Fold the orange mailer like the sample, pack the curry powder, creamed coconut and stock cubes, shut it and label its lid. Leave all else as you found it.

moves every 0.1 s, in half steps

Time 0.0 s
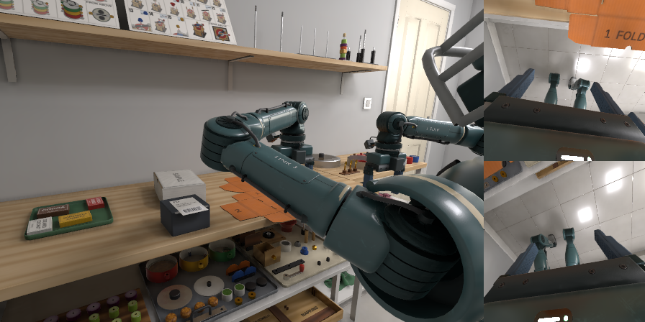C512 R603565436500600499593500538110e677522437 L532559429500600500593500537110e488516369

hold
E509504
E530514
E551524
E557528
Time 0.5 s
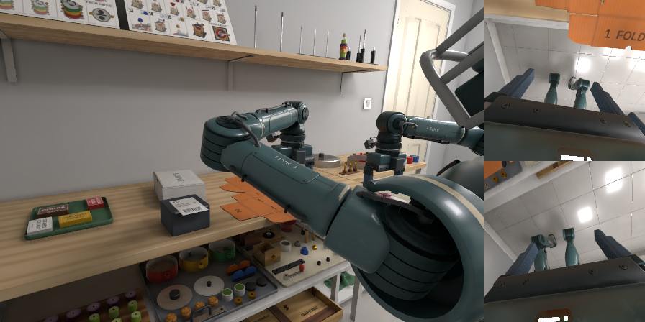C512 R603565436500600499593500538110e677522437 L532559429500600500593500537110e488516369

E543521
hold
hold
hold
hold
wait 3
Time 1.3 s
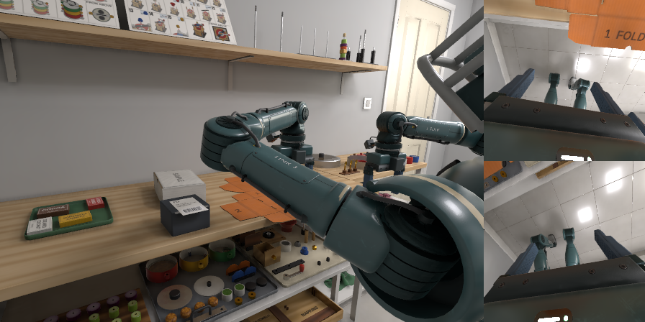C512 R603565436500600499593500538110e677522437 L532559429500600500593500537110e488516369

R500494500e500494500 L500494500e500494500
R500480500e500480500 L500480500e500480500
R500466500e500466500 L500466500e500466500
R500456500e500458500 L500456500e500458500
R500448500e498454499 L500448500e502454501
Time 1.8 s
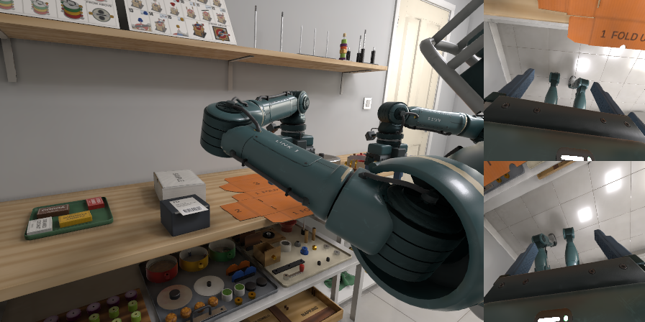C512 R603557436500600499593500538110e677515437 L532551429500600500593500537110e488509369

R500448500e498454499 L500448500e502454501
R500454500e500456500 L500456500e500456500
R500456500e500456500 L500458500e500456500
R500460500e500458500 L500460500e500458500
R500460500e500458500 L500458500e500460500
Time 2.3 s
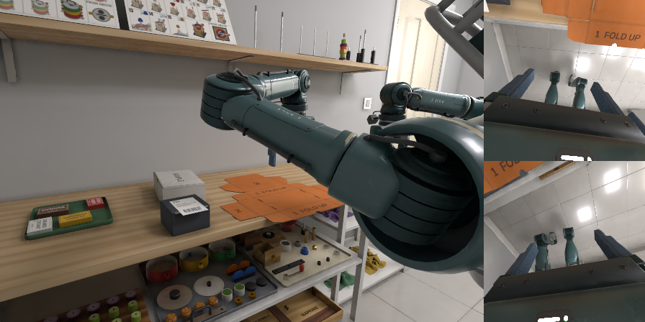C512 R603544436500600499593500538110e677503437 L532539429500600500593500537110e488497369

R500460500e500460500 L500460500e500460500
R500462500e500460500 L500462500e500460500
R500462500e500460500 L500462500e500460500
R500464500e500462500 L500466500e498462499
R500476500e502470501 L500478500e497470501
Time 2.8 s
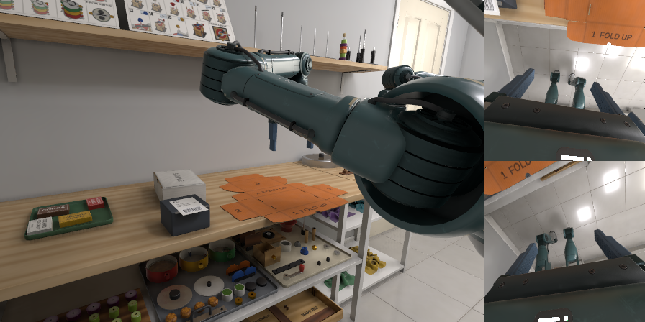C512 R603534436500600499593500538110e677492437 L532528429500600500593500537110e488486369

hold
L500498500
hold
hold
hold
B501499500
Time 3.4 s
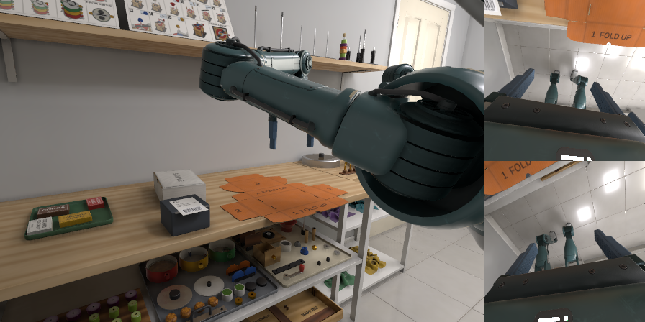C512 R603534436500600499593500538110e677490437 L532528429500600500593500537110e488484369

B506496503
B515490507
B526483511
B536477515
B543472518
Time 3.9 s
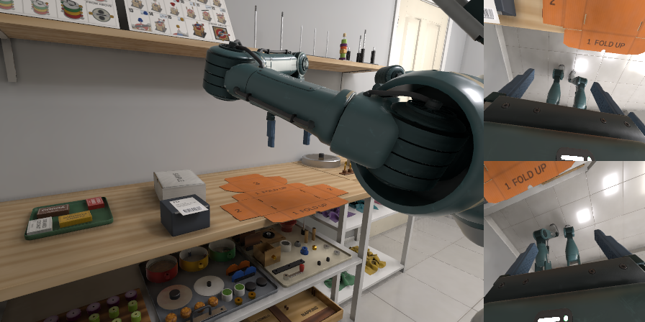C512 R602533448500600499591500540110e676490451 L531528439500600500592500540110e489484378

B548469520
B551468522
B552467522
B549469521
B545471520
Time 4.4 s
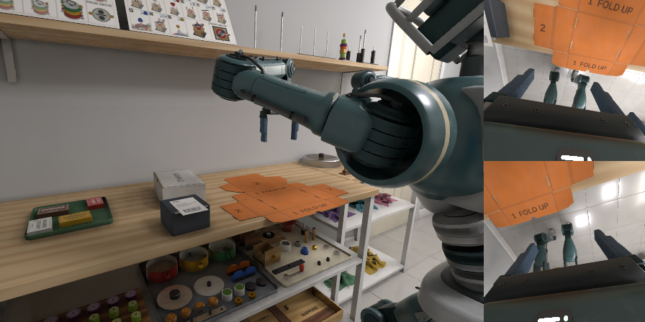C512 R598534480501600499588500548110e671490488 L528528465500600500588500547110e491484400

B539475517
B531479514
B522486509
B511493505
hold
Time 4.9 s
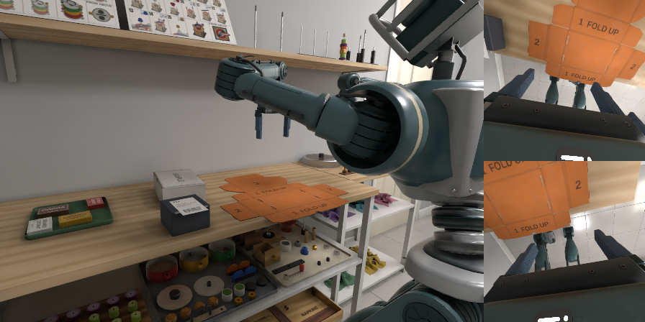C512 R595534497501600499586500552110e667490509 L525528480500600500586500551110e491484413

hold
hold
hold
hold
hold
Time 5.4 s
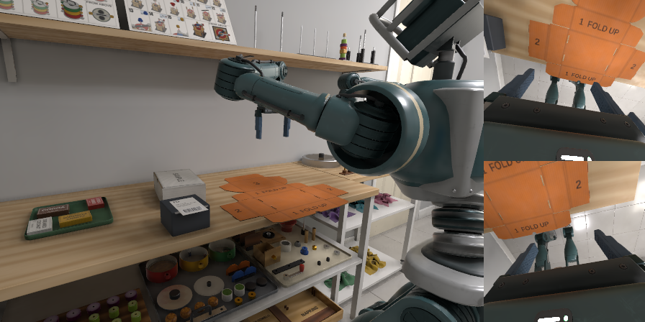C512 R595534496501600499586500552110e667490509 L525528479500600500586500551110e491484413

hold
R489502488489510507475 L478534520501500498475
R476502475477522515500 L455570538
R466498469465530520500 L446586546501500498500
R458488463457538524500 L446582546503500497500
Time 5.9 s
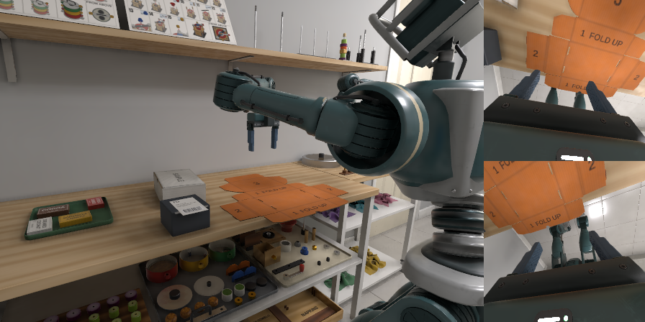C512 R590534492490598484591515538091e669493509 L517540486502600501586498551090e490491415

R450478461450546526500 L447580545503500497500
R443466463444550526500 L447582545503500497500e506538521
R438454472440554525500 L454588543
R436444483437556523500e517520498 L461592540503500500500
R437436497436556520500e515514497 L471598535
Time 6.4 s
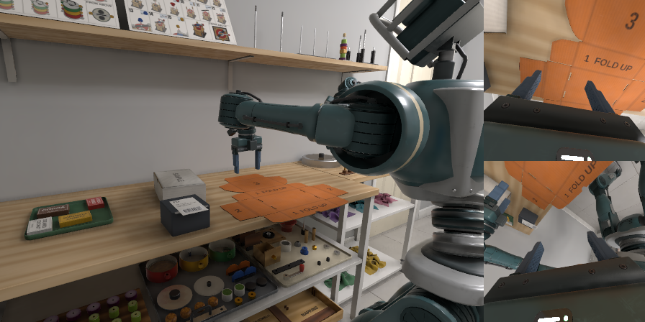C512 R573521483450570450586540470085e673500509 L504566498504600502586495551085e492503422

R439430511435554519500 L480594527
R441426527432554516500 L490558515
R445426538430552515500 L498518506
R452428548433550515500 L500500500
R457432561434548513500
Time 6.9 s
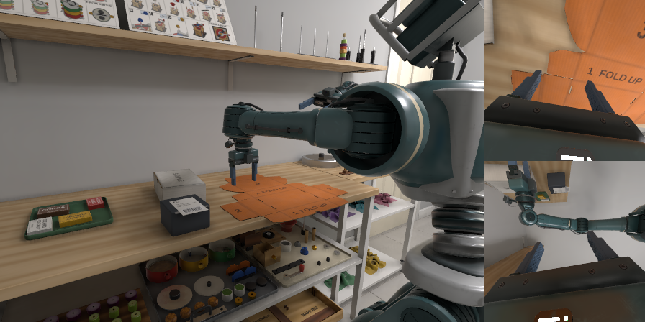C512 R558501493417528452553511416085e675505509 L502576501504600503586495551085e495511425

R463436576430548512500
R467438587427548512500
R474446593427546512500e504496498
R481458598427544512500
R487468606426544511500
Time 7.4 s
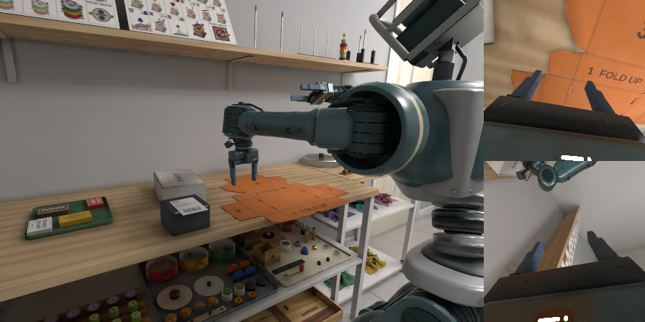C512 R550487518401496484516452414085e675506509 L502576501504600503586495551085e495511425

R492476613424542513500
R497486612426542514500
R504500608427540512500
R509510604430538512500
R514522602429538514500
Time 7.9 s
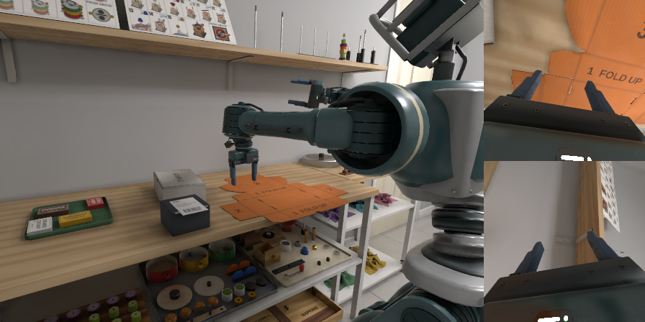C512 R551487548405489528499407463085e674502509 L502576501504600503586495551085e495511425

R518536601426540514500
R522548596423542514500
R525560586423542514500
R525570573426542514500
R525576560429540511500
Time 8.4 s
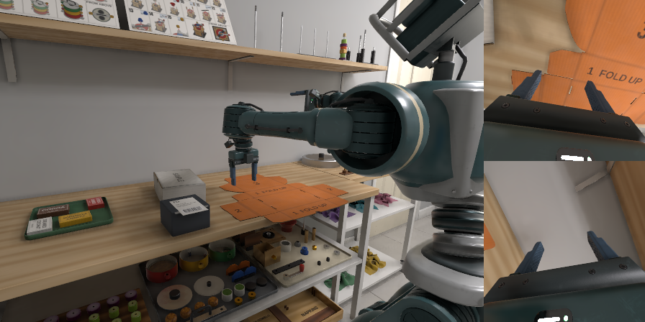C512 R557502571423512563511406532085e669495509 L502576501504600503586495551085e495511425

R524580546431540511500
R526588532431542511500
R526598519427542509500
R524602502424546507500
R521606484424548504500e459502505
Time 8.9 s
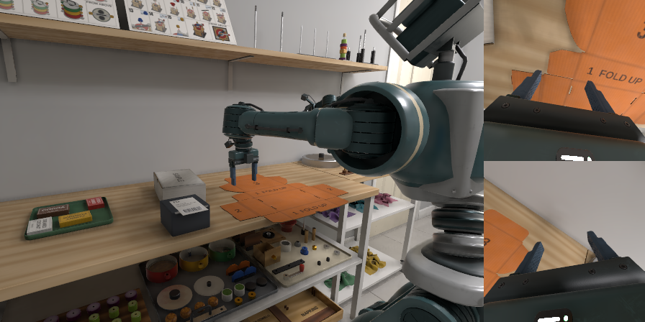C512 R563528577449554567541446574085e661494510 L502576501504600503586495551085e495511425

R517602464426546501500e459506505
R515594450432544498500e459510505
R513592428428546492500e456510503
R512586408427548488500e448514503
R507572391429546482500e448516501
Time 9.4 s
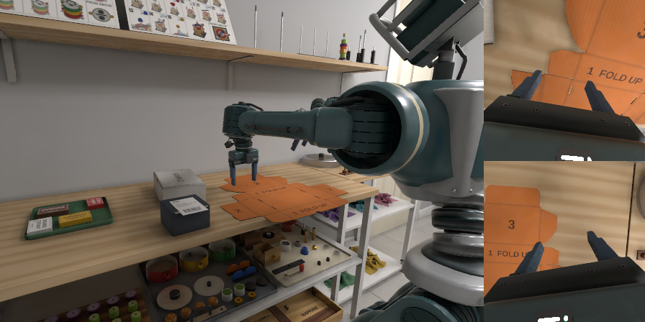C512 R567553558477592533572493569085e650496511 L502576501504600503586495551085e495510425

R505558387433540478500e447516498
R504538399443532478500e451510496
R502524416456524481500
R500530453476512488500
R498544490
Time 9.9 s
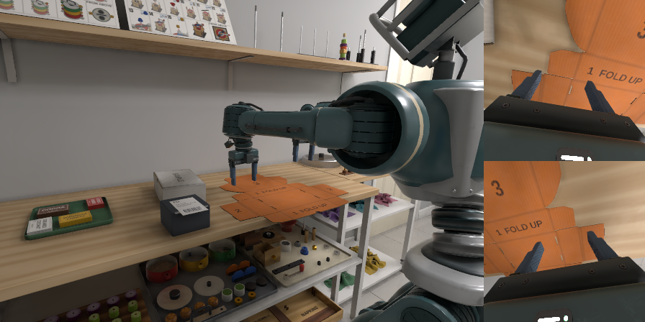C512 R568563538496600498586505551085e639500511 L502576501504600503586495551085e495510425

R498550506
R498550509
R495550506
R495546506
R497528503
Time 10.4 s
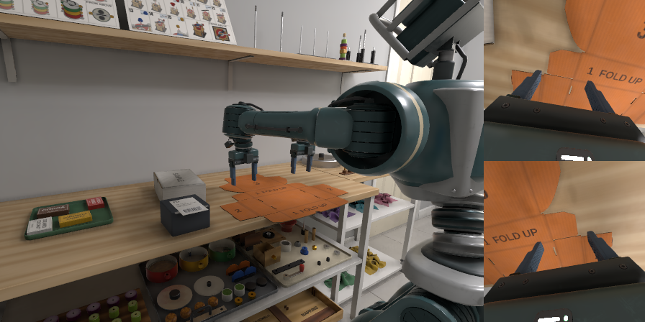C512 R567576539496600498586504551085e636508511 L502576501504600503586495551085e495510425

R500508503
L500500500
hold
R500506500 L500506500
R497532497e493508499 L499532502
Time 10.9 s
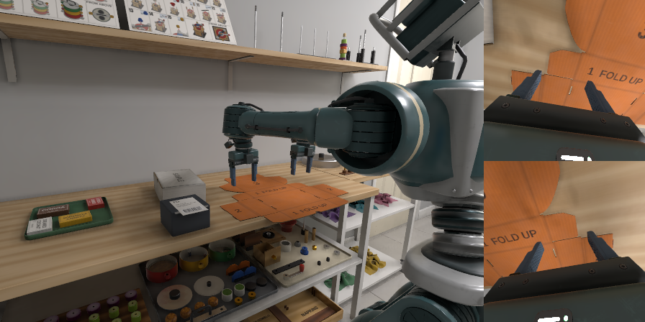C512 R567577540496600498586505551085e636509511 L502577501504600503586495551085e495511425

R495560496 L499560502
R495560496 L497564500
R497548497 L499548502
R498536499 L500536500
R500530500 L501530498
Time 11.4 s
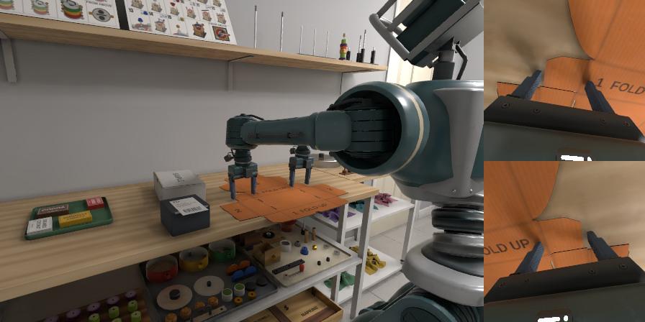C512 R566591539496600498586505551085e633515510 L502591501504600503586495551085e497518426

R500518503 L500518500
hold
hold
R497506500 L502504501e500494503
R494500498 L505500504
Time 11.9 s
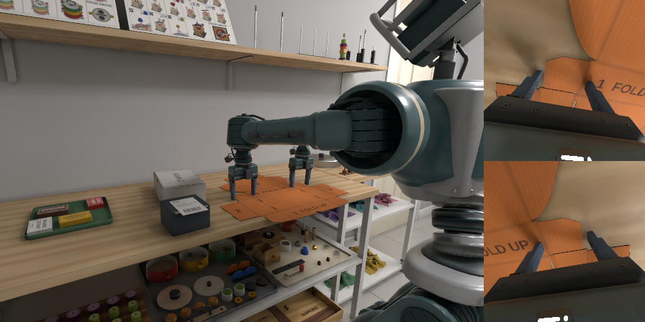C512 R566591539496600498586504551085e633516510 L502591501503600502586496551085e497518427

R489500494 L511500506
R485500490 L515500510
L512500507
hold
hold
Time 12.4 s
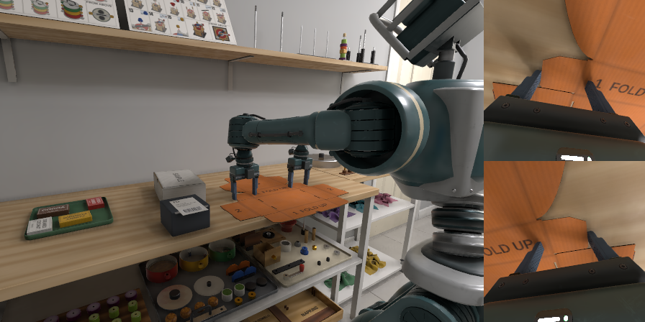C512 R564591538496600498586504551085e632516509 L503591502503600502586496552086e498518428

R496490499 L506490502
R496482499 L506482502
R493476496 L505476504
R492474494 L507474504
R492474494 L509474505
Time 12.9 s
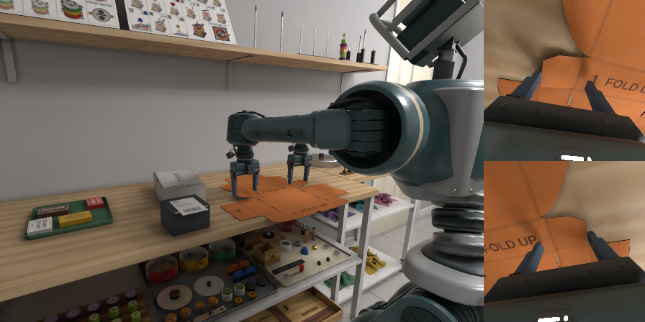C512 R563586538497600498586504551085e632514510 L503587502503600502586496551086e497516428

R491476495 L511476506
R493484496 L509484505
R495494496
R500508497 L502508501
R504520501 L498520499
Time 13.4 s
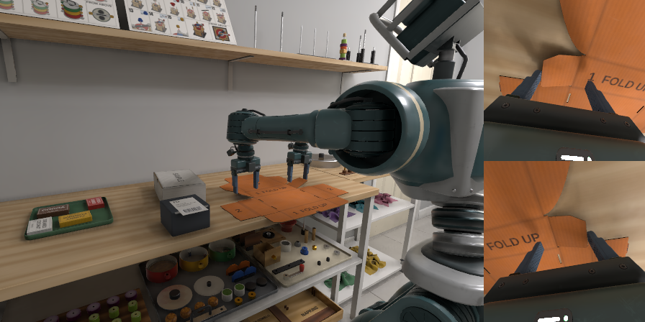C512 R563585538497600498586504551085e632512510 L504585503503600502586496552086e497515428

R507526504 L494524498
R509524505 L491524495
R509522505e502504501 L491522495
R509520505 L492518494
R498510499 L500510500
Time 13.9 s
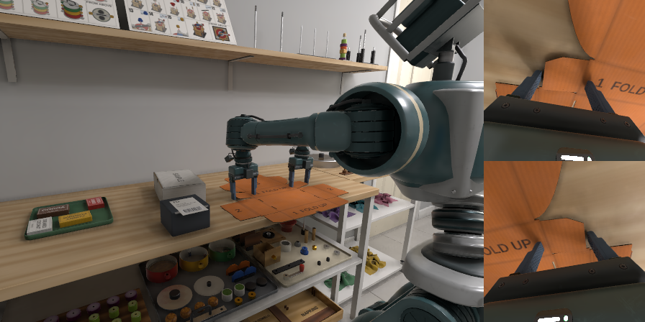C512 R565591539496600498586505551085e633515510 L502591501504600503586495551085e497518427

R491500495 L509500505
R489488494 L512488507e507486511
R493476496 L508474506
R488464493 L512464507
R483462489 L516464508
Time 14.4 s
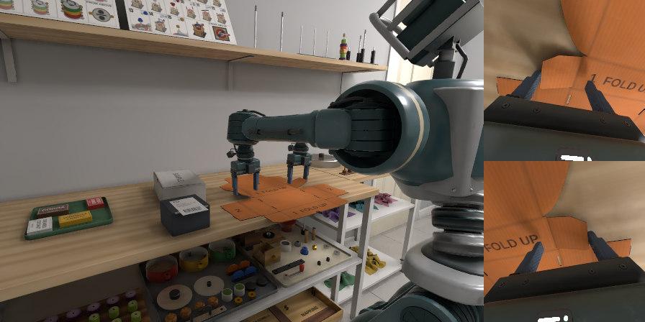C512 R563585537496600498586504551085e631513510 L504586503504600503586495552086e498515428

R476466485 L523466514
R471472481499500502500 L530470517
R464480478 L537480521
R461488478497500503485 L538488524501500496484
R461486475491500514500 L539486525507500488500
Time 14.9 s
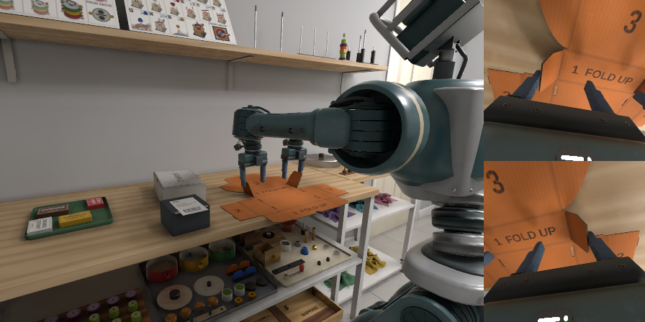C512 R554579532494600497586506551077e626510508 L513579508506600503586493551078e501513432

R464484478485500524473 L536482522514500477472
R472488484483500530500 L528488516517500470500
R477498486482500532476 L523498514520500467475
R483510489480498530500 L518510510520500467500
R485518490479498532482 L516518508518500468481e482532472
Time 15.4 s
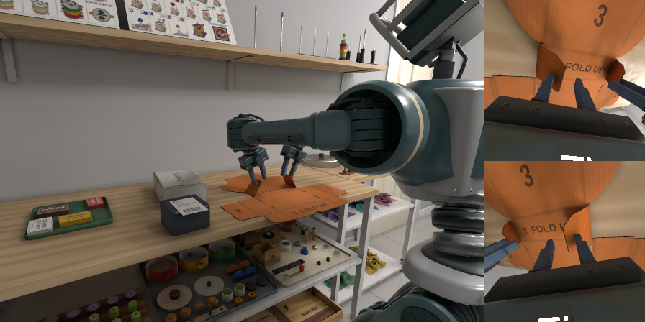C512 R548578528468593480579538548036e633516510 L519578512533592519579462548036e497518427

R488528493480500533500e531542503 L512526507518500468500
R491532495483500530494 L508530506519500471494
R494530495489500519500 L506530505514500480500
R494528495495500509500 L507528504506500489500
R495522496 L507522504
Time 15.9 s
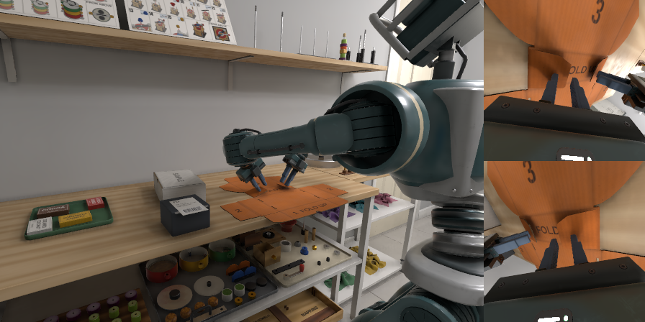C512 R545585527451582471570557543025e638525509 L522586513549582530570442542025e496528423

R497518497 L503516503
R498504499503500497500 L500504500499500504500
R502496501505500491505 L498496499495500509505
R505480504510500482500 L493480496487500518500
R512466507515500473514 L488464493483500527515
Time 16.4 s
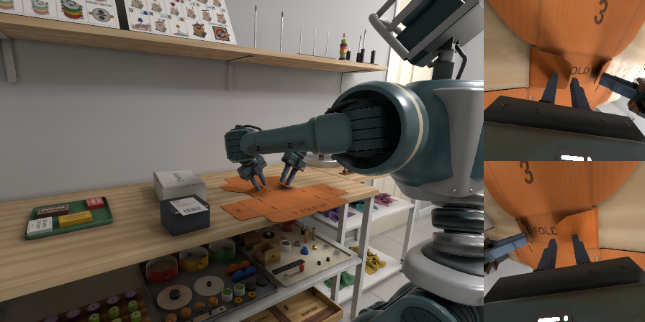C512 R546583527459588475575548545034e636523509 L521584513541588524575452545025e496525424

R519462511518500468500 L481462489482500532500
R526466516520500467516 L474468484482500532529
R529476519520502470500 L470478483482500532500
R527488517519500471500e474460497 L472488484483500530500
R518496513511500481500e482474493 L482496490487500518500e511478512
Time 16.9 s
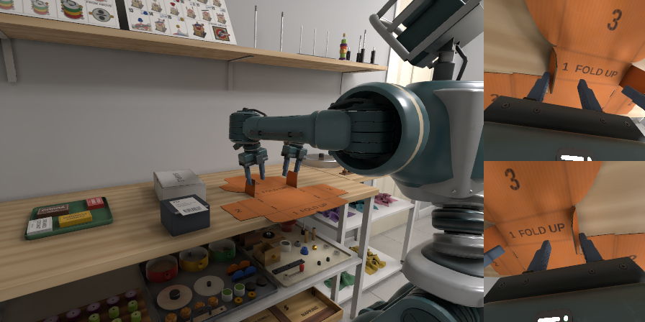C512 R553577531485599491584517551055e630511509 L514578509514599509585483550055e498515429

Re491496498 L493500496495500506500
hold
hold
hold
R522470502504500495530 L488468483498500506530
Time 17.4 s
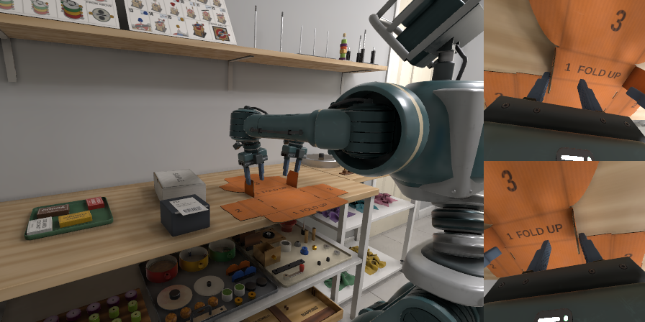C512 R554577532487599492585515551055e629510509 L514577508513599508585485551055e499513430

R546444507506500489500 L474444463494500511500
R570454501506500489500 L466454438494500511500
R585484492504500493500e579472514 L466484419495500506500e451476433
R594498490502500494500 L465498411496500505500
R596500488504500495500 L466502412497500503500
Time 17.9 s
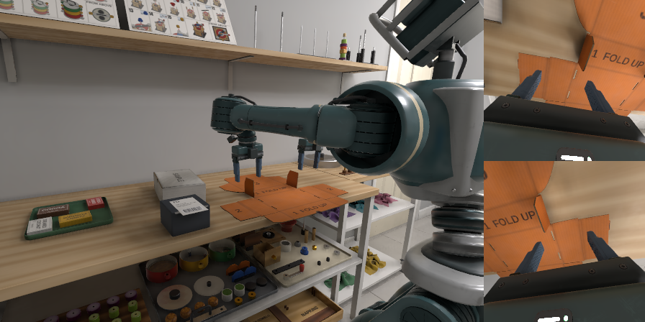C512 R575569530494600497586506551085e646502512 L505569489505600504586494551085e488506416

R593512489 L465512414497500503500
R589522491500500497500 L465522417
R587532492 L467532418
R582534493e573506488 L471534426
R551522495 L482524453e489502457
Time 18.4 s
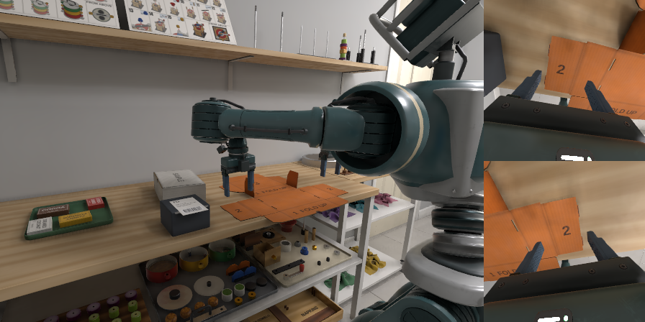C512 R598576528496600498586505551085e669504511 L496576468504600503586495551085e479508394

R516506500
hold
hold
R496542499 L502542501
R494580498 L503580503
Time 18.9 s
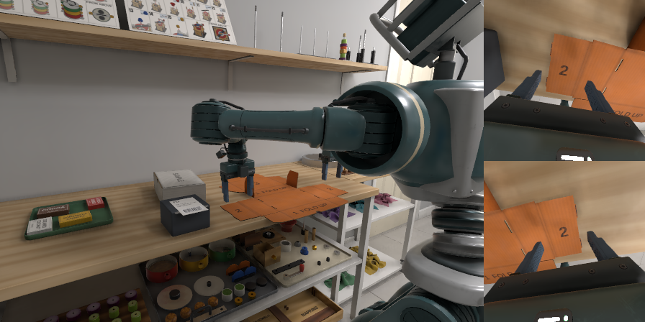C512 R598582528496600497586505551085e670505510 L496582467504600503586495551085e479509393

R497580500 L503580503
R499552502 L502552504
R501526498 L500526500
hold
hold
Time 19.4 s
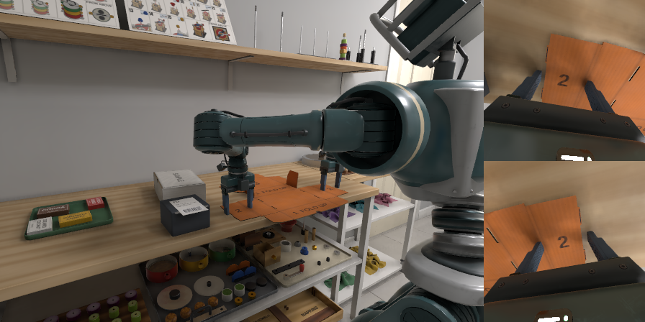C512 R598591528496600498586504551085e668511511 L496591468504600503586495551084e480514396

R497502497 L503504500
R495500496 L506500502
R489498494 L511500506
R486498491 L516500508
R490500494
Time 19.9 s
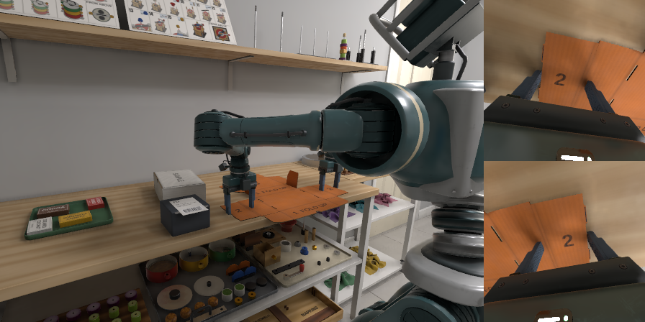C512 R596591527496600498586504551085e666511511 L498591469504600502586496551085e480514397

hold
hold
R497490497 L505490504
R497482497 L505482504
R494474498 L505472504
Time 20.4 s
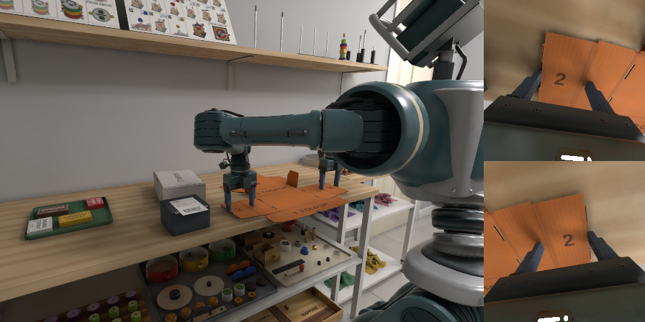C512 R596589527497600498586504551085e666510511 L498589469504600502586496551085e480514397

R493470496 L507470504e498480499
R491470495e497482500 L509472505
R489476494 L511474506
R491484495 L509482505
L507494504
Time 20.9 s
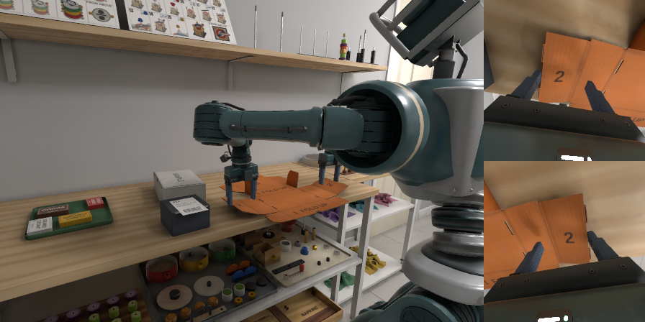C512 R595583526497600498586504551085e666507511 L499583469504600502586496551085e480510397

R497508497 L503510503
R502522501 L498522499
R506526502 L495526496
R509524505 L492524494
R511524506 L489524494
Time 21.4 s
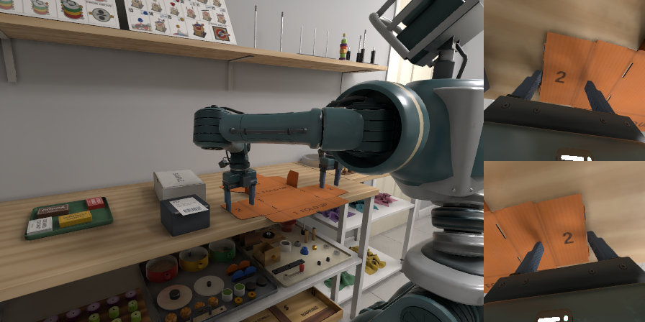C512 R596589527496600498586505551085e667509511 L498589468504600503586495551085e480512396

R509522505 L491520495
R498512499 L502512501
R489500494 L511502506
R488482495 L512484507
R491468495 L509468505
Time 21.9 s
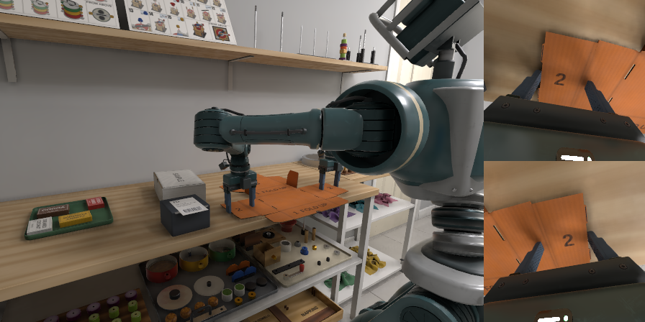C512 R596589527496600498586504551085e666510511 L498589469504600502586495551085e480513397

R486458491 L514456509
R479456488 L521454512
R470460483e486478501 L529460519
R464468478e480480502 L535468521e503486521
R456476474e475486502 L542476525
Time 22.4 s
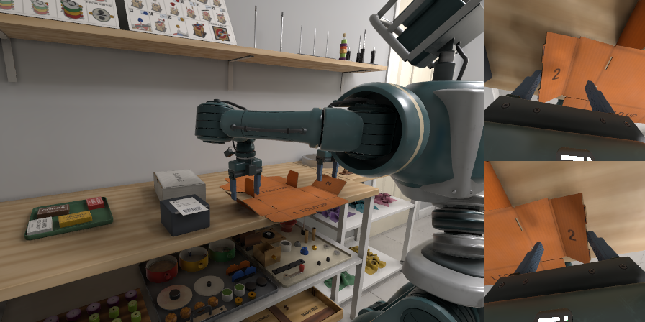C512 R591578524497600498586503551085e664505512 L504578472503600502586496551085e481509399

R455484473 L544484526
R468492482 L532492518
L515496510
R509510505 L489510494
R530522517 L468522482
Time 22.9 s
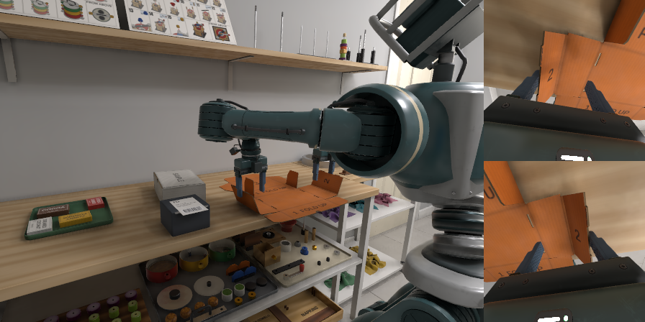C512 R586577521496600498586504551085e660504512 L507578474504600503586495551085e482509403

R539532522 L462532476
R537536521 L464534478e492506475
R532532518 L468532482
R527518515 L476518482
R529478496 L490480471
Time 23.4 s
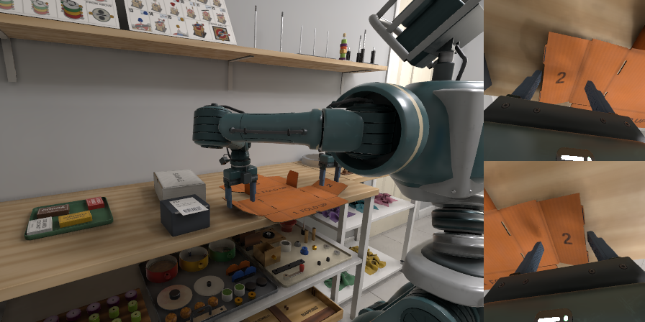C512 R596585526496600497586505551085e667508511 L498585468505600503586495551085e480511396

R529442475 L511442462
R516446443 L543446461
R500472419e514484496 L570472462
R489490410e497486500 L585490464
R483496408e486492504 L590496471
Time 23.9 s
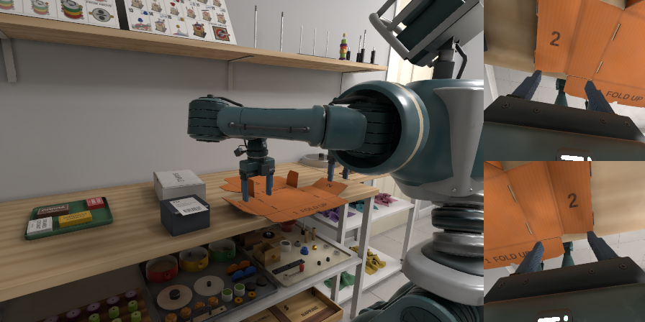C512 R598575508496600498586504551085e673503509 L514576458504600503586495551085e478507390

R466512419e463502511 L587512492
R452524436499500502500e440506513 L578524513
R464520465 L545520514
R487506487 L516506506
hold
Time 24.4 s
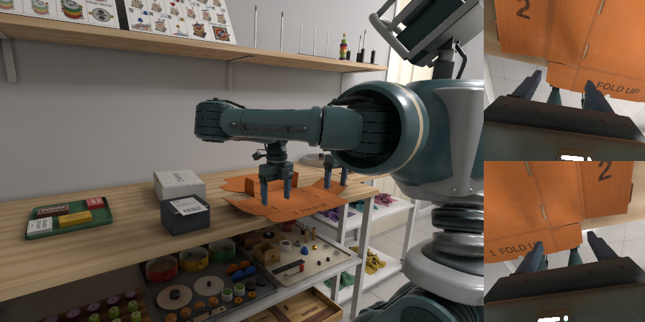C512 R591578496496600497586505551085e664504512 L527579459504600503586495551085e480508399

R500500500
R500506503 L500506500
R503534503 L500534500
R506562502 L501562498
R506564502 L501564498
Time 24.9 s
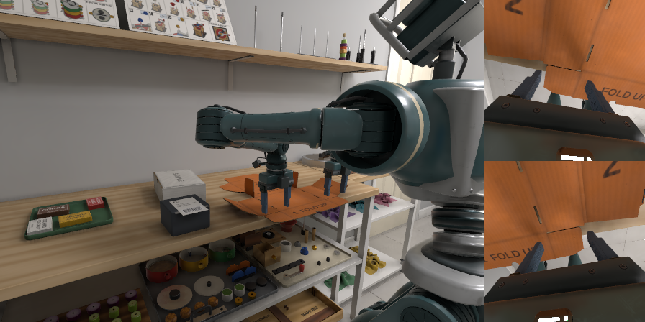C512 R592587497496600497586505551085e663507512 L528588458505600502586495551085e481512399

R503546500 L500546500
R501524498 L500524500
hold
hold
R498504499 L503504500
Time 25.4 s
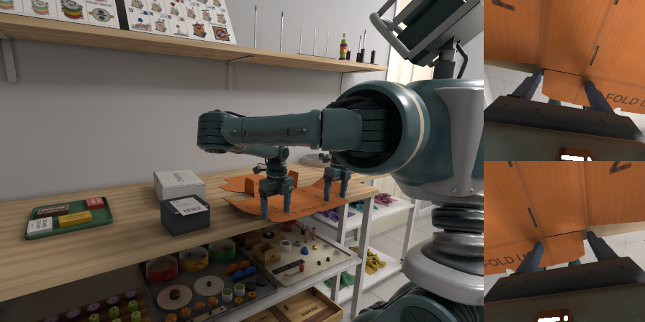C512 R592591497496600498586504551085e662510512 L528591459503600502586496551085e481515401

R494500498 L506500502
R489500494 L511500506
R486500491 L515500507
R489500494 L511500506
L507500504
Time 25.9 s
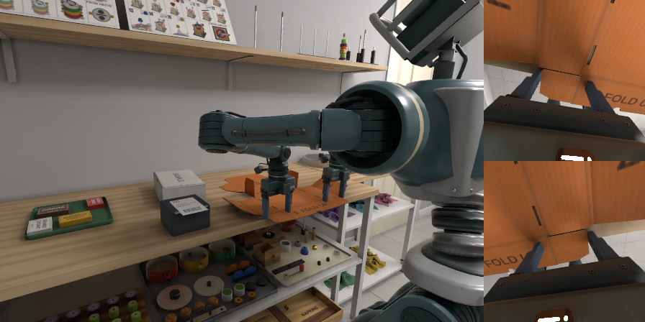C512 R590591496497600498586504551086e660510512 L529591459503600502586496551086e482515402

hold
hold
R495490496 L506492502
R497482497 L506482502
R494476498 L507474504e498484499
R493472496 L507472504e500480503
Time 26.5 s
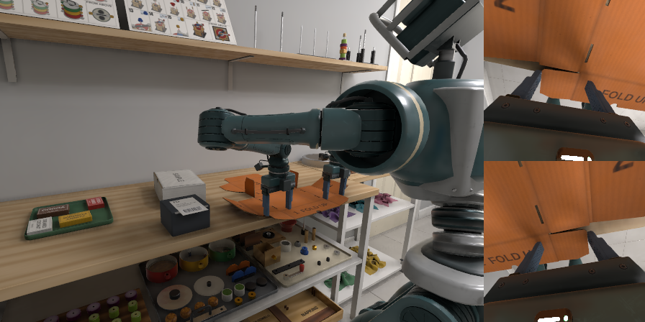C512 R590587496497600498586504551085e661509512 L529588459504600502586496551085e482513402

R489472494e497480500 L509476505
R489478494 L509478505
R491484495 L509484505
hold
R498508499 L502508501
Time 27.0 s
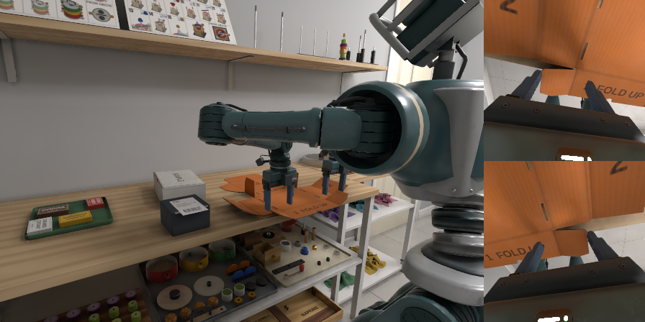C512 R589584495497600498586504551085e660506512 L530584460503600502586496551086e482511403

R503520503 L498520499
R507524504 L494524498
R509524505 L493522496
R509522505 L489522494
R507518504 L491520495
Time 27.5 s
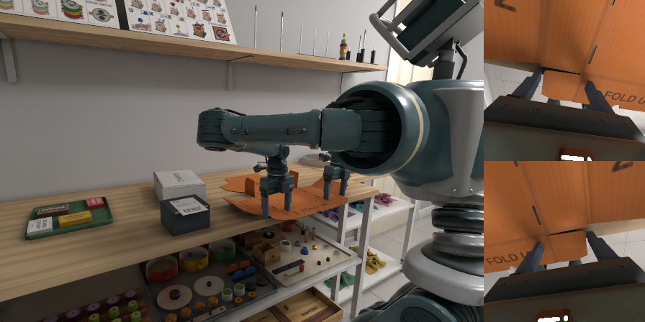C512 R591590496496600497586505551085e662509512 L528590459504600503586495551085e481513401

R498512499 L502512501
R491502495 L511500506
R488486495 L512488507
R491474495 L507474504
R488464493 L513464506
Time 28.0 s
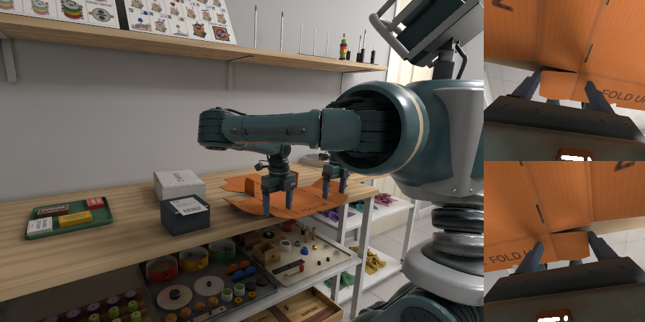C512 R590587495496600497586505551085e661509512 L530588460504600502586495551085e482513402

R483462489 L518462510
R476466485 L524466515
R470472483 L529472519
R463480479e465486502 L535480521
R464486478497500503485 L536484522503500497485
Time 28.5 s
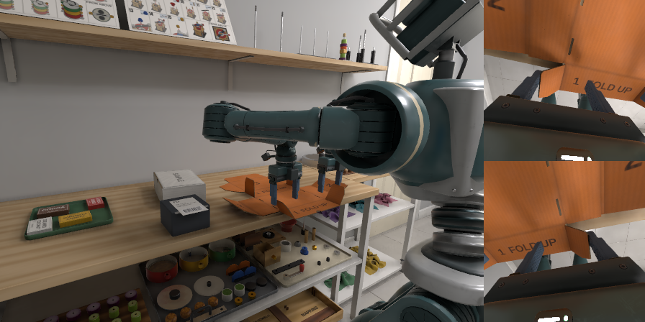C512 R583580491496600497586505551085e655505512 L537580464504600502586495551085e484510408

R464484478494500513500 L538484524507500488500
R465480479488500524473 L536482522515500476474
R472486484481500529500 L528488516517500470500
R477498486479500532476 L522498511518500468478
R483512489480500533500 L518510510520500467500e483526452
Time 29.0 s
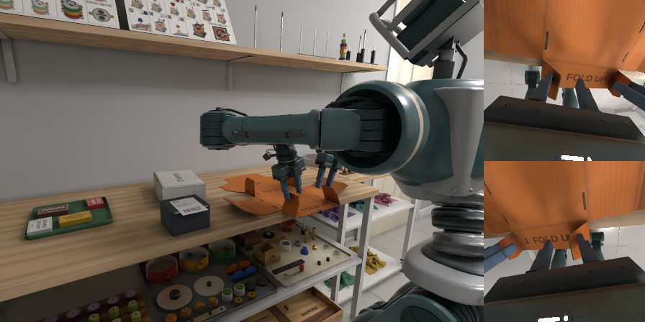C512 R575577487476596485583528549047e660509512 L544577468524596514582472550046e482514404

R485518490482498532481 L515518510520502467482
R488526493482498532500e545538490 L512526507518502468500
R489530494483500530493e540536489 L511530506519500471493
R494532495488500521500 L507530504514498480500
R495528496495500509500 L506526502505500491500
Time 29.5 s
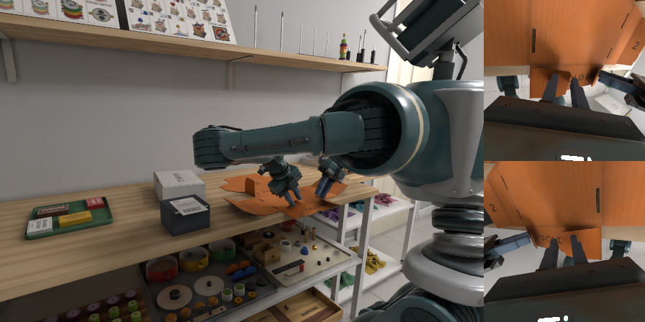C512 R572584485451582471570557543025e670519510 L547584470549582530571443542025e480523393

R495522496497500503500 L505522504
R497516497 L503518503
R500504500503500497500 L500504500497500503500
R502496501505500491505 L498494499496500507505
R505480504511500481500 L494480498490500518500
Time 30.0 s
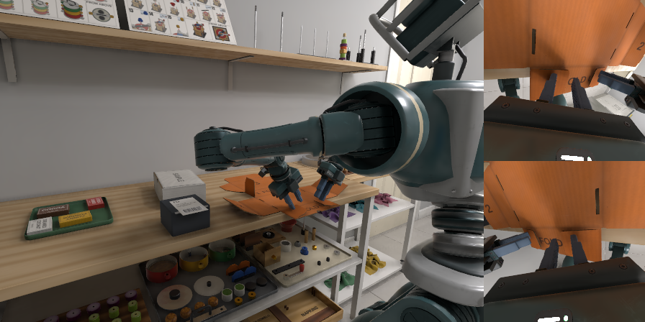C512 R572585485455585472573553544029e669520510 L548586470546585527573447543030e481524394

R511466506516500472515 L488466493483500527510
R518462513518502468500 L481462489482498532500
R526466516518502468517 L473468485482500532517
R530478517520500470500e466454503 L470478483482500532500e510454535
R527490517519500471500 L473488483481500529500e510462532
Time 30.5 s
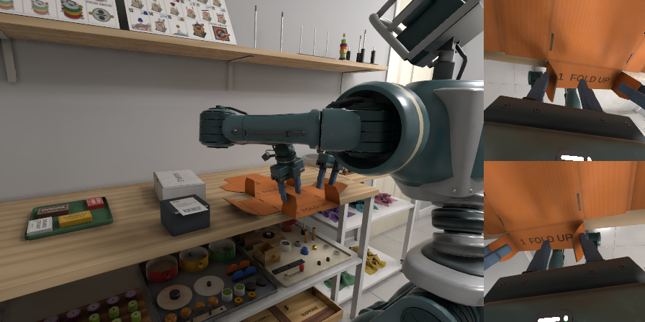C512 R578577488481598489584522550055e660508512 L541578467519598512584478550056e482513403

R517496511511500481500 L482496490487500518500
L494500498
hold
hold
hold
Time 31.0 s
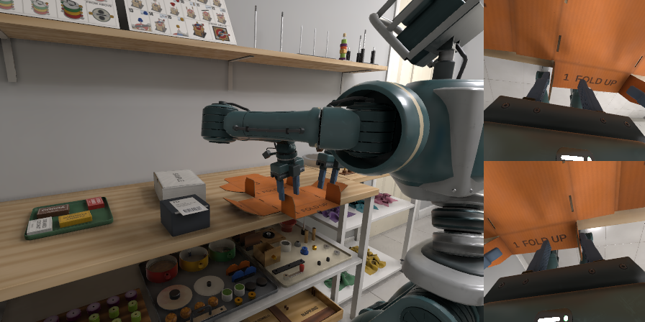C512 R580577489487599492585515551055e657505512 L540577466514599508585484551056e483510406

hold
R498500499
hold
hold
hold
R503472505504494495520 L494470482495500506460
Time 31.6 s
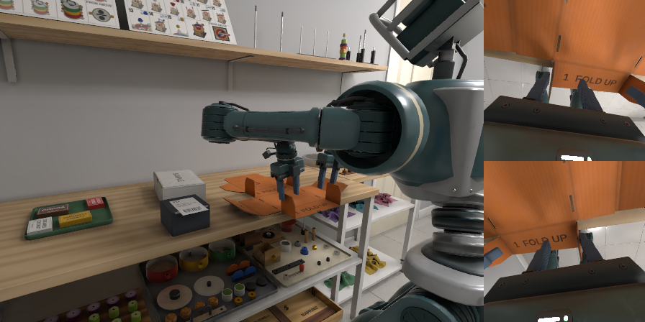C512 R579577489487599492585516551055e657505512 L540577466514599508585484551056e483510406

R505448512508486491500 L494446461487500510460
R501458511508476491500 L507458435476500506460
R494484508505468494500 L523490420470502501460
R486496507503464497500 L524524431475502492467
R485498506503462497500 L519552449482502485500
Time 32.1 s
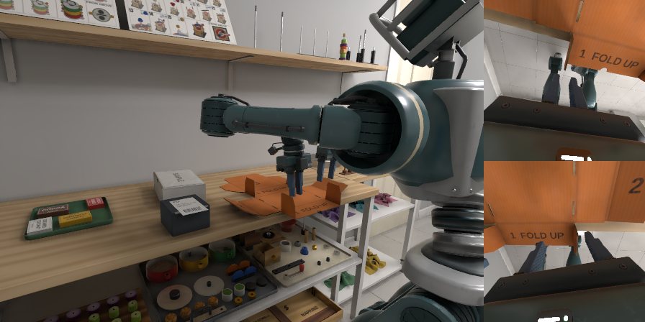C512 R579569492494600495571508570075e653501512 L543572450511599489586496551015e482507404

R485500506504464498500 L512574471489502478500e494542482
R485500506504464498500 L507580488495502475500
R485500506504464498500 L504552495
R485500506503462497500e476494498 L500518500
R485500506503462497500
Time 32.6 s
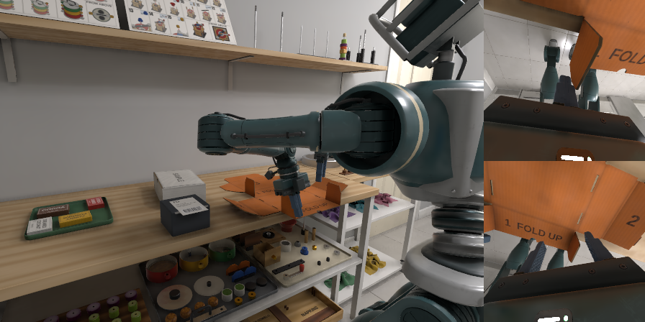C512 R574569493497600497542504590075e648501512 L544586446525595483585486551000e481516401

R484500507504464498500
R483502504504464498500 L500500500
R483504504504464498500
R476506504503464503500
R467510502501466508500
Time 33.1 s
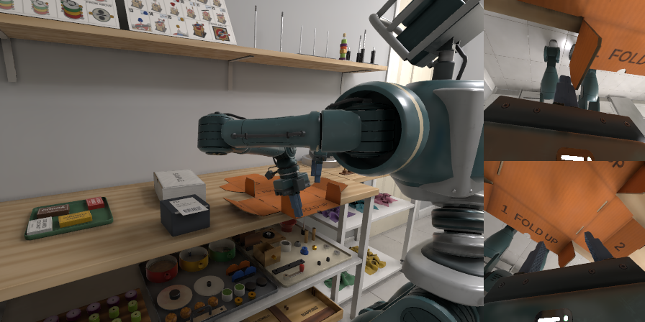C512 R570570495499600499513501599075e642502511 L544586446525595483585486551000e481516401

R460518498498466512500
R454524498497468516500
R451526496496468517500
R453526494495468519500
R454526493495468519500e488522498
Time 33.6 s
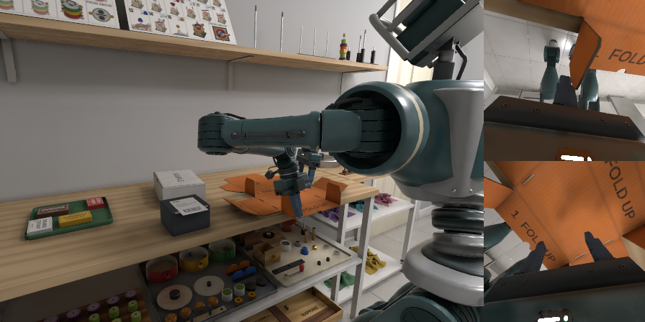C512 R558575494487599495481503598075e638509511 L544586446525595483585486551000e481516401

R454526493496468517500e487522497
R454526493497468519500
R455528494496470517500
R467534496496476515500
R477544496497484510500
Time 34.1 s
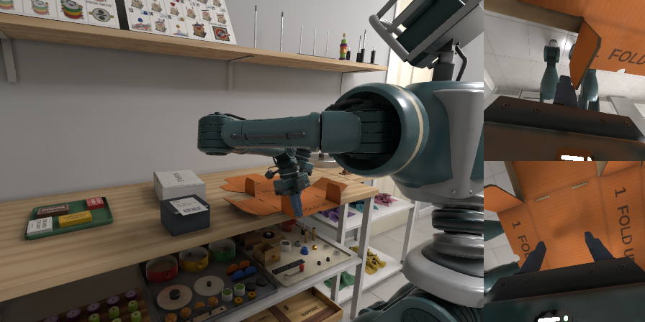C512 R545584492472595484451501587075e633517510 L544586446525595483585486551000e481516401

R488554498
R498556499502498501500
R501538498
hold
hold
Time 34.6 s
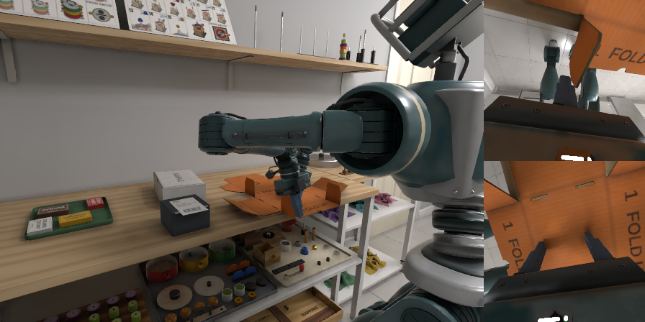C512 R544590492470594481448501586075e632522509 L545586446525595484585487551000e481516401

hold
hold
hold
L497500503
L496500505
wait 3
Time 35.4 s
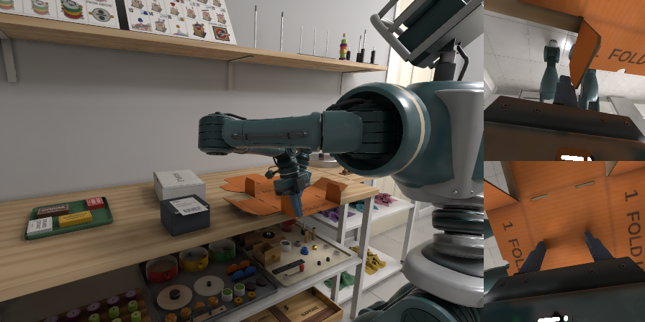C512 R544590492470594481448501586075e632522509 L544586446525595484585487551000e481516401

L492502509
L487500518498500499500
L488490521495500496500
L488478521492500494500
L484474526489502494500
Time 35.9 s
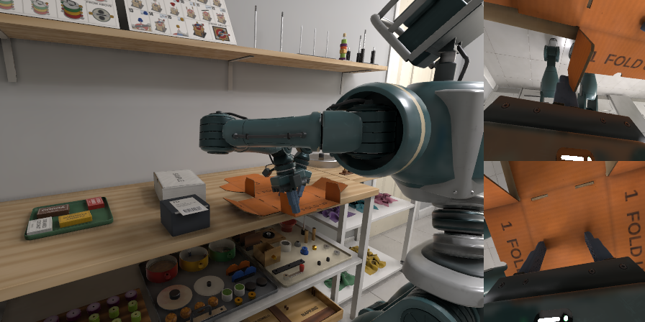C512 R544590492470594482448501586075e632522509 L543584449527594481585486551000e482516402

L481472529490502494500
L480474530
L480474530504498501500
L478474536511498506500
L475478539512498507500
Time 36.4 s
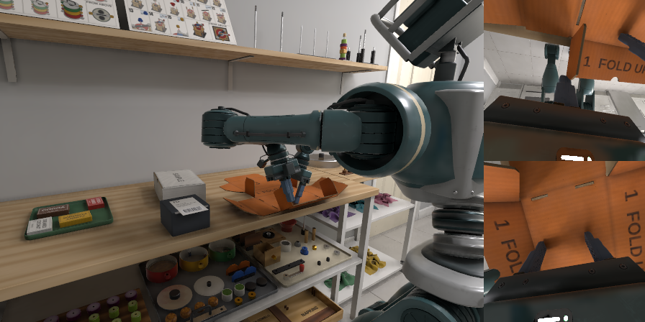C512 R544590492470594482448501586075e632522509 L539576455528593478585486550000e483513405

L473482542512496507500
L471488544511496506500e502480507
L470494545511498506500e504484514
L470500545508498506500
L471504544508498506500
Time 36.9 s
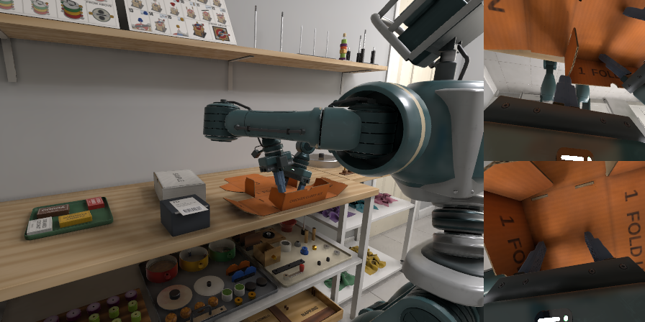C512 R544590492470594481448501586075e632522509 L533573466524596487585486551000e484509408

L475508539507498504500
L481510529506500502500
L486508520503500503500
L493492512
L494476508502498501500
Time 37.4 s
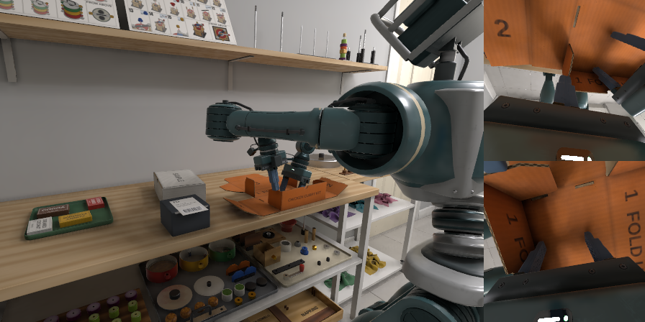C512 R544590492471594481448501586075e632522509 L529572472521597491585486551000e485510410

L488464511509498505500
L476460522518498510500
L458476554521496512500
L444498583519496511500e511494522
L438510597517498511500e519498537
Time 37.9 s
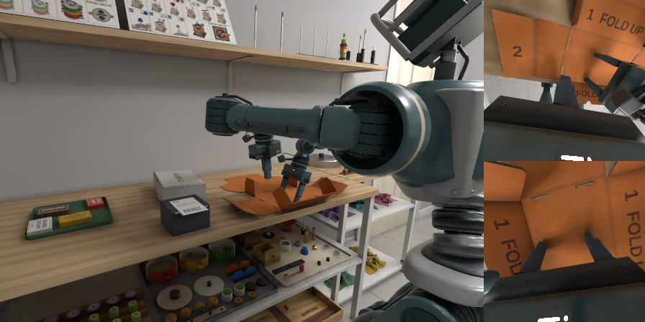C512 R544590492471594481448501586075e632521509 L521565483513599506585486551000e485506410

L435512597518498513500e522502542
L435510597519496511500e524508543
L435510597519496511500e525510539
L437510598519498511500e531512544
L439510592518498513500
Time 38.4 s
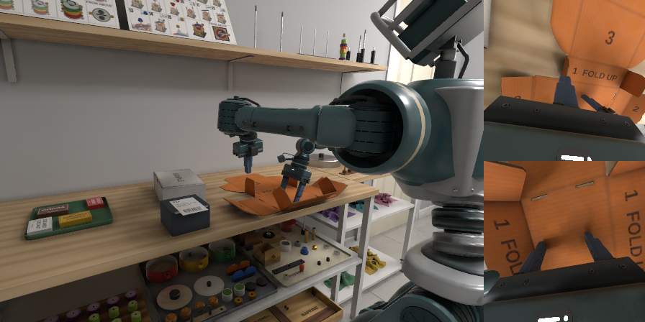C512 R544590492471594482448501586075e632521509 L504567508503597523585486551000e492508422

L461508559512498507500
hold
hold
hold
hold
hold
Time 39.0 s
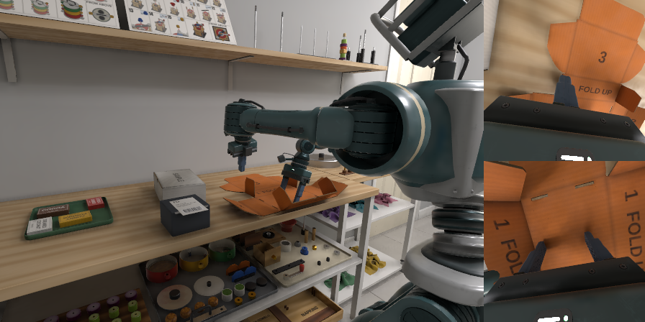C512 R544590492471594481448501586075e632522509 L500568515499596528585486551000e495509426

L497506503
L497508503
hold
hold
hold
L500538513502500501500
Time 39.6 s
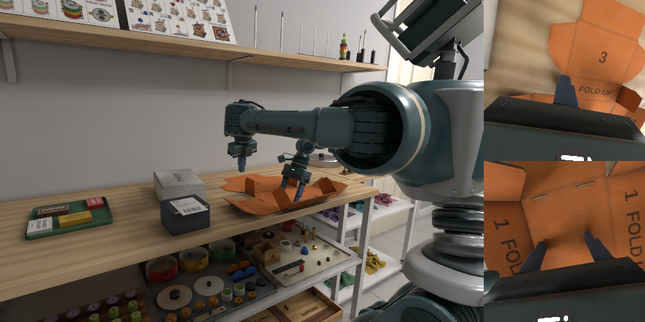C512 R544590492471594481448501586075e632522509 L500568516499596528585486551000e495509426

L502574523503498503500
L504590527503498503500
L504582524503498503500
L507552504
L512516486503500500500e485496487
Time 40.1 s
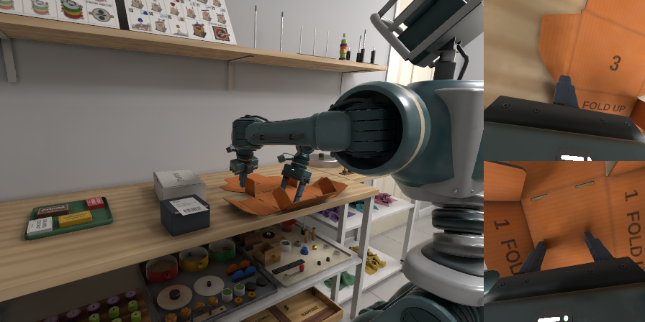C512 R544590492470594481448501586075e632522509 L502586520497595530585486552000e500519430

L509490479506498502500
L511480481509498505500
L514480477512498507500
L516478474514498509500
L517480473509500505500
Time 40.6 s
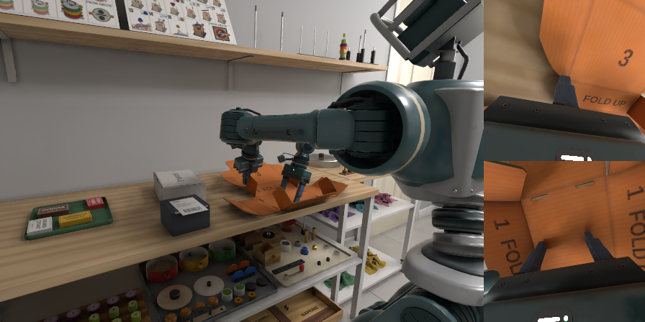C512 R544590492471594481448501586075e632522509 L504580515490591541584486552000e492514421

L519482471502500501500
R502536501 L519486471
L520492470
L523496467
L522500464
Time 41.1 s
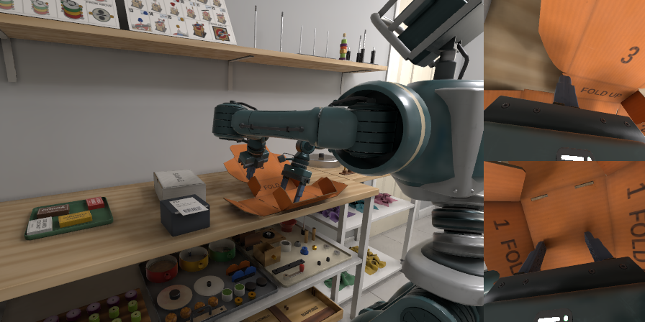C512 R544590492471594481448501585075e632522509 L508573509489589544584486552000e488510416

L521506463494500498500e488492483
L521508463496500499500e490492481
L521512463e490496481
L521516463e490500481
L519518464496500499500e491500482
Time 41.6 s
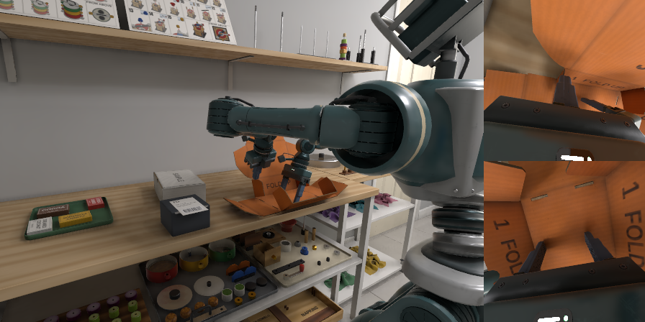C512 R544590492471594481448501585075e632521509 L513571501488589544585486551000e485507411

L518520469e493502486
L512518476
R503530503 L507516485
R515496510505500494500 L504514493498500499500
R529458519510500488503 L500510497
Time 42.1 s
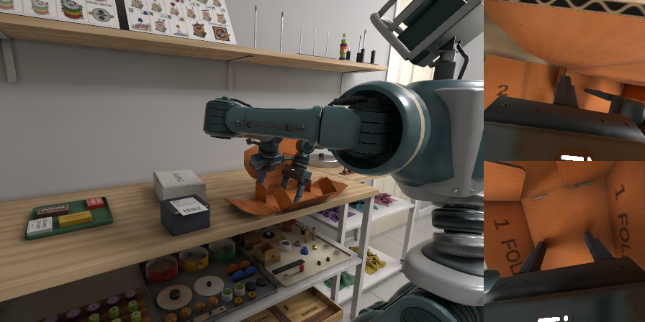C512 R545590492473595482448501585075e633521509 L517573494489589543585486551000e484508408

R535420524510500488500e517434511
R543410520512500486500e522428511
R557418516511500483500
R568428512510500482500
R581444513510500482500
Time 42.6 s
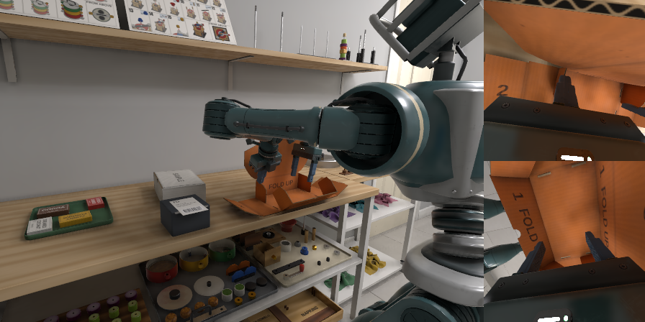C512 R559568497486599492448500585078e640505511 L517573494489589543584485551000e484508408

R591460513511500481500
R597488515510500482500e558474502
R591510516507500485500
R556512510505500491500
R520506504
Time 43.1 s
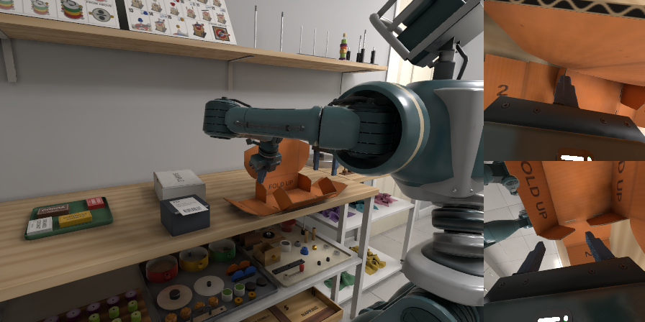C512 R581565500499600500448500585078e655499512 L517573494489589543584486552000e484508408

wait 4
R499502502
hold
hold
hold
R500528500
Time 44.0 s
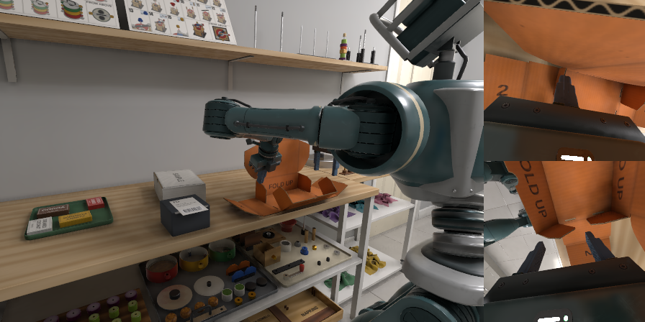C512 R581565501500600500448500585078e655499512 L517573494489589543584486552000e484508408

R500550500500498500500
R496542507
R489518517
R483506527
R480506533
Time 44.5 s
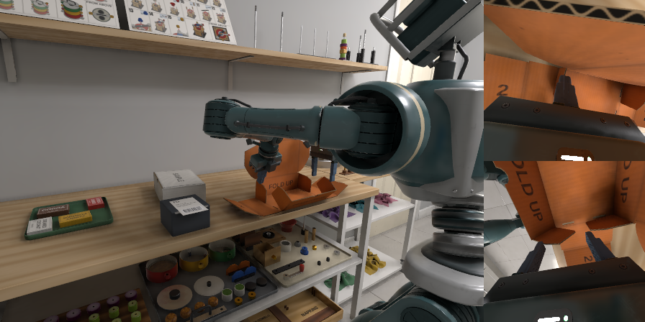C512 R579571503500600499447501584079e652503512 L517573494489589543585486551000e484508408

R481510536503500500500
R482514534
R483518533
R482520532e480502499
R484522528
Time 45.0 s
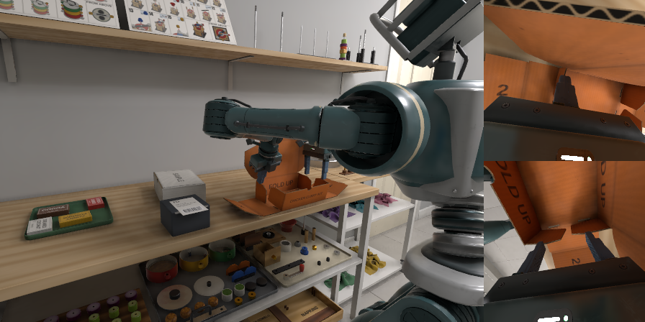C512 R574572512500600499446501584078e647504512 L517573494489589543584486552000e484508408

R488522524502500501496
R495522512
R502518501503500500500
hold
hold
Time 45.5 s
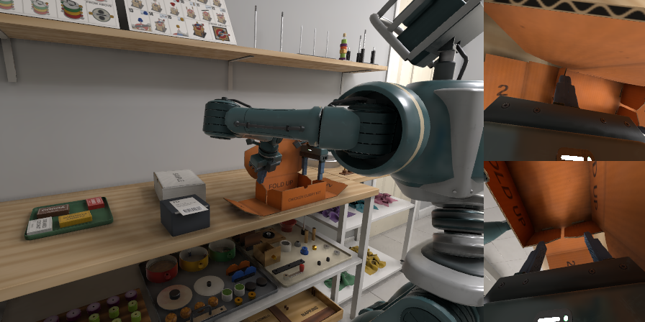C512 R572574514500600500446500584073e646505512 L517573494489589543584485551000e484508408

L478494466487500494500
L455480432475500487500
L439486420473502485500
L432504422473504485500e482492438
L426514423473504485500
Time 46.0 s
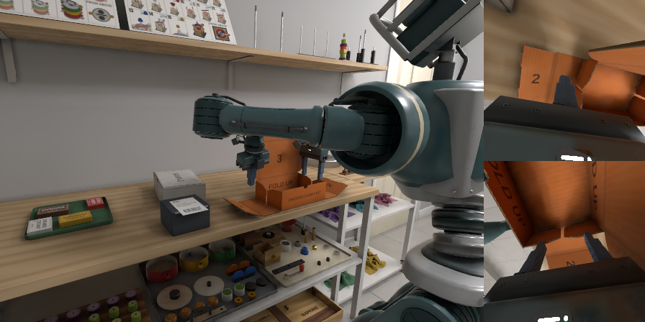C512 R572574514500600500446500584074e646505512 L505571479498597526584487553000e479506395

L425516424475502487500
L429524425475502487500
L436536433476504488500
L462564461488502490500
L487582487501500490500e500528497
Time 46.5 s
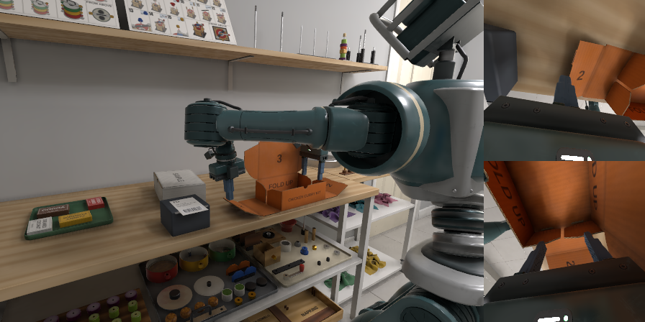C512 R572574514500600500446500584074e646504512 L488581461511599507584487553000e477510384

L498560499
hold
hold
hold
hold
hold
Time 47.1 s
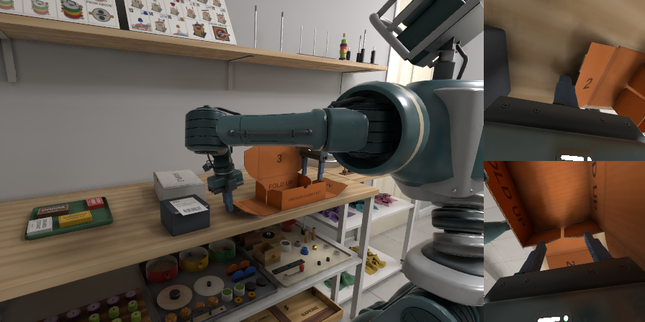C512 R572574514500600500446500584074e646504512 L488588461513599509583484553000e477512384

L502498501
hold
L502498501
hold
L500500500
hold
L506498505501500496500
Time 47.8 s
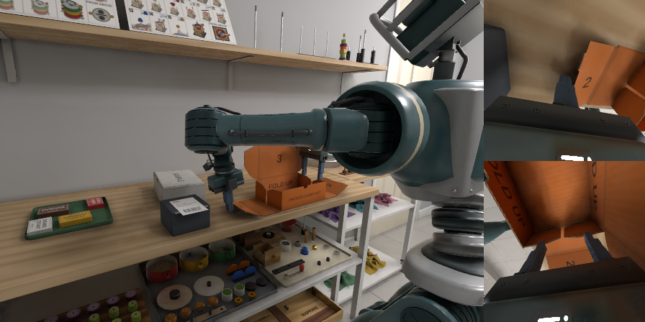C512 R572574514500600500446500584074e646504512 L489587461513599509583484553000e477512384

L515492510505500491500
L518484513506500489500
L518474513506500489500
L526462516507502488500
L529454519509502486500
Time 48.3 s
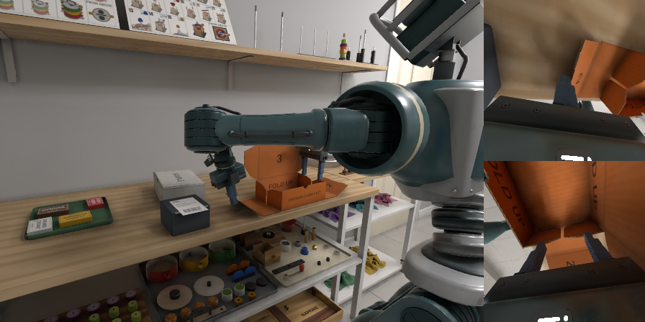C512 R572574514500600500446500584074e646504512 L493581464522597514582474552000e477511383

L535448524511500483500
L542446527515500479500
L548450533514500477500
L551458535510500482515e500492513
L548468533
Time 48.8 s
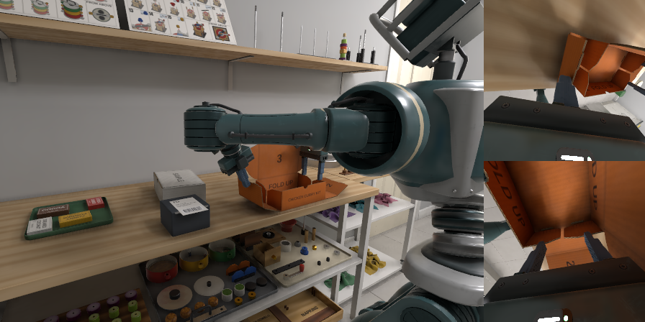C512 R572574515500600500446500584074e646505512 L505568471538589524576455548003e477510384

L538476526499500502524
L536482525494500511500
L538486526490498518519
L538494526488498521500
L538498526486500523517
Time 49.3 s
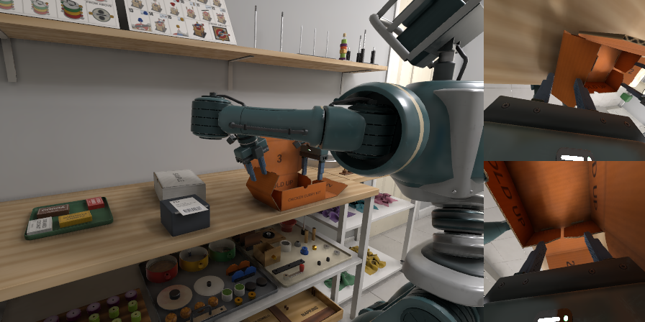C512 R572574514500600500446500584074e646505512 L514563477530593520579464550039e480505395

L538504526485500524500
L538510526485500524512e531472572
L529514522485500521500
L518518515486500520500
L511522509487500518500
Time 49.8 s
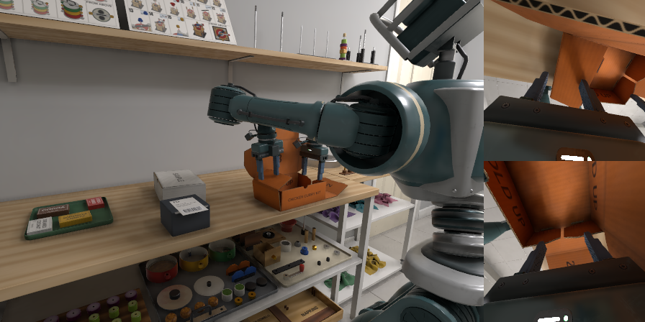C512 R572574514500600500446499584074e646504512 L524565483508600505584490553060e487500414

L508524506492500516503
L508524515501500514500
L509526523511500515500
L505528525520500514500
L496530520523500514500
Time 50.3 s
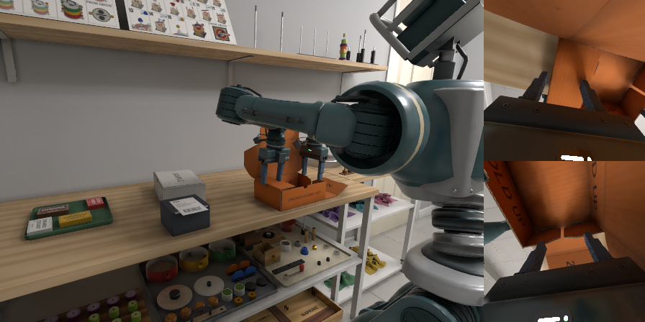C512 R572574514500600500446500584074e646504512 L527572488494599510585500553064e491500420

L491532514523498514500
L492532509524498515494
L492534504521500515500
L490532502520500514486e498510499
L490530502518500513500e498506499
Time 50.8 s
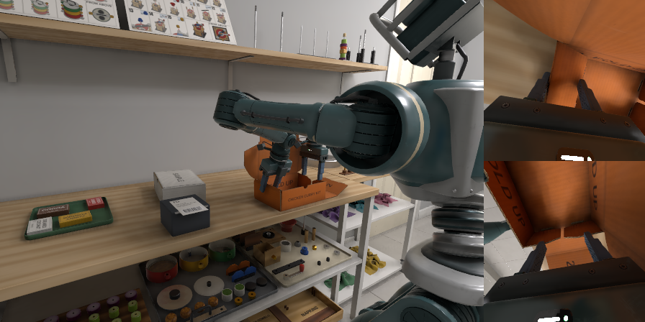C512 R572574514500600500446500584074e646504512 L525579489482594528584500554054e490503418

L490528499518500513490
L494526492517500511500
L496522486514500509484
L496514486508500506500
L489506488501500506483
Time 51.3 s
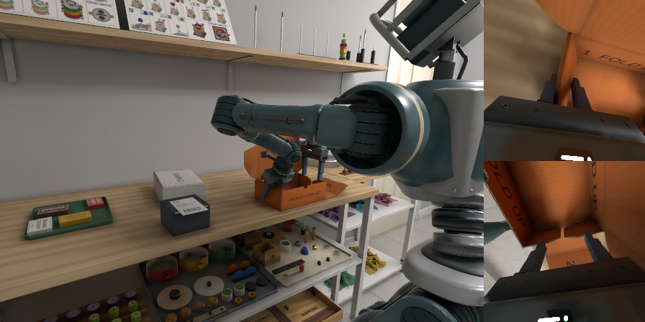C512 R572573514499600500446499584074e646504512 L523585488473586543584500554026e489506417

L491504492496500505500
L494502495495500503500
hold
L496502499
L496502499497498503492
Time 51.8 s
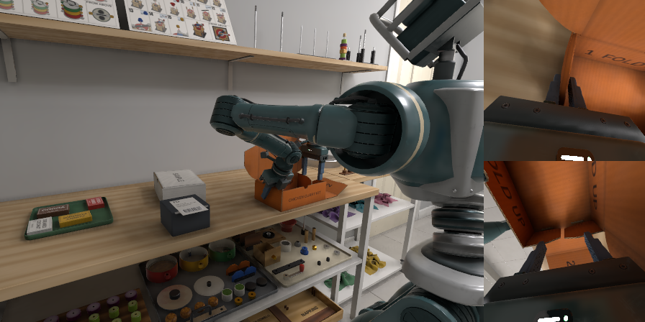C512 R572574514500600500446500584074e646505512 L522586486472586542585501553016e488506416

L496502499497498503492
L499502502497500503494
L500502503496500505495
L500502503496498505495
hold
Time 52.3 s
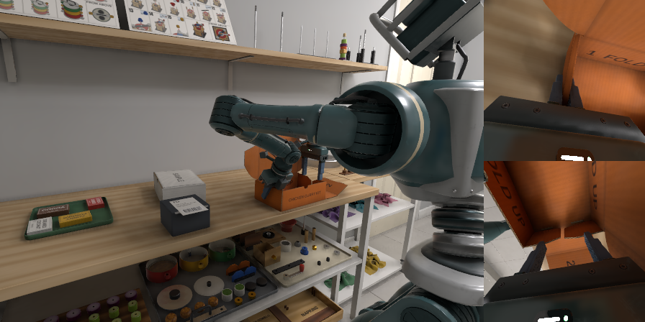C512 R572574514500600500446500584074e646505512 L521585486472586542585501553009e488506416

hold
hold
L500510503496500505507
L500518503495500506500
L499524502
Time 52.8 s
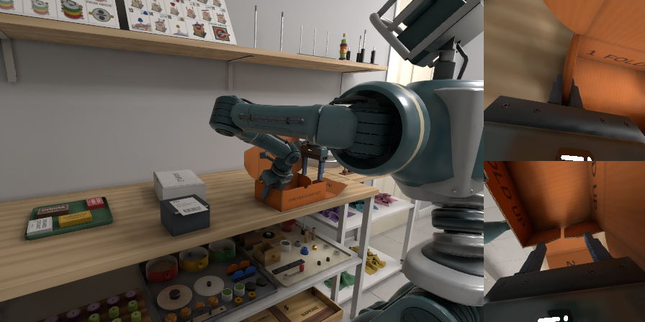C512 R572574514500600500446499584074e646505512 L521586486472586542585502553009e488506416

L502532501495498506507
L502536501
L502532501493498505507
L502532501496498505500
L500530503498498506510
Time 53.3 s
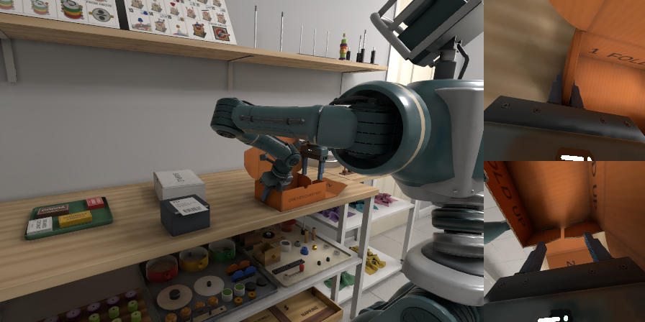C512 R572574514500600500446499584073e646505512 L521588486471587541585503553011e489508417

R504516498 L500528503498500506509
hold
L499528504
L497534503501498508500
hold
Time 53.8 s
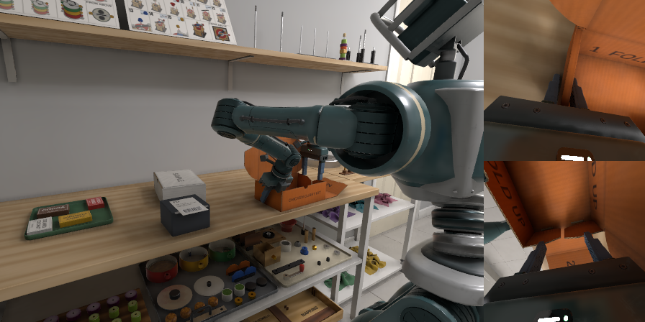C512 R572574514499600501446499584073e646505512 L521589486471587539585505553020e489508417

hold
L499534504
R504514498498502499460 L499532504502498507497
R509500495498514499460 L499526504505498504500
R517484496500530500460 L499520504507498501500e500510503
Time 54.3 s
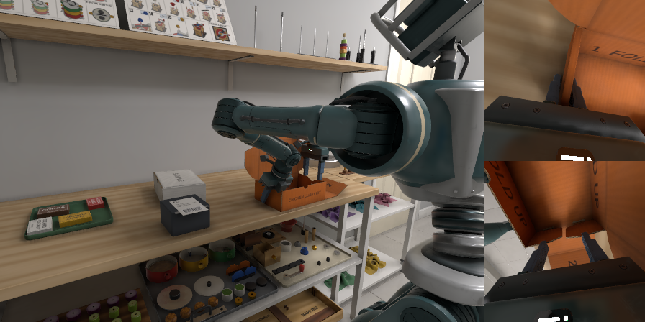C512 R573574514500600500448500585066e647505512 L522589486471588538585505552016e489508417

R519472503500538500460 L499514504508498499497e497508497
R522472505499538502460 L497512503508498499500e497510497
R528486513499538502460 L497512503507498501497e498508496
R536500522497538500466 L496512502
R539508528496538502500 L497512503505498504497
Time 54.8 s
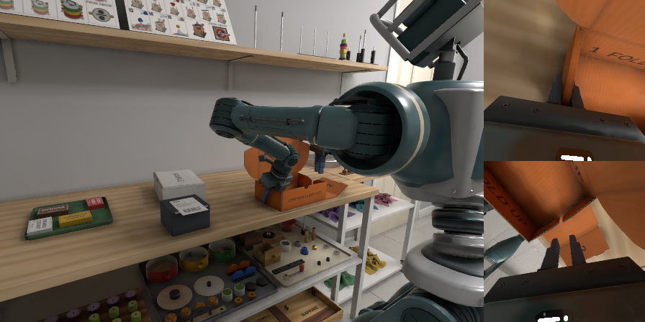C512 R580569515499600499480500598021e655502512 L522588486475588541585500553011e488507416

R538508529496538502500
R539510528496538502500 L499514502503500503500
R541510529496538502500
R541510529497538500500
R538510529497536500500e534498494
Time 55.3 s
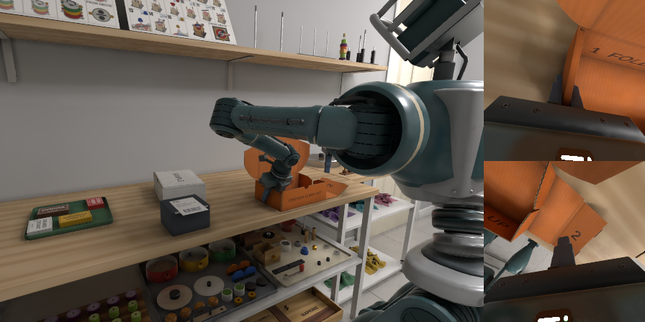C512 R592571523497600496519504598000e666504511 L522588486474587541585500553010e488507416

R538510529496536502500
R538508529496538502500
R539510528496538502500
R538510529499536502500
R537512528499538502500
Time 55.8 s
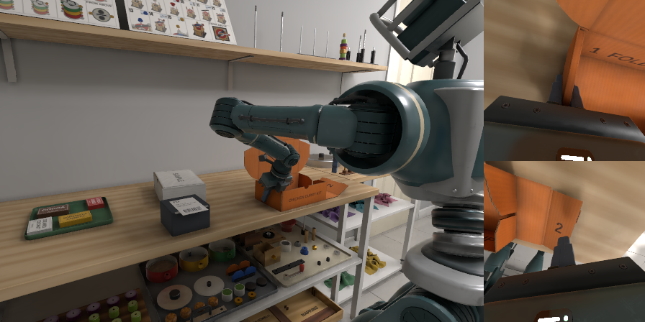C512 R601573530493600494549508587000e675505509 L522588486474587541585500553010e488507416

R534514525496538502500
R525528520495536503500
R513542516495536503500
R504558511493536502500e497516503
R495562506492534504500
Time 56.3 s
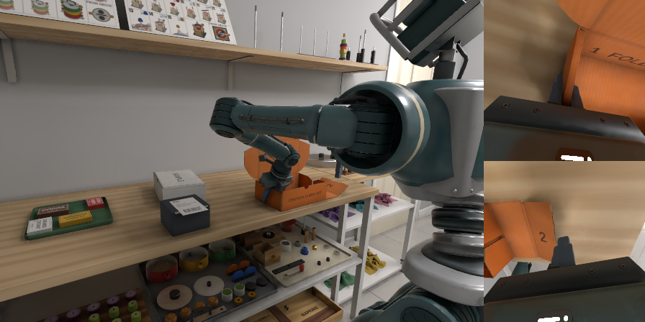C512 R608582536489599493578513561000e679509508 L522588486474587541585500553010e488507416

R494544501495522503500
R497518500
R499502502500502500500
hold
hold
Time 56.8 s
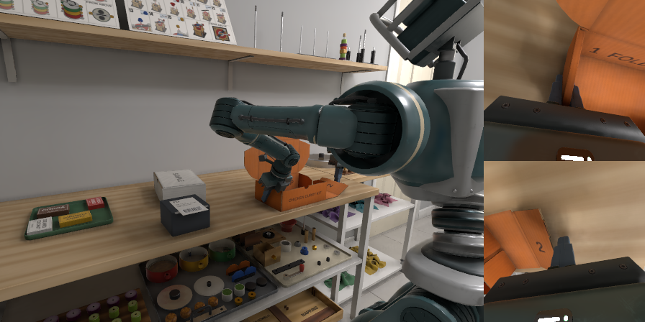C512 R607587536487599492584516553000e678511508 L522588486474587541585500553010e488507416

R491496495497500503500
R482490490495500509500
R481482489494500511500
R482472490494498511500
R476462488493498512500
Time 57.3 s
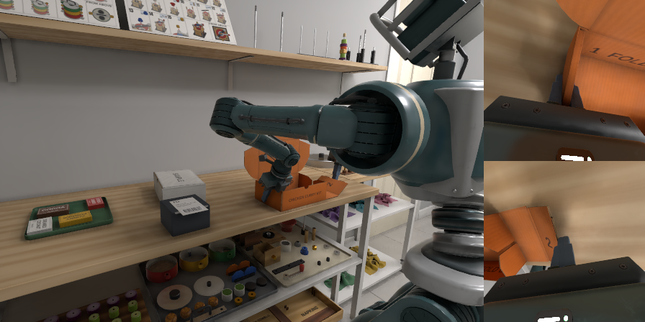C512 R604583534480597488582524552000e679511508 L522588486474587541585500553010e488507416

R470454483490500515500
R461448478487500518500
R455448473486500520500
R447454469486500520500e495492503
R446462468489500517515e488492505
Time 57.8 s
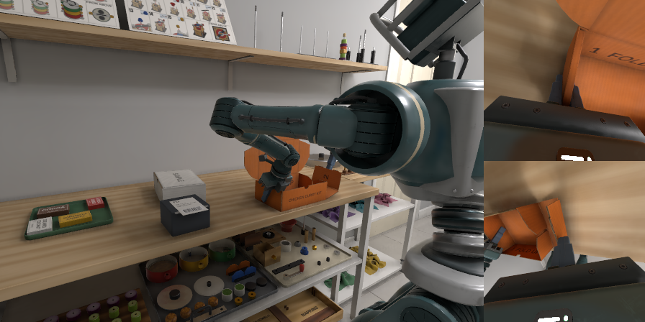C512 R592568526463590476576544548000e679509508 L522588486474587541585500553010e488507416

R453470472496500507500e482490506
R461476478503500497527
R463484479507500488500
R460488477511500483523
R458494475512500479500
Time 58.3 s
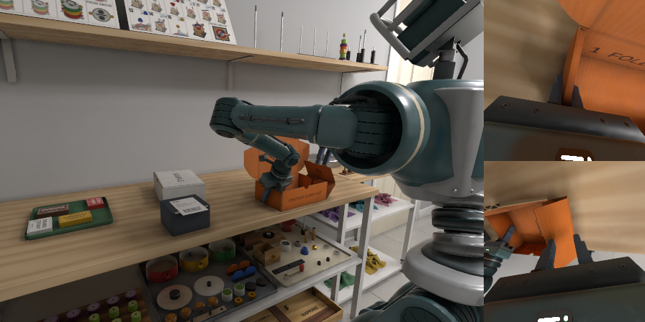C512 R581563519470594481579535550039e671505510 L522588486474587541585500553010e488507416

R460500477515500476517
R460506477515500476500
R463510479514500477511e427476504
R472516484514500477500e430476499
R481518489514500480500e442488498
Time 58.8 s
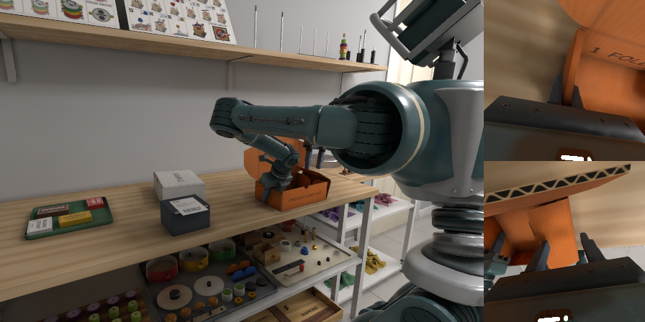C512 R572565514491599495584510553060e652499512 L522588486474587541585500553010e488507416

R485522493511500483500e453496497
R488524495510500485504
R481524497512500495500
R475524502518498507500
R477528509521500512500
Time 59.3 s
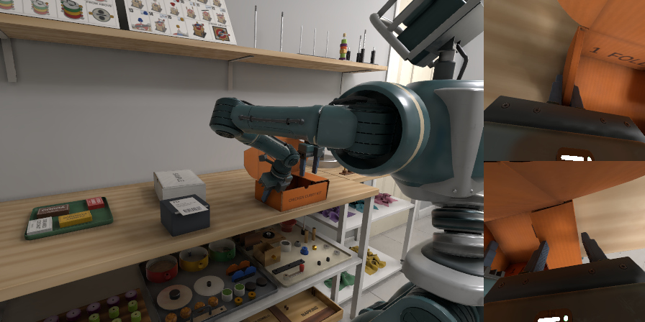C512 R567571513495600508584500554064e643498511 L522588486474587541585500553010e488507416

R483530514524500515500
R491532514524500515500
R497534510523500516493
R499534507521500515500
R501534508519500511490e509508502
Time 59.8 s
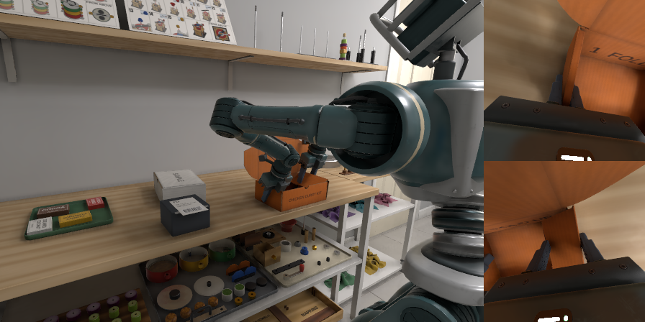C512 R566579515481594529585500553053e645501512 L522588486474587541585500553010e488507416

R504532511519500511500e504508501
R507528511519500511490 L497514500
R510524503515500510500
R515522497512500507483
R514512499509500502500
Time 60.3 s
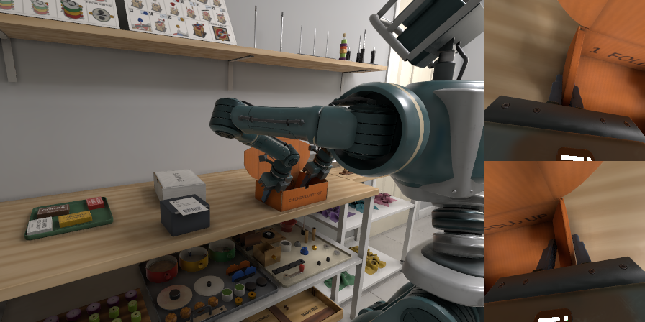C512 R568585516473586542584501554028e647505512 L522588486475587542585499553010e488507416

R516504506504500495482
R512502507502500494500
R507502504502500494500
R505502504
R505502504
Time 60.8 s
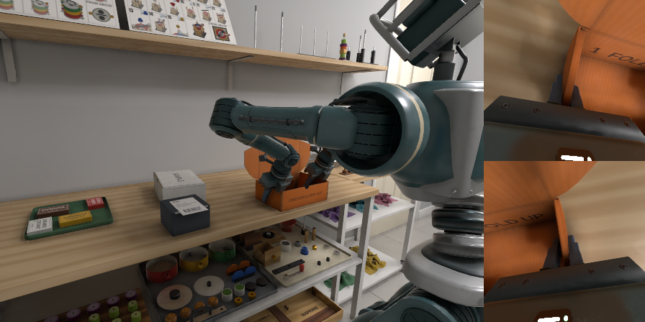C512 R570585516474586544584498554015e648505512 L522588486475587542585499552010e488507415

R505502504501500496492
R505502504501500496492
R500502503501500496494
R500502503501500496495
R500502500501500496495
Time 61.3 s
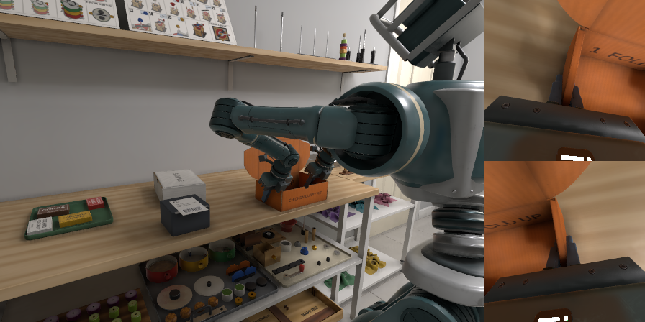C512 R570585517474586543585499553008e648505512 L522588486475587542585499552010e488507415

hold
hold
hold
R502510501502498494507
R502518501504498493500
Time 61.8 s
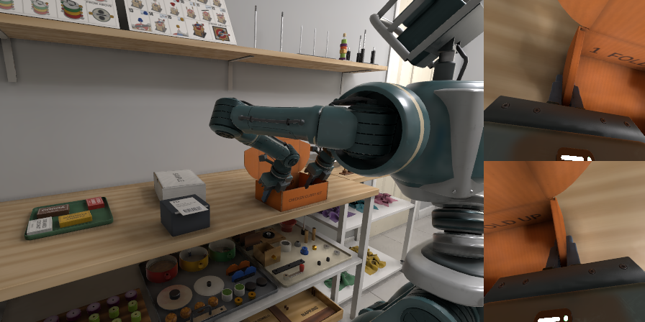C512 R570586517474586544584498553009e648505512 L522588486475587542585499552010e488507415

R502522501
R502530501502500494507
R502536501
R503534500501500493507
R502534501
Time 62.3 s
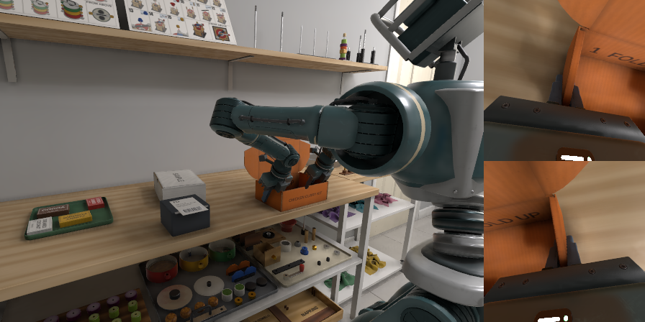C512 R570587517475587543584497554010e647506512 L522588486475587542585499552010e488508416

R502530501502500494510
R502530501504500495509
R500524503
R500528503
R500534503507500498500
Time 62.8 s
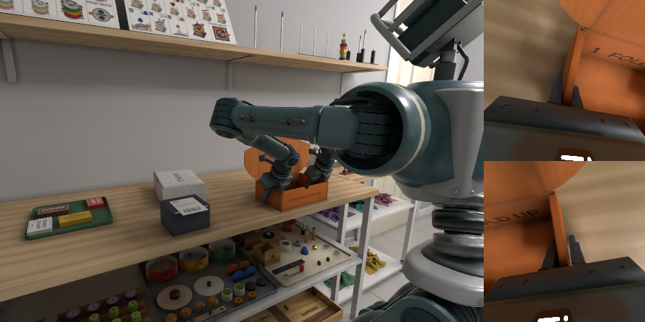C512 R570588517477587543584496554019e646506512 L522588486475587542585499552010e488508416

hold
R500534503
hold
R499534504507502501500
R499532504507502501515 L497514500503498503525
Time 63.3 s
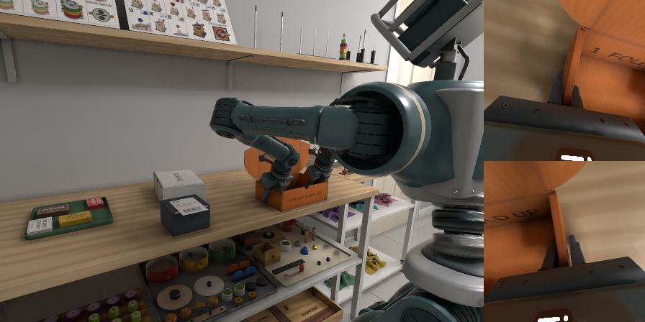C512 R570589517478588542584495554019e646506512 L522588486475587542585499552010e488508416

R499526504
R499520504e486506498 L497512500
R499518504e486506498
R499518504 L497512500502498504500
R499510504505502504500 L497506500501498506500
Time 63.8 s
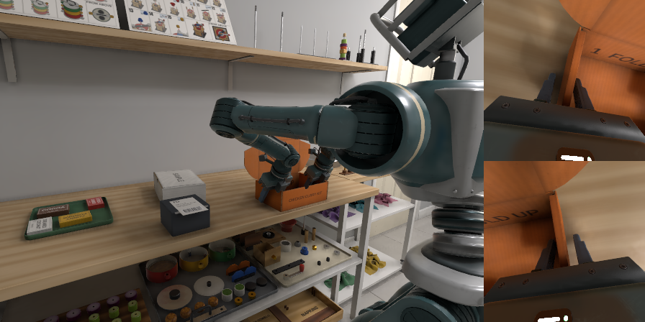C512 R570588517478588543584494554034e645505512 L522588486473587541585500553035e488507416

R499494502502502507516 L497496500498500506516
R502464501498502509500 L501466498499500502500
R503432497496502507500 L505434494501500496500
R513420485488502498500e528448495 L511420481492500491500e489448475
R523426470481500489509 L515426466480500486509e495446478
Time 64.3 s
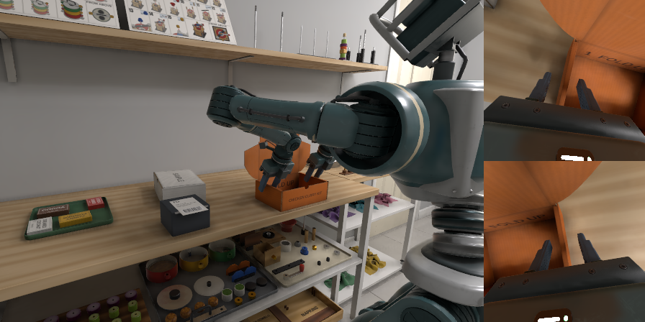C512 R573574514477590536584500554055e652499512 L523575483477590536585500553055e487500413

R534434463476500485500 L521434453474500484500
R541442454474500484500 L525444442476500482500
R549450447474502484500 L527452434476500485500
R549460447476500485500 L527460434477500486500
R531478469486500491500 L517476457485500490500
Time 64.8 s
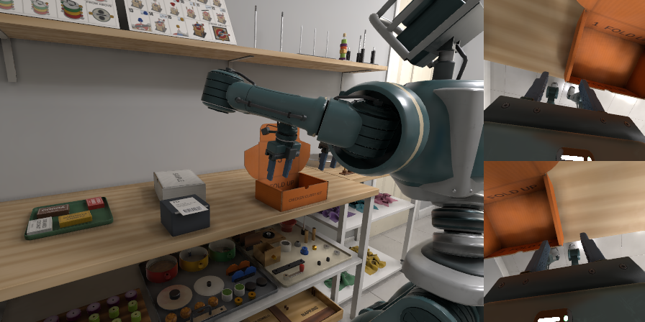C512 R584560502490598516584500554059e660490510 L530561467490598516585500553060e485492405

R512494489495500496500
R501502498
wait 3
L500502500
hold
L501502498
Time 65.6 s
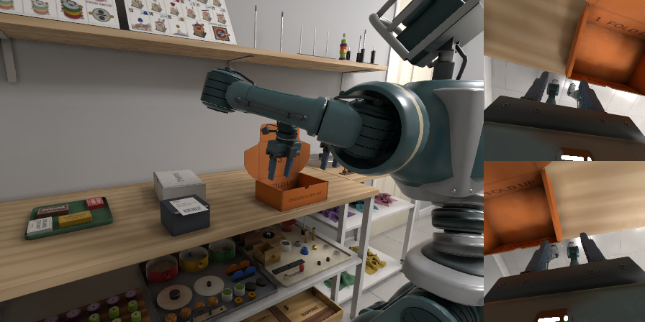C512 R585560501491598515584500554059e661490510 L530561466491598515585500553060e484492404

hold
hold
hold
B499501499
B499504495
L498500499 B499509490
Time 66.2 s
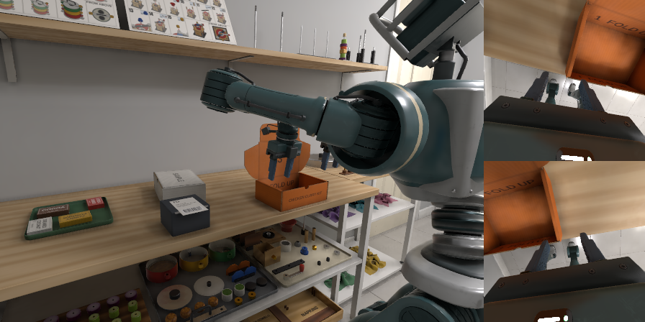C512 R585560500491598515585500553059e661490509 L530561466491598515585500552060e484492404

B498513484
B497517479
B496521474
B496525470
B496528466
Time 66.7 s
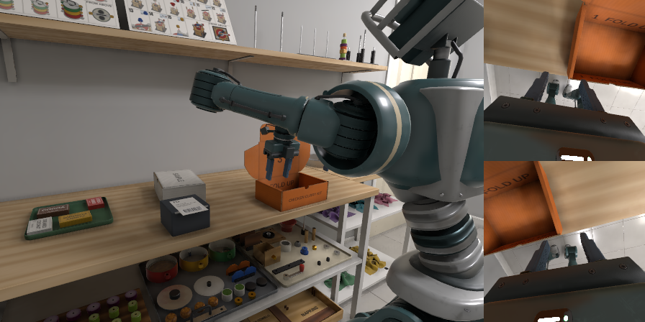C512 R586560495492598516589500545059e663490498 L528561466492598516590500544060e477492408

B496531463
B495533459
B495535457
B494536455
B494538454
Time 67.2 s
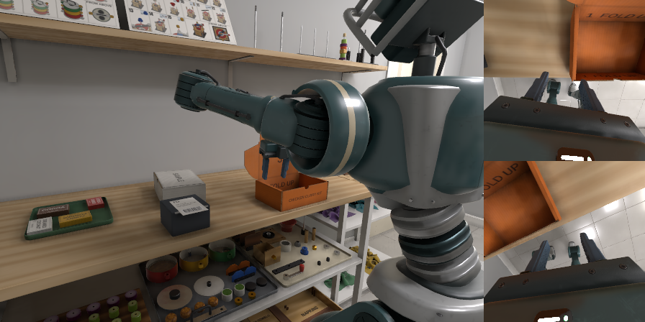C512 R588560486495598517595500530059e664490477 L525561467495598517596500529060e467492418

B495538454
B495538454
B495537454
B495536455
B495535457
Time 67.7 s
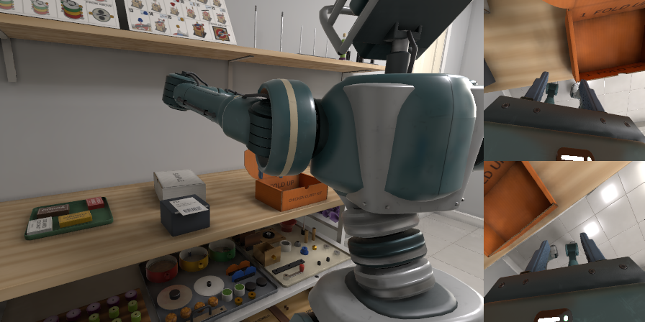C512 R588560477498598517599500513059e661490454 L523561468498598517599500512060e456492430

B495533460
B495530463
B496527467
B496523471
B497520475
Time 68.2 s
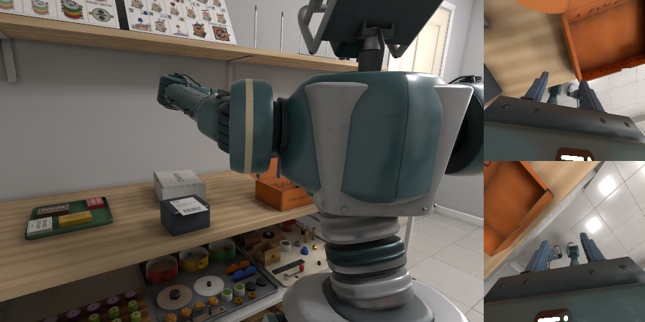C512 R586560470500598517600500501059e655490437 L521561469500598517600500500060e450492440

B497516481
B498512486
B499507491
hold
hold
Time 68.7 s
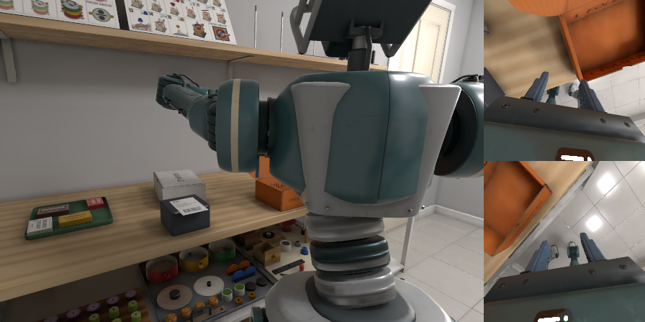C512 R586560467501598517600500496059e653490431 L520561470501598517600500496060e448492444

hold
hold
R528500499 L459502484498504500505
R556500497 L418504470496510502500
R565500494 L401504463496512502500
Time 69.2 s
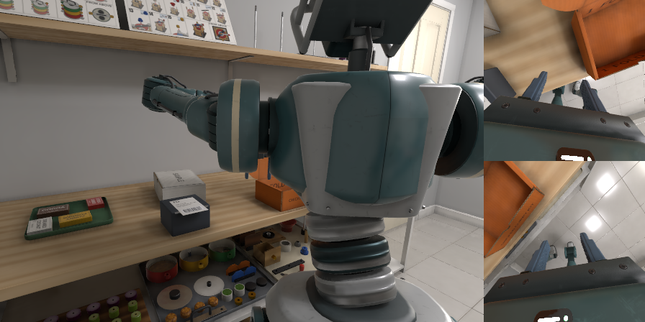C512 R592560467501598517600500497059e658491427 L512561467501599516600500492065e440493439

R565500494 L401504463496512502500
R567500496 L403504465496512502500
R562500498 L402504469496512502500
R538500497 L400504473496514502500
R512500499 L400504477496516500500
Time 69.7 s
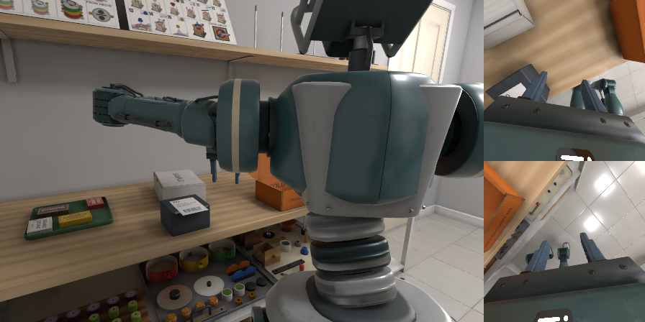C512 R607560466500598518600501497059e668494415 L485562458503599513598500480065e419501413

L397502481498518500500
L397500485500518502500
L399500487500520502500
L399502489500520502500
L397502489500520502500e499534424
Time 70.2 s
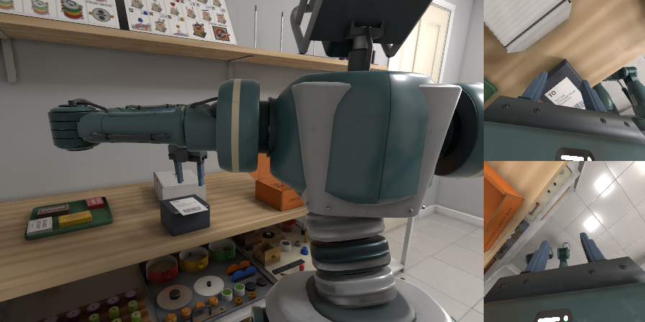C512 R607560466500598518600500497059e668494415 L454562454505599512592500462065e412511385

L399500489500520502500
L400500491500520500500
L397500489498520500500
L397500489498520502500
L399500489500520502500e504514476
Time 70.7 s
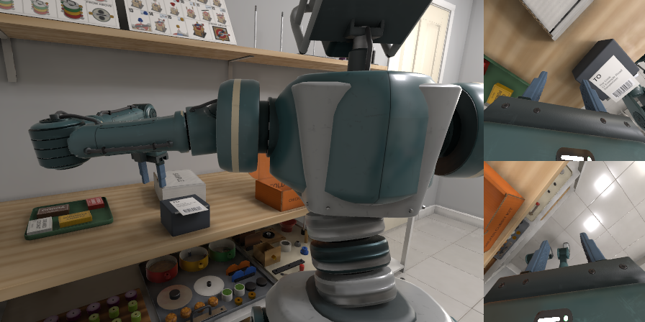C512 R607560466500598518600500497059e668494416 L427562451507599510584499445065e413517372

Re498492502 L398500491500520502500e501516484
L398500491500520502500
L399502489500520500500
L399502489500520500500
L398500491500520502500
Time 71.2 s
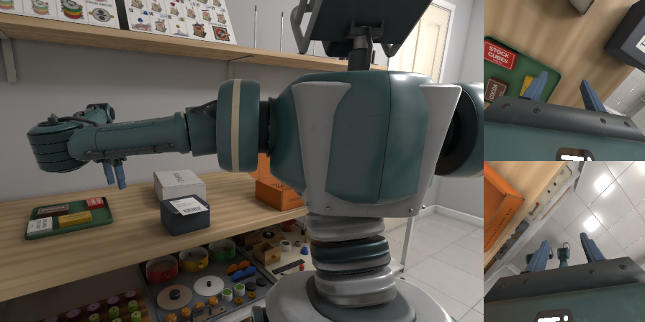C512 R607560466500598518600500497059e668493416 L399562448510599508572499431065e413518370

L398500491500520502500
L398500491500520502500
L402504491502518502500
L418526495502516502500
L440546497500512502500
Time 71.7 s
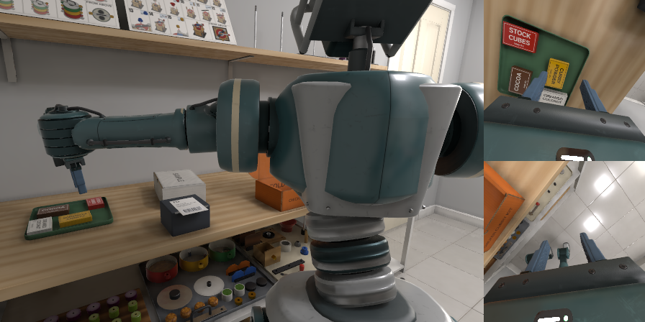C512 R607560466500598518600500497059e668493416 L374566445511599507560500420065e412513379

L470536499
L490514501500502502500
L500500502
hold
hold
hold
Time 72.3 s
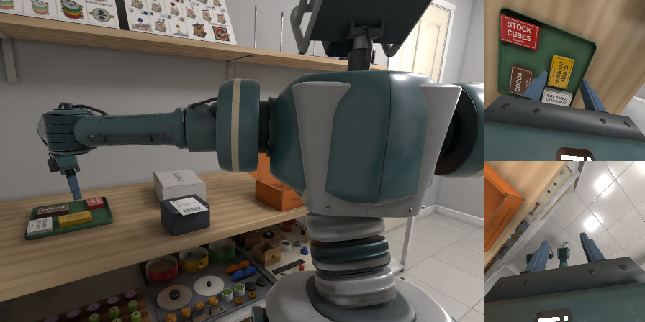C512 R607560466500598518600500497059e668493416 L372569445510599507559500419065e412512382

hold
R502498500 L500498502
hold
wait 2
L494534499500502500500
L486568499
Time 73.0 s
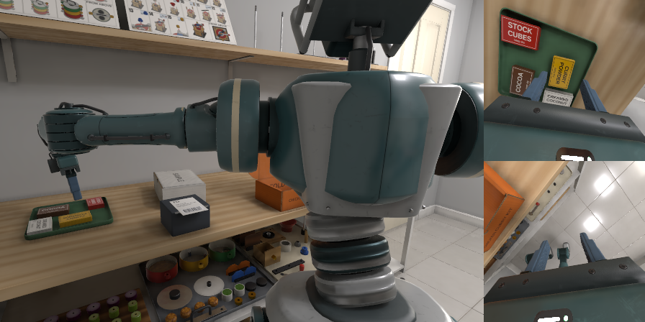C512 R607560466500598518600500497059e668493415 L371572445510599507558500419065e412512382

L484576499500502500500
L488564499
L494552497
L498540500
L500524500
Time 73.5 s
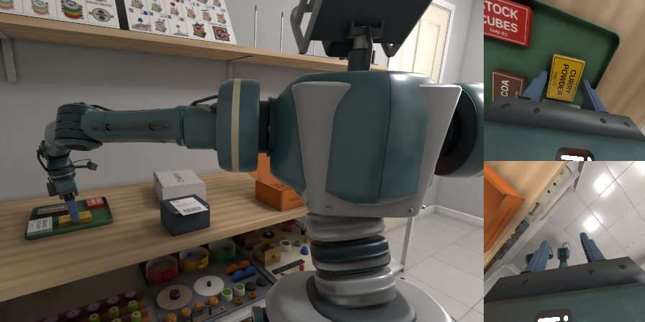C512 R607560466500598518600500497059e668493415 L369588445510599507558500418065e412511389

hold
hold
L498498500500500500497
L500500500500500500496
L500500500
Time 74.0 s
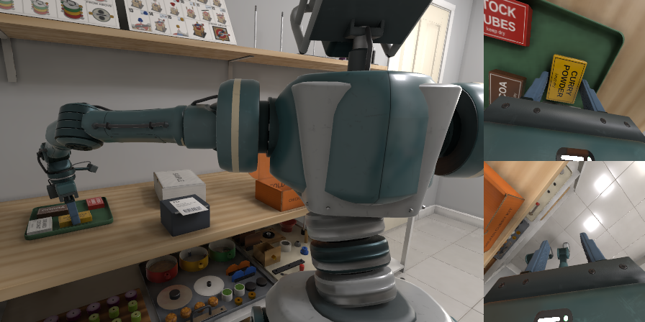C512 R607560466500598518600500497059e668493415 L369589445510599507557500418061e412511389

L500500500500500500497
hold
L500500500500500500497
hold
hold
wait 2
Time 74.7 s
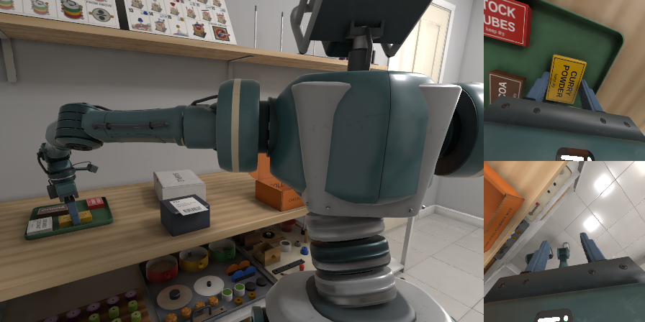C512 R607560466500598518600500497059e668493415 L369589445510599507557500418056e412511389

L502454500
L502408500
L502390500
L512396501
L544422504500492500500
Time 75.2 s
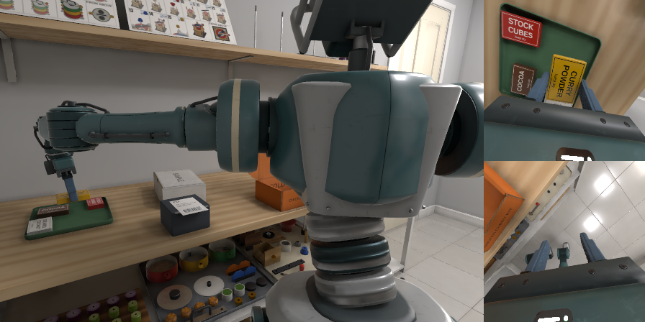C512 R607560466500598518600500497059e668493415 L370568445510599507557500418056e412511383

L579452509500484500500
L599478511498480500500e504520454
L607494512498480500500e503518462
L611502512500480498500e505516466
L612502510500480498500e504512476
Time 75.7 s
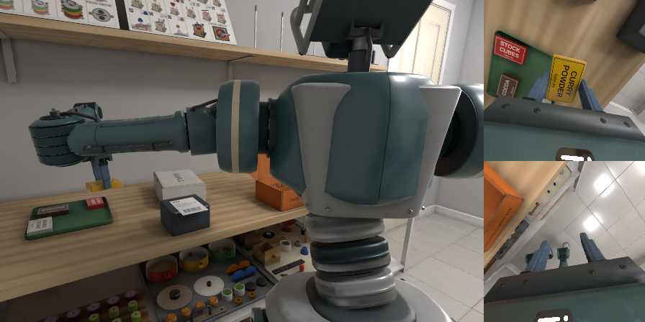C512 R607560466500598518600500497059e668494415 L395562448508599508571500429056e413516371

L611500514500480498500
L611502512500480498500
L611500512500480498500
L611500512500480498500
L611500512500480498500e498496526
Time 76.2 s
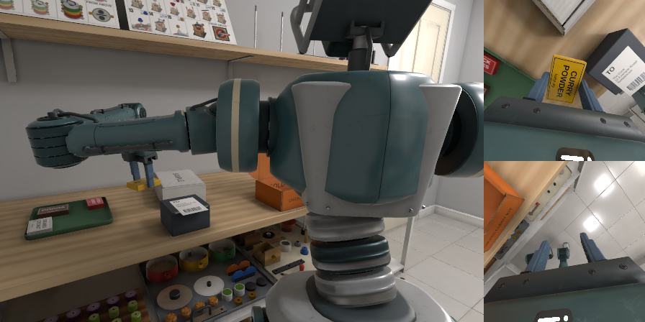C512 R607560466500598518600500497059e668493415 L425562451506599510583501444056e413515371

L611500512500480498500e495492532
L609500512500480498500e496486544
L609502512500480498500e497482556
L609500514500480498500e498478566
L612500510498480498500
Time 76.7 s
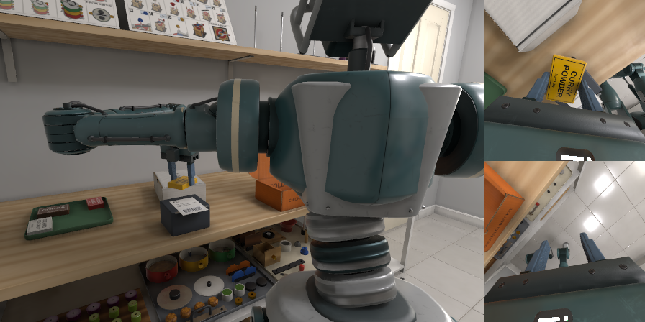C512 R607560466500598518600500497059e668493415 L454562454504599511592501461056e412511384

L611500512500480498500
L607500516500478500500
L606500524500478500500
L606498532500478498500e544462616
L601498541500476498500e554462613
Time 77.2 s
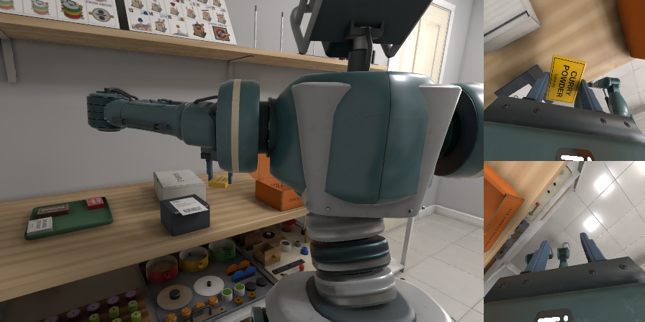C512 R607560466501598518600500497059e668494415 L484562459502599512598500480056e419503413

L596498547502474498500e566468608
L593500555502472498500e575476601
L589500560500472498500e582482592
L587498564500474500500
L587498564500474500500
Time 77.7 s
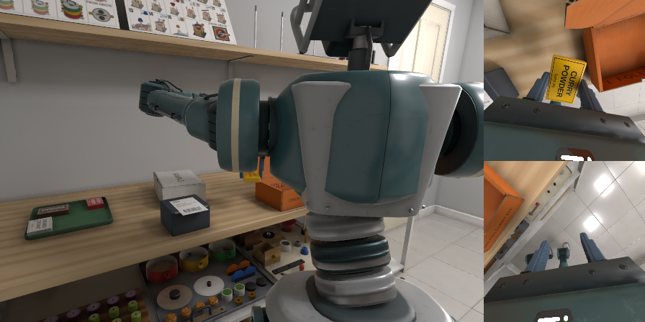C512 R607560466501598518600500497059e668493415 L509562474499599512600501505056e440496440

L587498564500474498500
L589498564502472498500
L586500566502472500500e600498547
L586498566502474500500e603500539
L586498566502474498500e604504532
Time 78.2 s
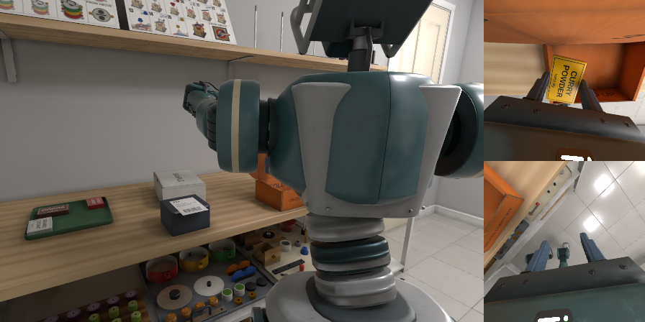C512 R607560466501598518600500497059e668494415 L530562490496599511596501528056e467496455

L585498564502474498500
L584500566500474500500
L583506564500474500500
L566534550502480500500
L541566536502486500500
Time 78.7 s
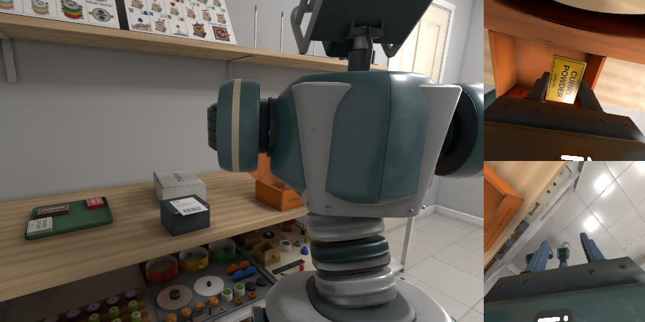C512 R607560466500598518600500497059e668493415 L554563506494599510587500550056e498502458

L516592522
L503602508e520550496
L496588504
L496560502
L498532500
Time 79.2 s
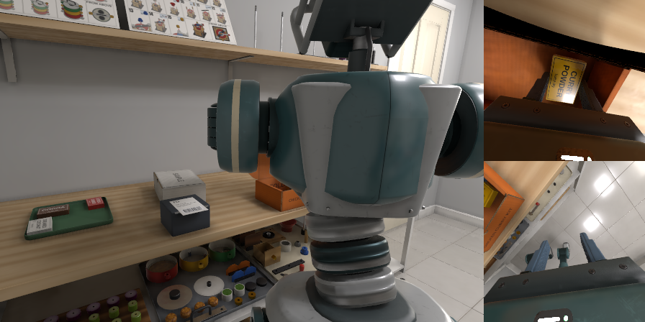C512 R607560466500598518600500497059e668493415 L558588510493599510584500554056e506515457

L500510500
hold
hold
L498500502500500500508
hold
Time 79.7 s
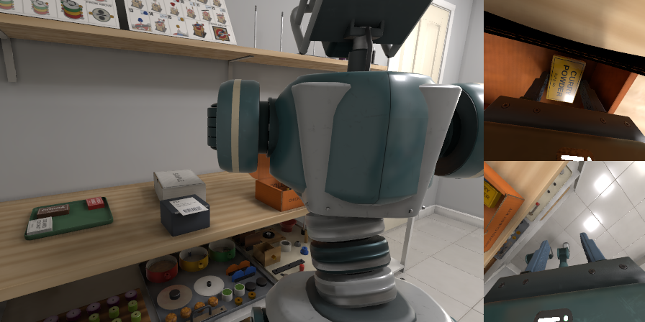C512 R607560466500598518600500497059e668493415 L558589510493599510585500553064e506516457

L500500500
hold
L500476500
L500432500
L500400500
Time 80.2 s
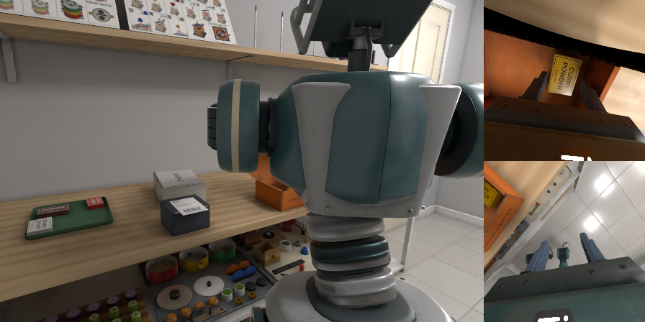C512 R607560466500598518600500497059e668493415 L558579510493599510585500553064e504512457

L500392500
L485410489e466444501
L455442468e427446503
L430468449
L419488440
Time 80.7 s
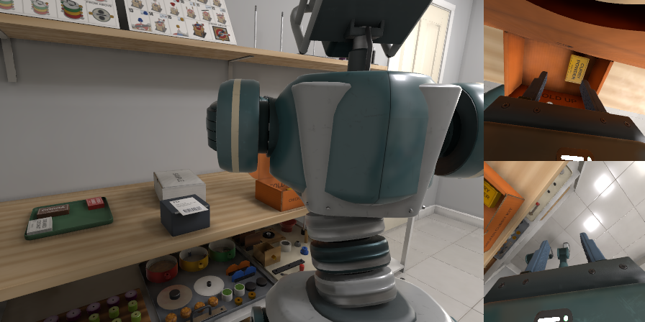C512 R607560466500598518600500497059e668493415 L547562502493599511585500553064e490498458

L415500438
L413504436
L411502436
L413502436e403486465
L413502436
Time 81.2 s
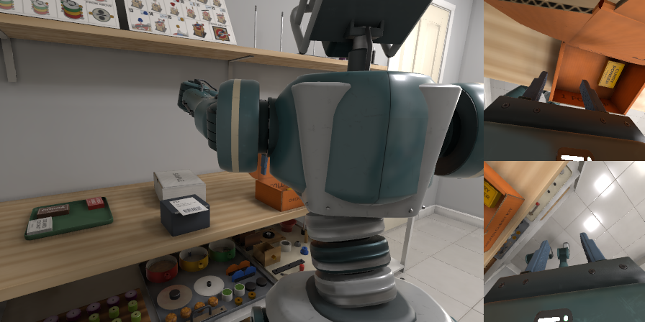C512 R607560466500598518600500497059e668493415 L524562485494599511585500553064e461495452

L413502436
L413502438
L411502438498498500500
L411502436
L411502438
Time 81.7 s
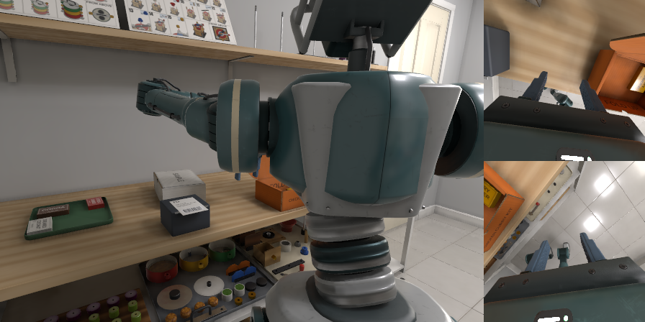C512 R607560466500598518600500497059e668493415 L500562468494599510584500554064e436496436

L411502444e423514415
L406502447e427516403
L404502453
L401502461
L399500467
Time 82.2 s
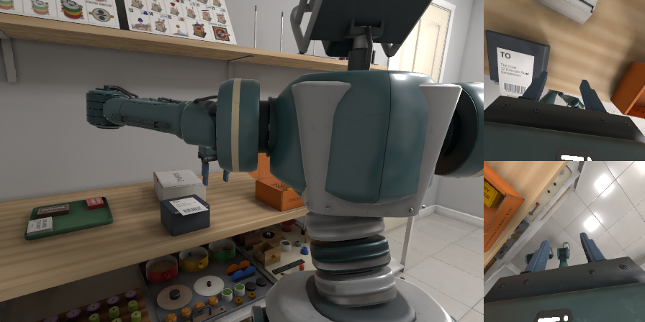C512 R607560466500598518600500497059e668493415 L474562455494599510584500554064e417502409

L396500472
L396500476
L394500478
L395502480e496540407
L395502480
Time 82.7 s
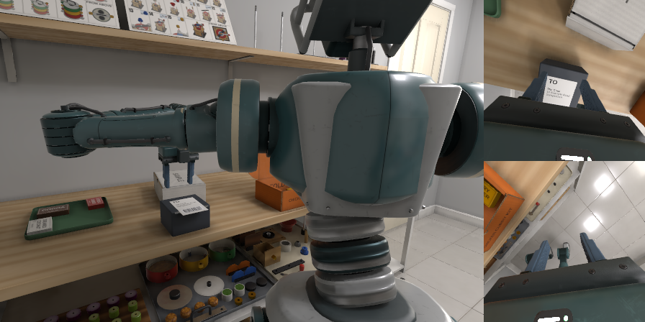C512 R607560466500598518600500497059e668493415 L446562449494599510584499554064e412513380

L395500480
L396500478
L396500478e511522451
L396500478e510518459
L397500481e509516473
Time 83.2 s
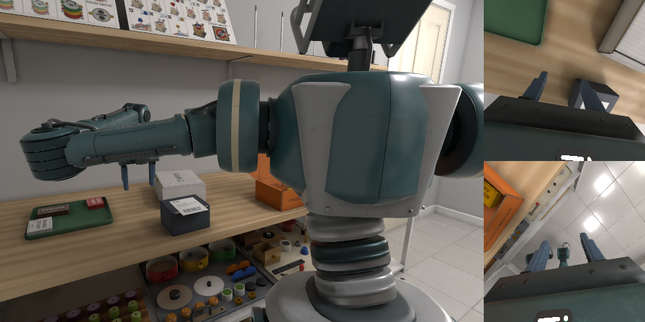C512 R607560466500598518600500497059e668493415 L417562443494599510584499554064e414520365

L397500481
L395500480
L396502478
L398500479e500500500
L395500480e497500512
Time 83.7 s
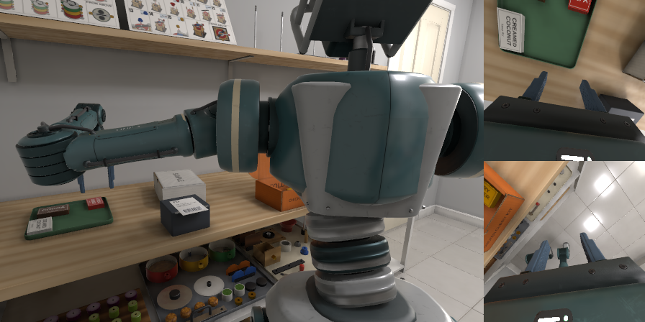C512 R607560466500598518600500497059e668493415 L389562438494599510584499554064e415521361

L395500482e494494520
L397500483e491490527
L395498482
L395498482
L409514484500500500500
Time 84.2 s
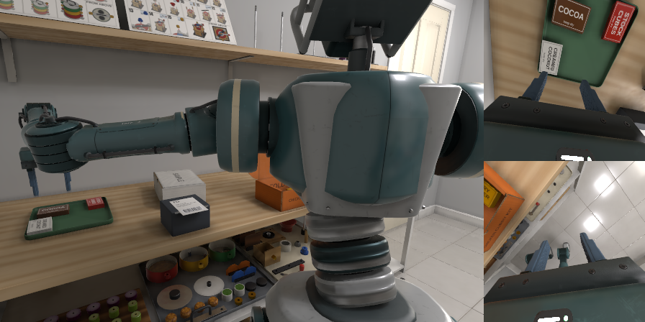C512 R607560466500598518600500497059e668493415 L363562433494599511584499554064e413517369

L429542489
L452544494
L480522500
hold
L500498502
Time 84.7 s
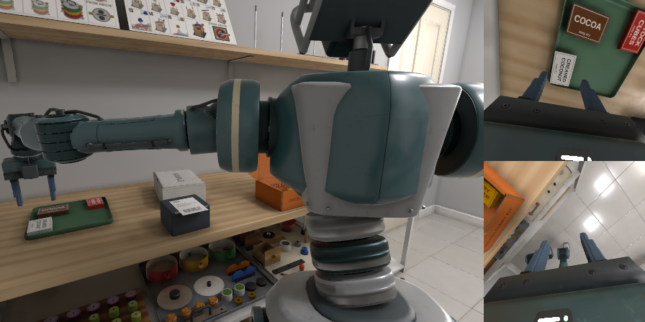C512 R607560466500598518600500497059e668493415 L352569431494599511584499554064e412515376

hold
hold
L498532500
L498562500
L498568500
L498558502
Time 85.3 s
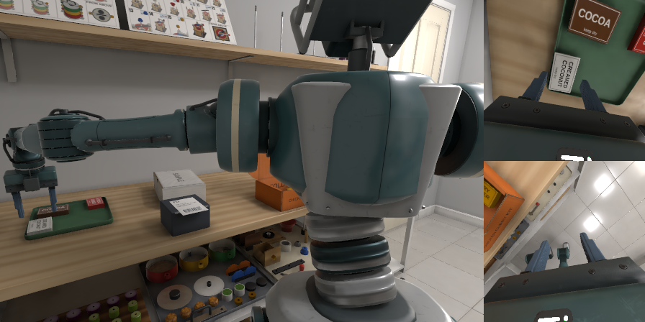C512 R607560466500598518600500497059e668493415 L352580431494599510584499554064e412515377

L498546502500500502500
L500536500
L500522500
hold
hold
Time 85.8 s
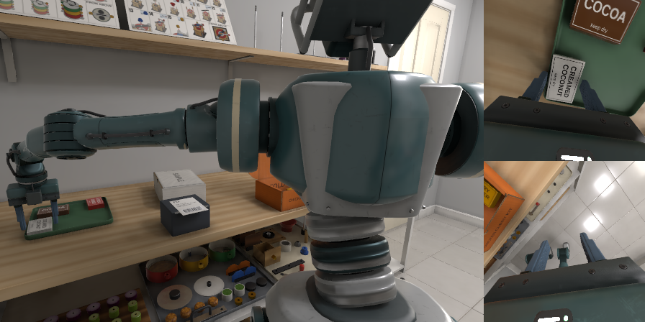C512 R607560466500598518600500497059e668493415 L351587431493599510584500554064e412515380

hold
L500502500500500498497
L500504500
L500506500500500500497
L500508500
hold
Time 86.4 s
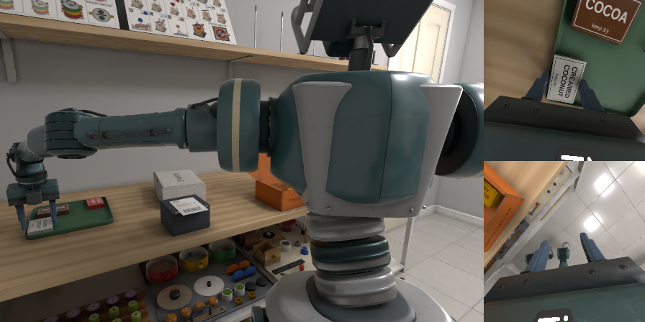C512 R607560466500598518600500497059e668493415 L351587431493599510584501555058e412514381

L502508500502500498497
hold
hold
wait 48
L502508500500500498497
L502508500500500498496
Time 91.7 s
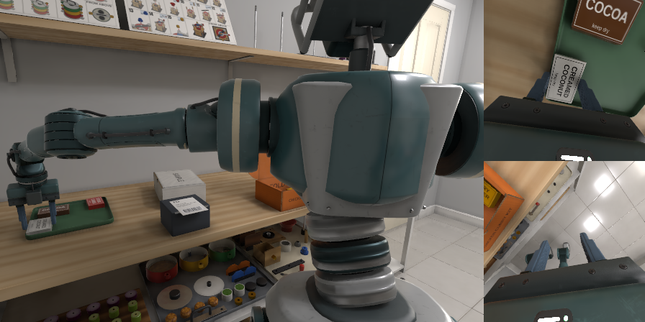C512 R607560466500598518600500497059e668493415 L351587431492599510584501554055e412514380

L502508500502500498509
L502508500502500498509
hold
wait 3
L504496502
L508486505
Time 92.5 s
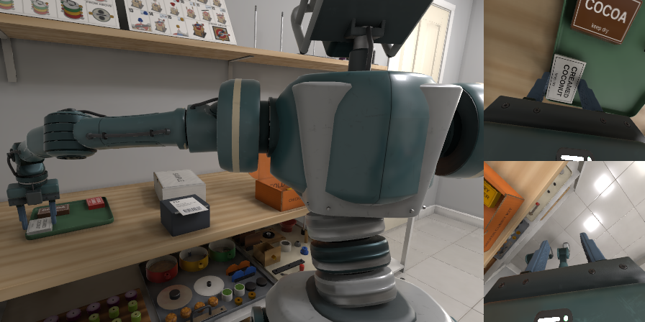C512 R607560466500598518600500497059e668493415 L352587431493599510584501554055e412515380

L519476512500500498500
L528474519
L521482516
hold
hold
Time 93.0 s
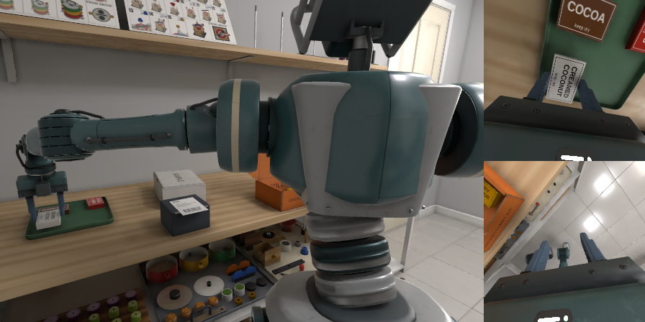C512 R607560466500598518600500497059e668493415 L356583434494599510584500554055e412515377

hold
L510456505
L521414510
L537404509e502508476
L553420513
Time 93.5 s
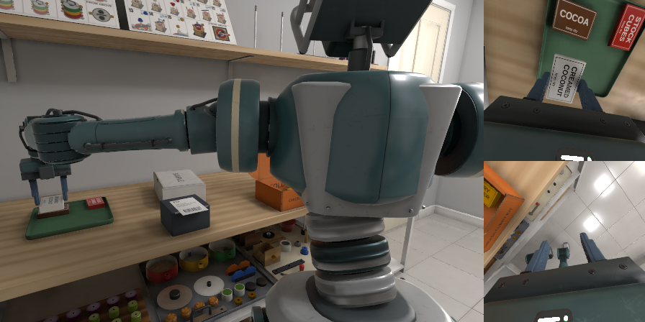C512 R607560466500598518600500497059e668493415 L361568436493599510584500554055e413516373

L575452515
L595482517
L605496518
L609500518e506514476
L609502518e506516482
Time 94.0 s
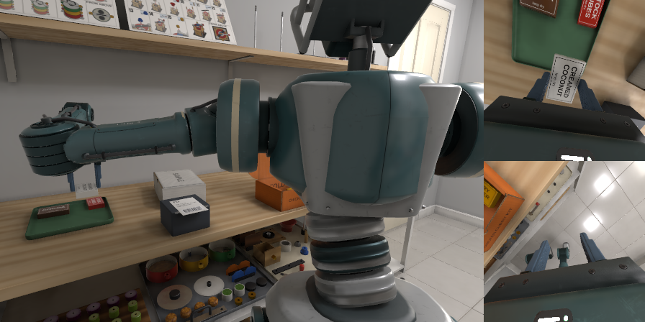C512 R607560466500598518600500497059e668493415 L385562440493599510584501554055e414518365

L607502520
L607502518
L607502518
L607500520
L607500520e494496522
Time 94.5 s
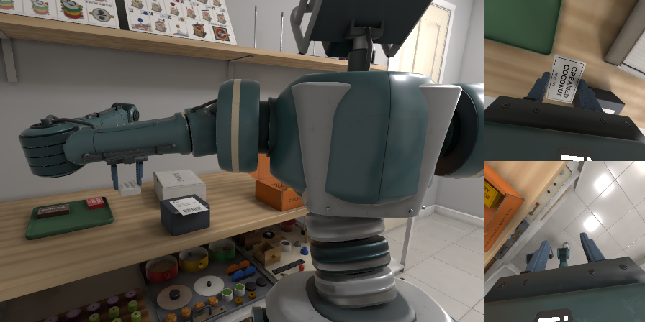C512 R607560466500598518600500497059e668493415 L414562445493599510584500554055e414518365

L607500518e493496532
L607500518e492488541
L607500518e491484549
L607498520
L607500520
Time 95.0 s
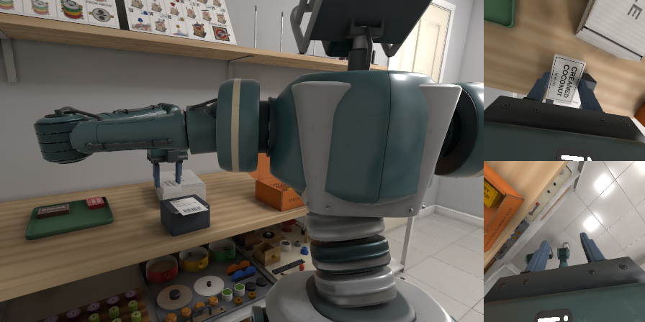C512 R607560466500598518600500497059e668493415 L440562449493599510584500554055e412514378

L607500518
L605500518
L605500520502500500500
L606500524
L604498528e538462612
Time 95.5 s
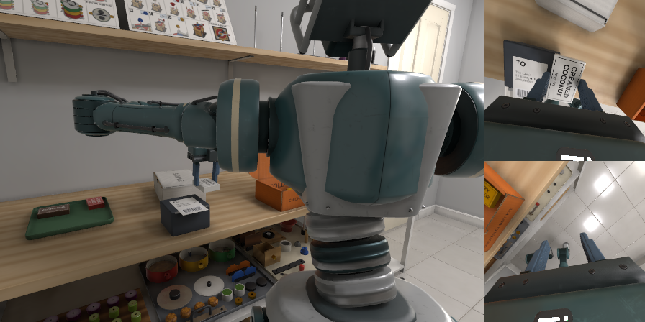C512 R607560466500598518600500497059e668493415 L472562455493599510584501554055e416505404

L601498535e552462613
L597498543e560468608
L594500551500502498500e567474599
L591498557
L589498562
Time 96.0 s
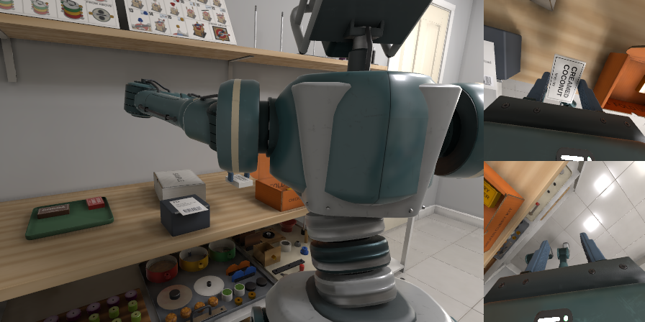C512 R607560466501598518600500497059e668493415 L498562467493599510584500554055e433497433

L586498566
L584500566
L582500566
L582498566e586496548
L580502566e591498542
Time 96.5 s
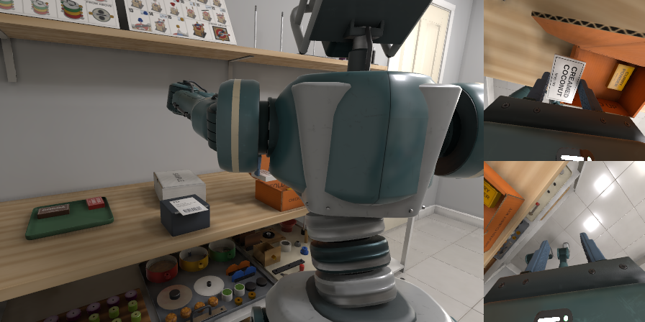C512 R607560466501598518600500497059e668493415 L521562484494599510584500554055e456496450

L571524559
L554552545
L528578527
L507594511
L496590502e508542505
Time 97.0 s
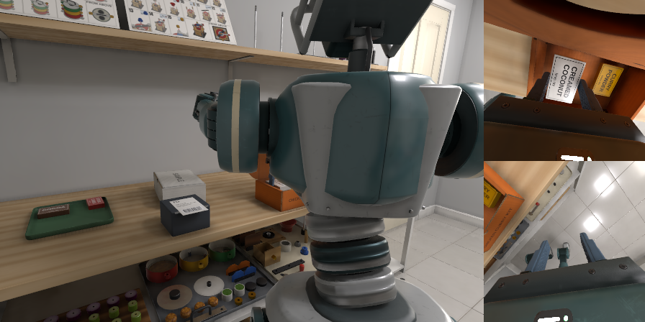C512 R607560466500598518600500497059e668493415 L534578494494599510584500554055e472505457

L496572500
L498540500
hold
hold
hold
L500500500500500500510
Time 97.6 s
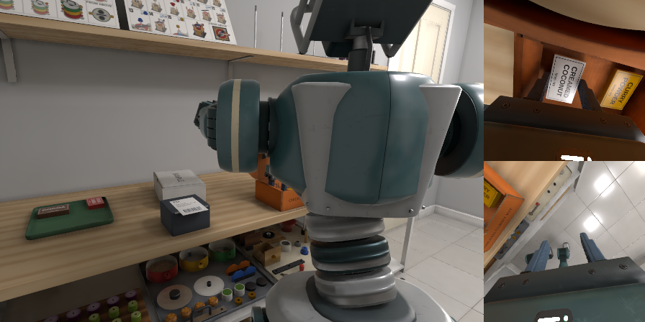C512 R607560466500598518600500497059e668493415 L533588494494599510584500554055e472509457

L500500500500500500508
hold
hold
L500492500
L500456500
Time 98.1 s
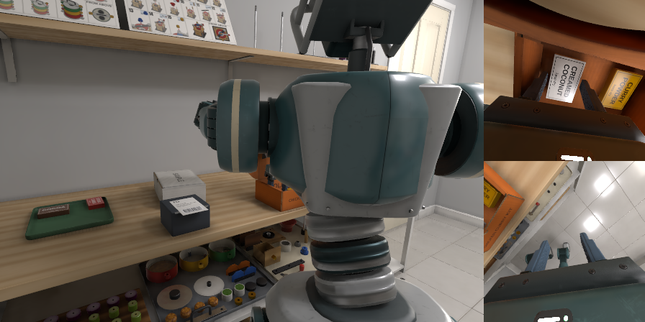C512 R607560466500598518600500497059e668493415 L533587494494599510584500554063e472509457

L500416500
L500396500e489442493
L494400495500500500497
L470430475
L442460455
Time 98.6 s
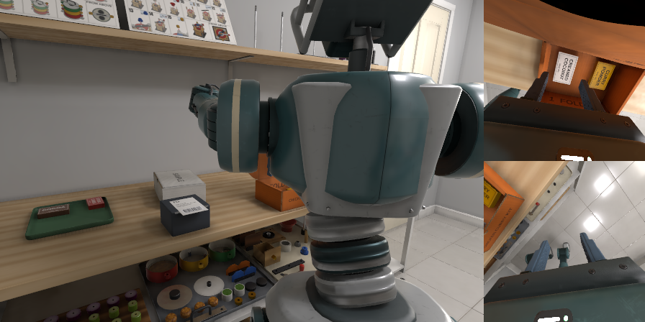C512 R607560466500598518600500497059e668493415 L531564492494599511585499553060e467497455

L423484443
L419496436
L418502434
L417502436498498502500e417494444
L415502436
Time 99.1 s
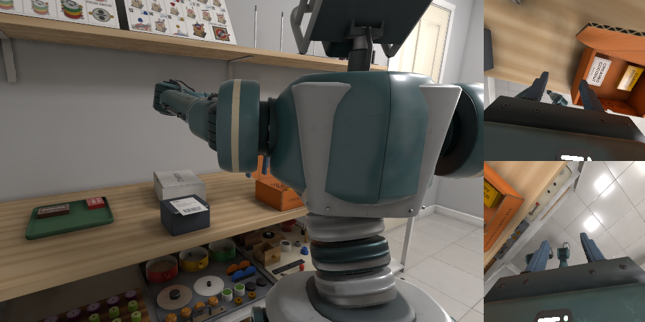C512 R607560466500598518600500497059e668493415 L509562475494599511584499554060e443495442

L415502436
L413502442
L410502452
L403502461
L400500473
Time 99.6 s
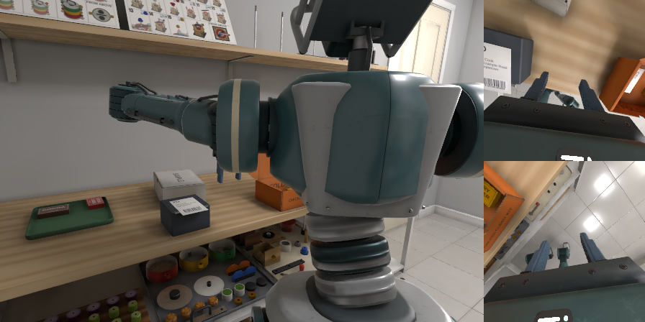C512 R607560466500598518600500497059e668493415 L488562462494599510584500554060e422500419

L399500487
L398500497500498500500
L397500507
L394500512
L396502515
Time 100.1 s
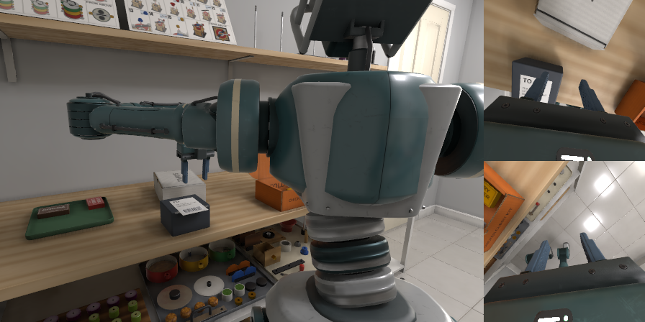C512 R607560466500598518600500497059e668493415 L457562461494599511584499555060e413508396

L398502515
L398500515
L396500515
L396500515
L396500515
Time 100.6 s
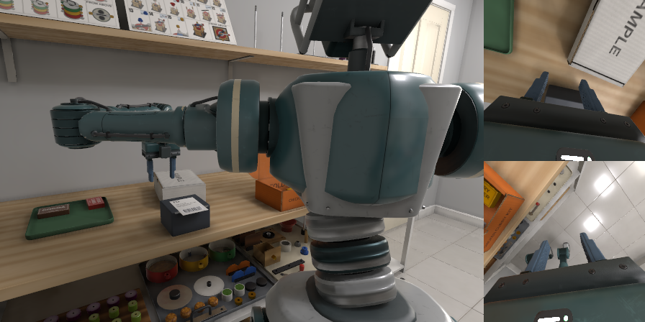C512 R607560466500598518600500497059e668493415 L429562465494599511584499555060e412510386

L398500513
L398500513500498502500
L398500515
L398500515
L398500515
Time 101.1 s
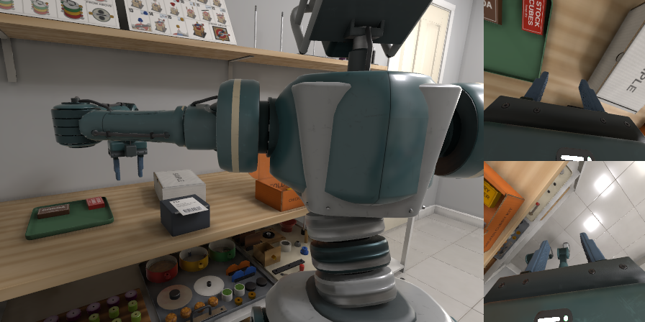C512 R607560466500598518600500497059e668493415 L400562469494599510583499556060e412510388

L398500517
L398500517
Re500502500 L402504515e511482557
L421528513
L441542513
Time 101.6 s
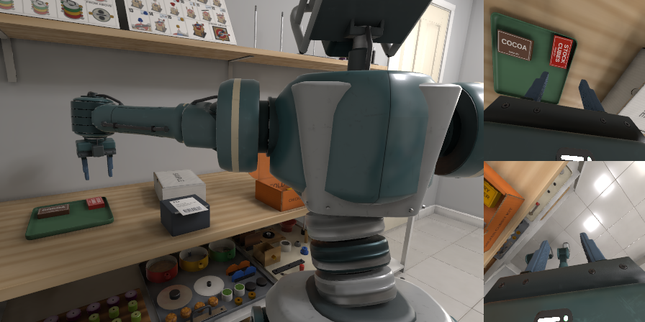C512 R607560466500598518600500497059e668494415 L374564472494599511583499556060e414507401

L469536505
L490514503
hold
hold
hold
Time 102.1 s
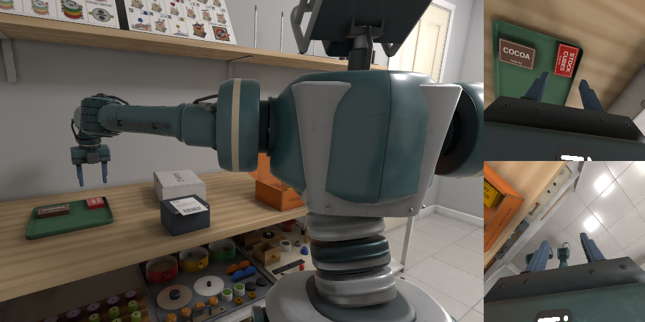C512 R607560466500598518600500497059e668494415 L370569473493599511583500556060e416507405

hold
L500530502
L498560502
L498568502
L498560502
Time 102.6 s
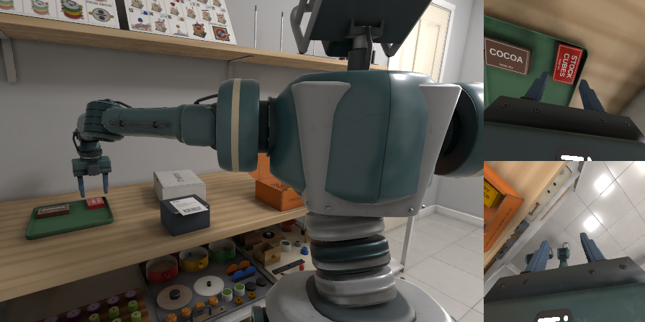C512 R607560466500598518600500497059e668494415 L370581473493599510583500556060e416510407

L500548502
L498538500
L498520498
L496506498
L492500495
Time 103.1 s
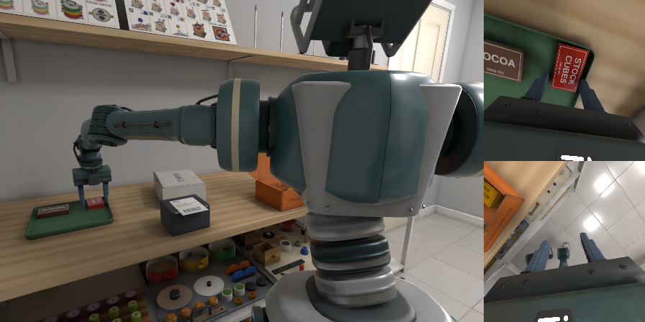C512 R607560466500598518600500497059e668494415 L369588473493599511583500556060e418513410

L491500493
L493500493
hold
hold
hold
L500506500498500500497
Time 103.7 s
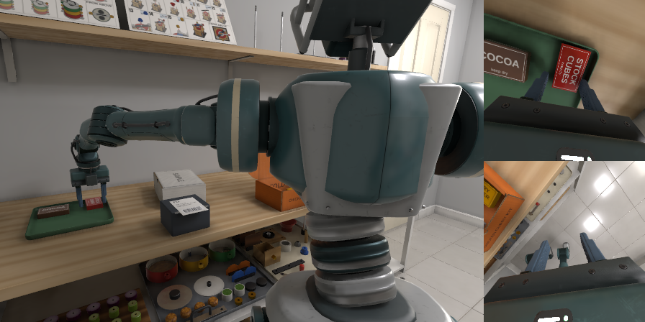C512 R607560466500598518600500497059e668494415 L368588472493599511583500556060e418513410

L498512500
L498510500500500500497
L500504500
L500500500500500500497
hold
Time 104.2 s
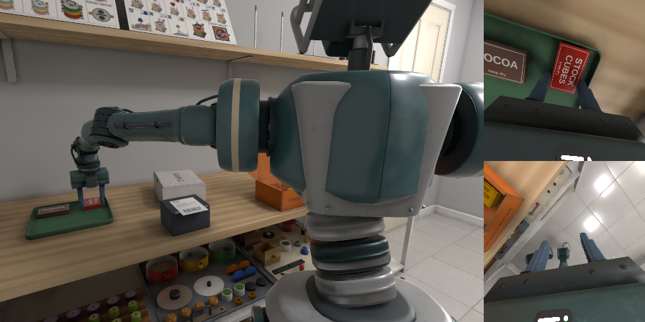C512 R607560466500598518600500497059e668494415 L368589472493599510583500556051e418514411

L502500502500500500497
L502500500
hold
hold
hold
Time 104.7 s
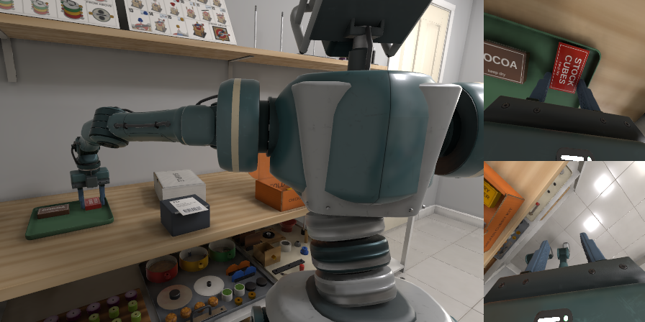C512 R607560466500598518600500497059e668494415 L368589472493599510583500556050e418514411

L500456500
L500410500
L502388498
L510396499
L541426496
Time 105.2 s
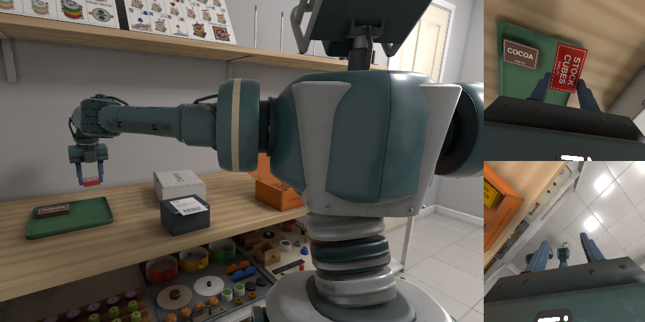C512 R607560466500598518600500497059e668494415 L370566472493599510583500556049e416508405

L575456491
L596480487
L606494488
L610502488
L612502486
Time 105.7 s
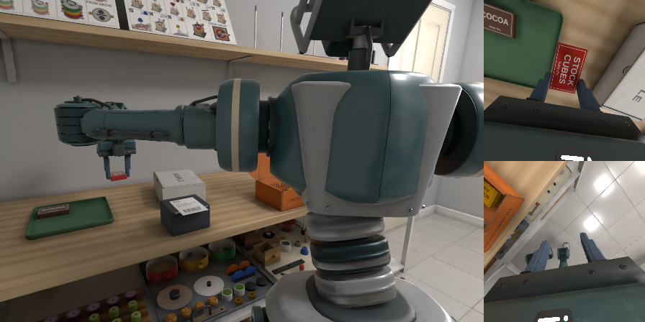C512 R607560466500598518600500497059e668494415 L397562469492599510583500556049e412509389

L610502486e498512474
Re500504500 L610504486e499514484
L612502486
L612500488500502498500
L610504486
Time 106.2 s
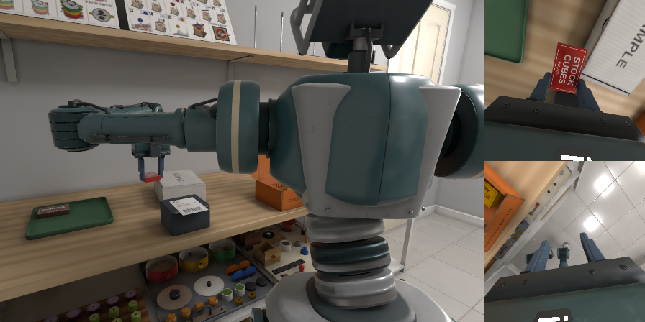C512 R607560466500598518600500497059e668494415 L426562465492599511583500555049e412511385

L612504486
L612502486
L612500486
L610500486e506482547
Re500498500 L608502488e511474557
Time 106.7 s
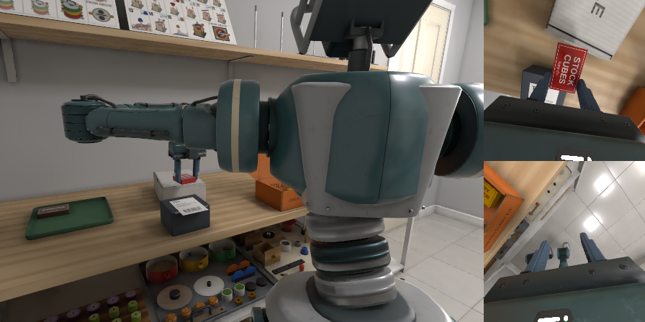C512 R607560466500598518600500497059e668494415 L456562461493599510583500555049e413508394

L607502490e516470568
L607498492e523470576
L609500496e532468587
L608500504500502498500e547466597
L609500514
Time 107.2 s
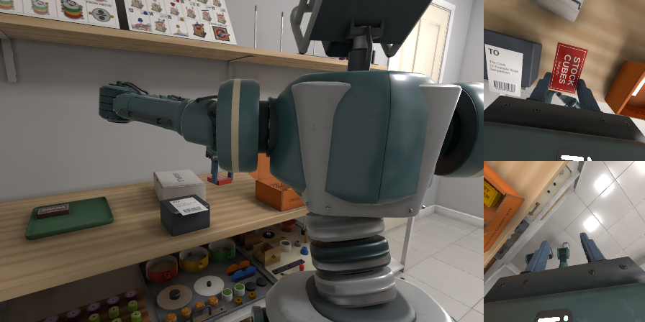C512 R607560466500598518600500497059e668494415 L485562460493599510584500554049e421499417

L606500524
L603498536
L601498541
L600500545e589484576
L598500547
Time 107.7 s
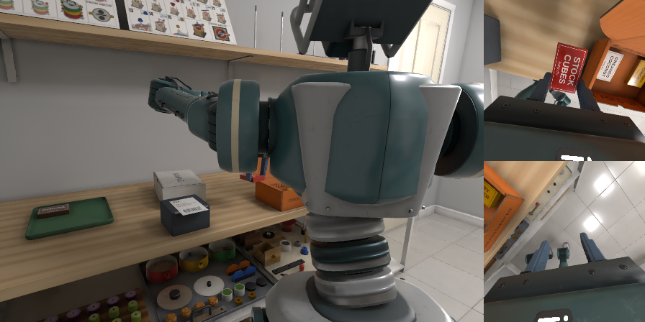C512 R607560466501598518600500497059e668494415 L513562470493599510584500554049e443494442

L596498549
L596498547
L598500547502502500500
L598498549e599502535
L596500549e600502527
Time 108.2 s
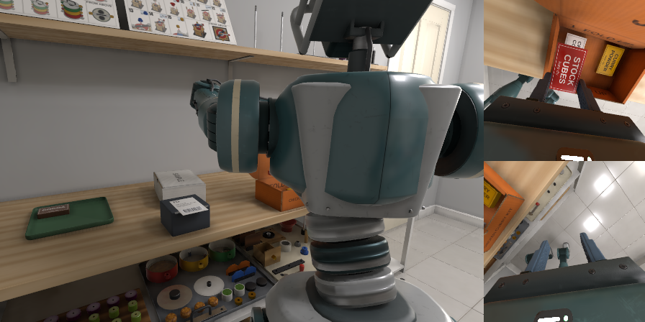C512 R607560466501598518600500497059e668494415 L537562481493599510584500554049e470494455

L594506547e600512521
L571536537e579530515
L542572524e553546511
L517596514e528552507
L503602506e514552503
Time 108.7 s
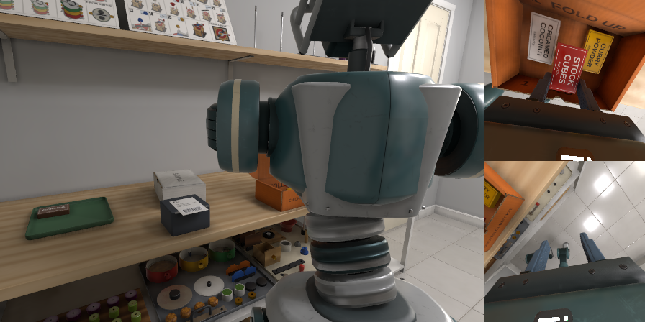C512 R607560466500598518600500497059e668494415 L554578490493599510584500554049e489503459

Re498498502 L498584502e508544503
L498562500500502500500e506536501
L498530502e504518500
L498512500e500506500
hold
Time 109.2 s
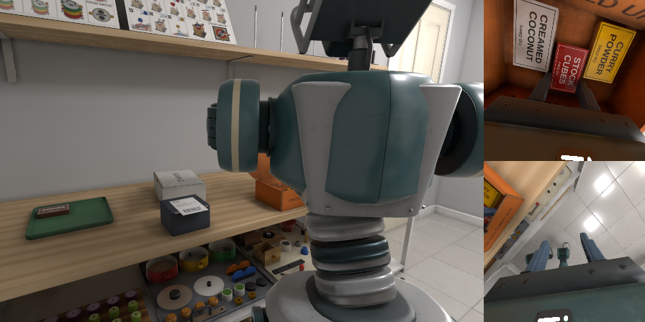C512 R607560466500598518600500497059e668494415 L554590490493599510585500553049e490511459

hold
L498500500500500500508
hold
hold
hold
L500494500
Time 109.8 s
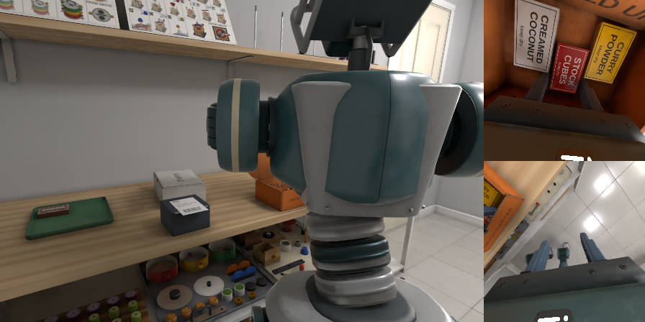C512 R607560466500598518600500497059e668494415 L553590490494599510585500553057e490511459

L500460500
L502420500
L502400500
L498400500500500500473e488444495
L484414495500508500500e476450494
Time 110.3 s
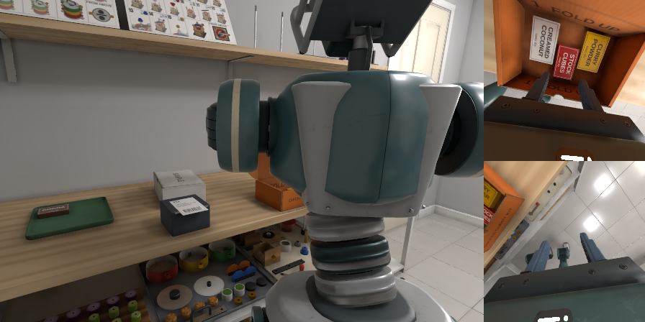C512 R607560466500598518600500497059e668494415 L553572490494599511585500553057e487500458

L467436487500516500500e459462492
L450460479502526500500e439470488
L438476474502532502500
L432484472502536502500
L432484472502536500500
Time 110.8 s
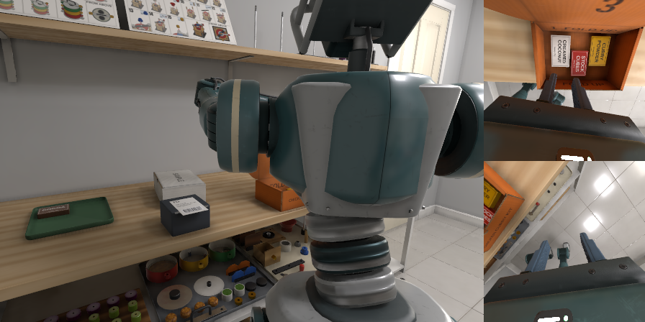C512 R607560466500598518600500497059e668494415 L540559484496599514595499530030e470493455

L432486472502536500500
L434486472502534502500
L434484472502534502500
L436484472502534502500e429494459
L459490482502522500500
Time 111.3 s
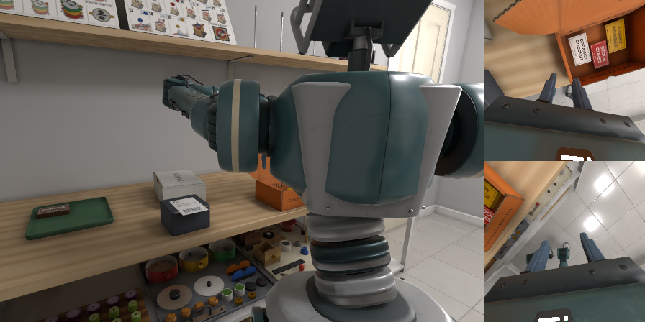C512 R607560466500598518600500497059e668494415 L521554476501598517600500498030e449492445

L485498493
hold
hold
hold
B500498502
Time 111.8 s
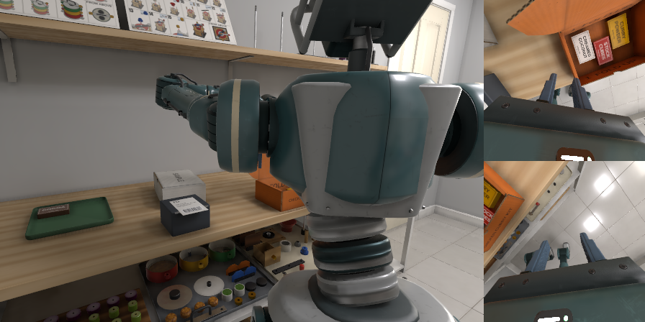C512 R607560466500598518600500497059e668494415 L519554475502598518600499494030e447492444

B500495506
B501490511
B501486515
B502482520
B502479524
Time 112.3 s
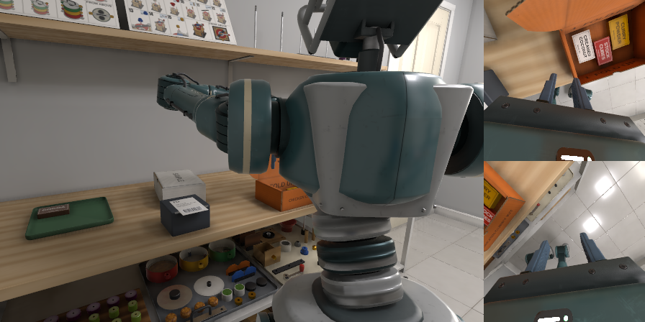C512 R608560469500598518600500501059e672494421 L520554474501598518600499499030e449492439

B502476528
B502473531
B503470534
B503467537
B504465540
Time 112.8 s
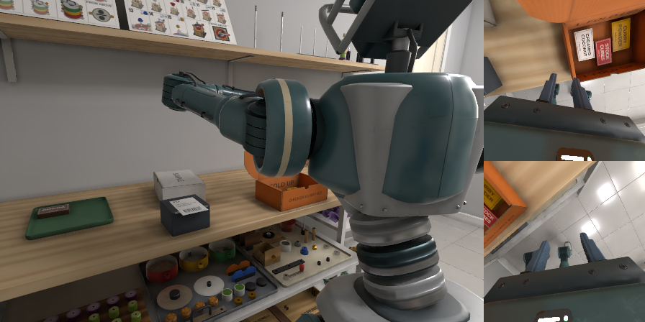C512 R611560477498598517599500513059e679494437 L523554471499598518599499511030e456492428

B504464541
B504463542
B504462543
B504462544
B504462544
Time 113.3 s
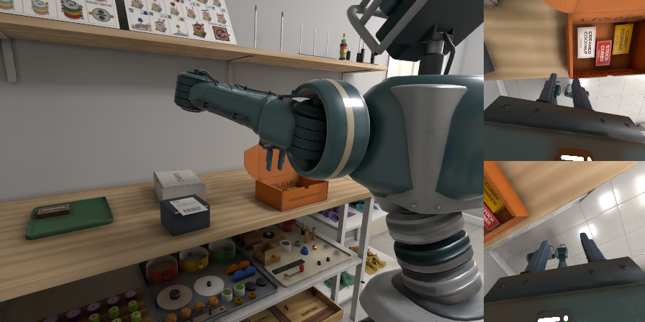C512 R612560487495598517596500529059e686494459 L526554468496598517596499527030e468492415

B504463543
B504464541
B503466539
B503468537
B503470534
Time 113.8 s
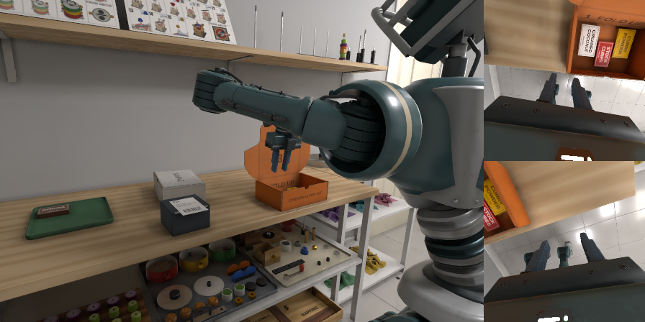C512 R612560498492598516590500544059e689494481 L530554465493598516591499542030e481492404

B503472531
B502475528
B502479525
B501483520
B501486516
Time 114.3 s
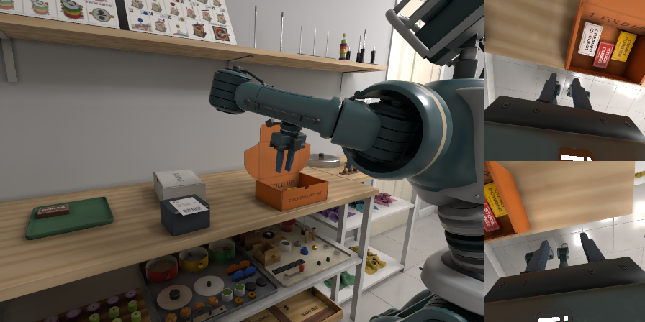C512 R611560504491598515585500552059e690494496 L533554464492598515586499551030e490492397

B501490511
B500494506
hold
hold
hold
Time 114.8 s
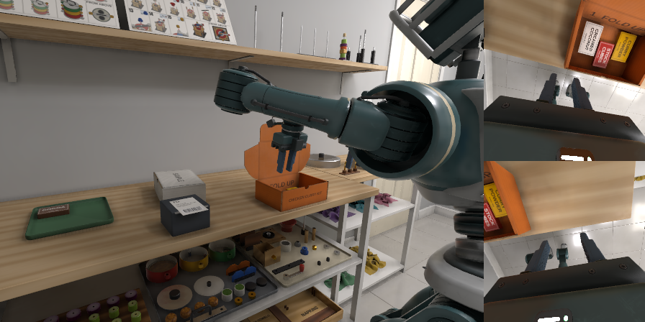C512 R611560506490598515584500554059e690494499 L534554463491598515585499552030e492492396

hold
hold
R486488504500484500495 L493492505500516500508
R474476509498468499500 L484482510498532499500
R470472511496464499500 L478480513498538499500
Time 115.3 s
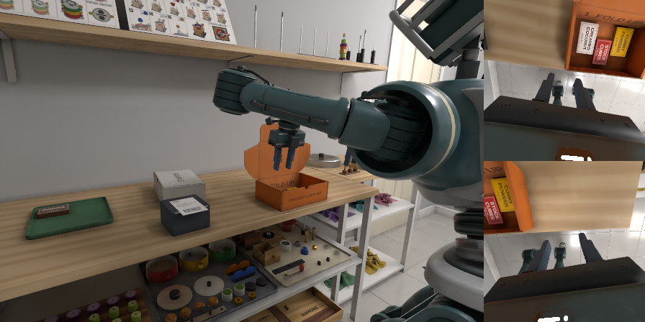C512 R607557507489599512575500566054e688493499 L531552465494599516592499539038e492492395

R470472511497464500495 L480480512498538499500
R468474510497462500500 L483480511498538499500
R468474510498462499495 L481480513500538497500
R470474511498464499500 L480480512500538497500
R470472511497464500495 L480480512498538499500
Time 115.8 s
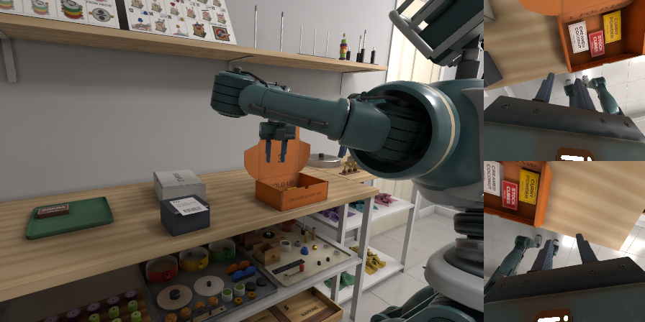C512 R599549510485599505548502588040e682491501 L526546468502599516600497504038e491493393

R470472511497462500500e473486504 L483480511498538499500
R470472511498462499500 L483480511498538499500
R470472511498464499500 L481478510498538499500e502494501
R471474510497464500500 L481480510498538499500e503494505
R473476511497462500500 L481482513498538499500e504498508
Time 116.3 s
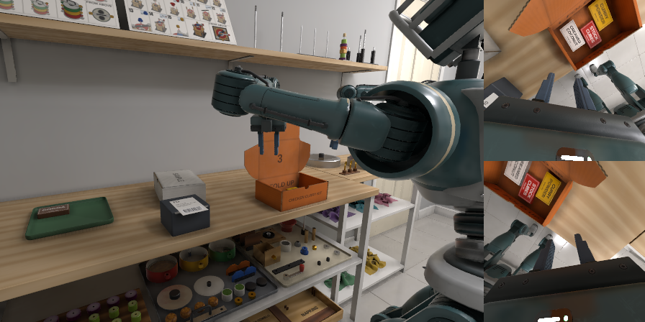C512 R591542513485599498514505599039e674489503 L521540471509599513595496468038e491493393

R471476512498464499500 L481484513498538499500e504500511
R472478515498464499500 L482486516498538499500
R472480518497462500500 L482488519498538499500
R468486528500462503500 L477488528501538498500
R462486539502464504500 L469488540506538500500
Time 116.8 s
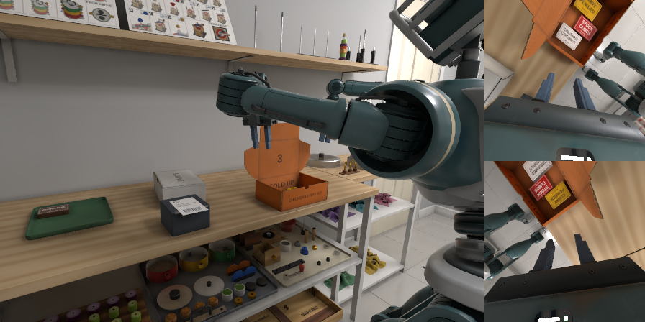C512 R583537518486599492482506598039e663489504 L516537476514599509580494440038e493493399

R459492549503464505500 L465492551508536499500
R458498556502464507500 L463496560508536499500
R457502561504464508500 L463500566508538499500
R461504556504466508500 L466502563507534501500
R476502535503478505500 L478502539506522502500
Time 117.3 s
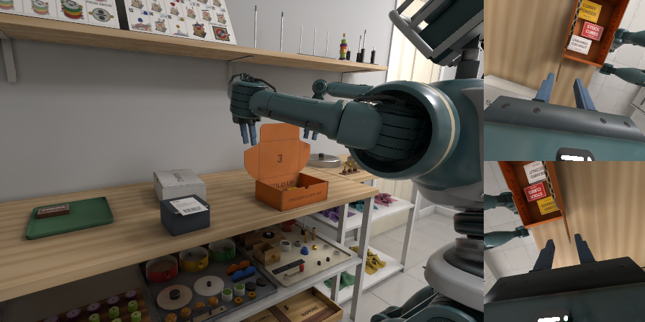C512 R571536534482598489449501586039e647493503 L506536493518598510553499415038e500495413

R493500512
L500498500
hold
R500506500 L500506503e501492498
R495534496e500506503 L507536504
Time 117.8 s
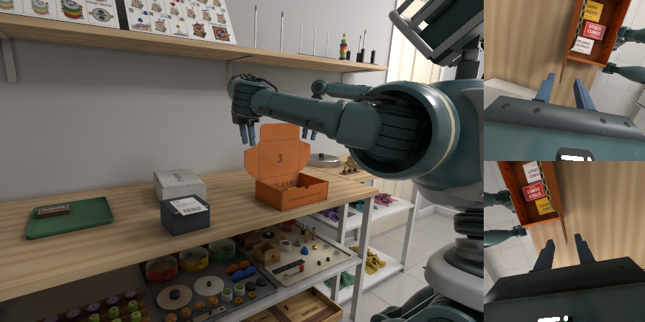C512 R571537534482598489448500585039e645493503 L506537494517598511552500415038e501495414

R492560491 L513560503
R492548491 L509548502
R497518497
hold
R500498500500500500495 L500498500500500500495
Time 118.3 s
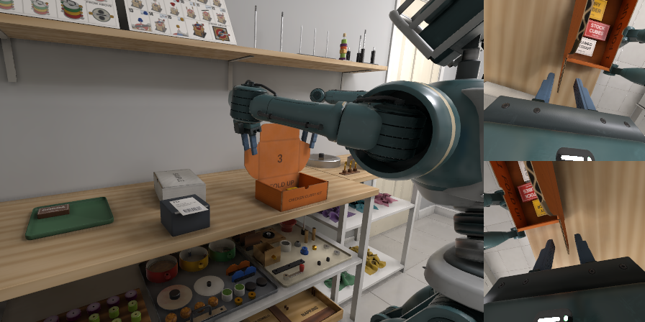C512 R570545533482598489448500586039e646496504 L507545494517598511552500415038e500499413

hold
R498500499500500500495 L500502500500500500495
L501500498500500500495
R500500500500500500495 L500500500500500500495
L500500500500500500495
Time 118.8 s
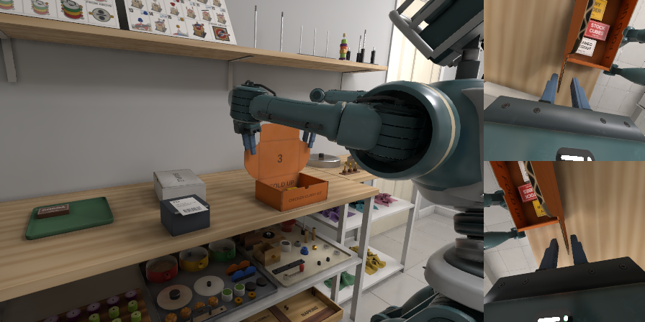C512 R570545533482598489448500586025e645496504 L507545494518598511552500415023e500499413

R500500500500500500495 L500500500500500500495
L500500500500500500495
R500500500500500500495 L500500500500500500495
L500500500500500500495
R500500500500500500495 L500500500500500500495
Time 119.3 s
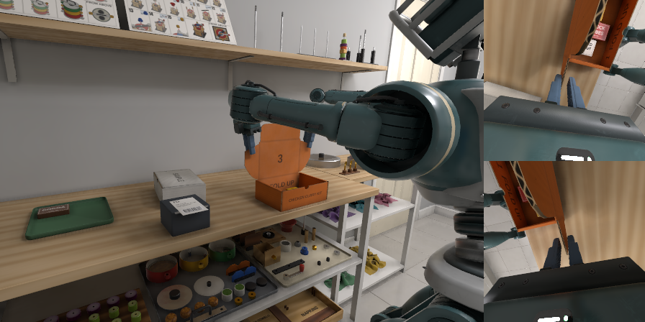C512 R570545533482598489448500586010e645496504 L507545494518598511552500415011e500499413

L500500500500500500496
R500500500500500500497 L500500500500500500497
L500500500500500500497
R500500500500500500497
L500500500500500500497
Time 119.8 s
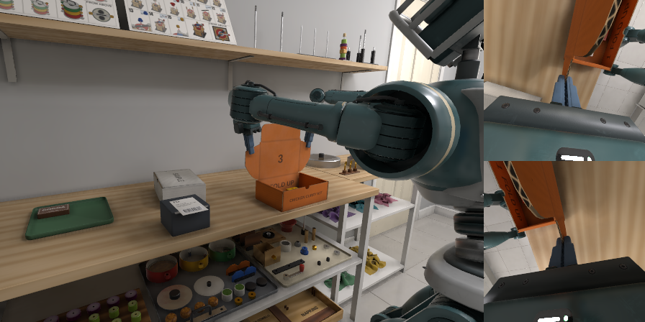C512 R570545533482598489448500586002e645496504 L507545494518598511552500415003e500499413

hold
R500500500500500500505
L500500500500500500505
hold
hold
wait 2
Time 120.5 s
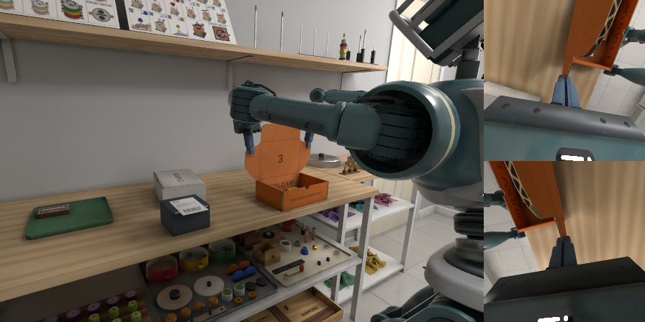C512 R569545533482598489448500586002e646496504 L507545494517598511552500415002e500499413

R504500495500516500500 L505500494500484500500
R506500490500532500500 L509500489500468500500
R507500485500538500500 L510500488500462500500
R506500487500540500500 L512500489498462499500
R503500487500540500500 L511500491498460499500
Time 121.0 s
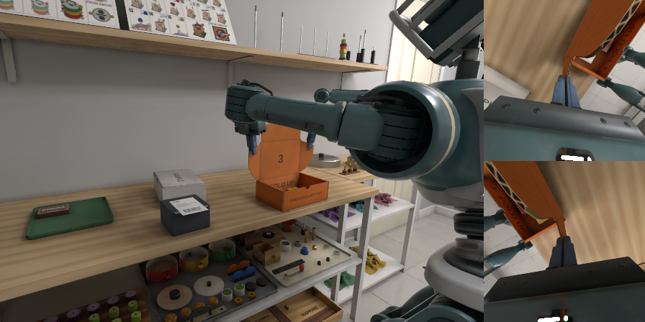C512 R571545530479598495476500597002e651495505 L510545492514598516575500434002e497498409

R503500487500540500500e514482499 L512500492500460500500
R500500487500540500500 L512500492500462500500
R499498486500538500500 L512500495500462500500
R499498486500538500500 L512500495498460499500e500484494
R499498486500538500500 L514500496498460499500e501484496
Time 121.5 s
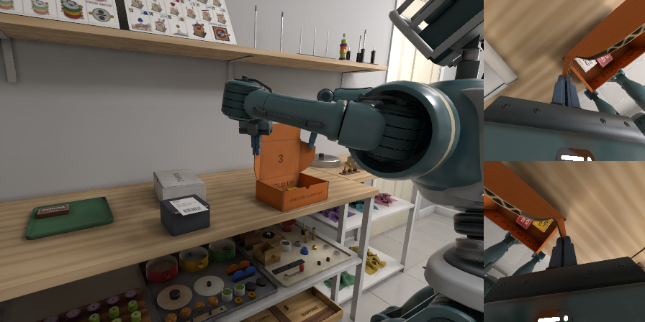C512 R571545526479598502508500600002e655492504 L512545490508598519592500462002e495496405

R496498486500540500500 L514500496500460500500
R496498486500540500500 L514500496500462500500
R493498486500538500500 L514500499500462500500
R493498486500538500500 L514500499500462500500
R493498486500538500500 L516500500500462500500
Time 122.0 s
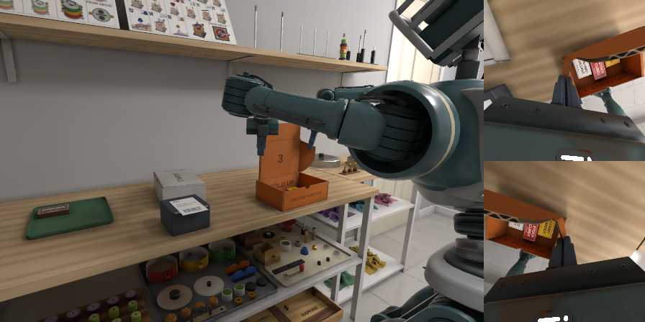C512 R570545522482598510547500588002e654489503 L516545489499598521600500501002e496494405

R492498488500538500500e487482494 L516498500500462500500
R489498488500540500500e485482493 L514500502500460500500
R489498488500540500500e482486493 L515500504500462500500
R491500489502538501500e482488493 L515500504500462500500
R491500489502538501500 L515500504500462500500
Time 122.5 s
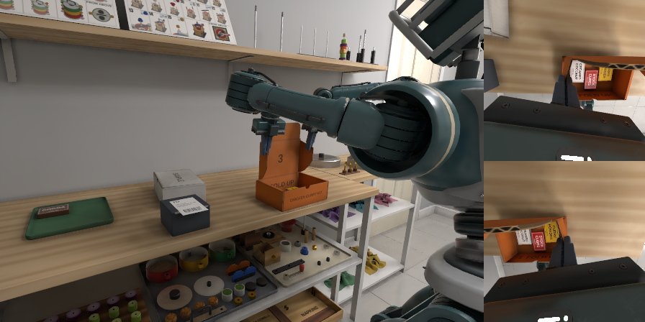C512 R568545520486598516576500565002e650485502 L520545490492598520593500537002e498492408

R490500487503536503500 L516500503503462500500e511486512
R492500485508534506500 L516502500509464502500
R500506479518526513500 L519508490518474510500
R508512472527518518500 L521514481527484515500
R512516471530508520500 L521518475530492517500
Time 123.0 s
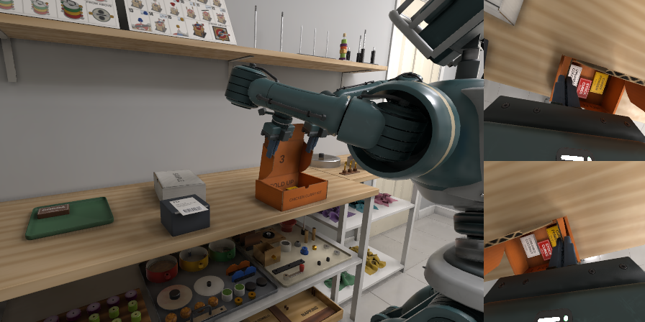C512 R568547514482593533590501544002e650482501 L525547487478592532581499559002e498489407

R512518473530500520500 L516520474530498517500
R513522475531498519500e514488496 L515524476530500517500
R513522475530498517500 L515526476529500519500
R511524475530498517500 L514528478529502519500e495512496
R511526478530498517500 L514530480529502519500e497516503
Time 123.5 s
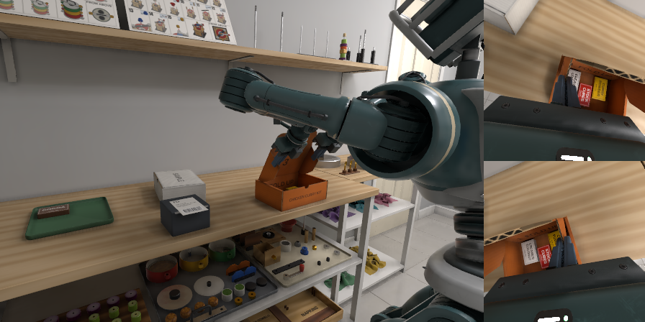C512 R572554508467575558589504545002e653480500 L528554481464575556581496559002e495491402

R510530479530498517500 L513530482529500519500
R507532480531498519500 L513532482529500519500
R505530481531498519500e456540505 L512534486530502520500
R504532483531498519500 L510536488530502520500
R503532484530498517500e458564507 L509536489529502519500
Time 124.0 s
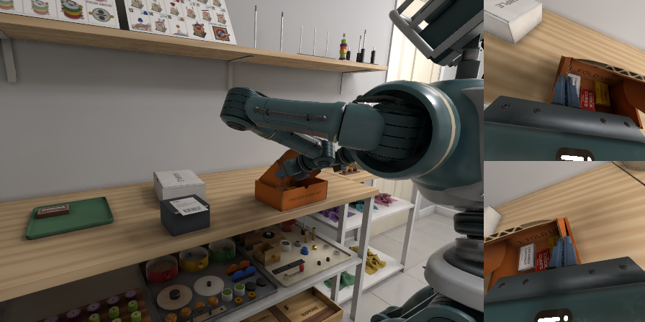C512 R575562504457549576588507546002e645490502 L531562477452548573582493557002e495501407

R503532487528498516500e468576507 L509534492527502518500
R501520490518498510500e483554504 L508522496517502511500
hold
hold
hold
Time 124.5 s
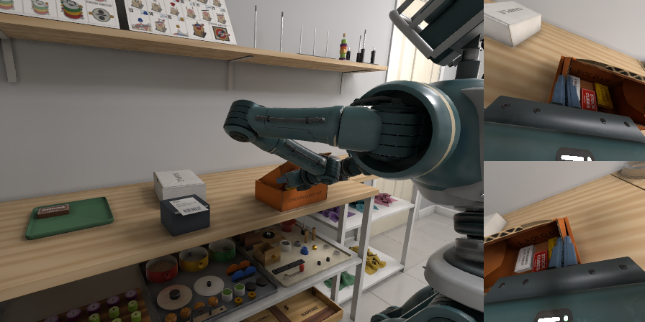C512 R575566503454538580588508546002e641501503 L532566476450537578582492557002e497509411

R496498499501498498522 L502502501499502502522
hold
R498500499
hold
hold
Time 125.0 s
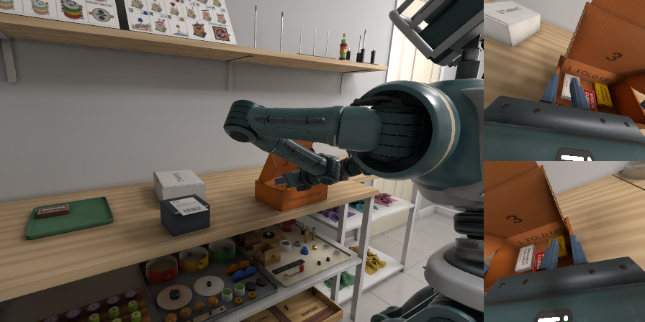C512 R575566502454538580588508547024e641501503 L532566476450537578583493556024e497509411

L500500500
R508488491498498496500 L506488490496500499500
R520466473493496489500 L517466470488504498500e496466489
R531458476489492483526 L501462459482506490476
R537470505487488476500 L461478462481506479500
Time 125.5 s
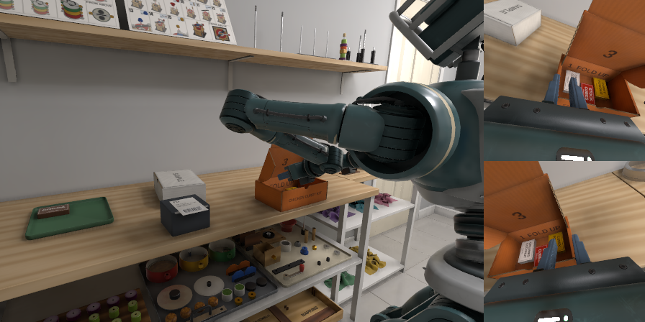C512 R580559499454547575586502551035e646495504 L532560469455547576584494554015e495503406

R538484529488484471500e601460504 L434494470483506470500
R540488536486482470500e621484502 L427498472483508467500
R543486536486480470500e619486492 L439500483483510467500e476496360
R543484536486480470500e604480482 L452502501484510466500e490504400
R535480532486480473500e586484478 L460504519484512466500
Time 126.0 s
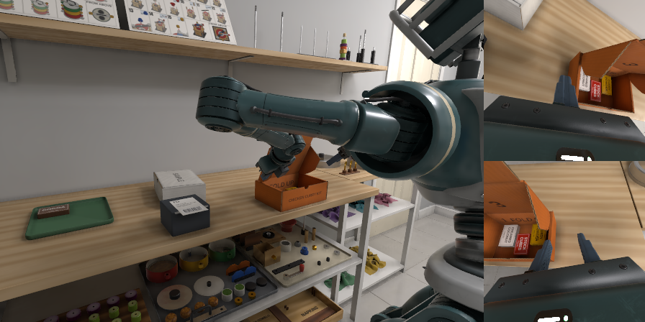C512 R591555507457568559574488566050e675488502 L516560466479569569583476549000e486499371

R527474527489478475500e570484478 L470502532484514469500
R516460521494474479500 L475502539484514469500e502486504
R500446516500470484500 L478504542484514469500e500498518
R489440509503466487500 L479504540483514467500e501498533
R488436508504464485500 L479504540483514467500e502502541
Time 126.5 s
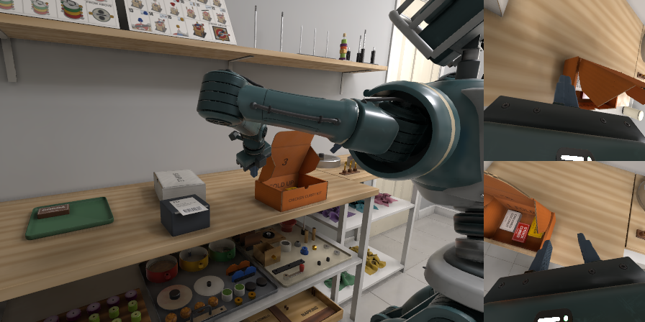C512 R592542512454576545550480584050e688481496 L509561477510580559580458544000e486496373

R488436508503466487500 L479500540484514469500e501516543
R486436507503466487500 L479502540484514469500
R485436506503464487500 L481502541486514467500
R488438505503464487500 L485504540486514467500
R485442503503466487500 L493510546487514468500
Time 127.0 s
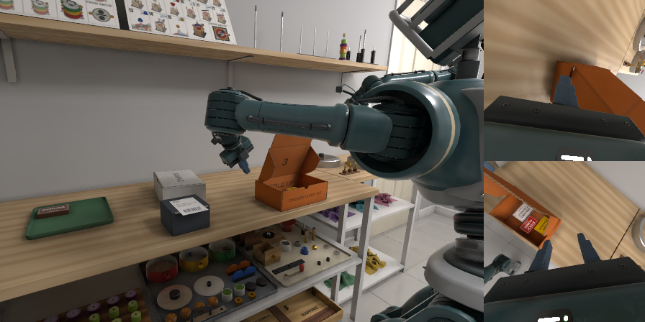C512 R588524514450580532518474595050e690475492 L504561488541580544570441541000e488503388

R478450498503466487500 L504522561490516468500
R465460486503464490500 L520538569493516471500
R448474475507464495500 L536552569496512476500
R433486462510464498500e448482509 L549562560497508485500
R423494451511464499500e437480507 L558570549
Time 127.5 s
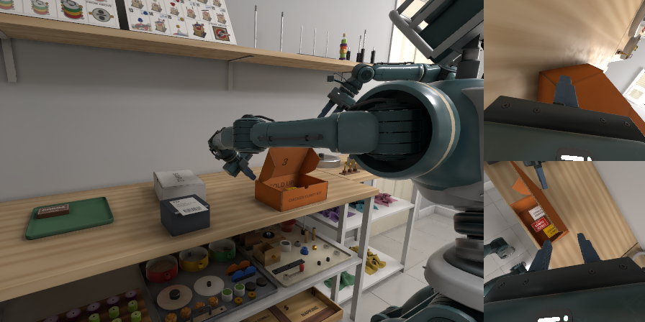C512 R575516507446582520484467593050e681472494 L514574505563570533560429537000e501518415

R417502446511466499500e431486507 L545558533
R416506445511466499500e428492508 L521530515
R417504443510464501500e427496506
R418504445510464501500e426498504
R438504459508472499500 L498498499
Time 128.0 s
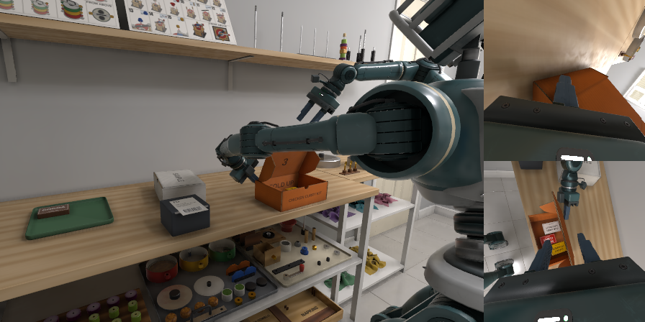C512 R553517492442581509455459579050e660469495 L518580508562571534560429537000e505522420

R470502480
R495500496
R502498501500500503500
hold
hold
hold
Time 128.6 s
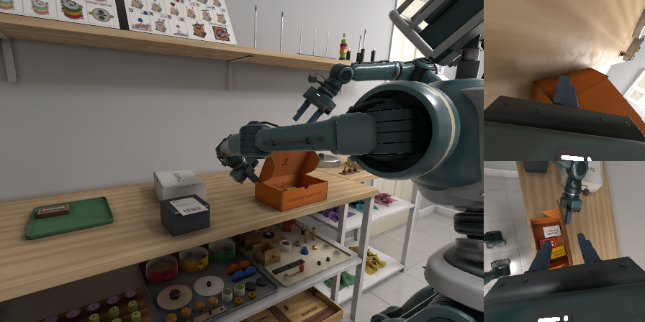C512 R551517491441581508453458577050e657469495 L518580508562571534560429537000e505522420

R483522501498500499495 L511508493
R465542504497498497500 L520516485500498500500
R458554507498498499495 L515514489
R464548506500500500500
R479530503500500500495
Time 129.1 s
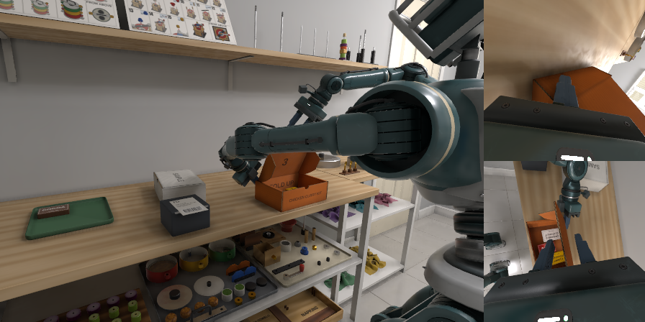C512 R543527492442581507452459578040e648474497 L521582506562571535560429537000e503523416

hold
R500500500500500500495
hold
R500500500500500500495
hold
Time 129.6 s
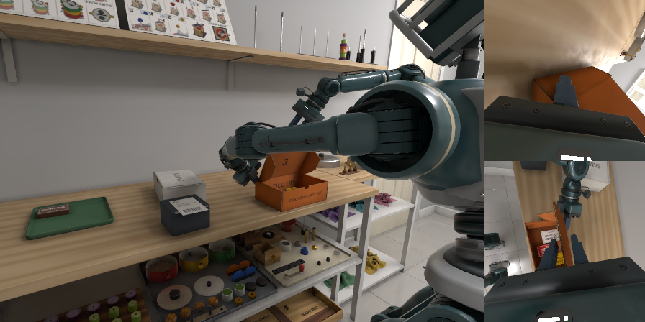C512 R542528492442581507452459577025e647475497 L521582506562571534560429537000e503523416

R501500498500500500495
hold
R502500501500500500495
hold
R500500500500502500495
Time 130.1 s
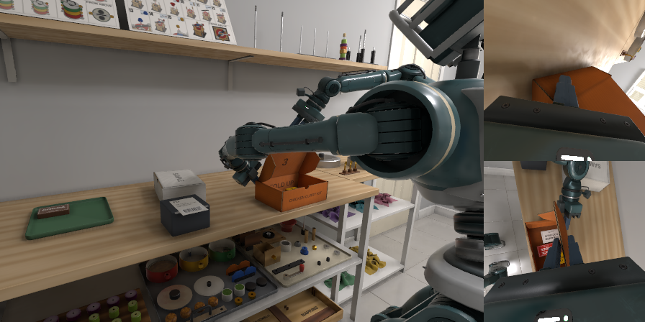C512 R542528492442581507452459577015e648475497 L521582506562571534560429537000e503523416

Re498492496
R498500499500500500497
R500500500
R500500500500500500497
hold
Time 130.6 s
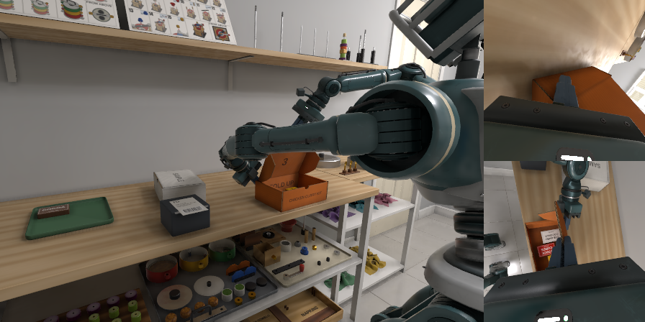C512 R542528492442581507452459578003e647474497 L521582506562571534560429537000e503523416

hold
hold
hold
R503502497508500506505
R504504493515500510500
R505504491517500511500
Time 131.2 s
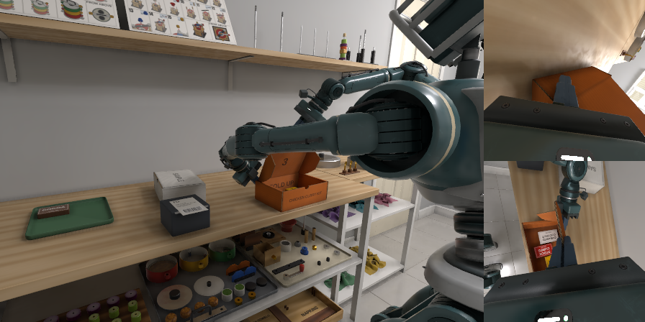C512 R543529491439578513454452575002e648472496 L521582506562571534560429537000e503523416

R504504493518500510500
R504504493519500511500e505480488
R505506491519498511500e503482490
R505506491518498510500e502490494
R504506493518500513500e501498498
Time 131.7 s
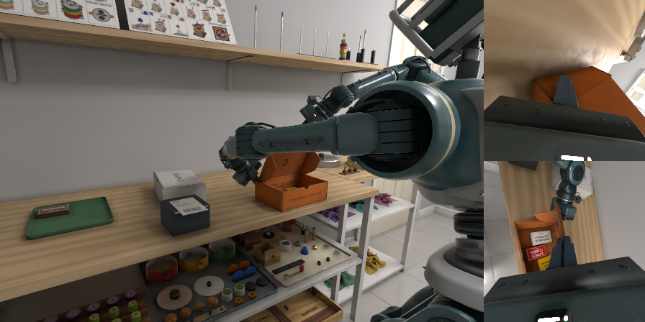C512 R544531489432569524459436565002e650468494 L521582506562571534560429537000e503523416

R502504494518500513500
R502506494519500511500
R504506493518500513500
R504506493518500513500
R504506493517500511500
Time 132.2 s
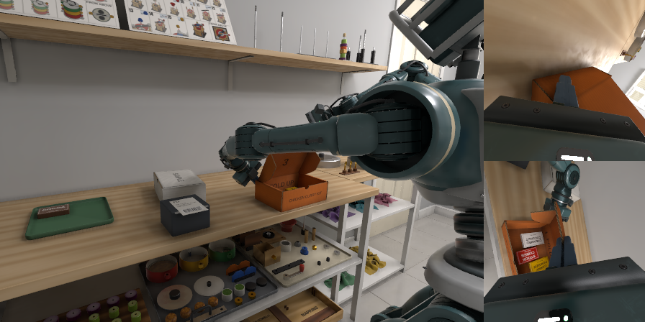C512 R545532487425556536467422553002e649472496 L521582506562571534560429537000e503523416

R502508494517500511500
R502508494518498510500
R502508494518498510500
R502512494522500514500
R502514494529500519500e475536511
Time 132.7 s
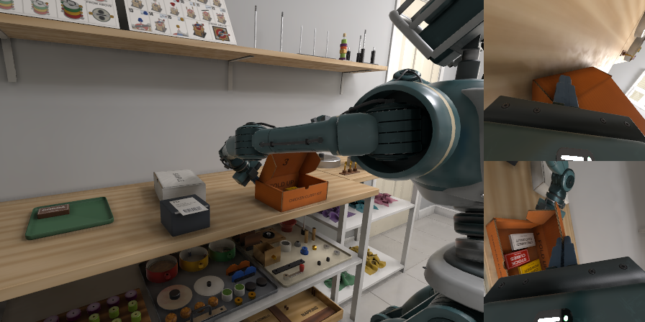C512 R546534486419539545478410537002e647479499 L521582506562571534560429537000e503523416

R502516494531500519500
R502514494530500517500
R501514496531500519500
R501516496531500519500
R500516497531500519500
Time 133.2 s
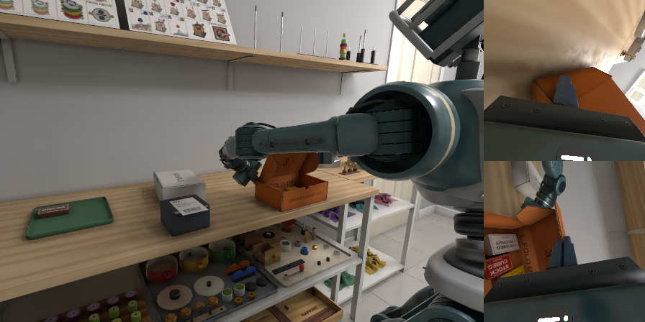C512 R547538485415509552495401509002e638490501 L521582506562571534560429537000e503523416

R500516497531500519500
R498516499531500519500
R500516500531500519500e482558503
R499516502531500519500e493570505
R500516503531500519500e497570503
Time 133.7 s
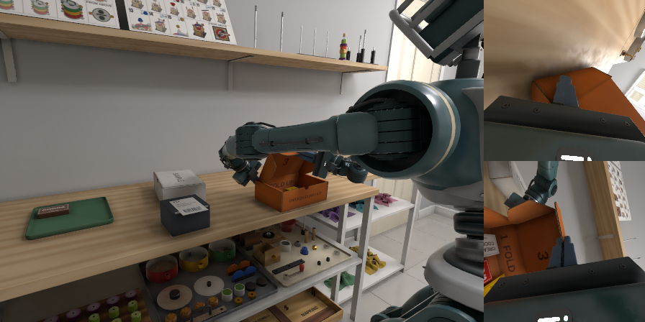C512 R546542485416478550513403480002e632505501 L521582506562571534560429537000e503522416

R500516503531500519500e500566500 Le500504497
R500514503527500518510e500558497
R500514503515502510507e506542500
R500518503501502498511e516532503
R498524506486502488500e528524508
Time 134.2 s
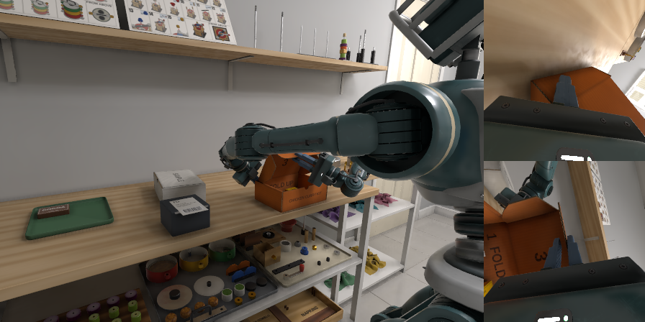C512 R546545486418465546521408467018e633519501 L521582506562571534560429537000e503523416

R498532506474500484515e530522507
R498536506468500479500e526512506
R498538506467500477507e520500507
R498536506467500477500e516494506
R498532506466500479500e513486506
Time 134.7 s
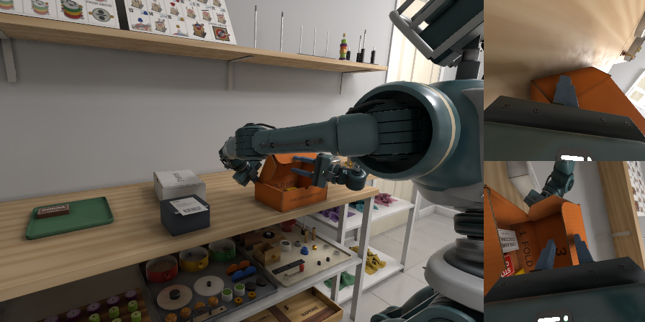C512 R545553486415490551506401491036e639521503 L521582506562571534560429537000e503523416

R500522503466500479500
R503508500467500477500
R506490492467500477500
R511476483466500479500
R514466478466502479500e515442504 Le500498500
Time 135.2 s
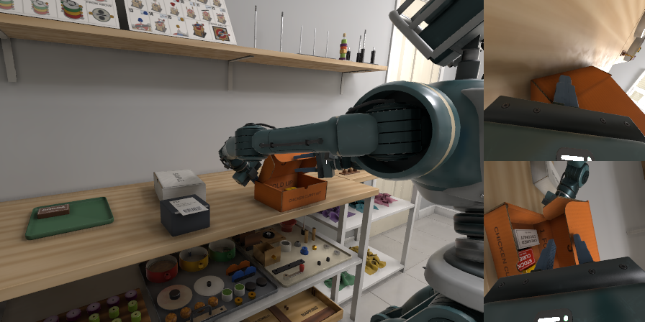C512 R548552484417526549485404525036e644513505 L521582506562571535560429537000e503523416

R515456473466502479500e513434503
R518438460467502477500e505422497
R517426452468502479524e501416490
R503428474472506477500
R490442502478510476500
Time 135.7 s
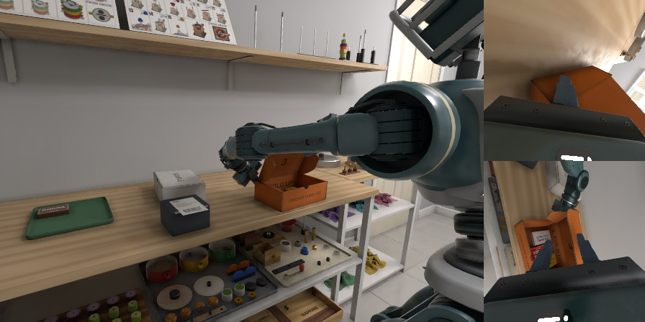C512 R550534476427555540468420551052e645493503 L521582506562571534560429537000e503523416

R491464511487508484500
hold
L500500500
hold
hold
hold
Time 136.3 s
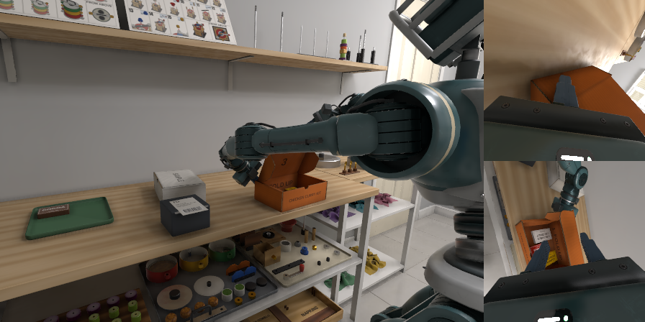C512 R550532476431560540466424555060e645488502 L521582506562571534560429537000e503523416

R491478511492506491500
R483458520484512479500
R476464522482512472500
R474488522485512472500
R471504525486512470500
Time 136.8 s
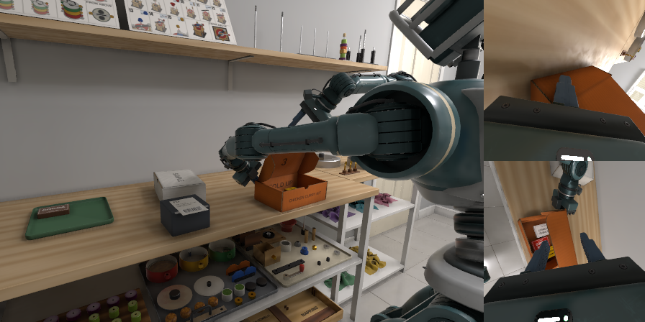C512 R545525481446576538458438566060e639482498 L521582506562571534560429537000e503523416

R470512527486512470500
R470516527488512471500
R473516527489512470500
R473514527489512470500
R472512524489510473500
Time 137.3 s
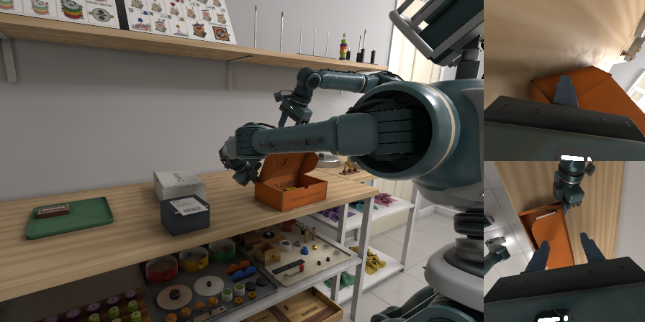C512 R536529489477592531451462578060e623483491 L521582506562571534560429537000e503523416

R483508514493506484500
hold
hold
hold
R497518500491498495500
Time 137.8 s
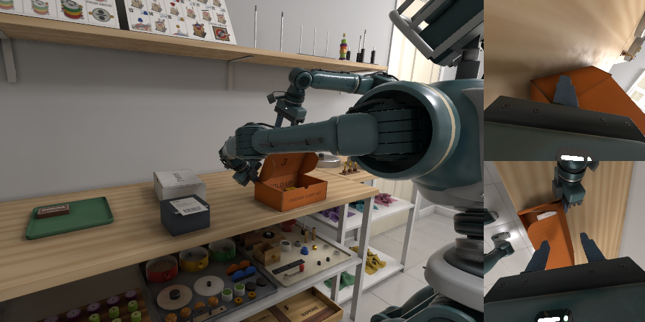C512 R535530490482594529450466580060e618484488 L521582506562571534560429537000e503523416

R497536497484496491500
R506546487488496493500e496518505
R515546476
R520548470
R519552471
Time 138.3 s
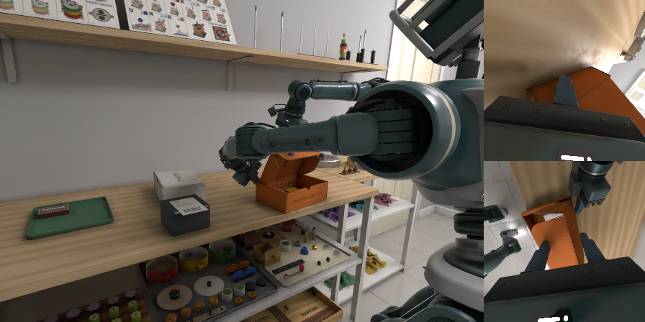C512 R538542485486597522447474581060e618489490 L521582506562571534560429537000e503523416

R511554481
R505552491
R503552497498500499497
R501556498
R500560500495500496496
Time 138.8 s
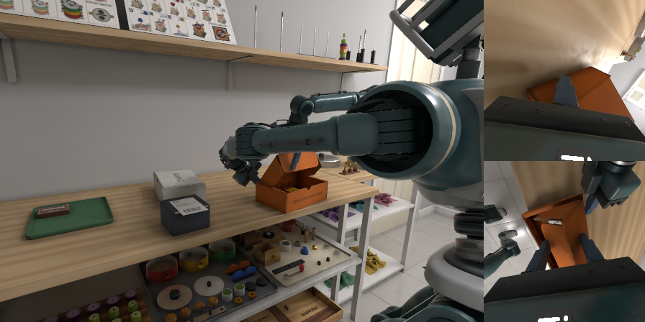C512 R538554483486596522447474581057e618494492 L521582506562571534560429537000e503523416

R495542509e493516499
R499540504
R503538500
R505536497
R505534494498500499503
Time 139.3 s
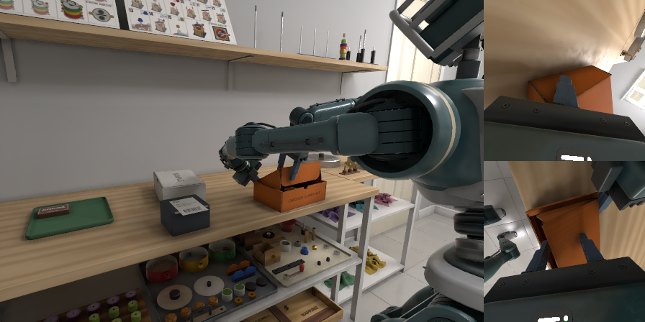C512 R539563482486596522447474581057e617499492 L521582506562571535560429537000e503523416

R506532492
R508530491500502500530
R513524482
R515516479
R513514482
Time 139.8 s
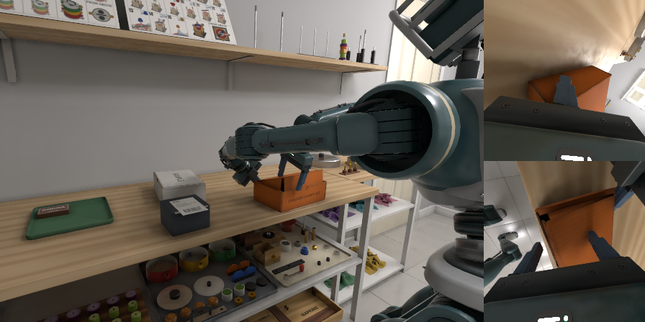C512 R542569478485596523448473581090e618501493 L521582506562571534560429537000e503523416

R507512488
R504518493
R504522495
R503524497
R501524496
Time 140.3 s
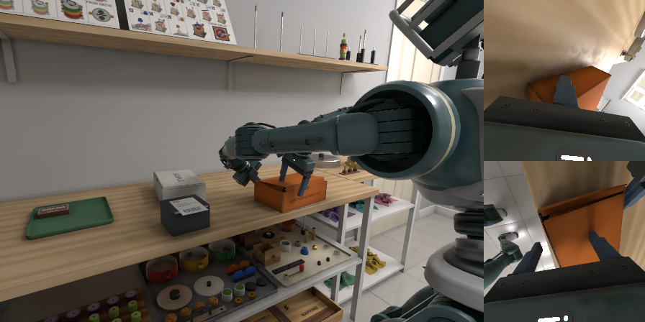C512 R543574477486596522448473581090e618503493 L521582506562571534560429537000e503523416

R501520496e498504499
R501514498
hold
R500504500
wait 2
R496462515498500499470 L467472493500498500500
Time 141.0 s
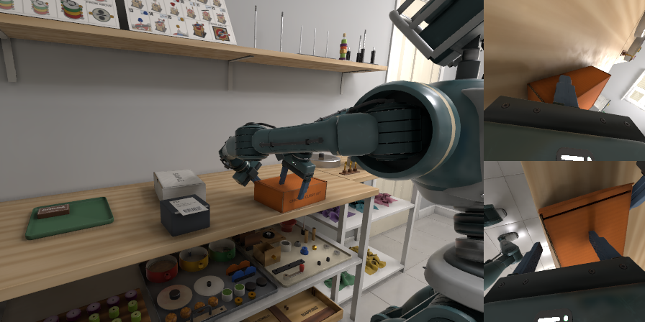C512 R543576476485596522448473581090e617504493 L521582506562571534560429537000e503523416

R492426528498502499460 L435442484500496500500
R500430534497510500460 L425426471
R511458530493520502460 L435430459500496500540
R517480530490530502460 L446448452500486500500
R519490527490534502460e518492510 L458468444500476500500
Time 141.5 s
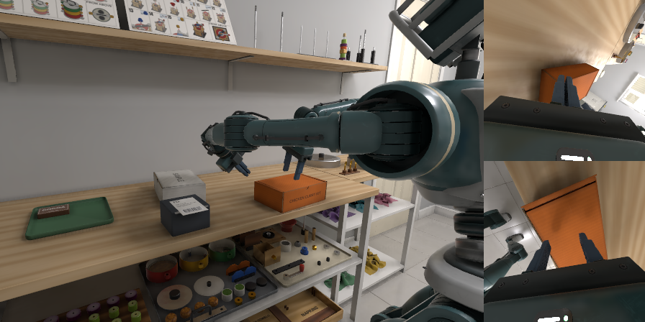C512 R544562484488597520460477589051e622499495 L504565498559571539558429541008e494515406

R522496524490534502460 L468484439501468498500
R523498525490536502460 L473492436503464500500
R525500523490536502466 L476496435502462501500e473480389
R523500525490534502500 L476496435502462501500e482478396
R525500526490534502500 L474494434501462498500e490484400
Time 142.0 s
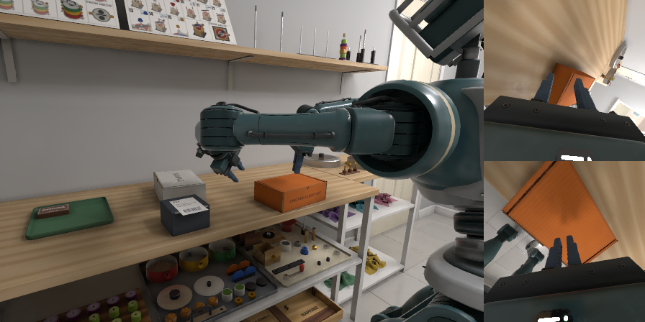C512 R550562491491599514492486599006e628499498 L496563480542570557541429557040e485510376

R525500526490534502500 L473496433501464498500e500490406
R523498525490534502500 L474496434502464501500e506490409
R523498525492534501500 L476496433502464501500e512494411
R523500525492534501500 L474494431501462498500e518498410
R523500525490534502500 L471496432501462498500e522504414
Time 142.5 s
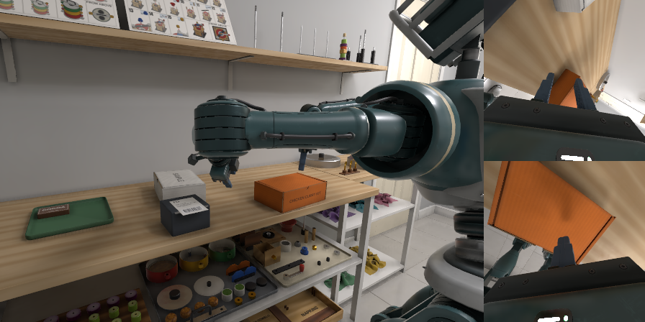C512 R557561498493599507524494597000e635500501 L489561462520569569519428567040e487508350

R523498525490534502500 L473496433500462500500e526506420
R523498525490534502500 L474496431500462500500
R523498525490536502500 L473496430503462500500
R522500524490534502500 L470496430503462500500
R522500524490534502500 L471496429500462500500
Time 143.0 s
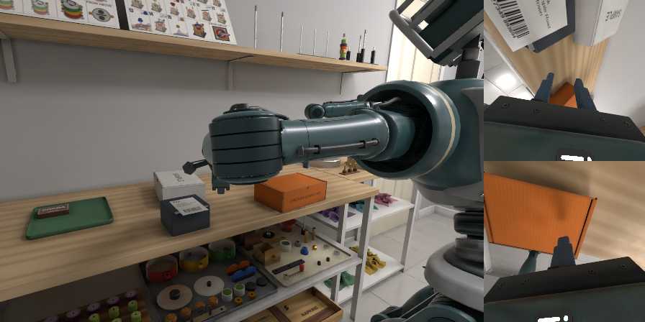C512 R563561504493600501552503586000e642501504 L482560445496568573497427568040e496511329

R523498525490534502500 L471496429500462500500e544518438
R523498525490534502500e527498505 L471494429500462500500e546520442
R523498525490534502500 L471496429502462501500e547518448
R522498526490534502500 L473498430502462501500e546516455
R519498524490532502500 L476508435501464498500
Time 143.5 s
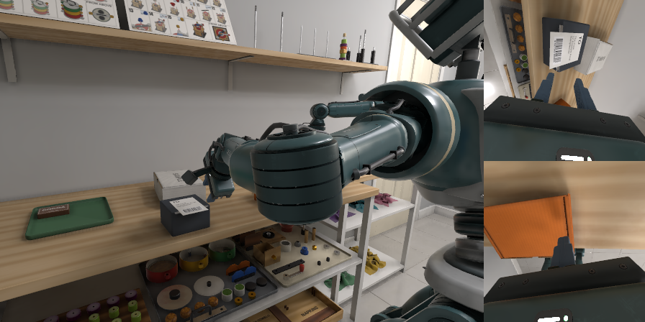C512 R569560511489599494578512561000e649502505 L473559423468567567472426561040e509515314

R513500516494520500500 L482540456501476498500
L488570474500488500500
L493554489
hold
hold
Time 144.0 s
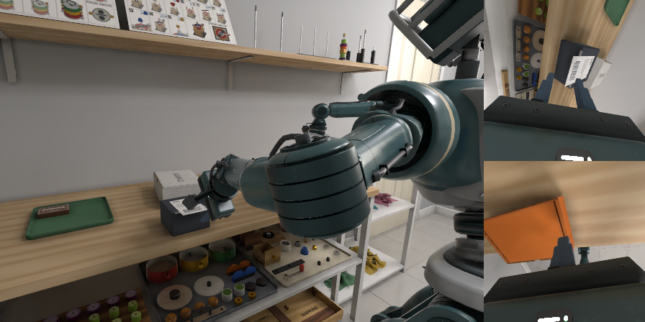C512 R571560513488599492583514554000e651502505 L470569417461567563464426556040e512516311

hold
L484510523
L471516544
L470514545
L477506533500500500485
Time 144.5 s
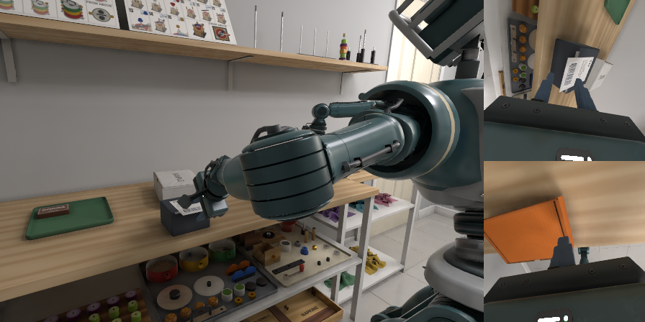C512 R571560513489599492583514554000e651502505 L466572424461567563464426557040e504515318

L487500518
L496496507500500500473
L497494503
R500500500 L496488507
L494492510502500501489
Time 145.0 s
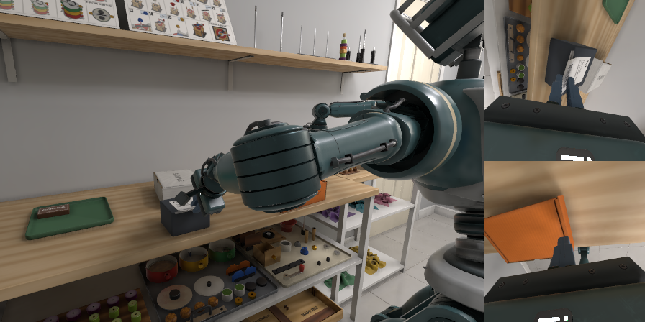C512 R571560513488599492583514554000e651502505 L465571425461567563464426557010e502514321

hold
hold
hold
hold
hold
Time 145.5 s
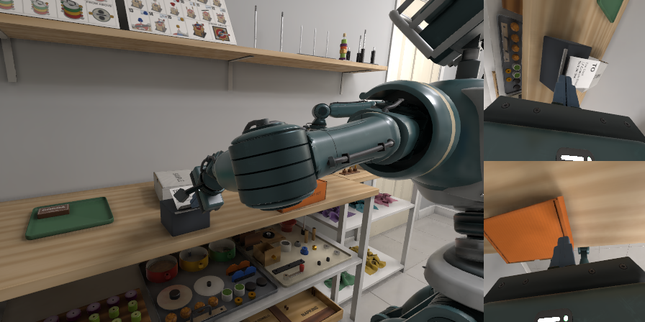C512 R571560513488599492583514554000e651502506 L464569427460565565466424555000e502514321

L500490500
L495464506
L493434512
L495420512e499504502
L495408509
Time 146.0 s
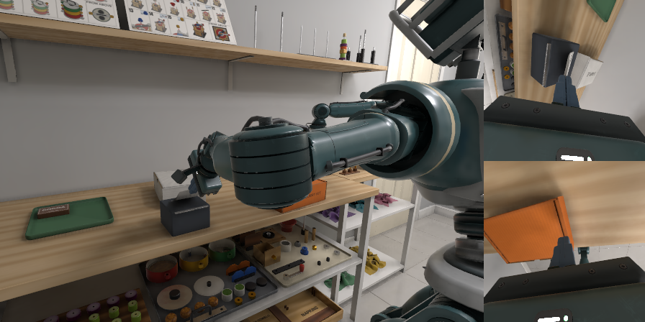C512 R571560513489599492583514554000e651502505 L462559429461567563465425556000e502514321

L495408506
L497440503
L499480502
hold
hold
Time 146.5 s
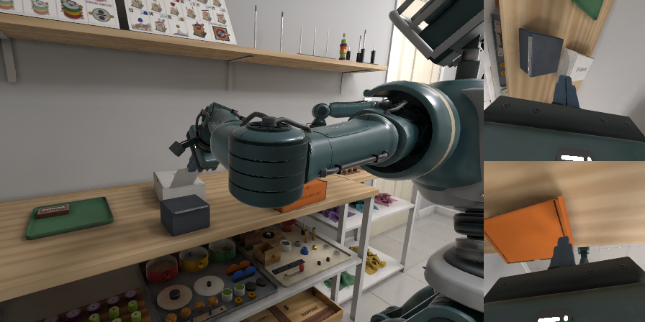C512 R571560513489599492583514554000e651502505 L462544430461567563465426557000e501514322

hold
hold
hold
L498502499
hold
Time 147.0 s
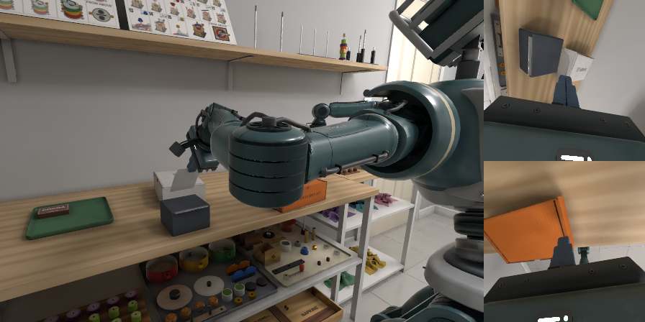C512 R571560513488599492583514554000e651502505 L462544430461567563465426557000e501514322

L500502500
hold
hold
L531500526500516500500
L561502551500532500500
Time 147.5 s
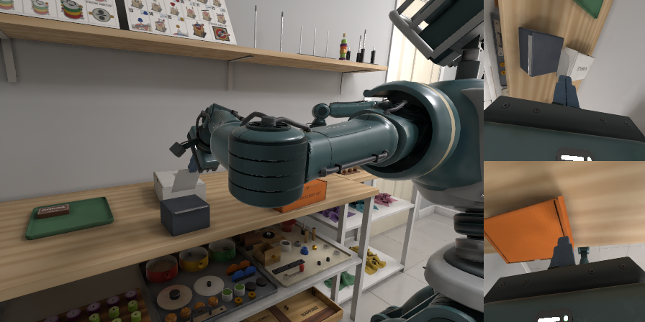C512 R571560513489599492583514554000e651502505 L464544432464567565467426558000e500513323

L572504560500536500500
L572504560500536500500
L573502559500538500500
L572502558500538500500
L572502558500536500500
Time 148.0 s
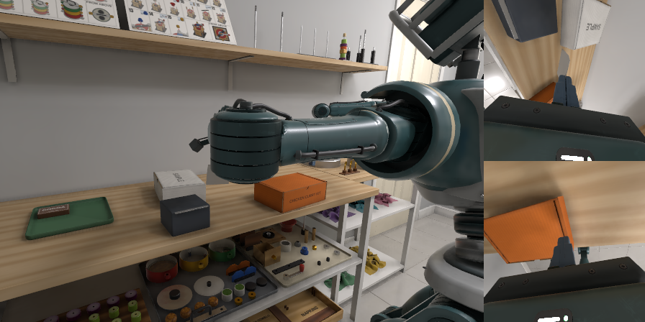C512 R571560513489599492583514554000e651502505 L484545448488567573489426566000e494509333

L573502559500536500500
Re501500498 L572502558501538498500e477478556
L572504558501538498500
L570502556500536500500
L572504555500536500500
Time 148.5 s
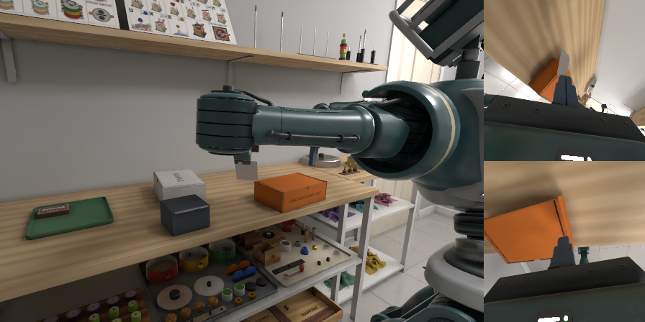C512 R571560513489599492583514554000e651502505 L504546464513567573512426566000e488504349

L573502553500536500500
L572502555500536500500
L572502555500536500500e493490580
L570502554500536500500e497494581
L571502552500536500500e502502582
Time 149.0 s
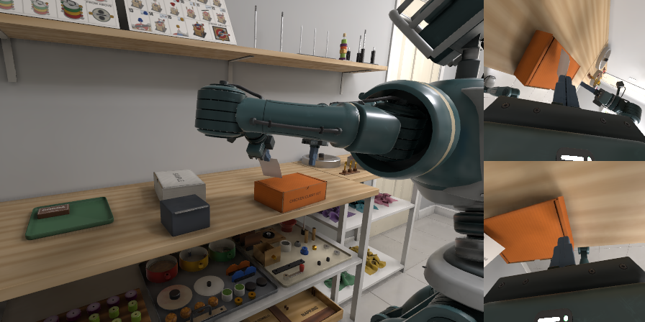C512 R571560513488599492583514554000e651502506 L523546479537567564534426558000e485501370

L571504552500538500500e508506587
L571504552500538500500e512510586
L570504551500536500500e518514588
L567508548501534498500e523516585
R495504496 L556516542501532498500e525522576
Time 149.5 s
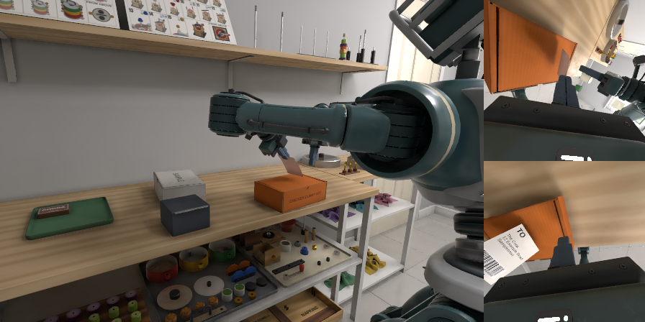C512 R571560513489599492583514554000e651502505 L542548492557567548551426543000e489504394

R471510478498500506500 L523542519500520500500
R443520460494498510500 L490566494
R430524449491498514500 L471572478
R427524450491498514500e455518491 L467560477
R432526451491498514500 L468548479
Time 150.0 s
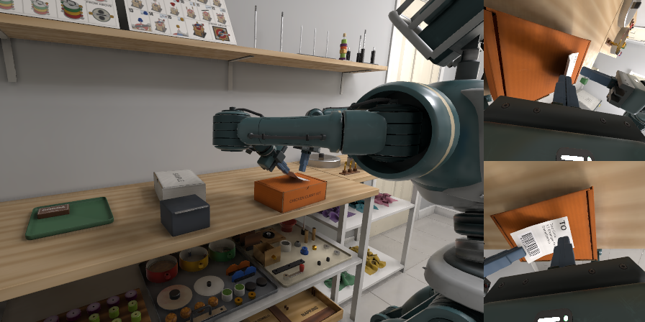C512 R557565503480597486581524554000e642507504 L541563492561567542555426539000e490514396

R436528454493496512500 L471538481
R459532471495498509500 L483522489
R483532489 L494508495
R498520499 L498506499499500502500
R500508500
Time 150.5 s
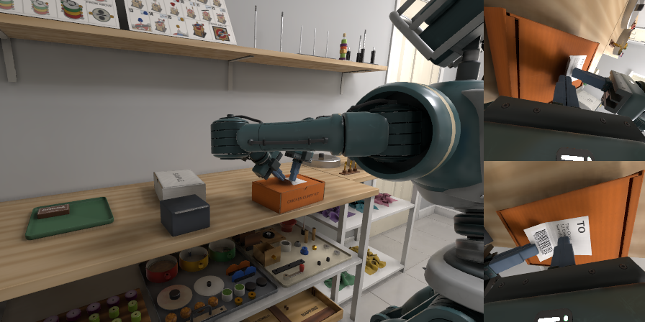C512 R548572496474595482578531554000e636512502 L538568489561566543555425538000e489517393

hold
hold
L498504499497500500516
hold
L500502500
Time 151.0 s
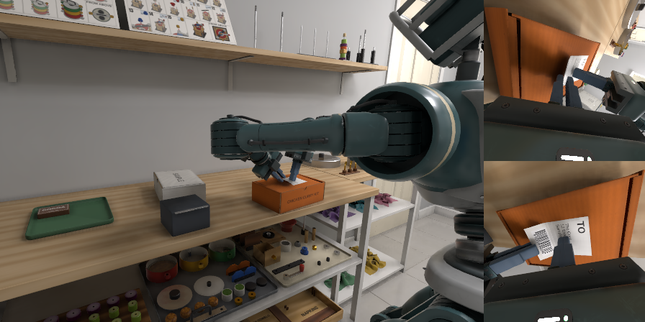C512 R548572496474595483578531554000e636512502 L537568489561567543555425538011e489517393

hold
L485488490
L458472472e488482464
L435462459500500500534e486480449
L434464455e487486447
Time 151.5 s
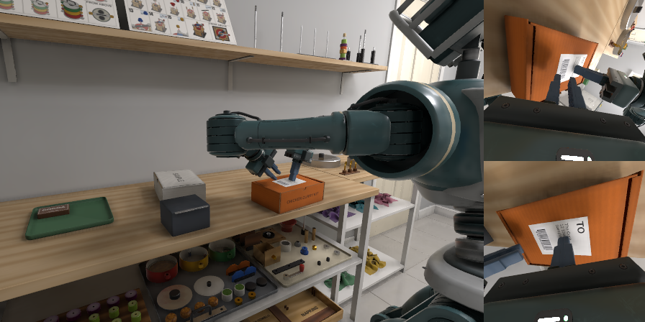C512 R547572496474595482578532554000e636512502 L530563484561567543555426538019e487514387

R498498499502500494540 L435470453e490490447
R491482495507500488540 L432468453e491488448
R488470493511500483540 L431470452e493484455
R491472495515502479540 L431470452
R497478497519500474540 L449476465
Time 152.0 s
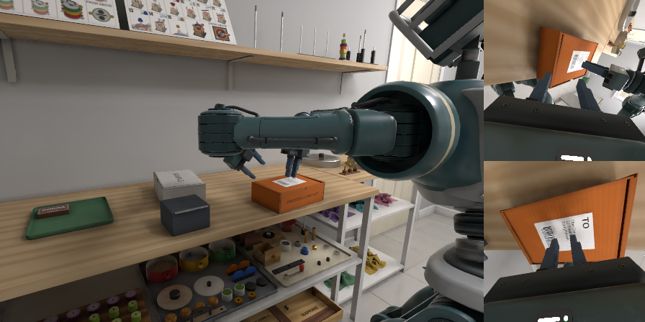C512 R545567495485598490581518556027e628506499 L511555471561567543555426538050e485511373

R500482500519500471540 L477488484
R500486500515500479532 L495498496
hold
hold
hold
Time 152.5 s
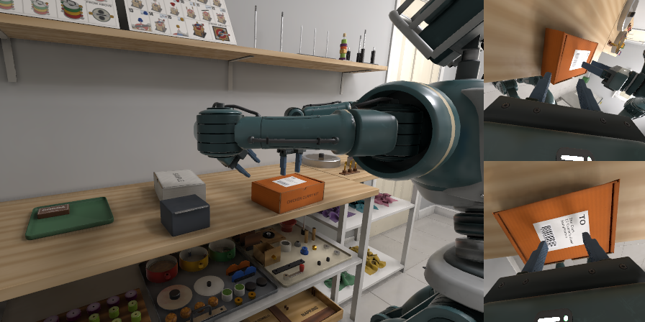C512 R545564495500600500582500557068e620502495 L508553469561567543555426538050e485511371

R500500500
R499514502
R497538503
R497548503
R499536502
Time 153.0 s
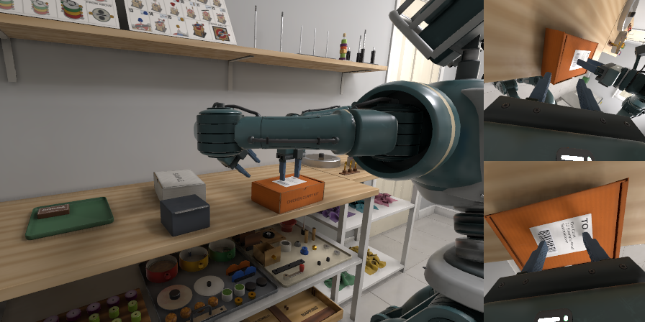C512 R545571495500600500582500557068e619506495 L508553469561567542555426538050e485511371

R500520500e498502499
R500508500
R500510500498500499500
hold
hold
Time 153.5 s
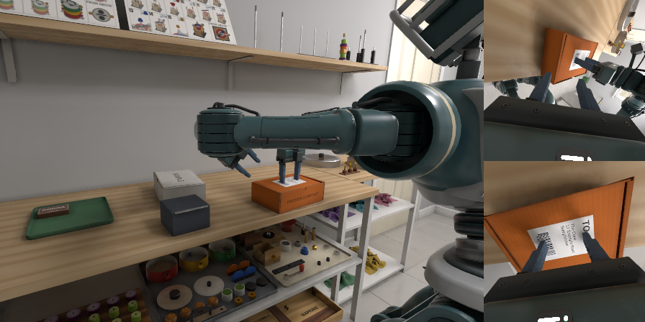C512 R545572495499600500582500557068e619506494 L508553469561567543555426538050e485511371

R509472502
R523438504
R550432506
R579454506
R590468511e590472533
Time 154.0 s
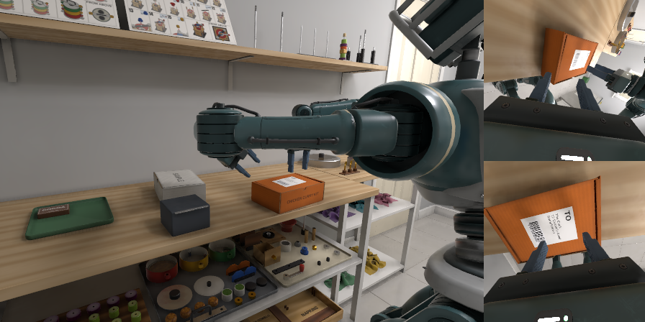C512 R555561496500600500582500557068e630499499 L508553469561567543555426538050e485511371

R593474510e592474527
R594474509e590476521
R593472510e592482515
R593472510
R587474508
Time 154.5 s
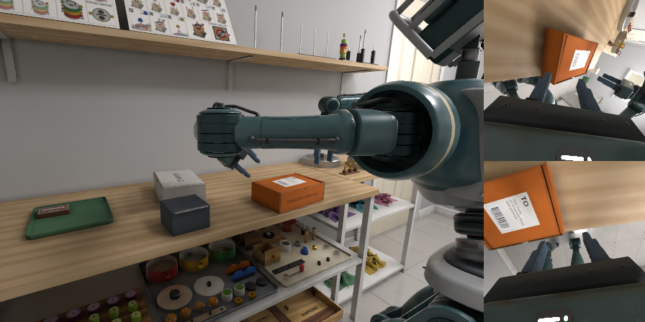C512 R581553499499600500582500557068e655494505 L508553469561567542555426538050e485511371

R556484505
hold
hold
hold
hold
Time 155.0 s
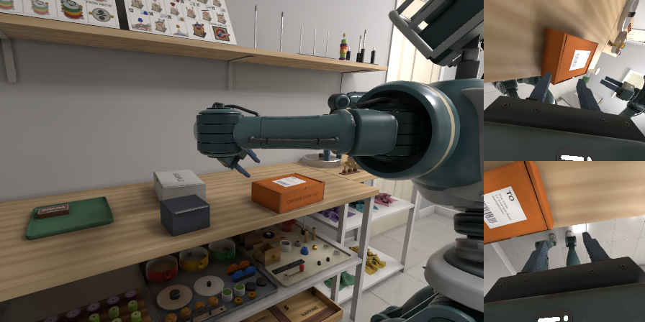C512 R588551500500600500582500557068e662493505 L508553469561567542555426538050e485511371

hold
hold
hold
hold
hold
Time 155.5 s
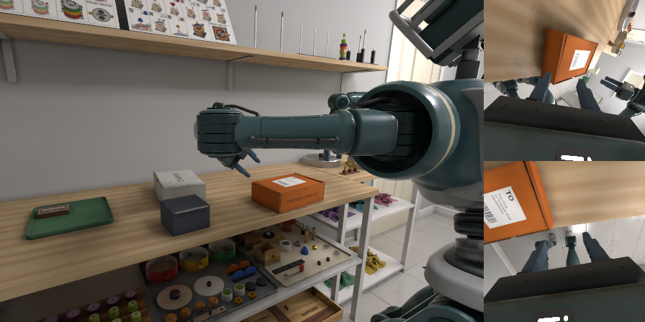C512 R588551500500600500582500557068e662493505 L508553469561567542555426538050e485511371

hold
hold
hold
hold
hold
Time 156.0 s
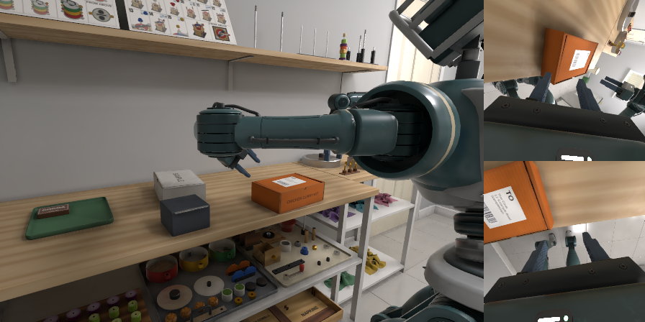C512 R588551500500600500582500557068e662493505 L508553469561567542555426538050e485511371

done
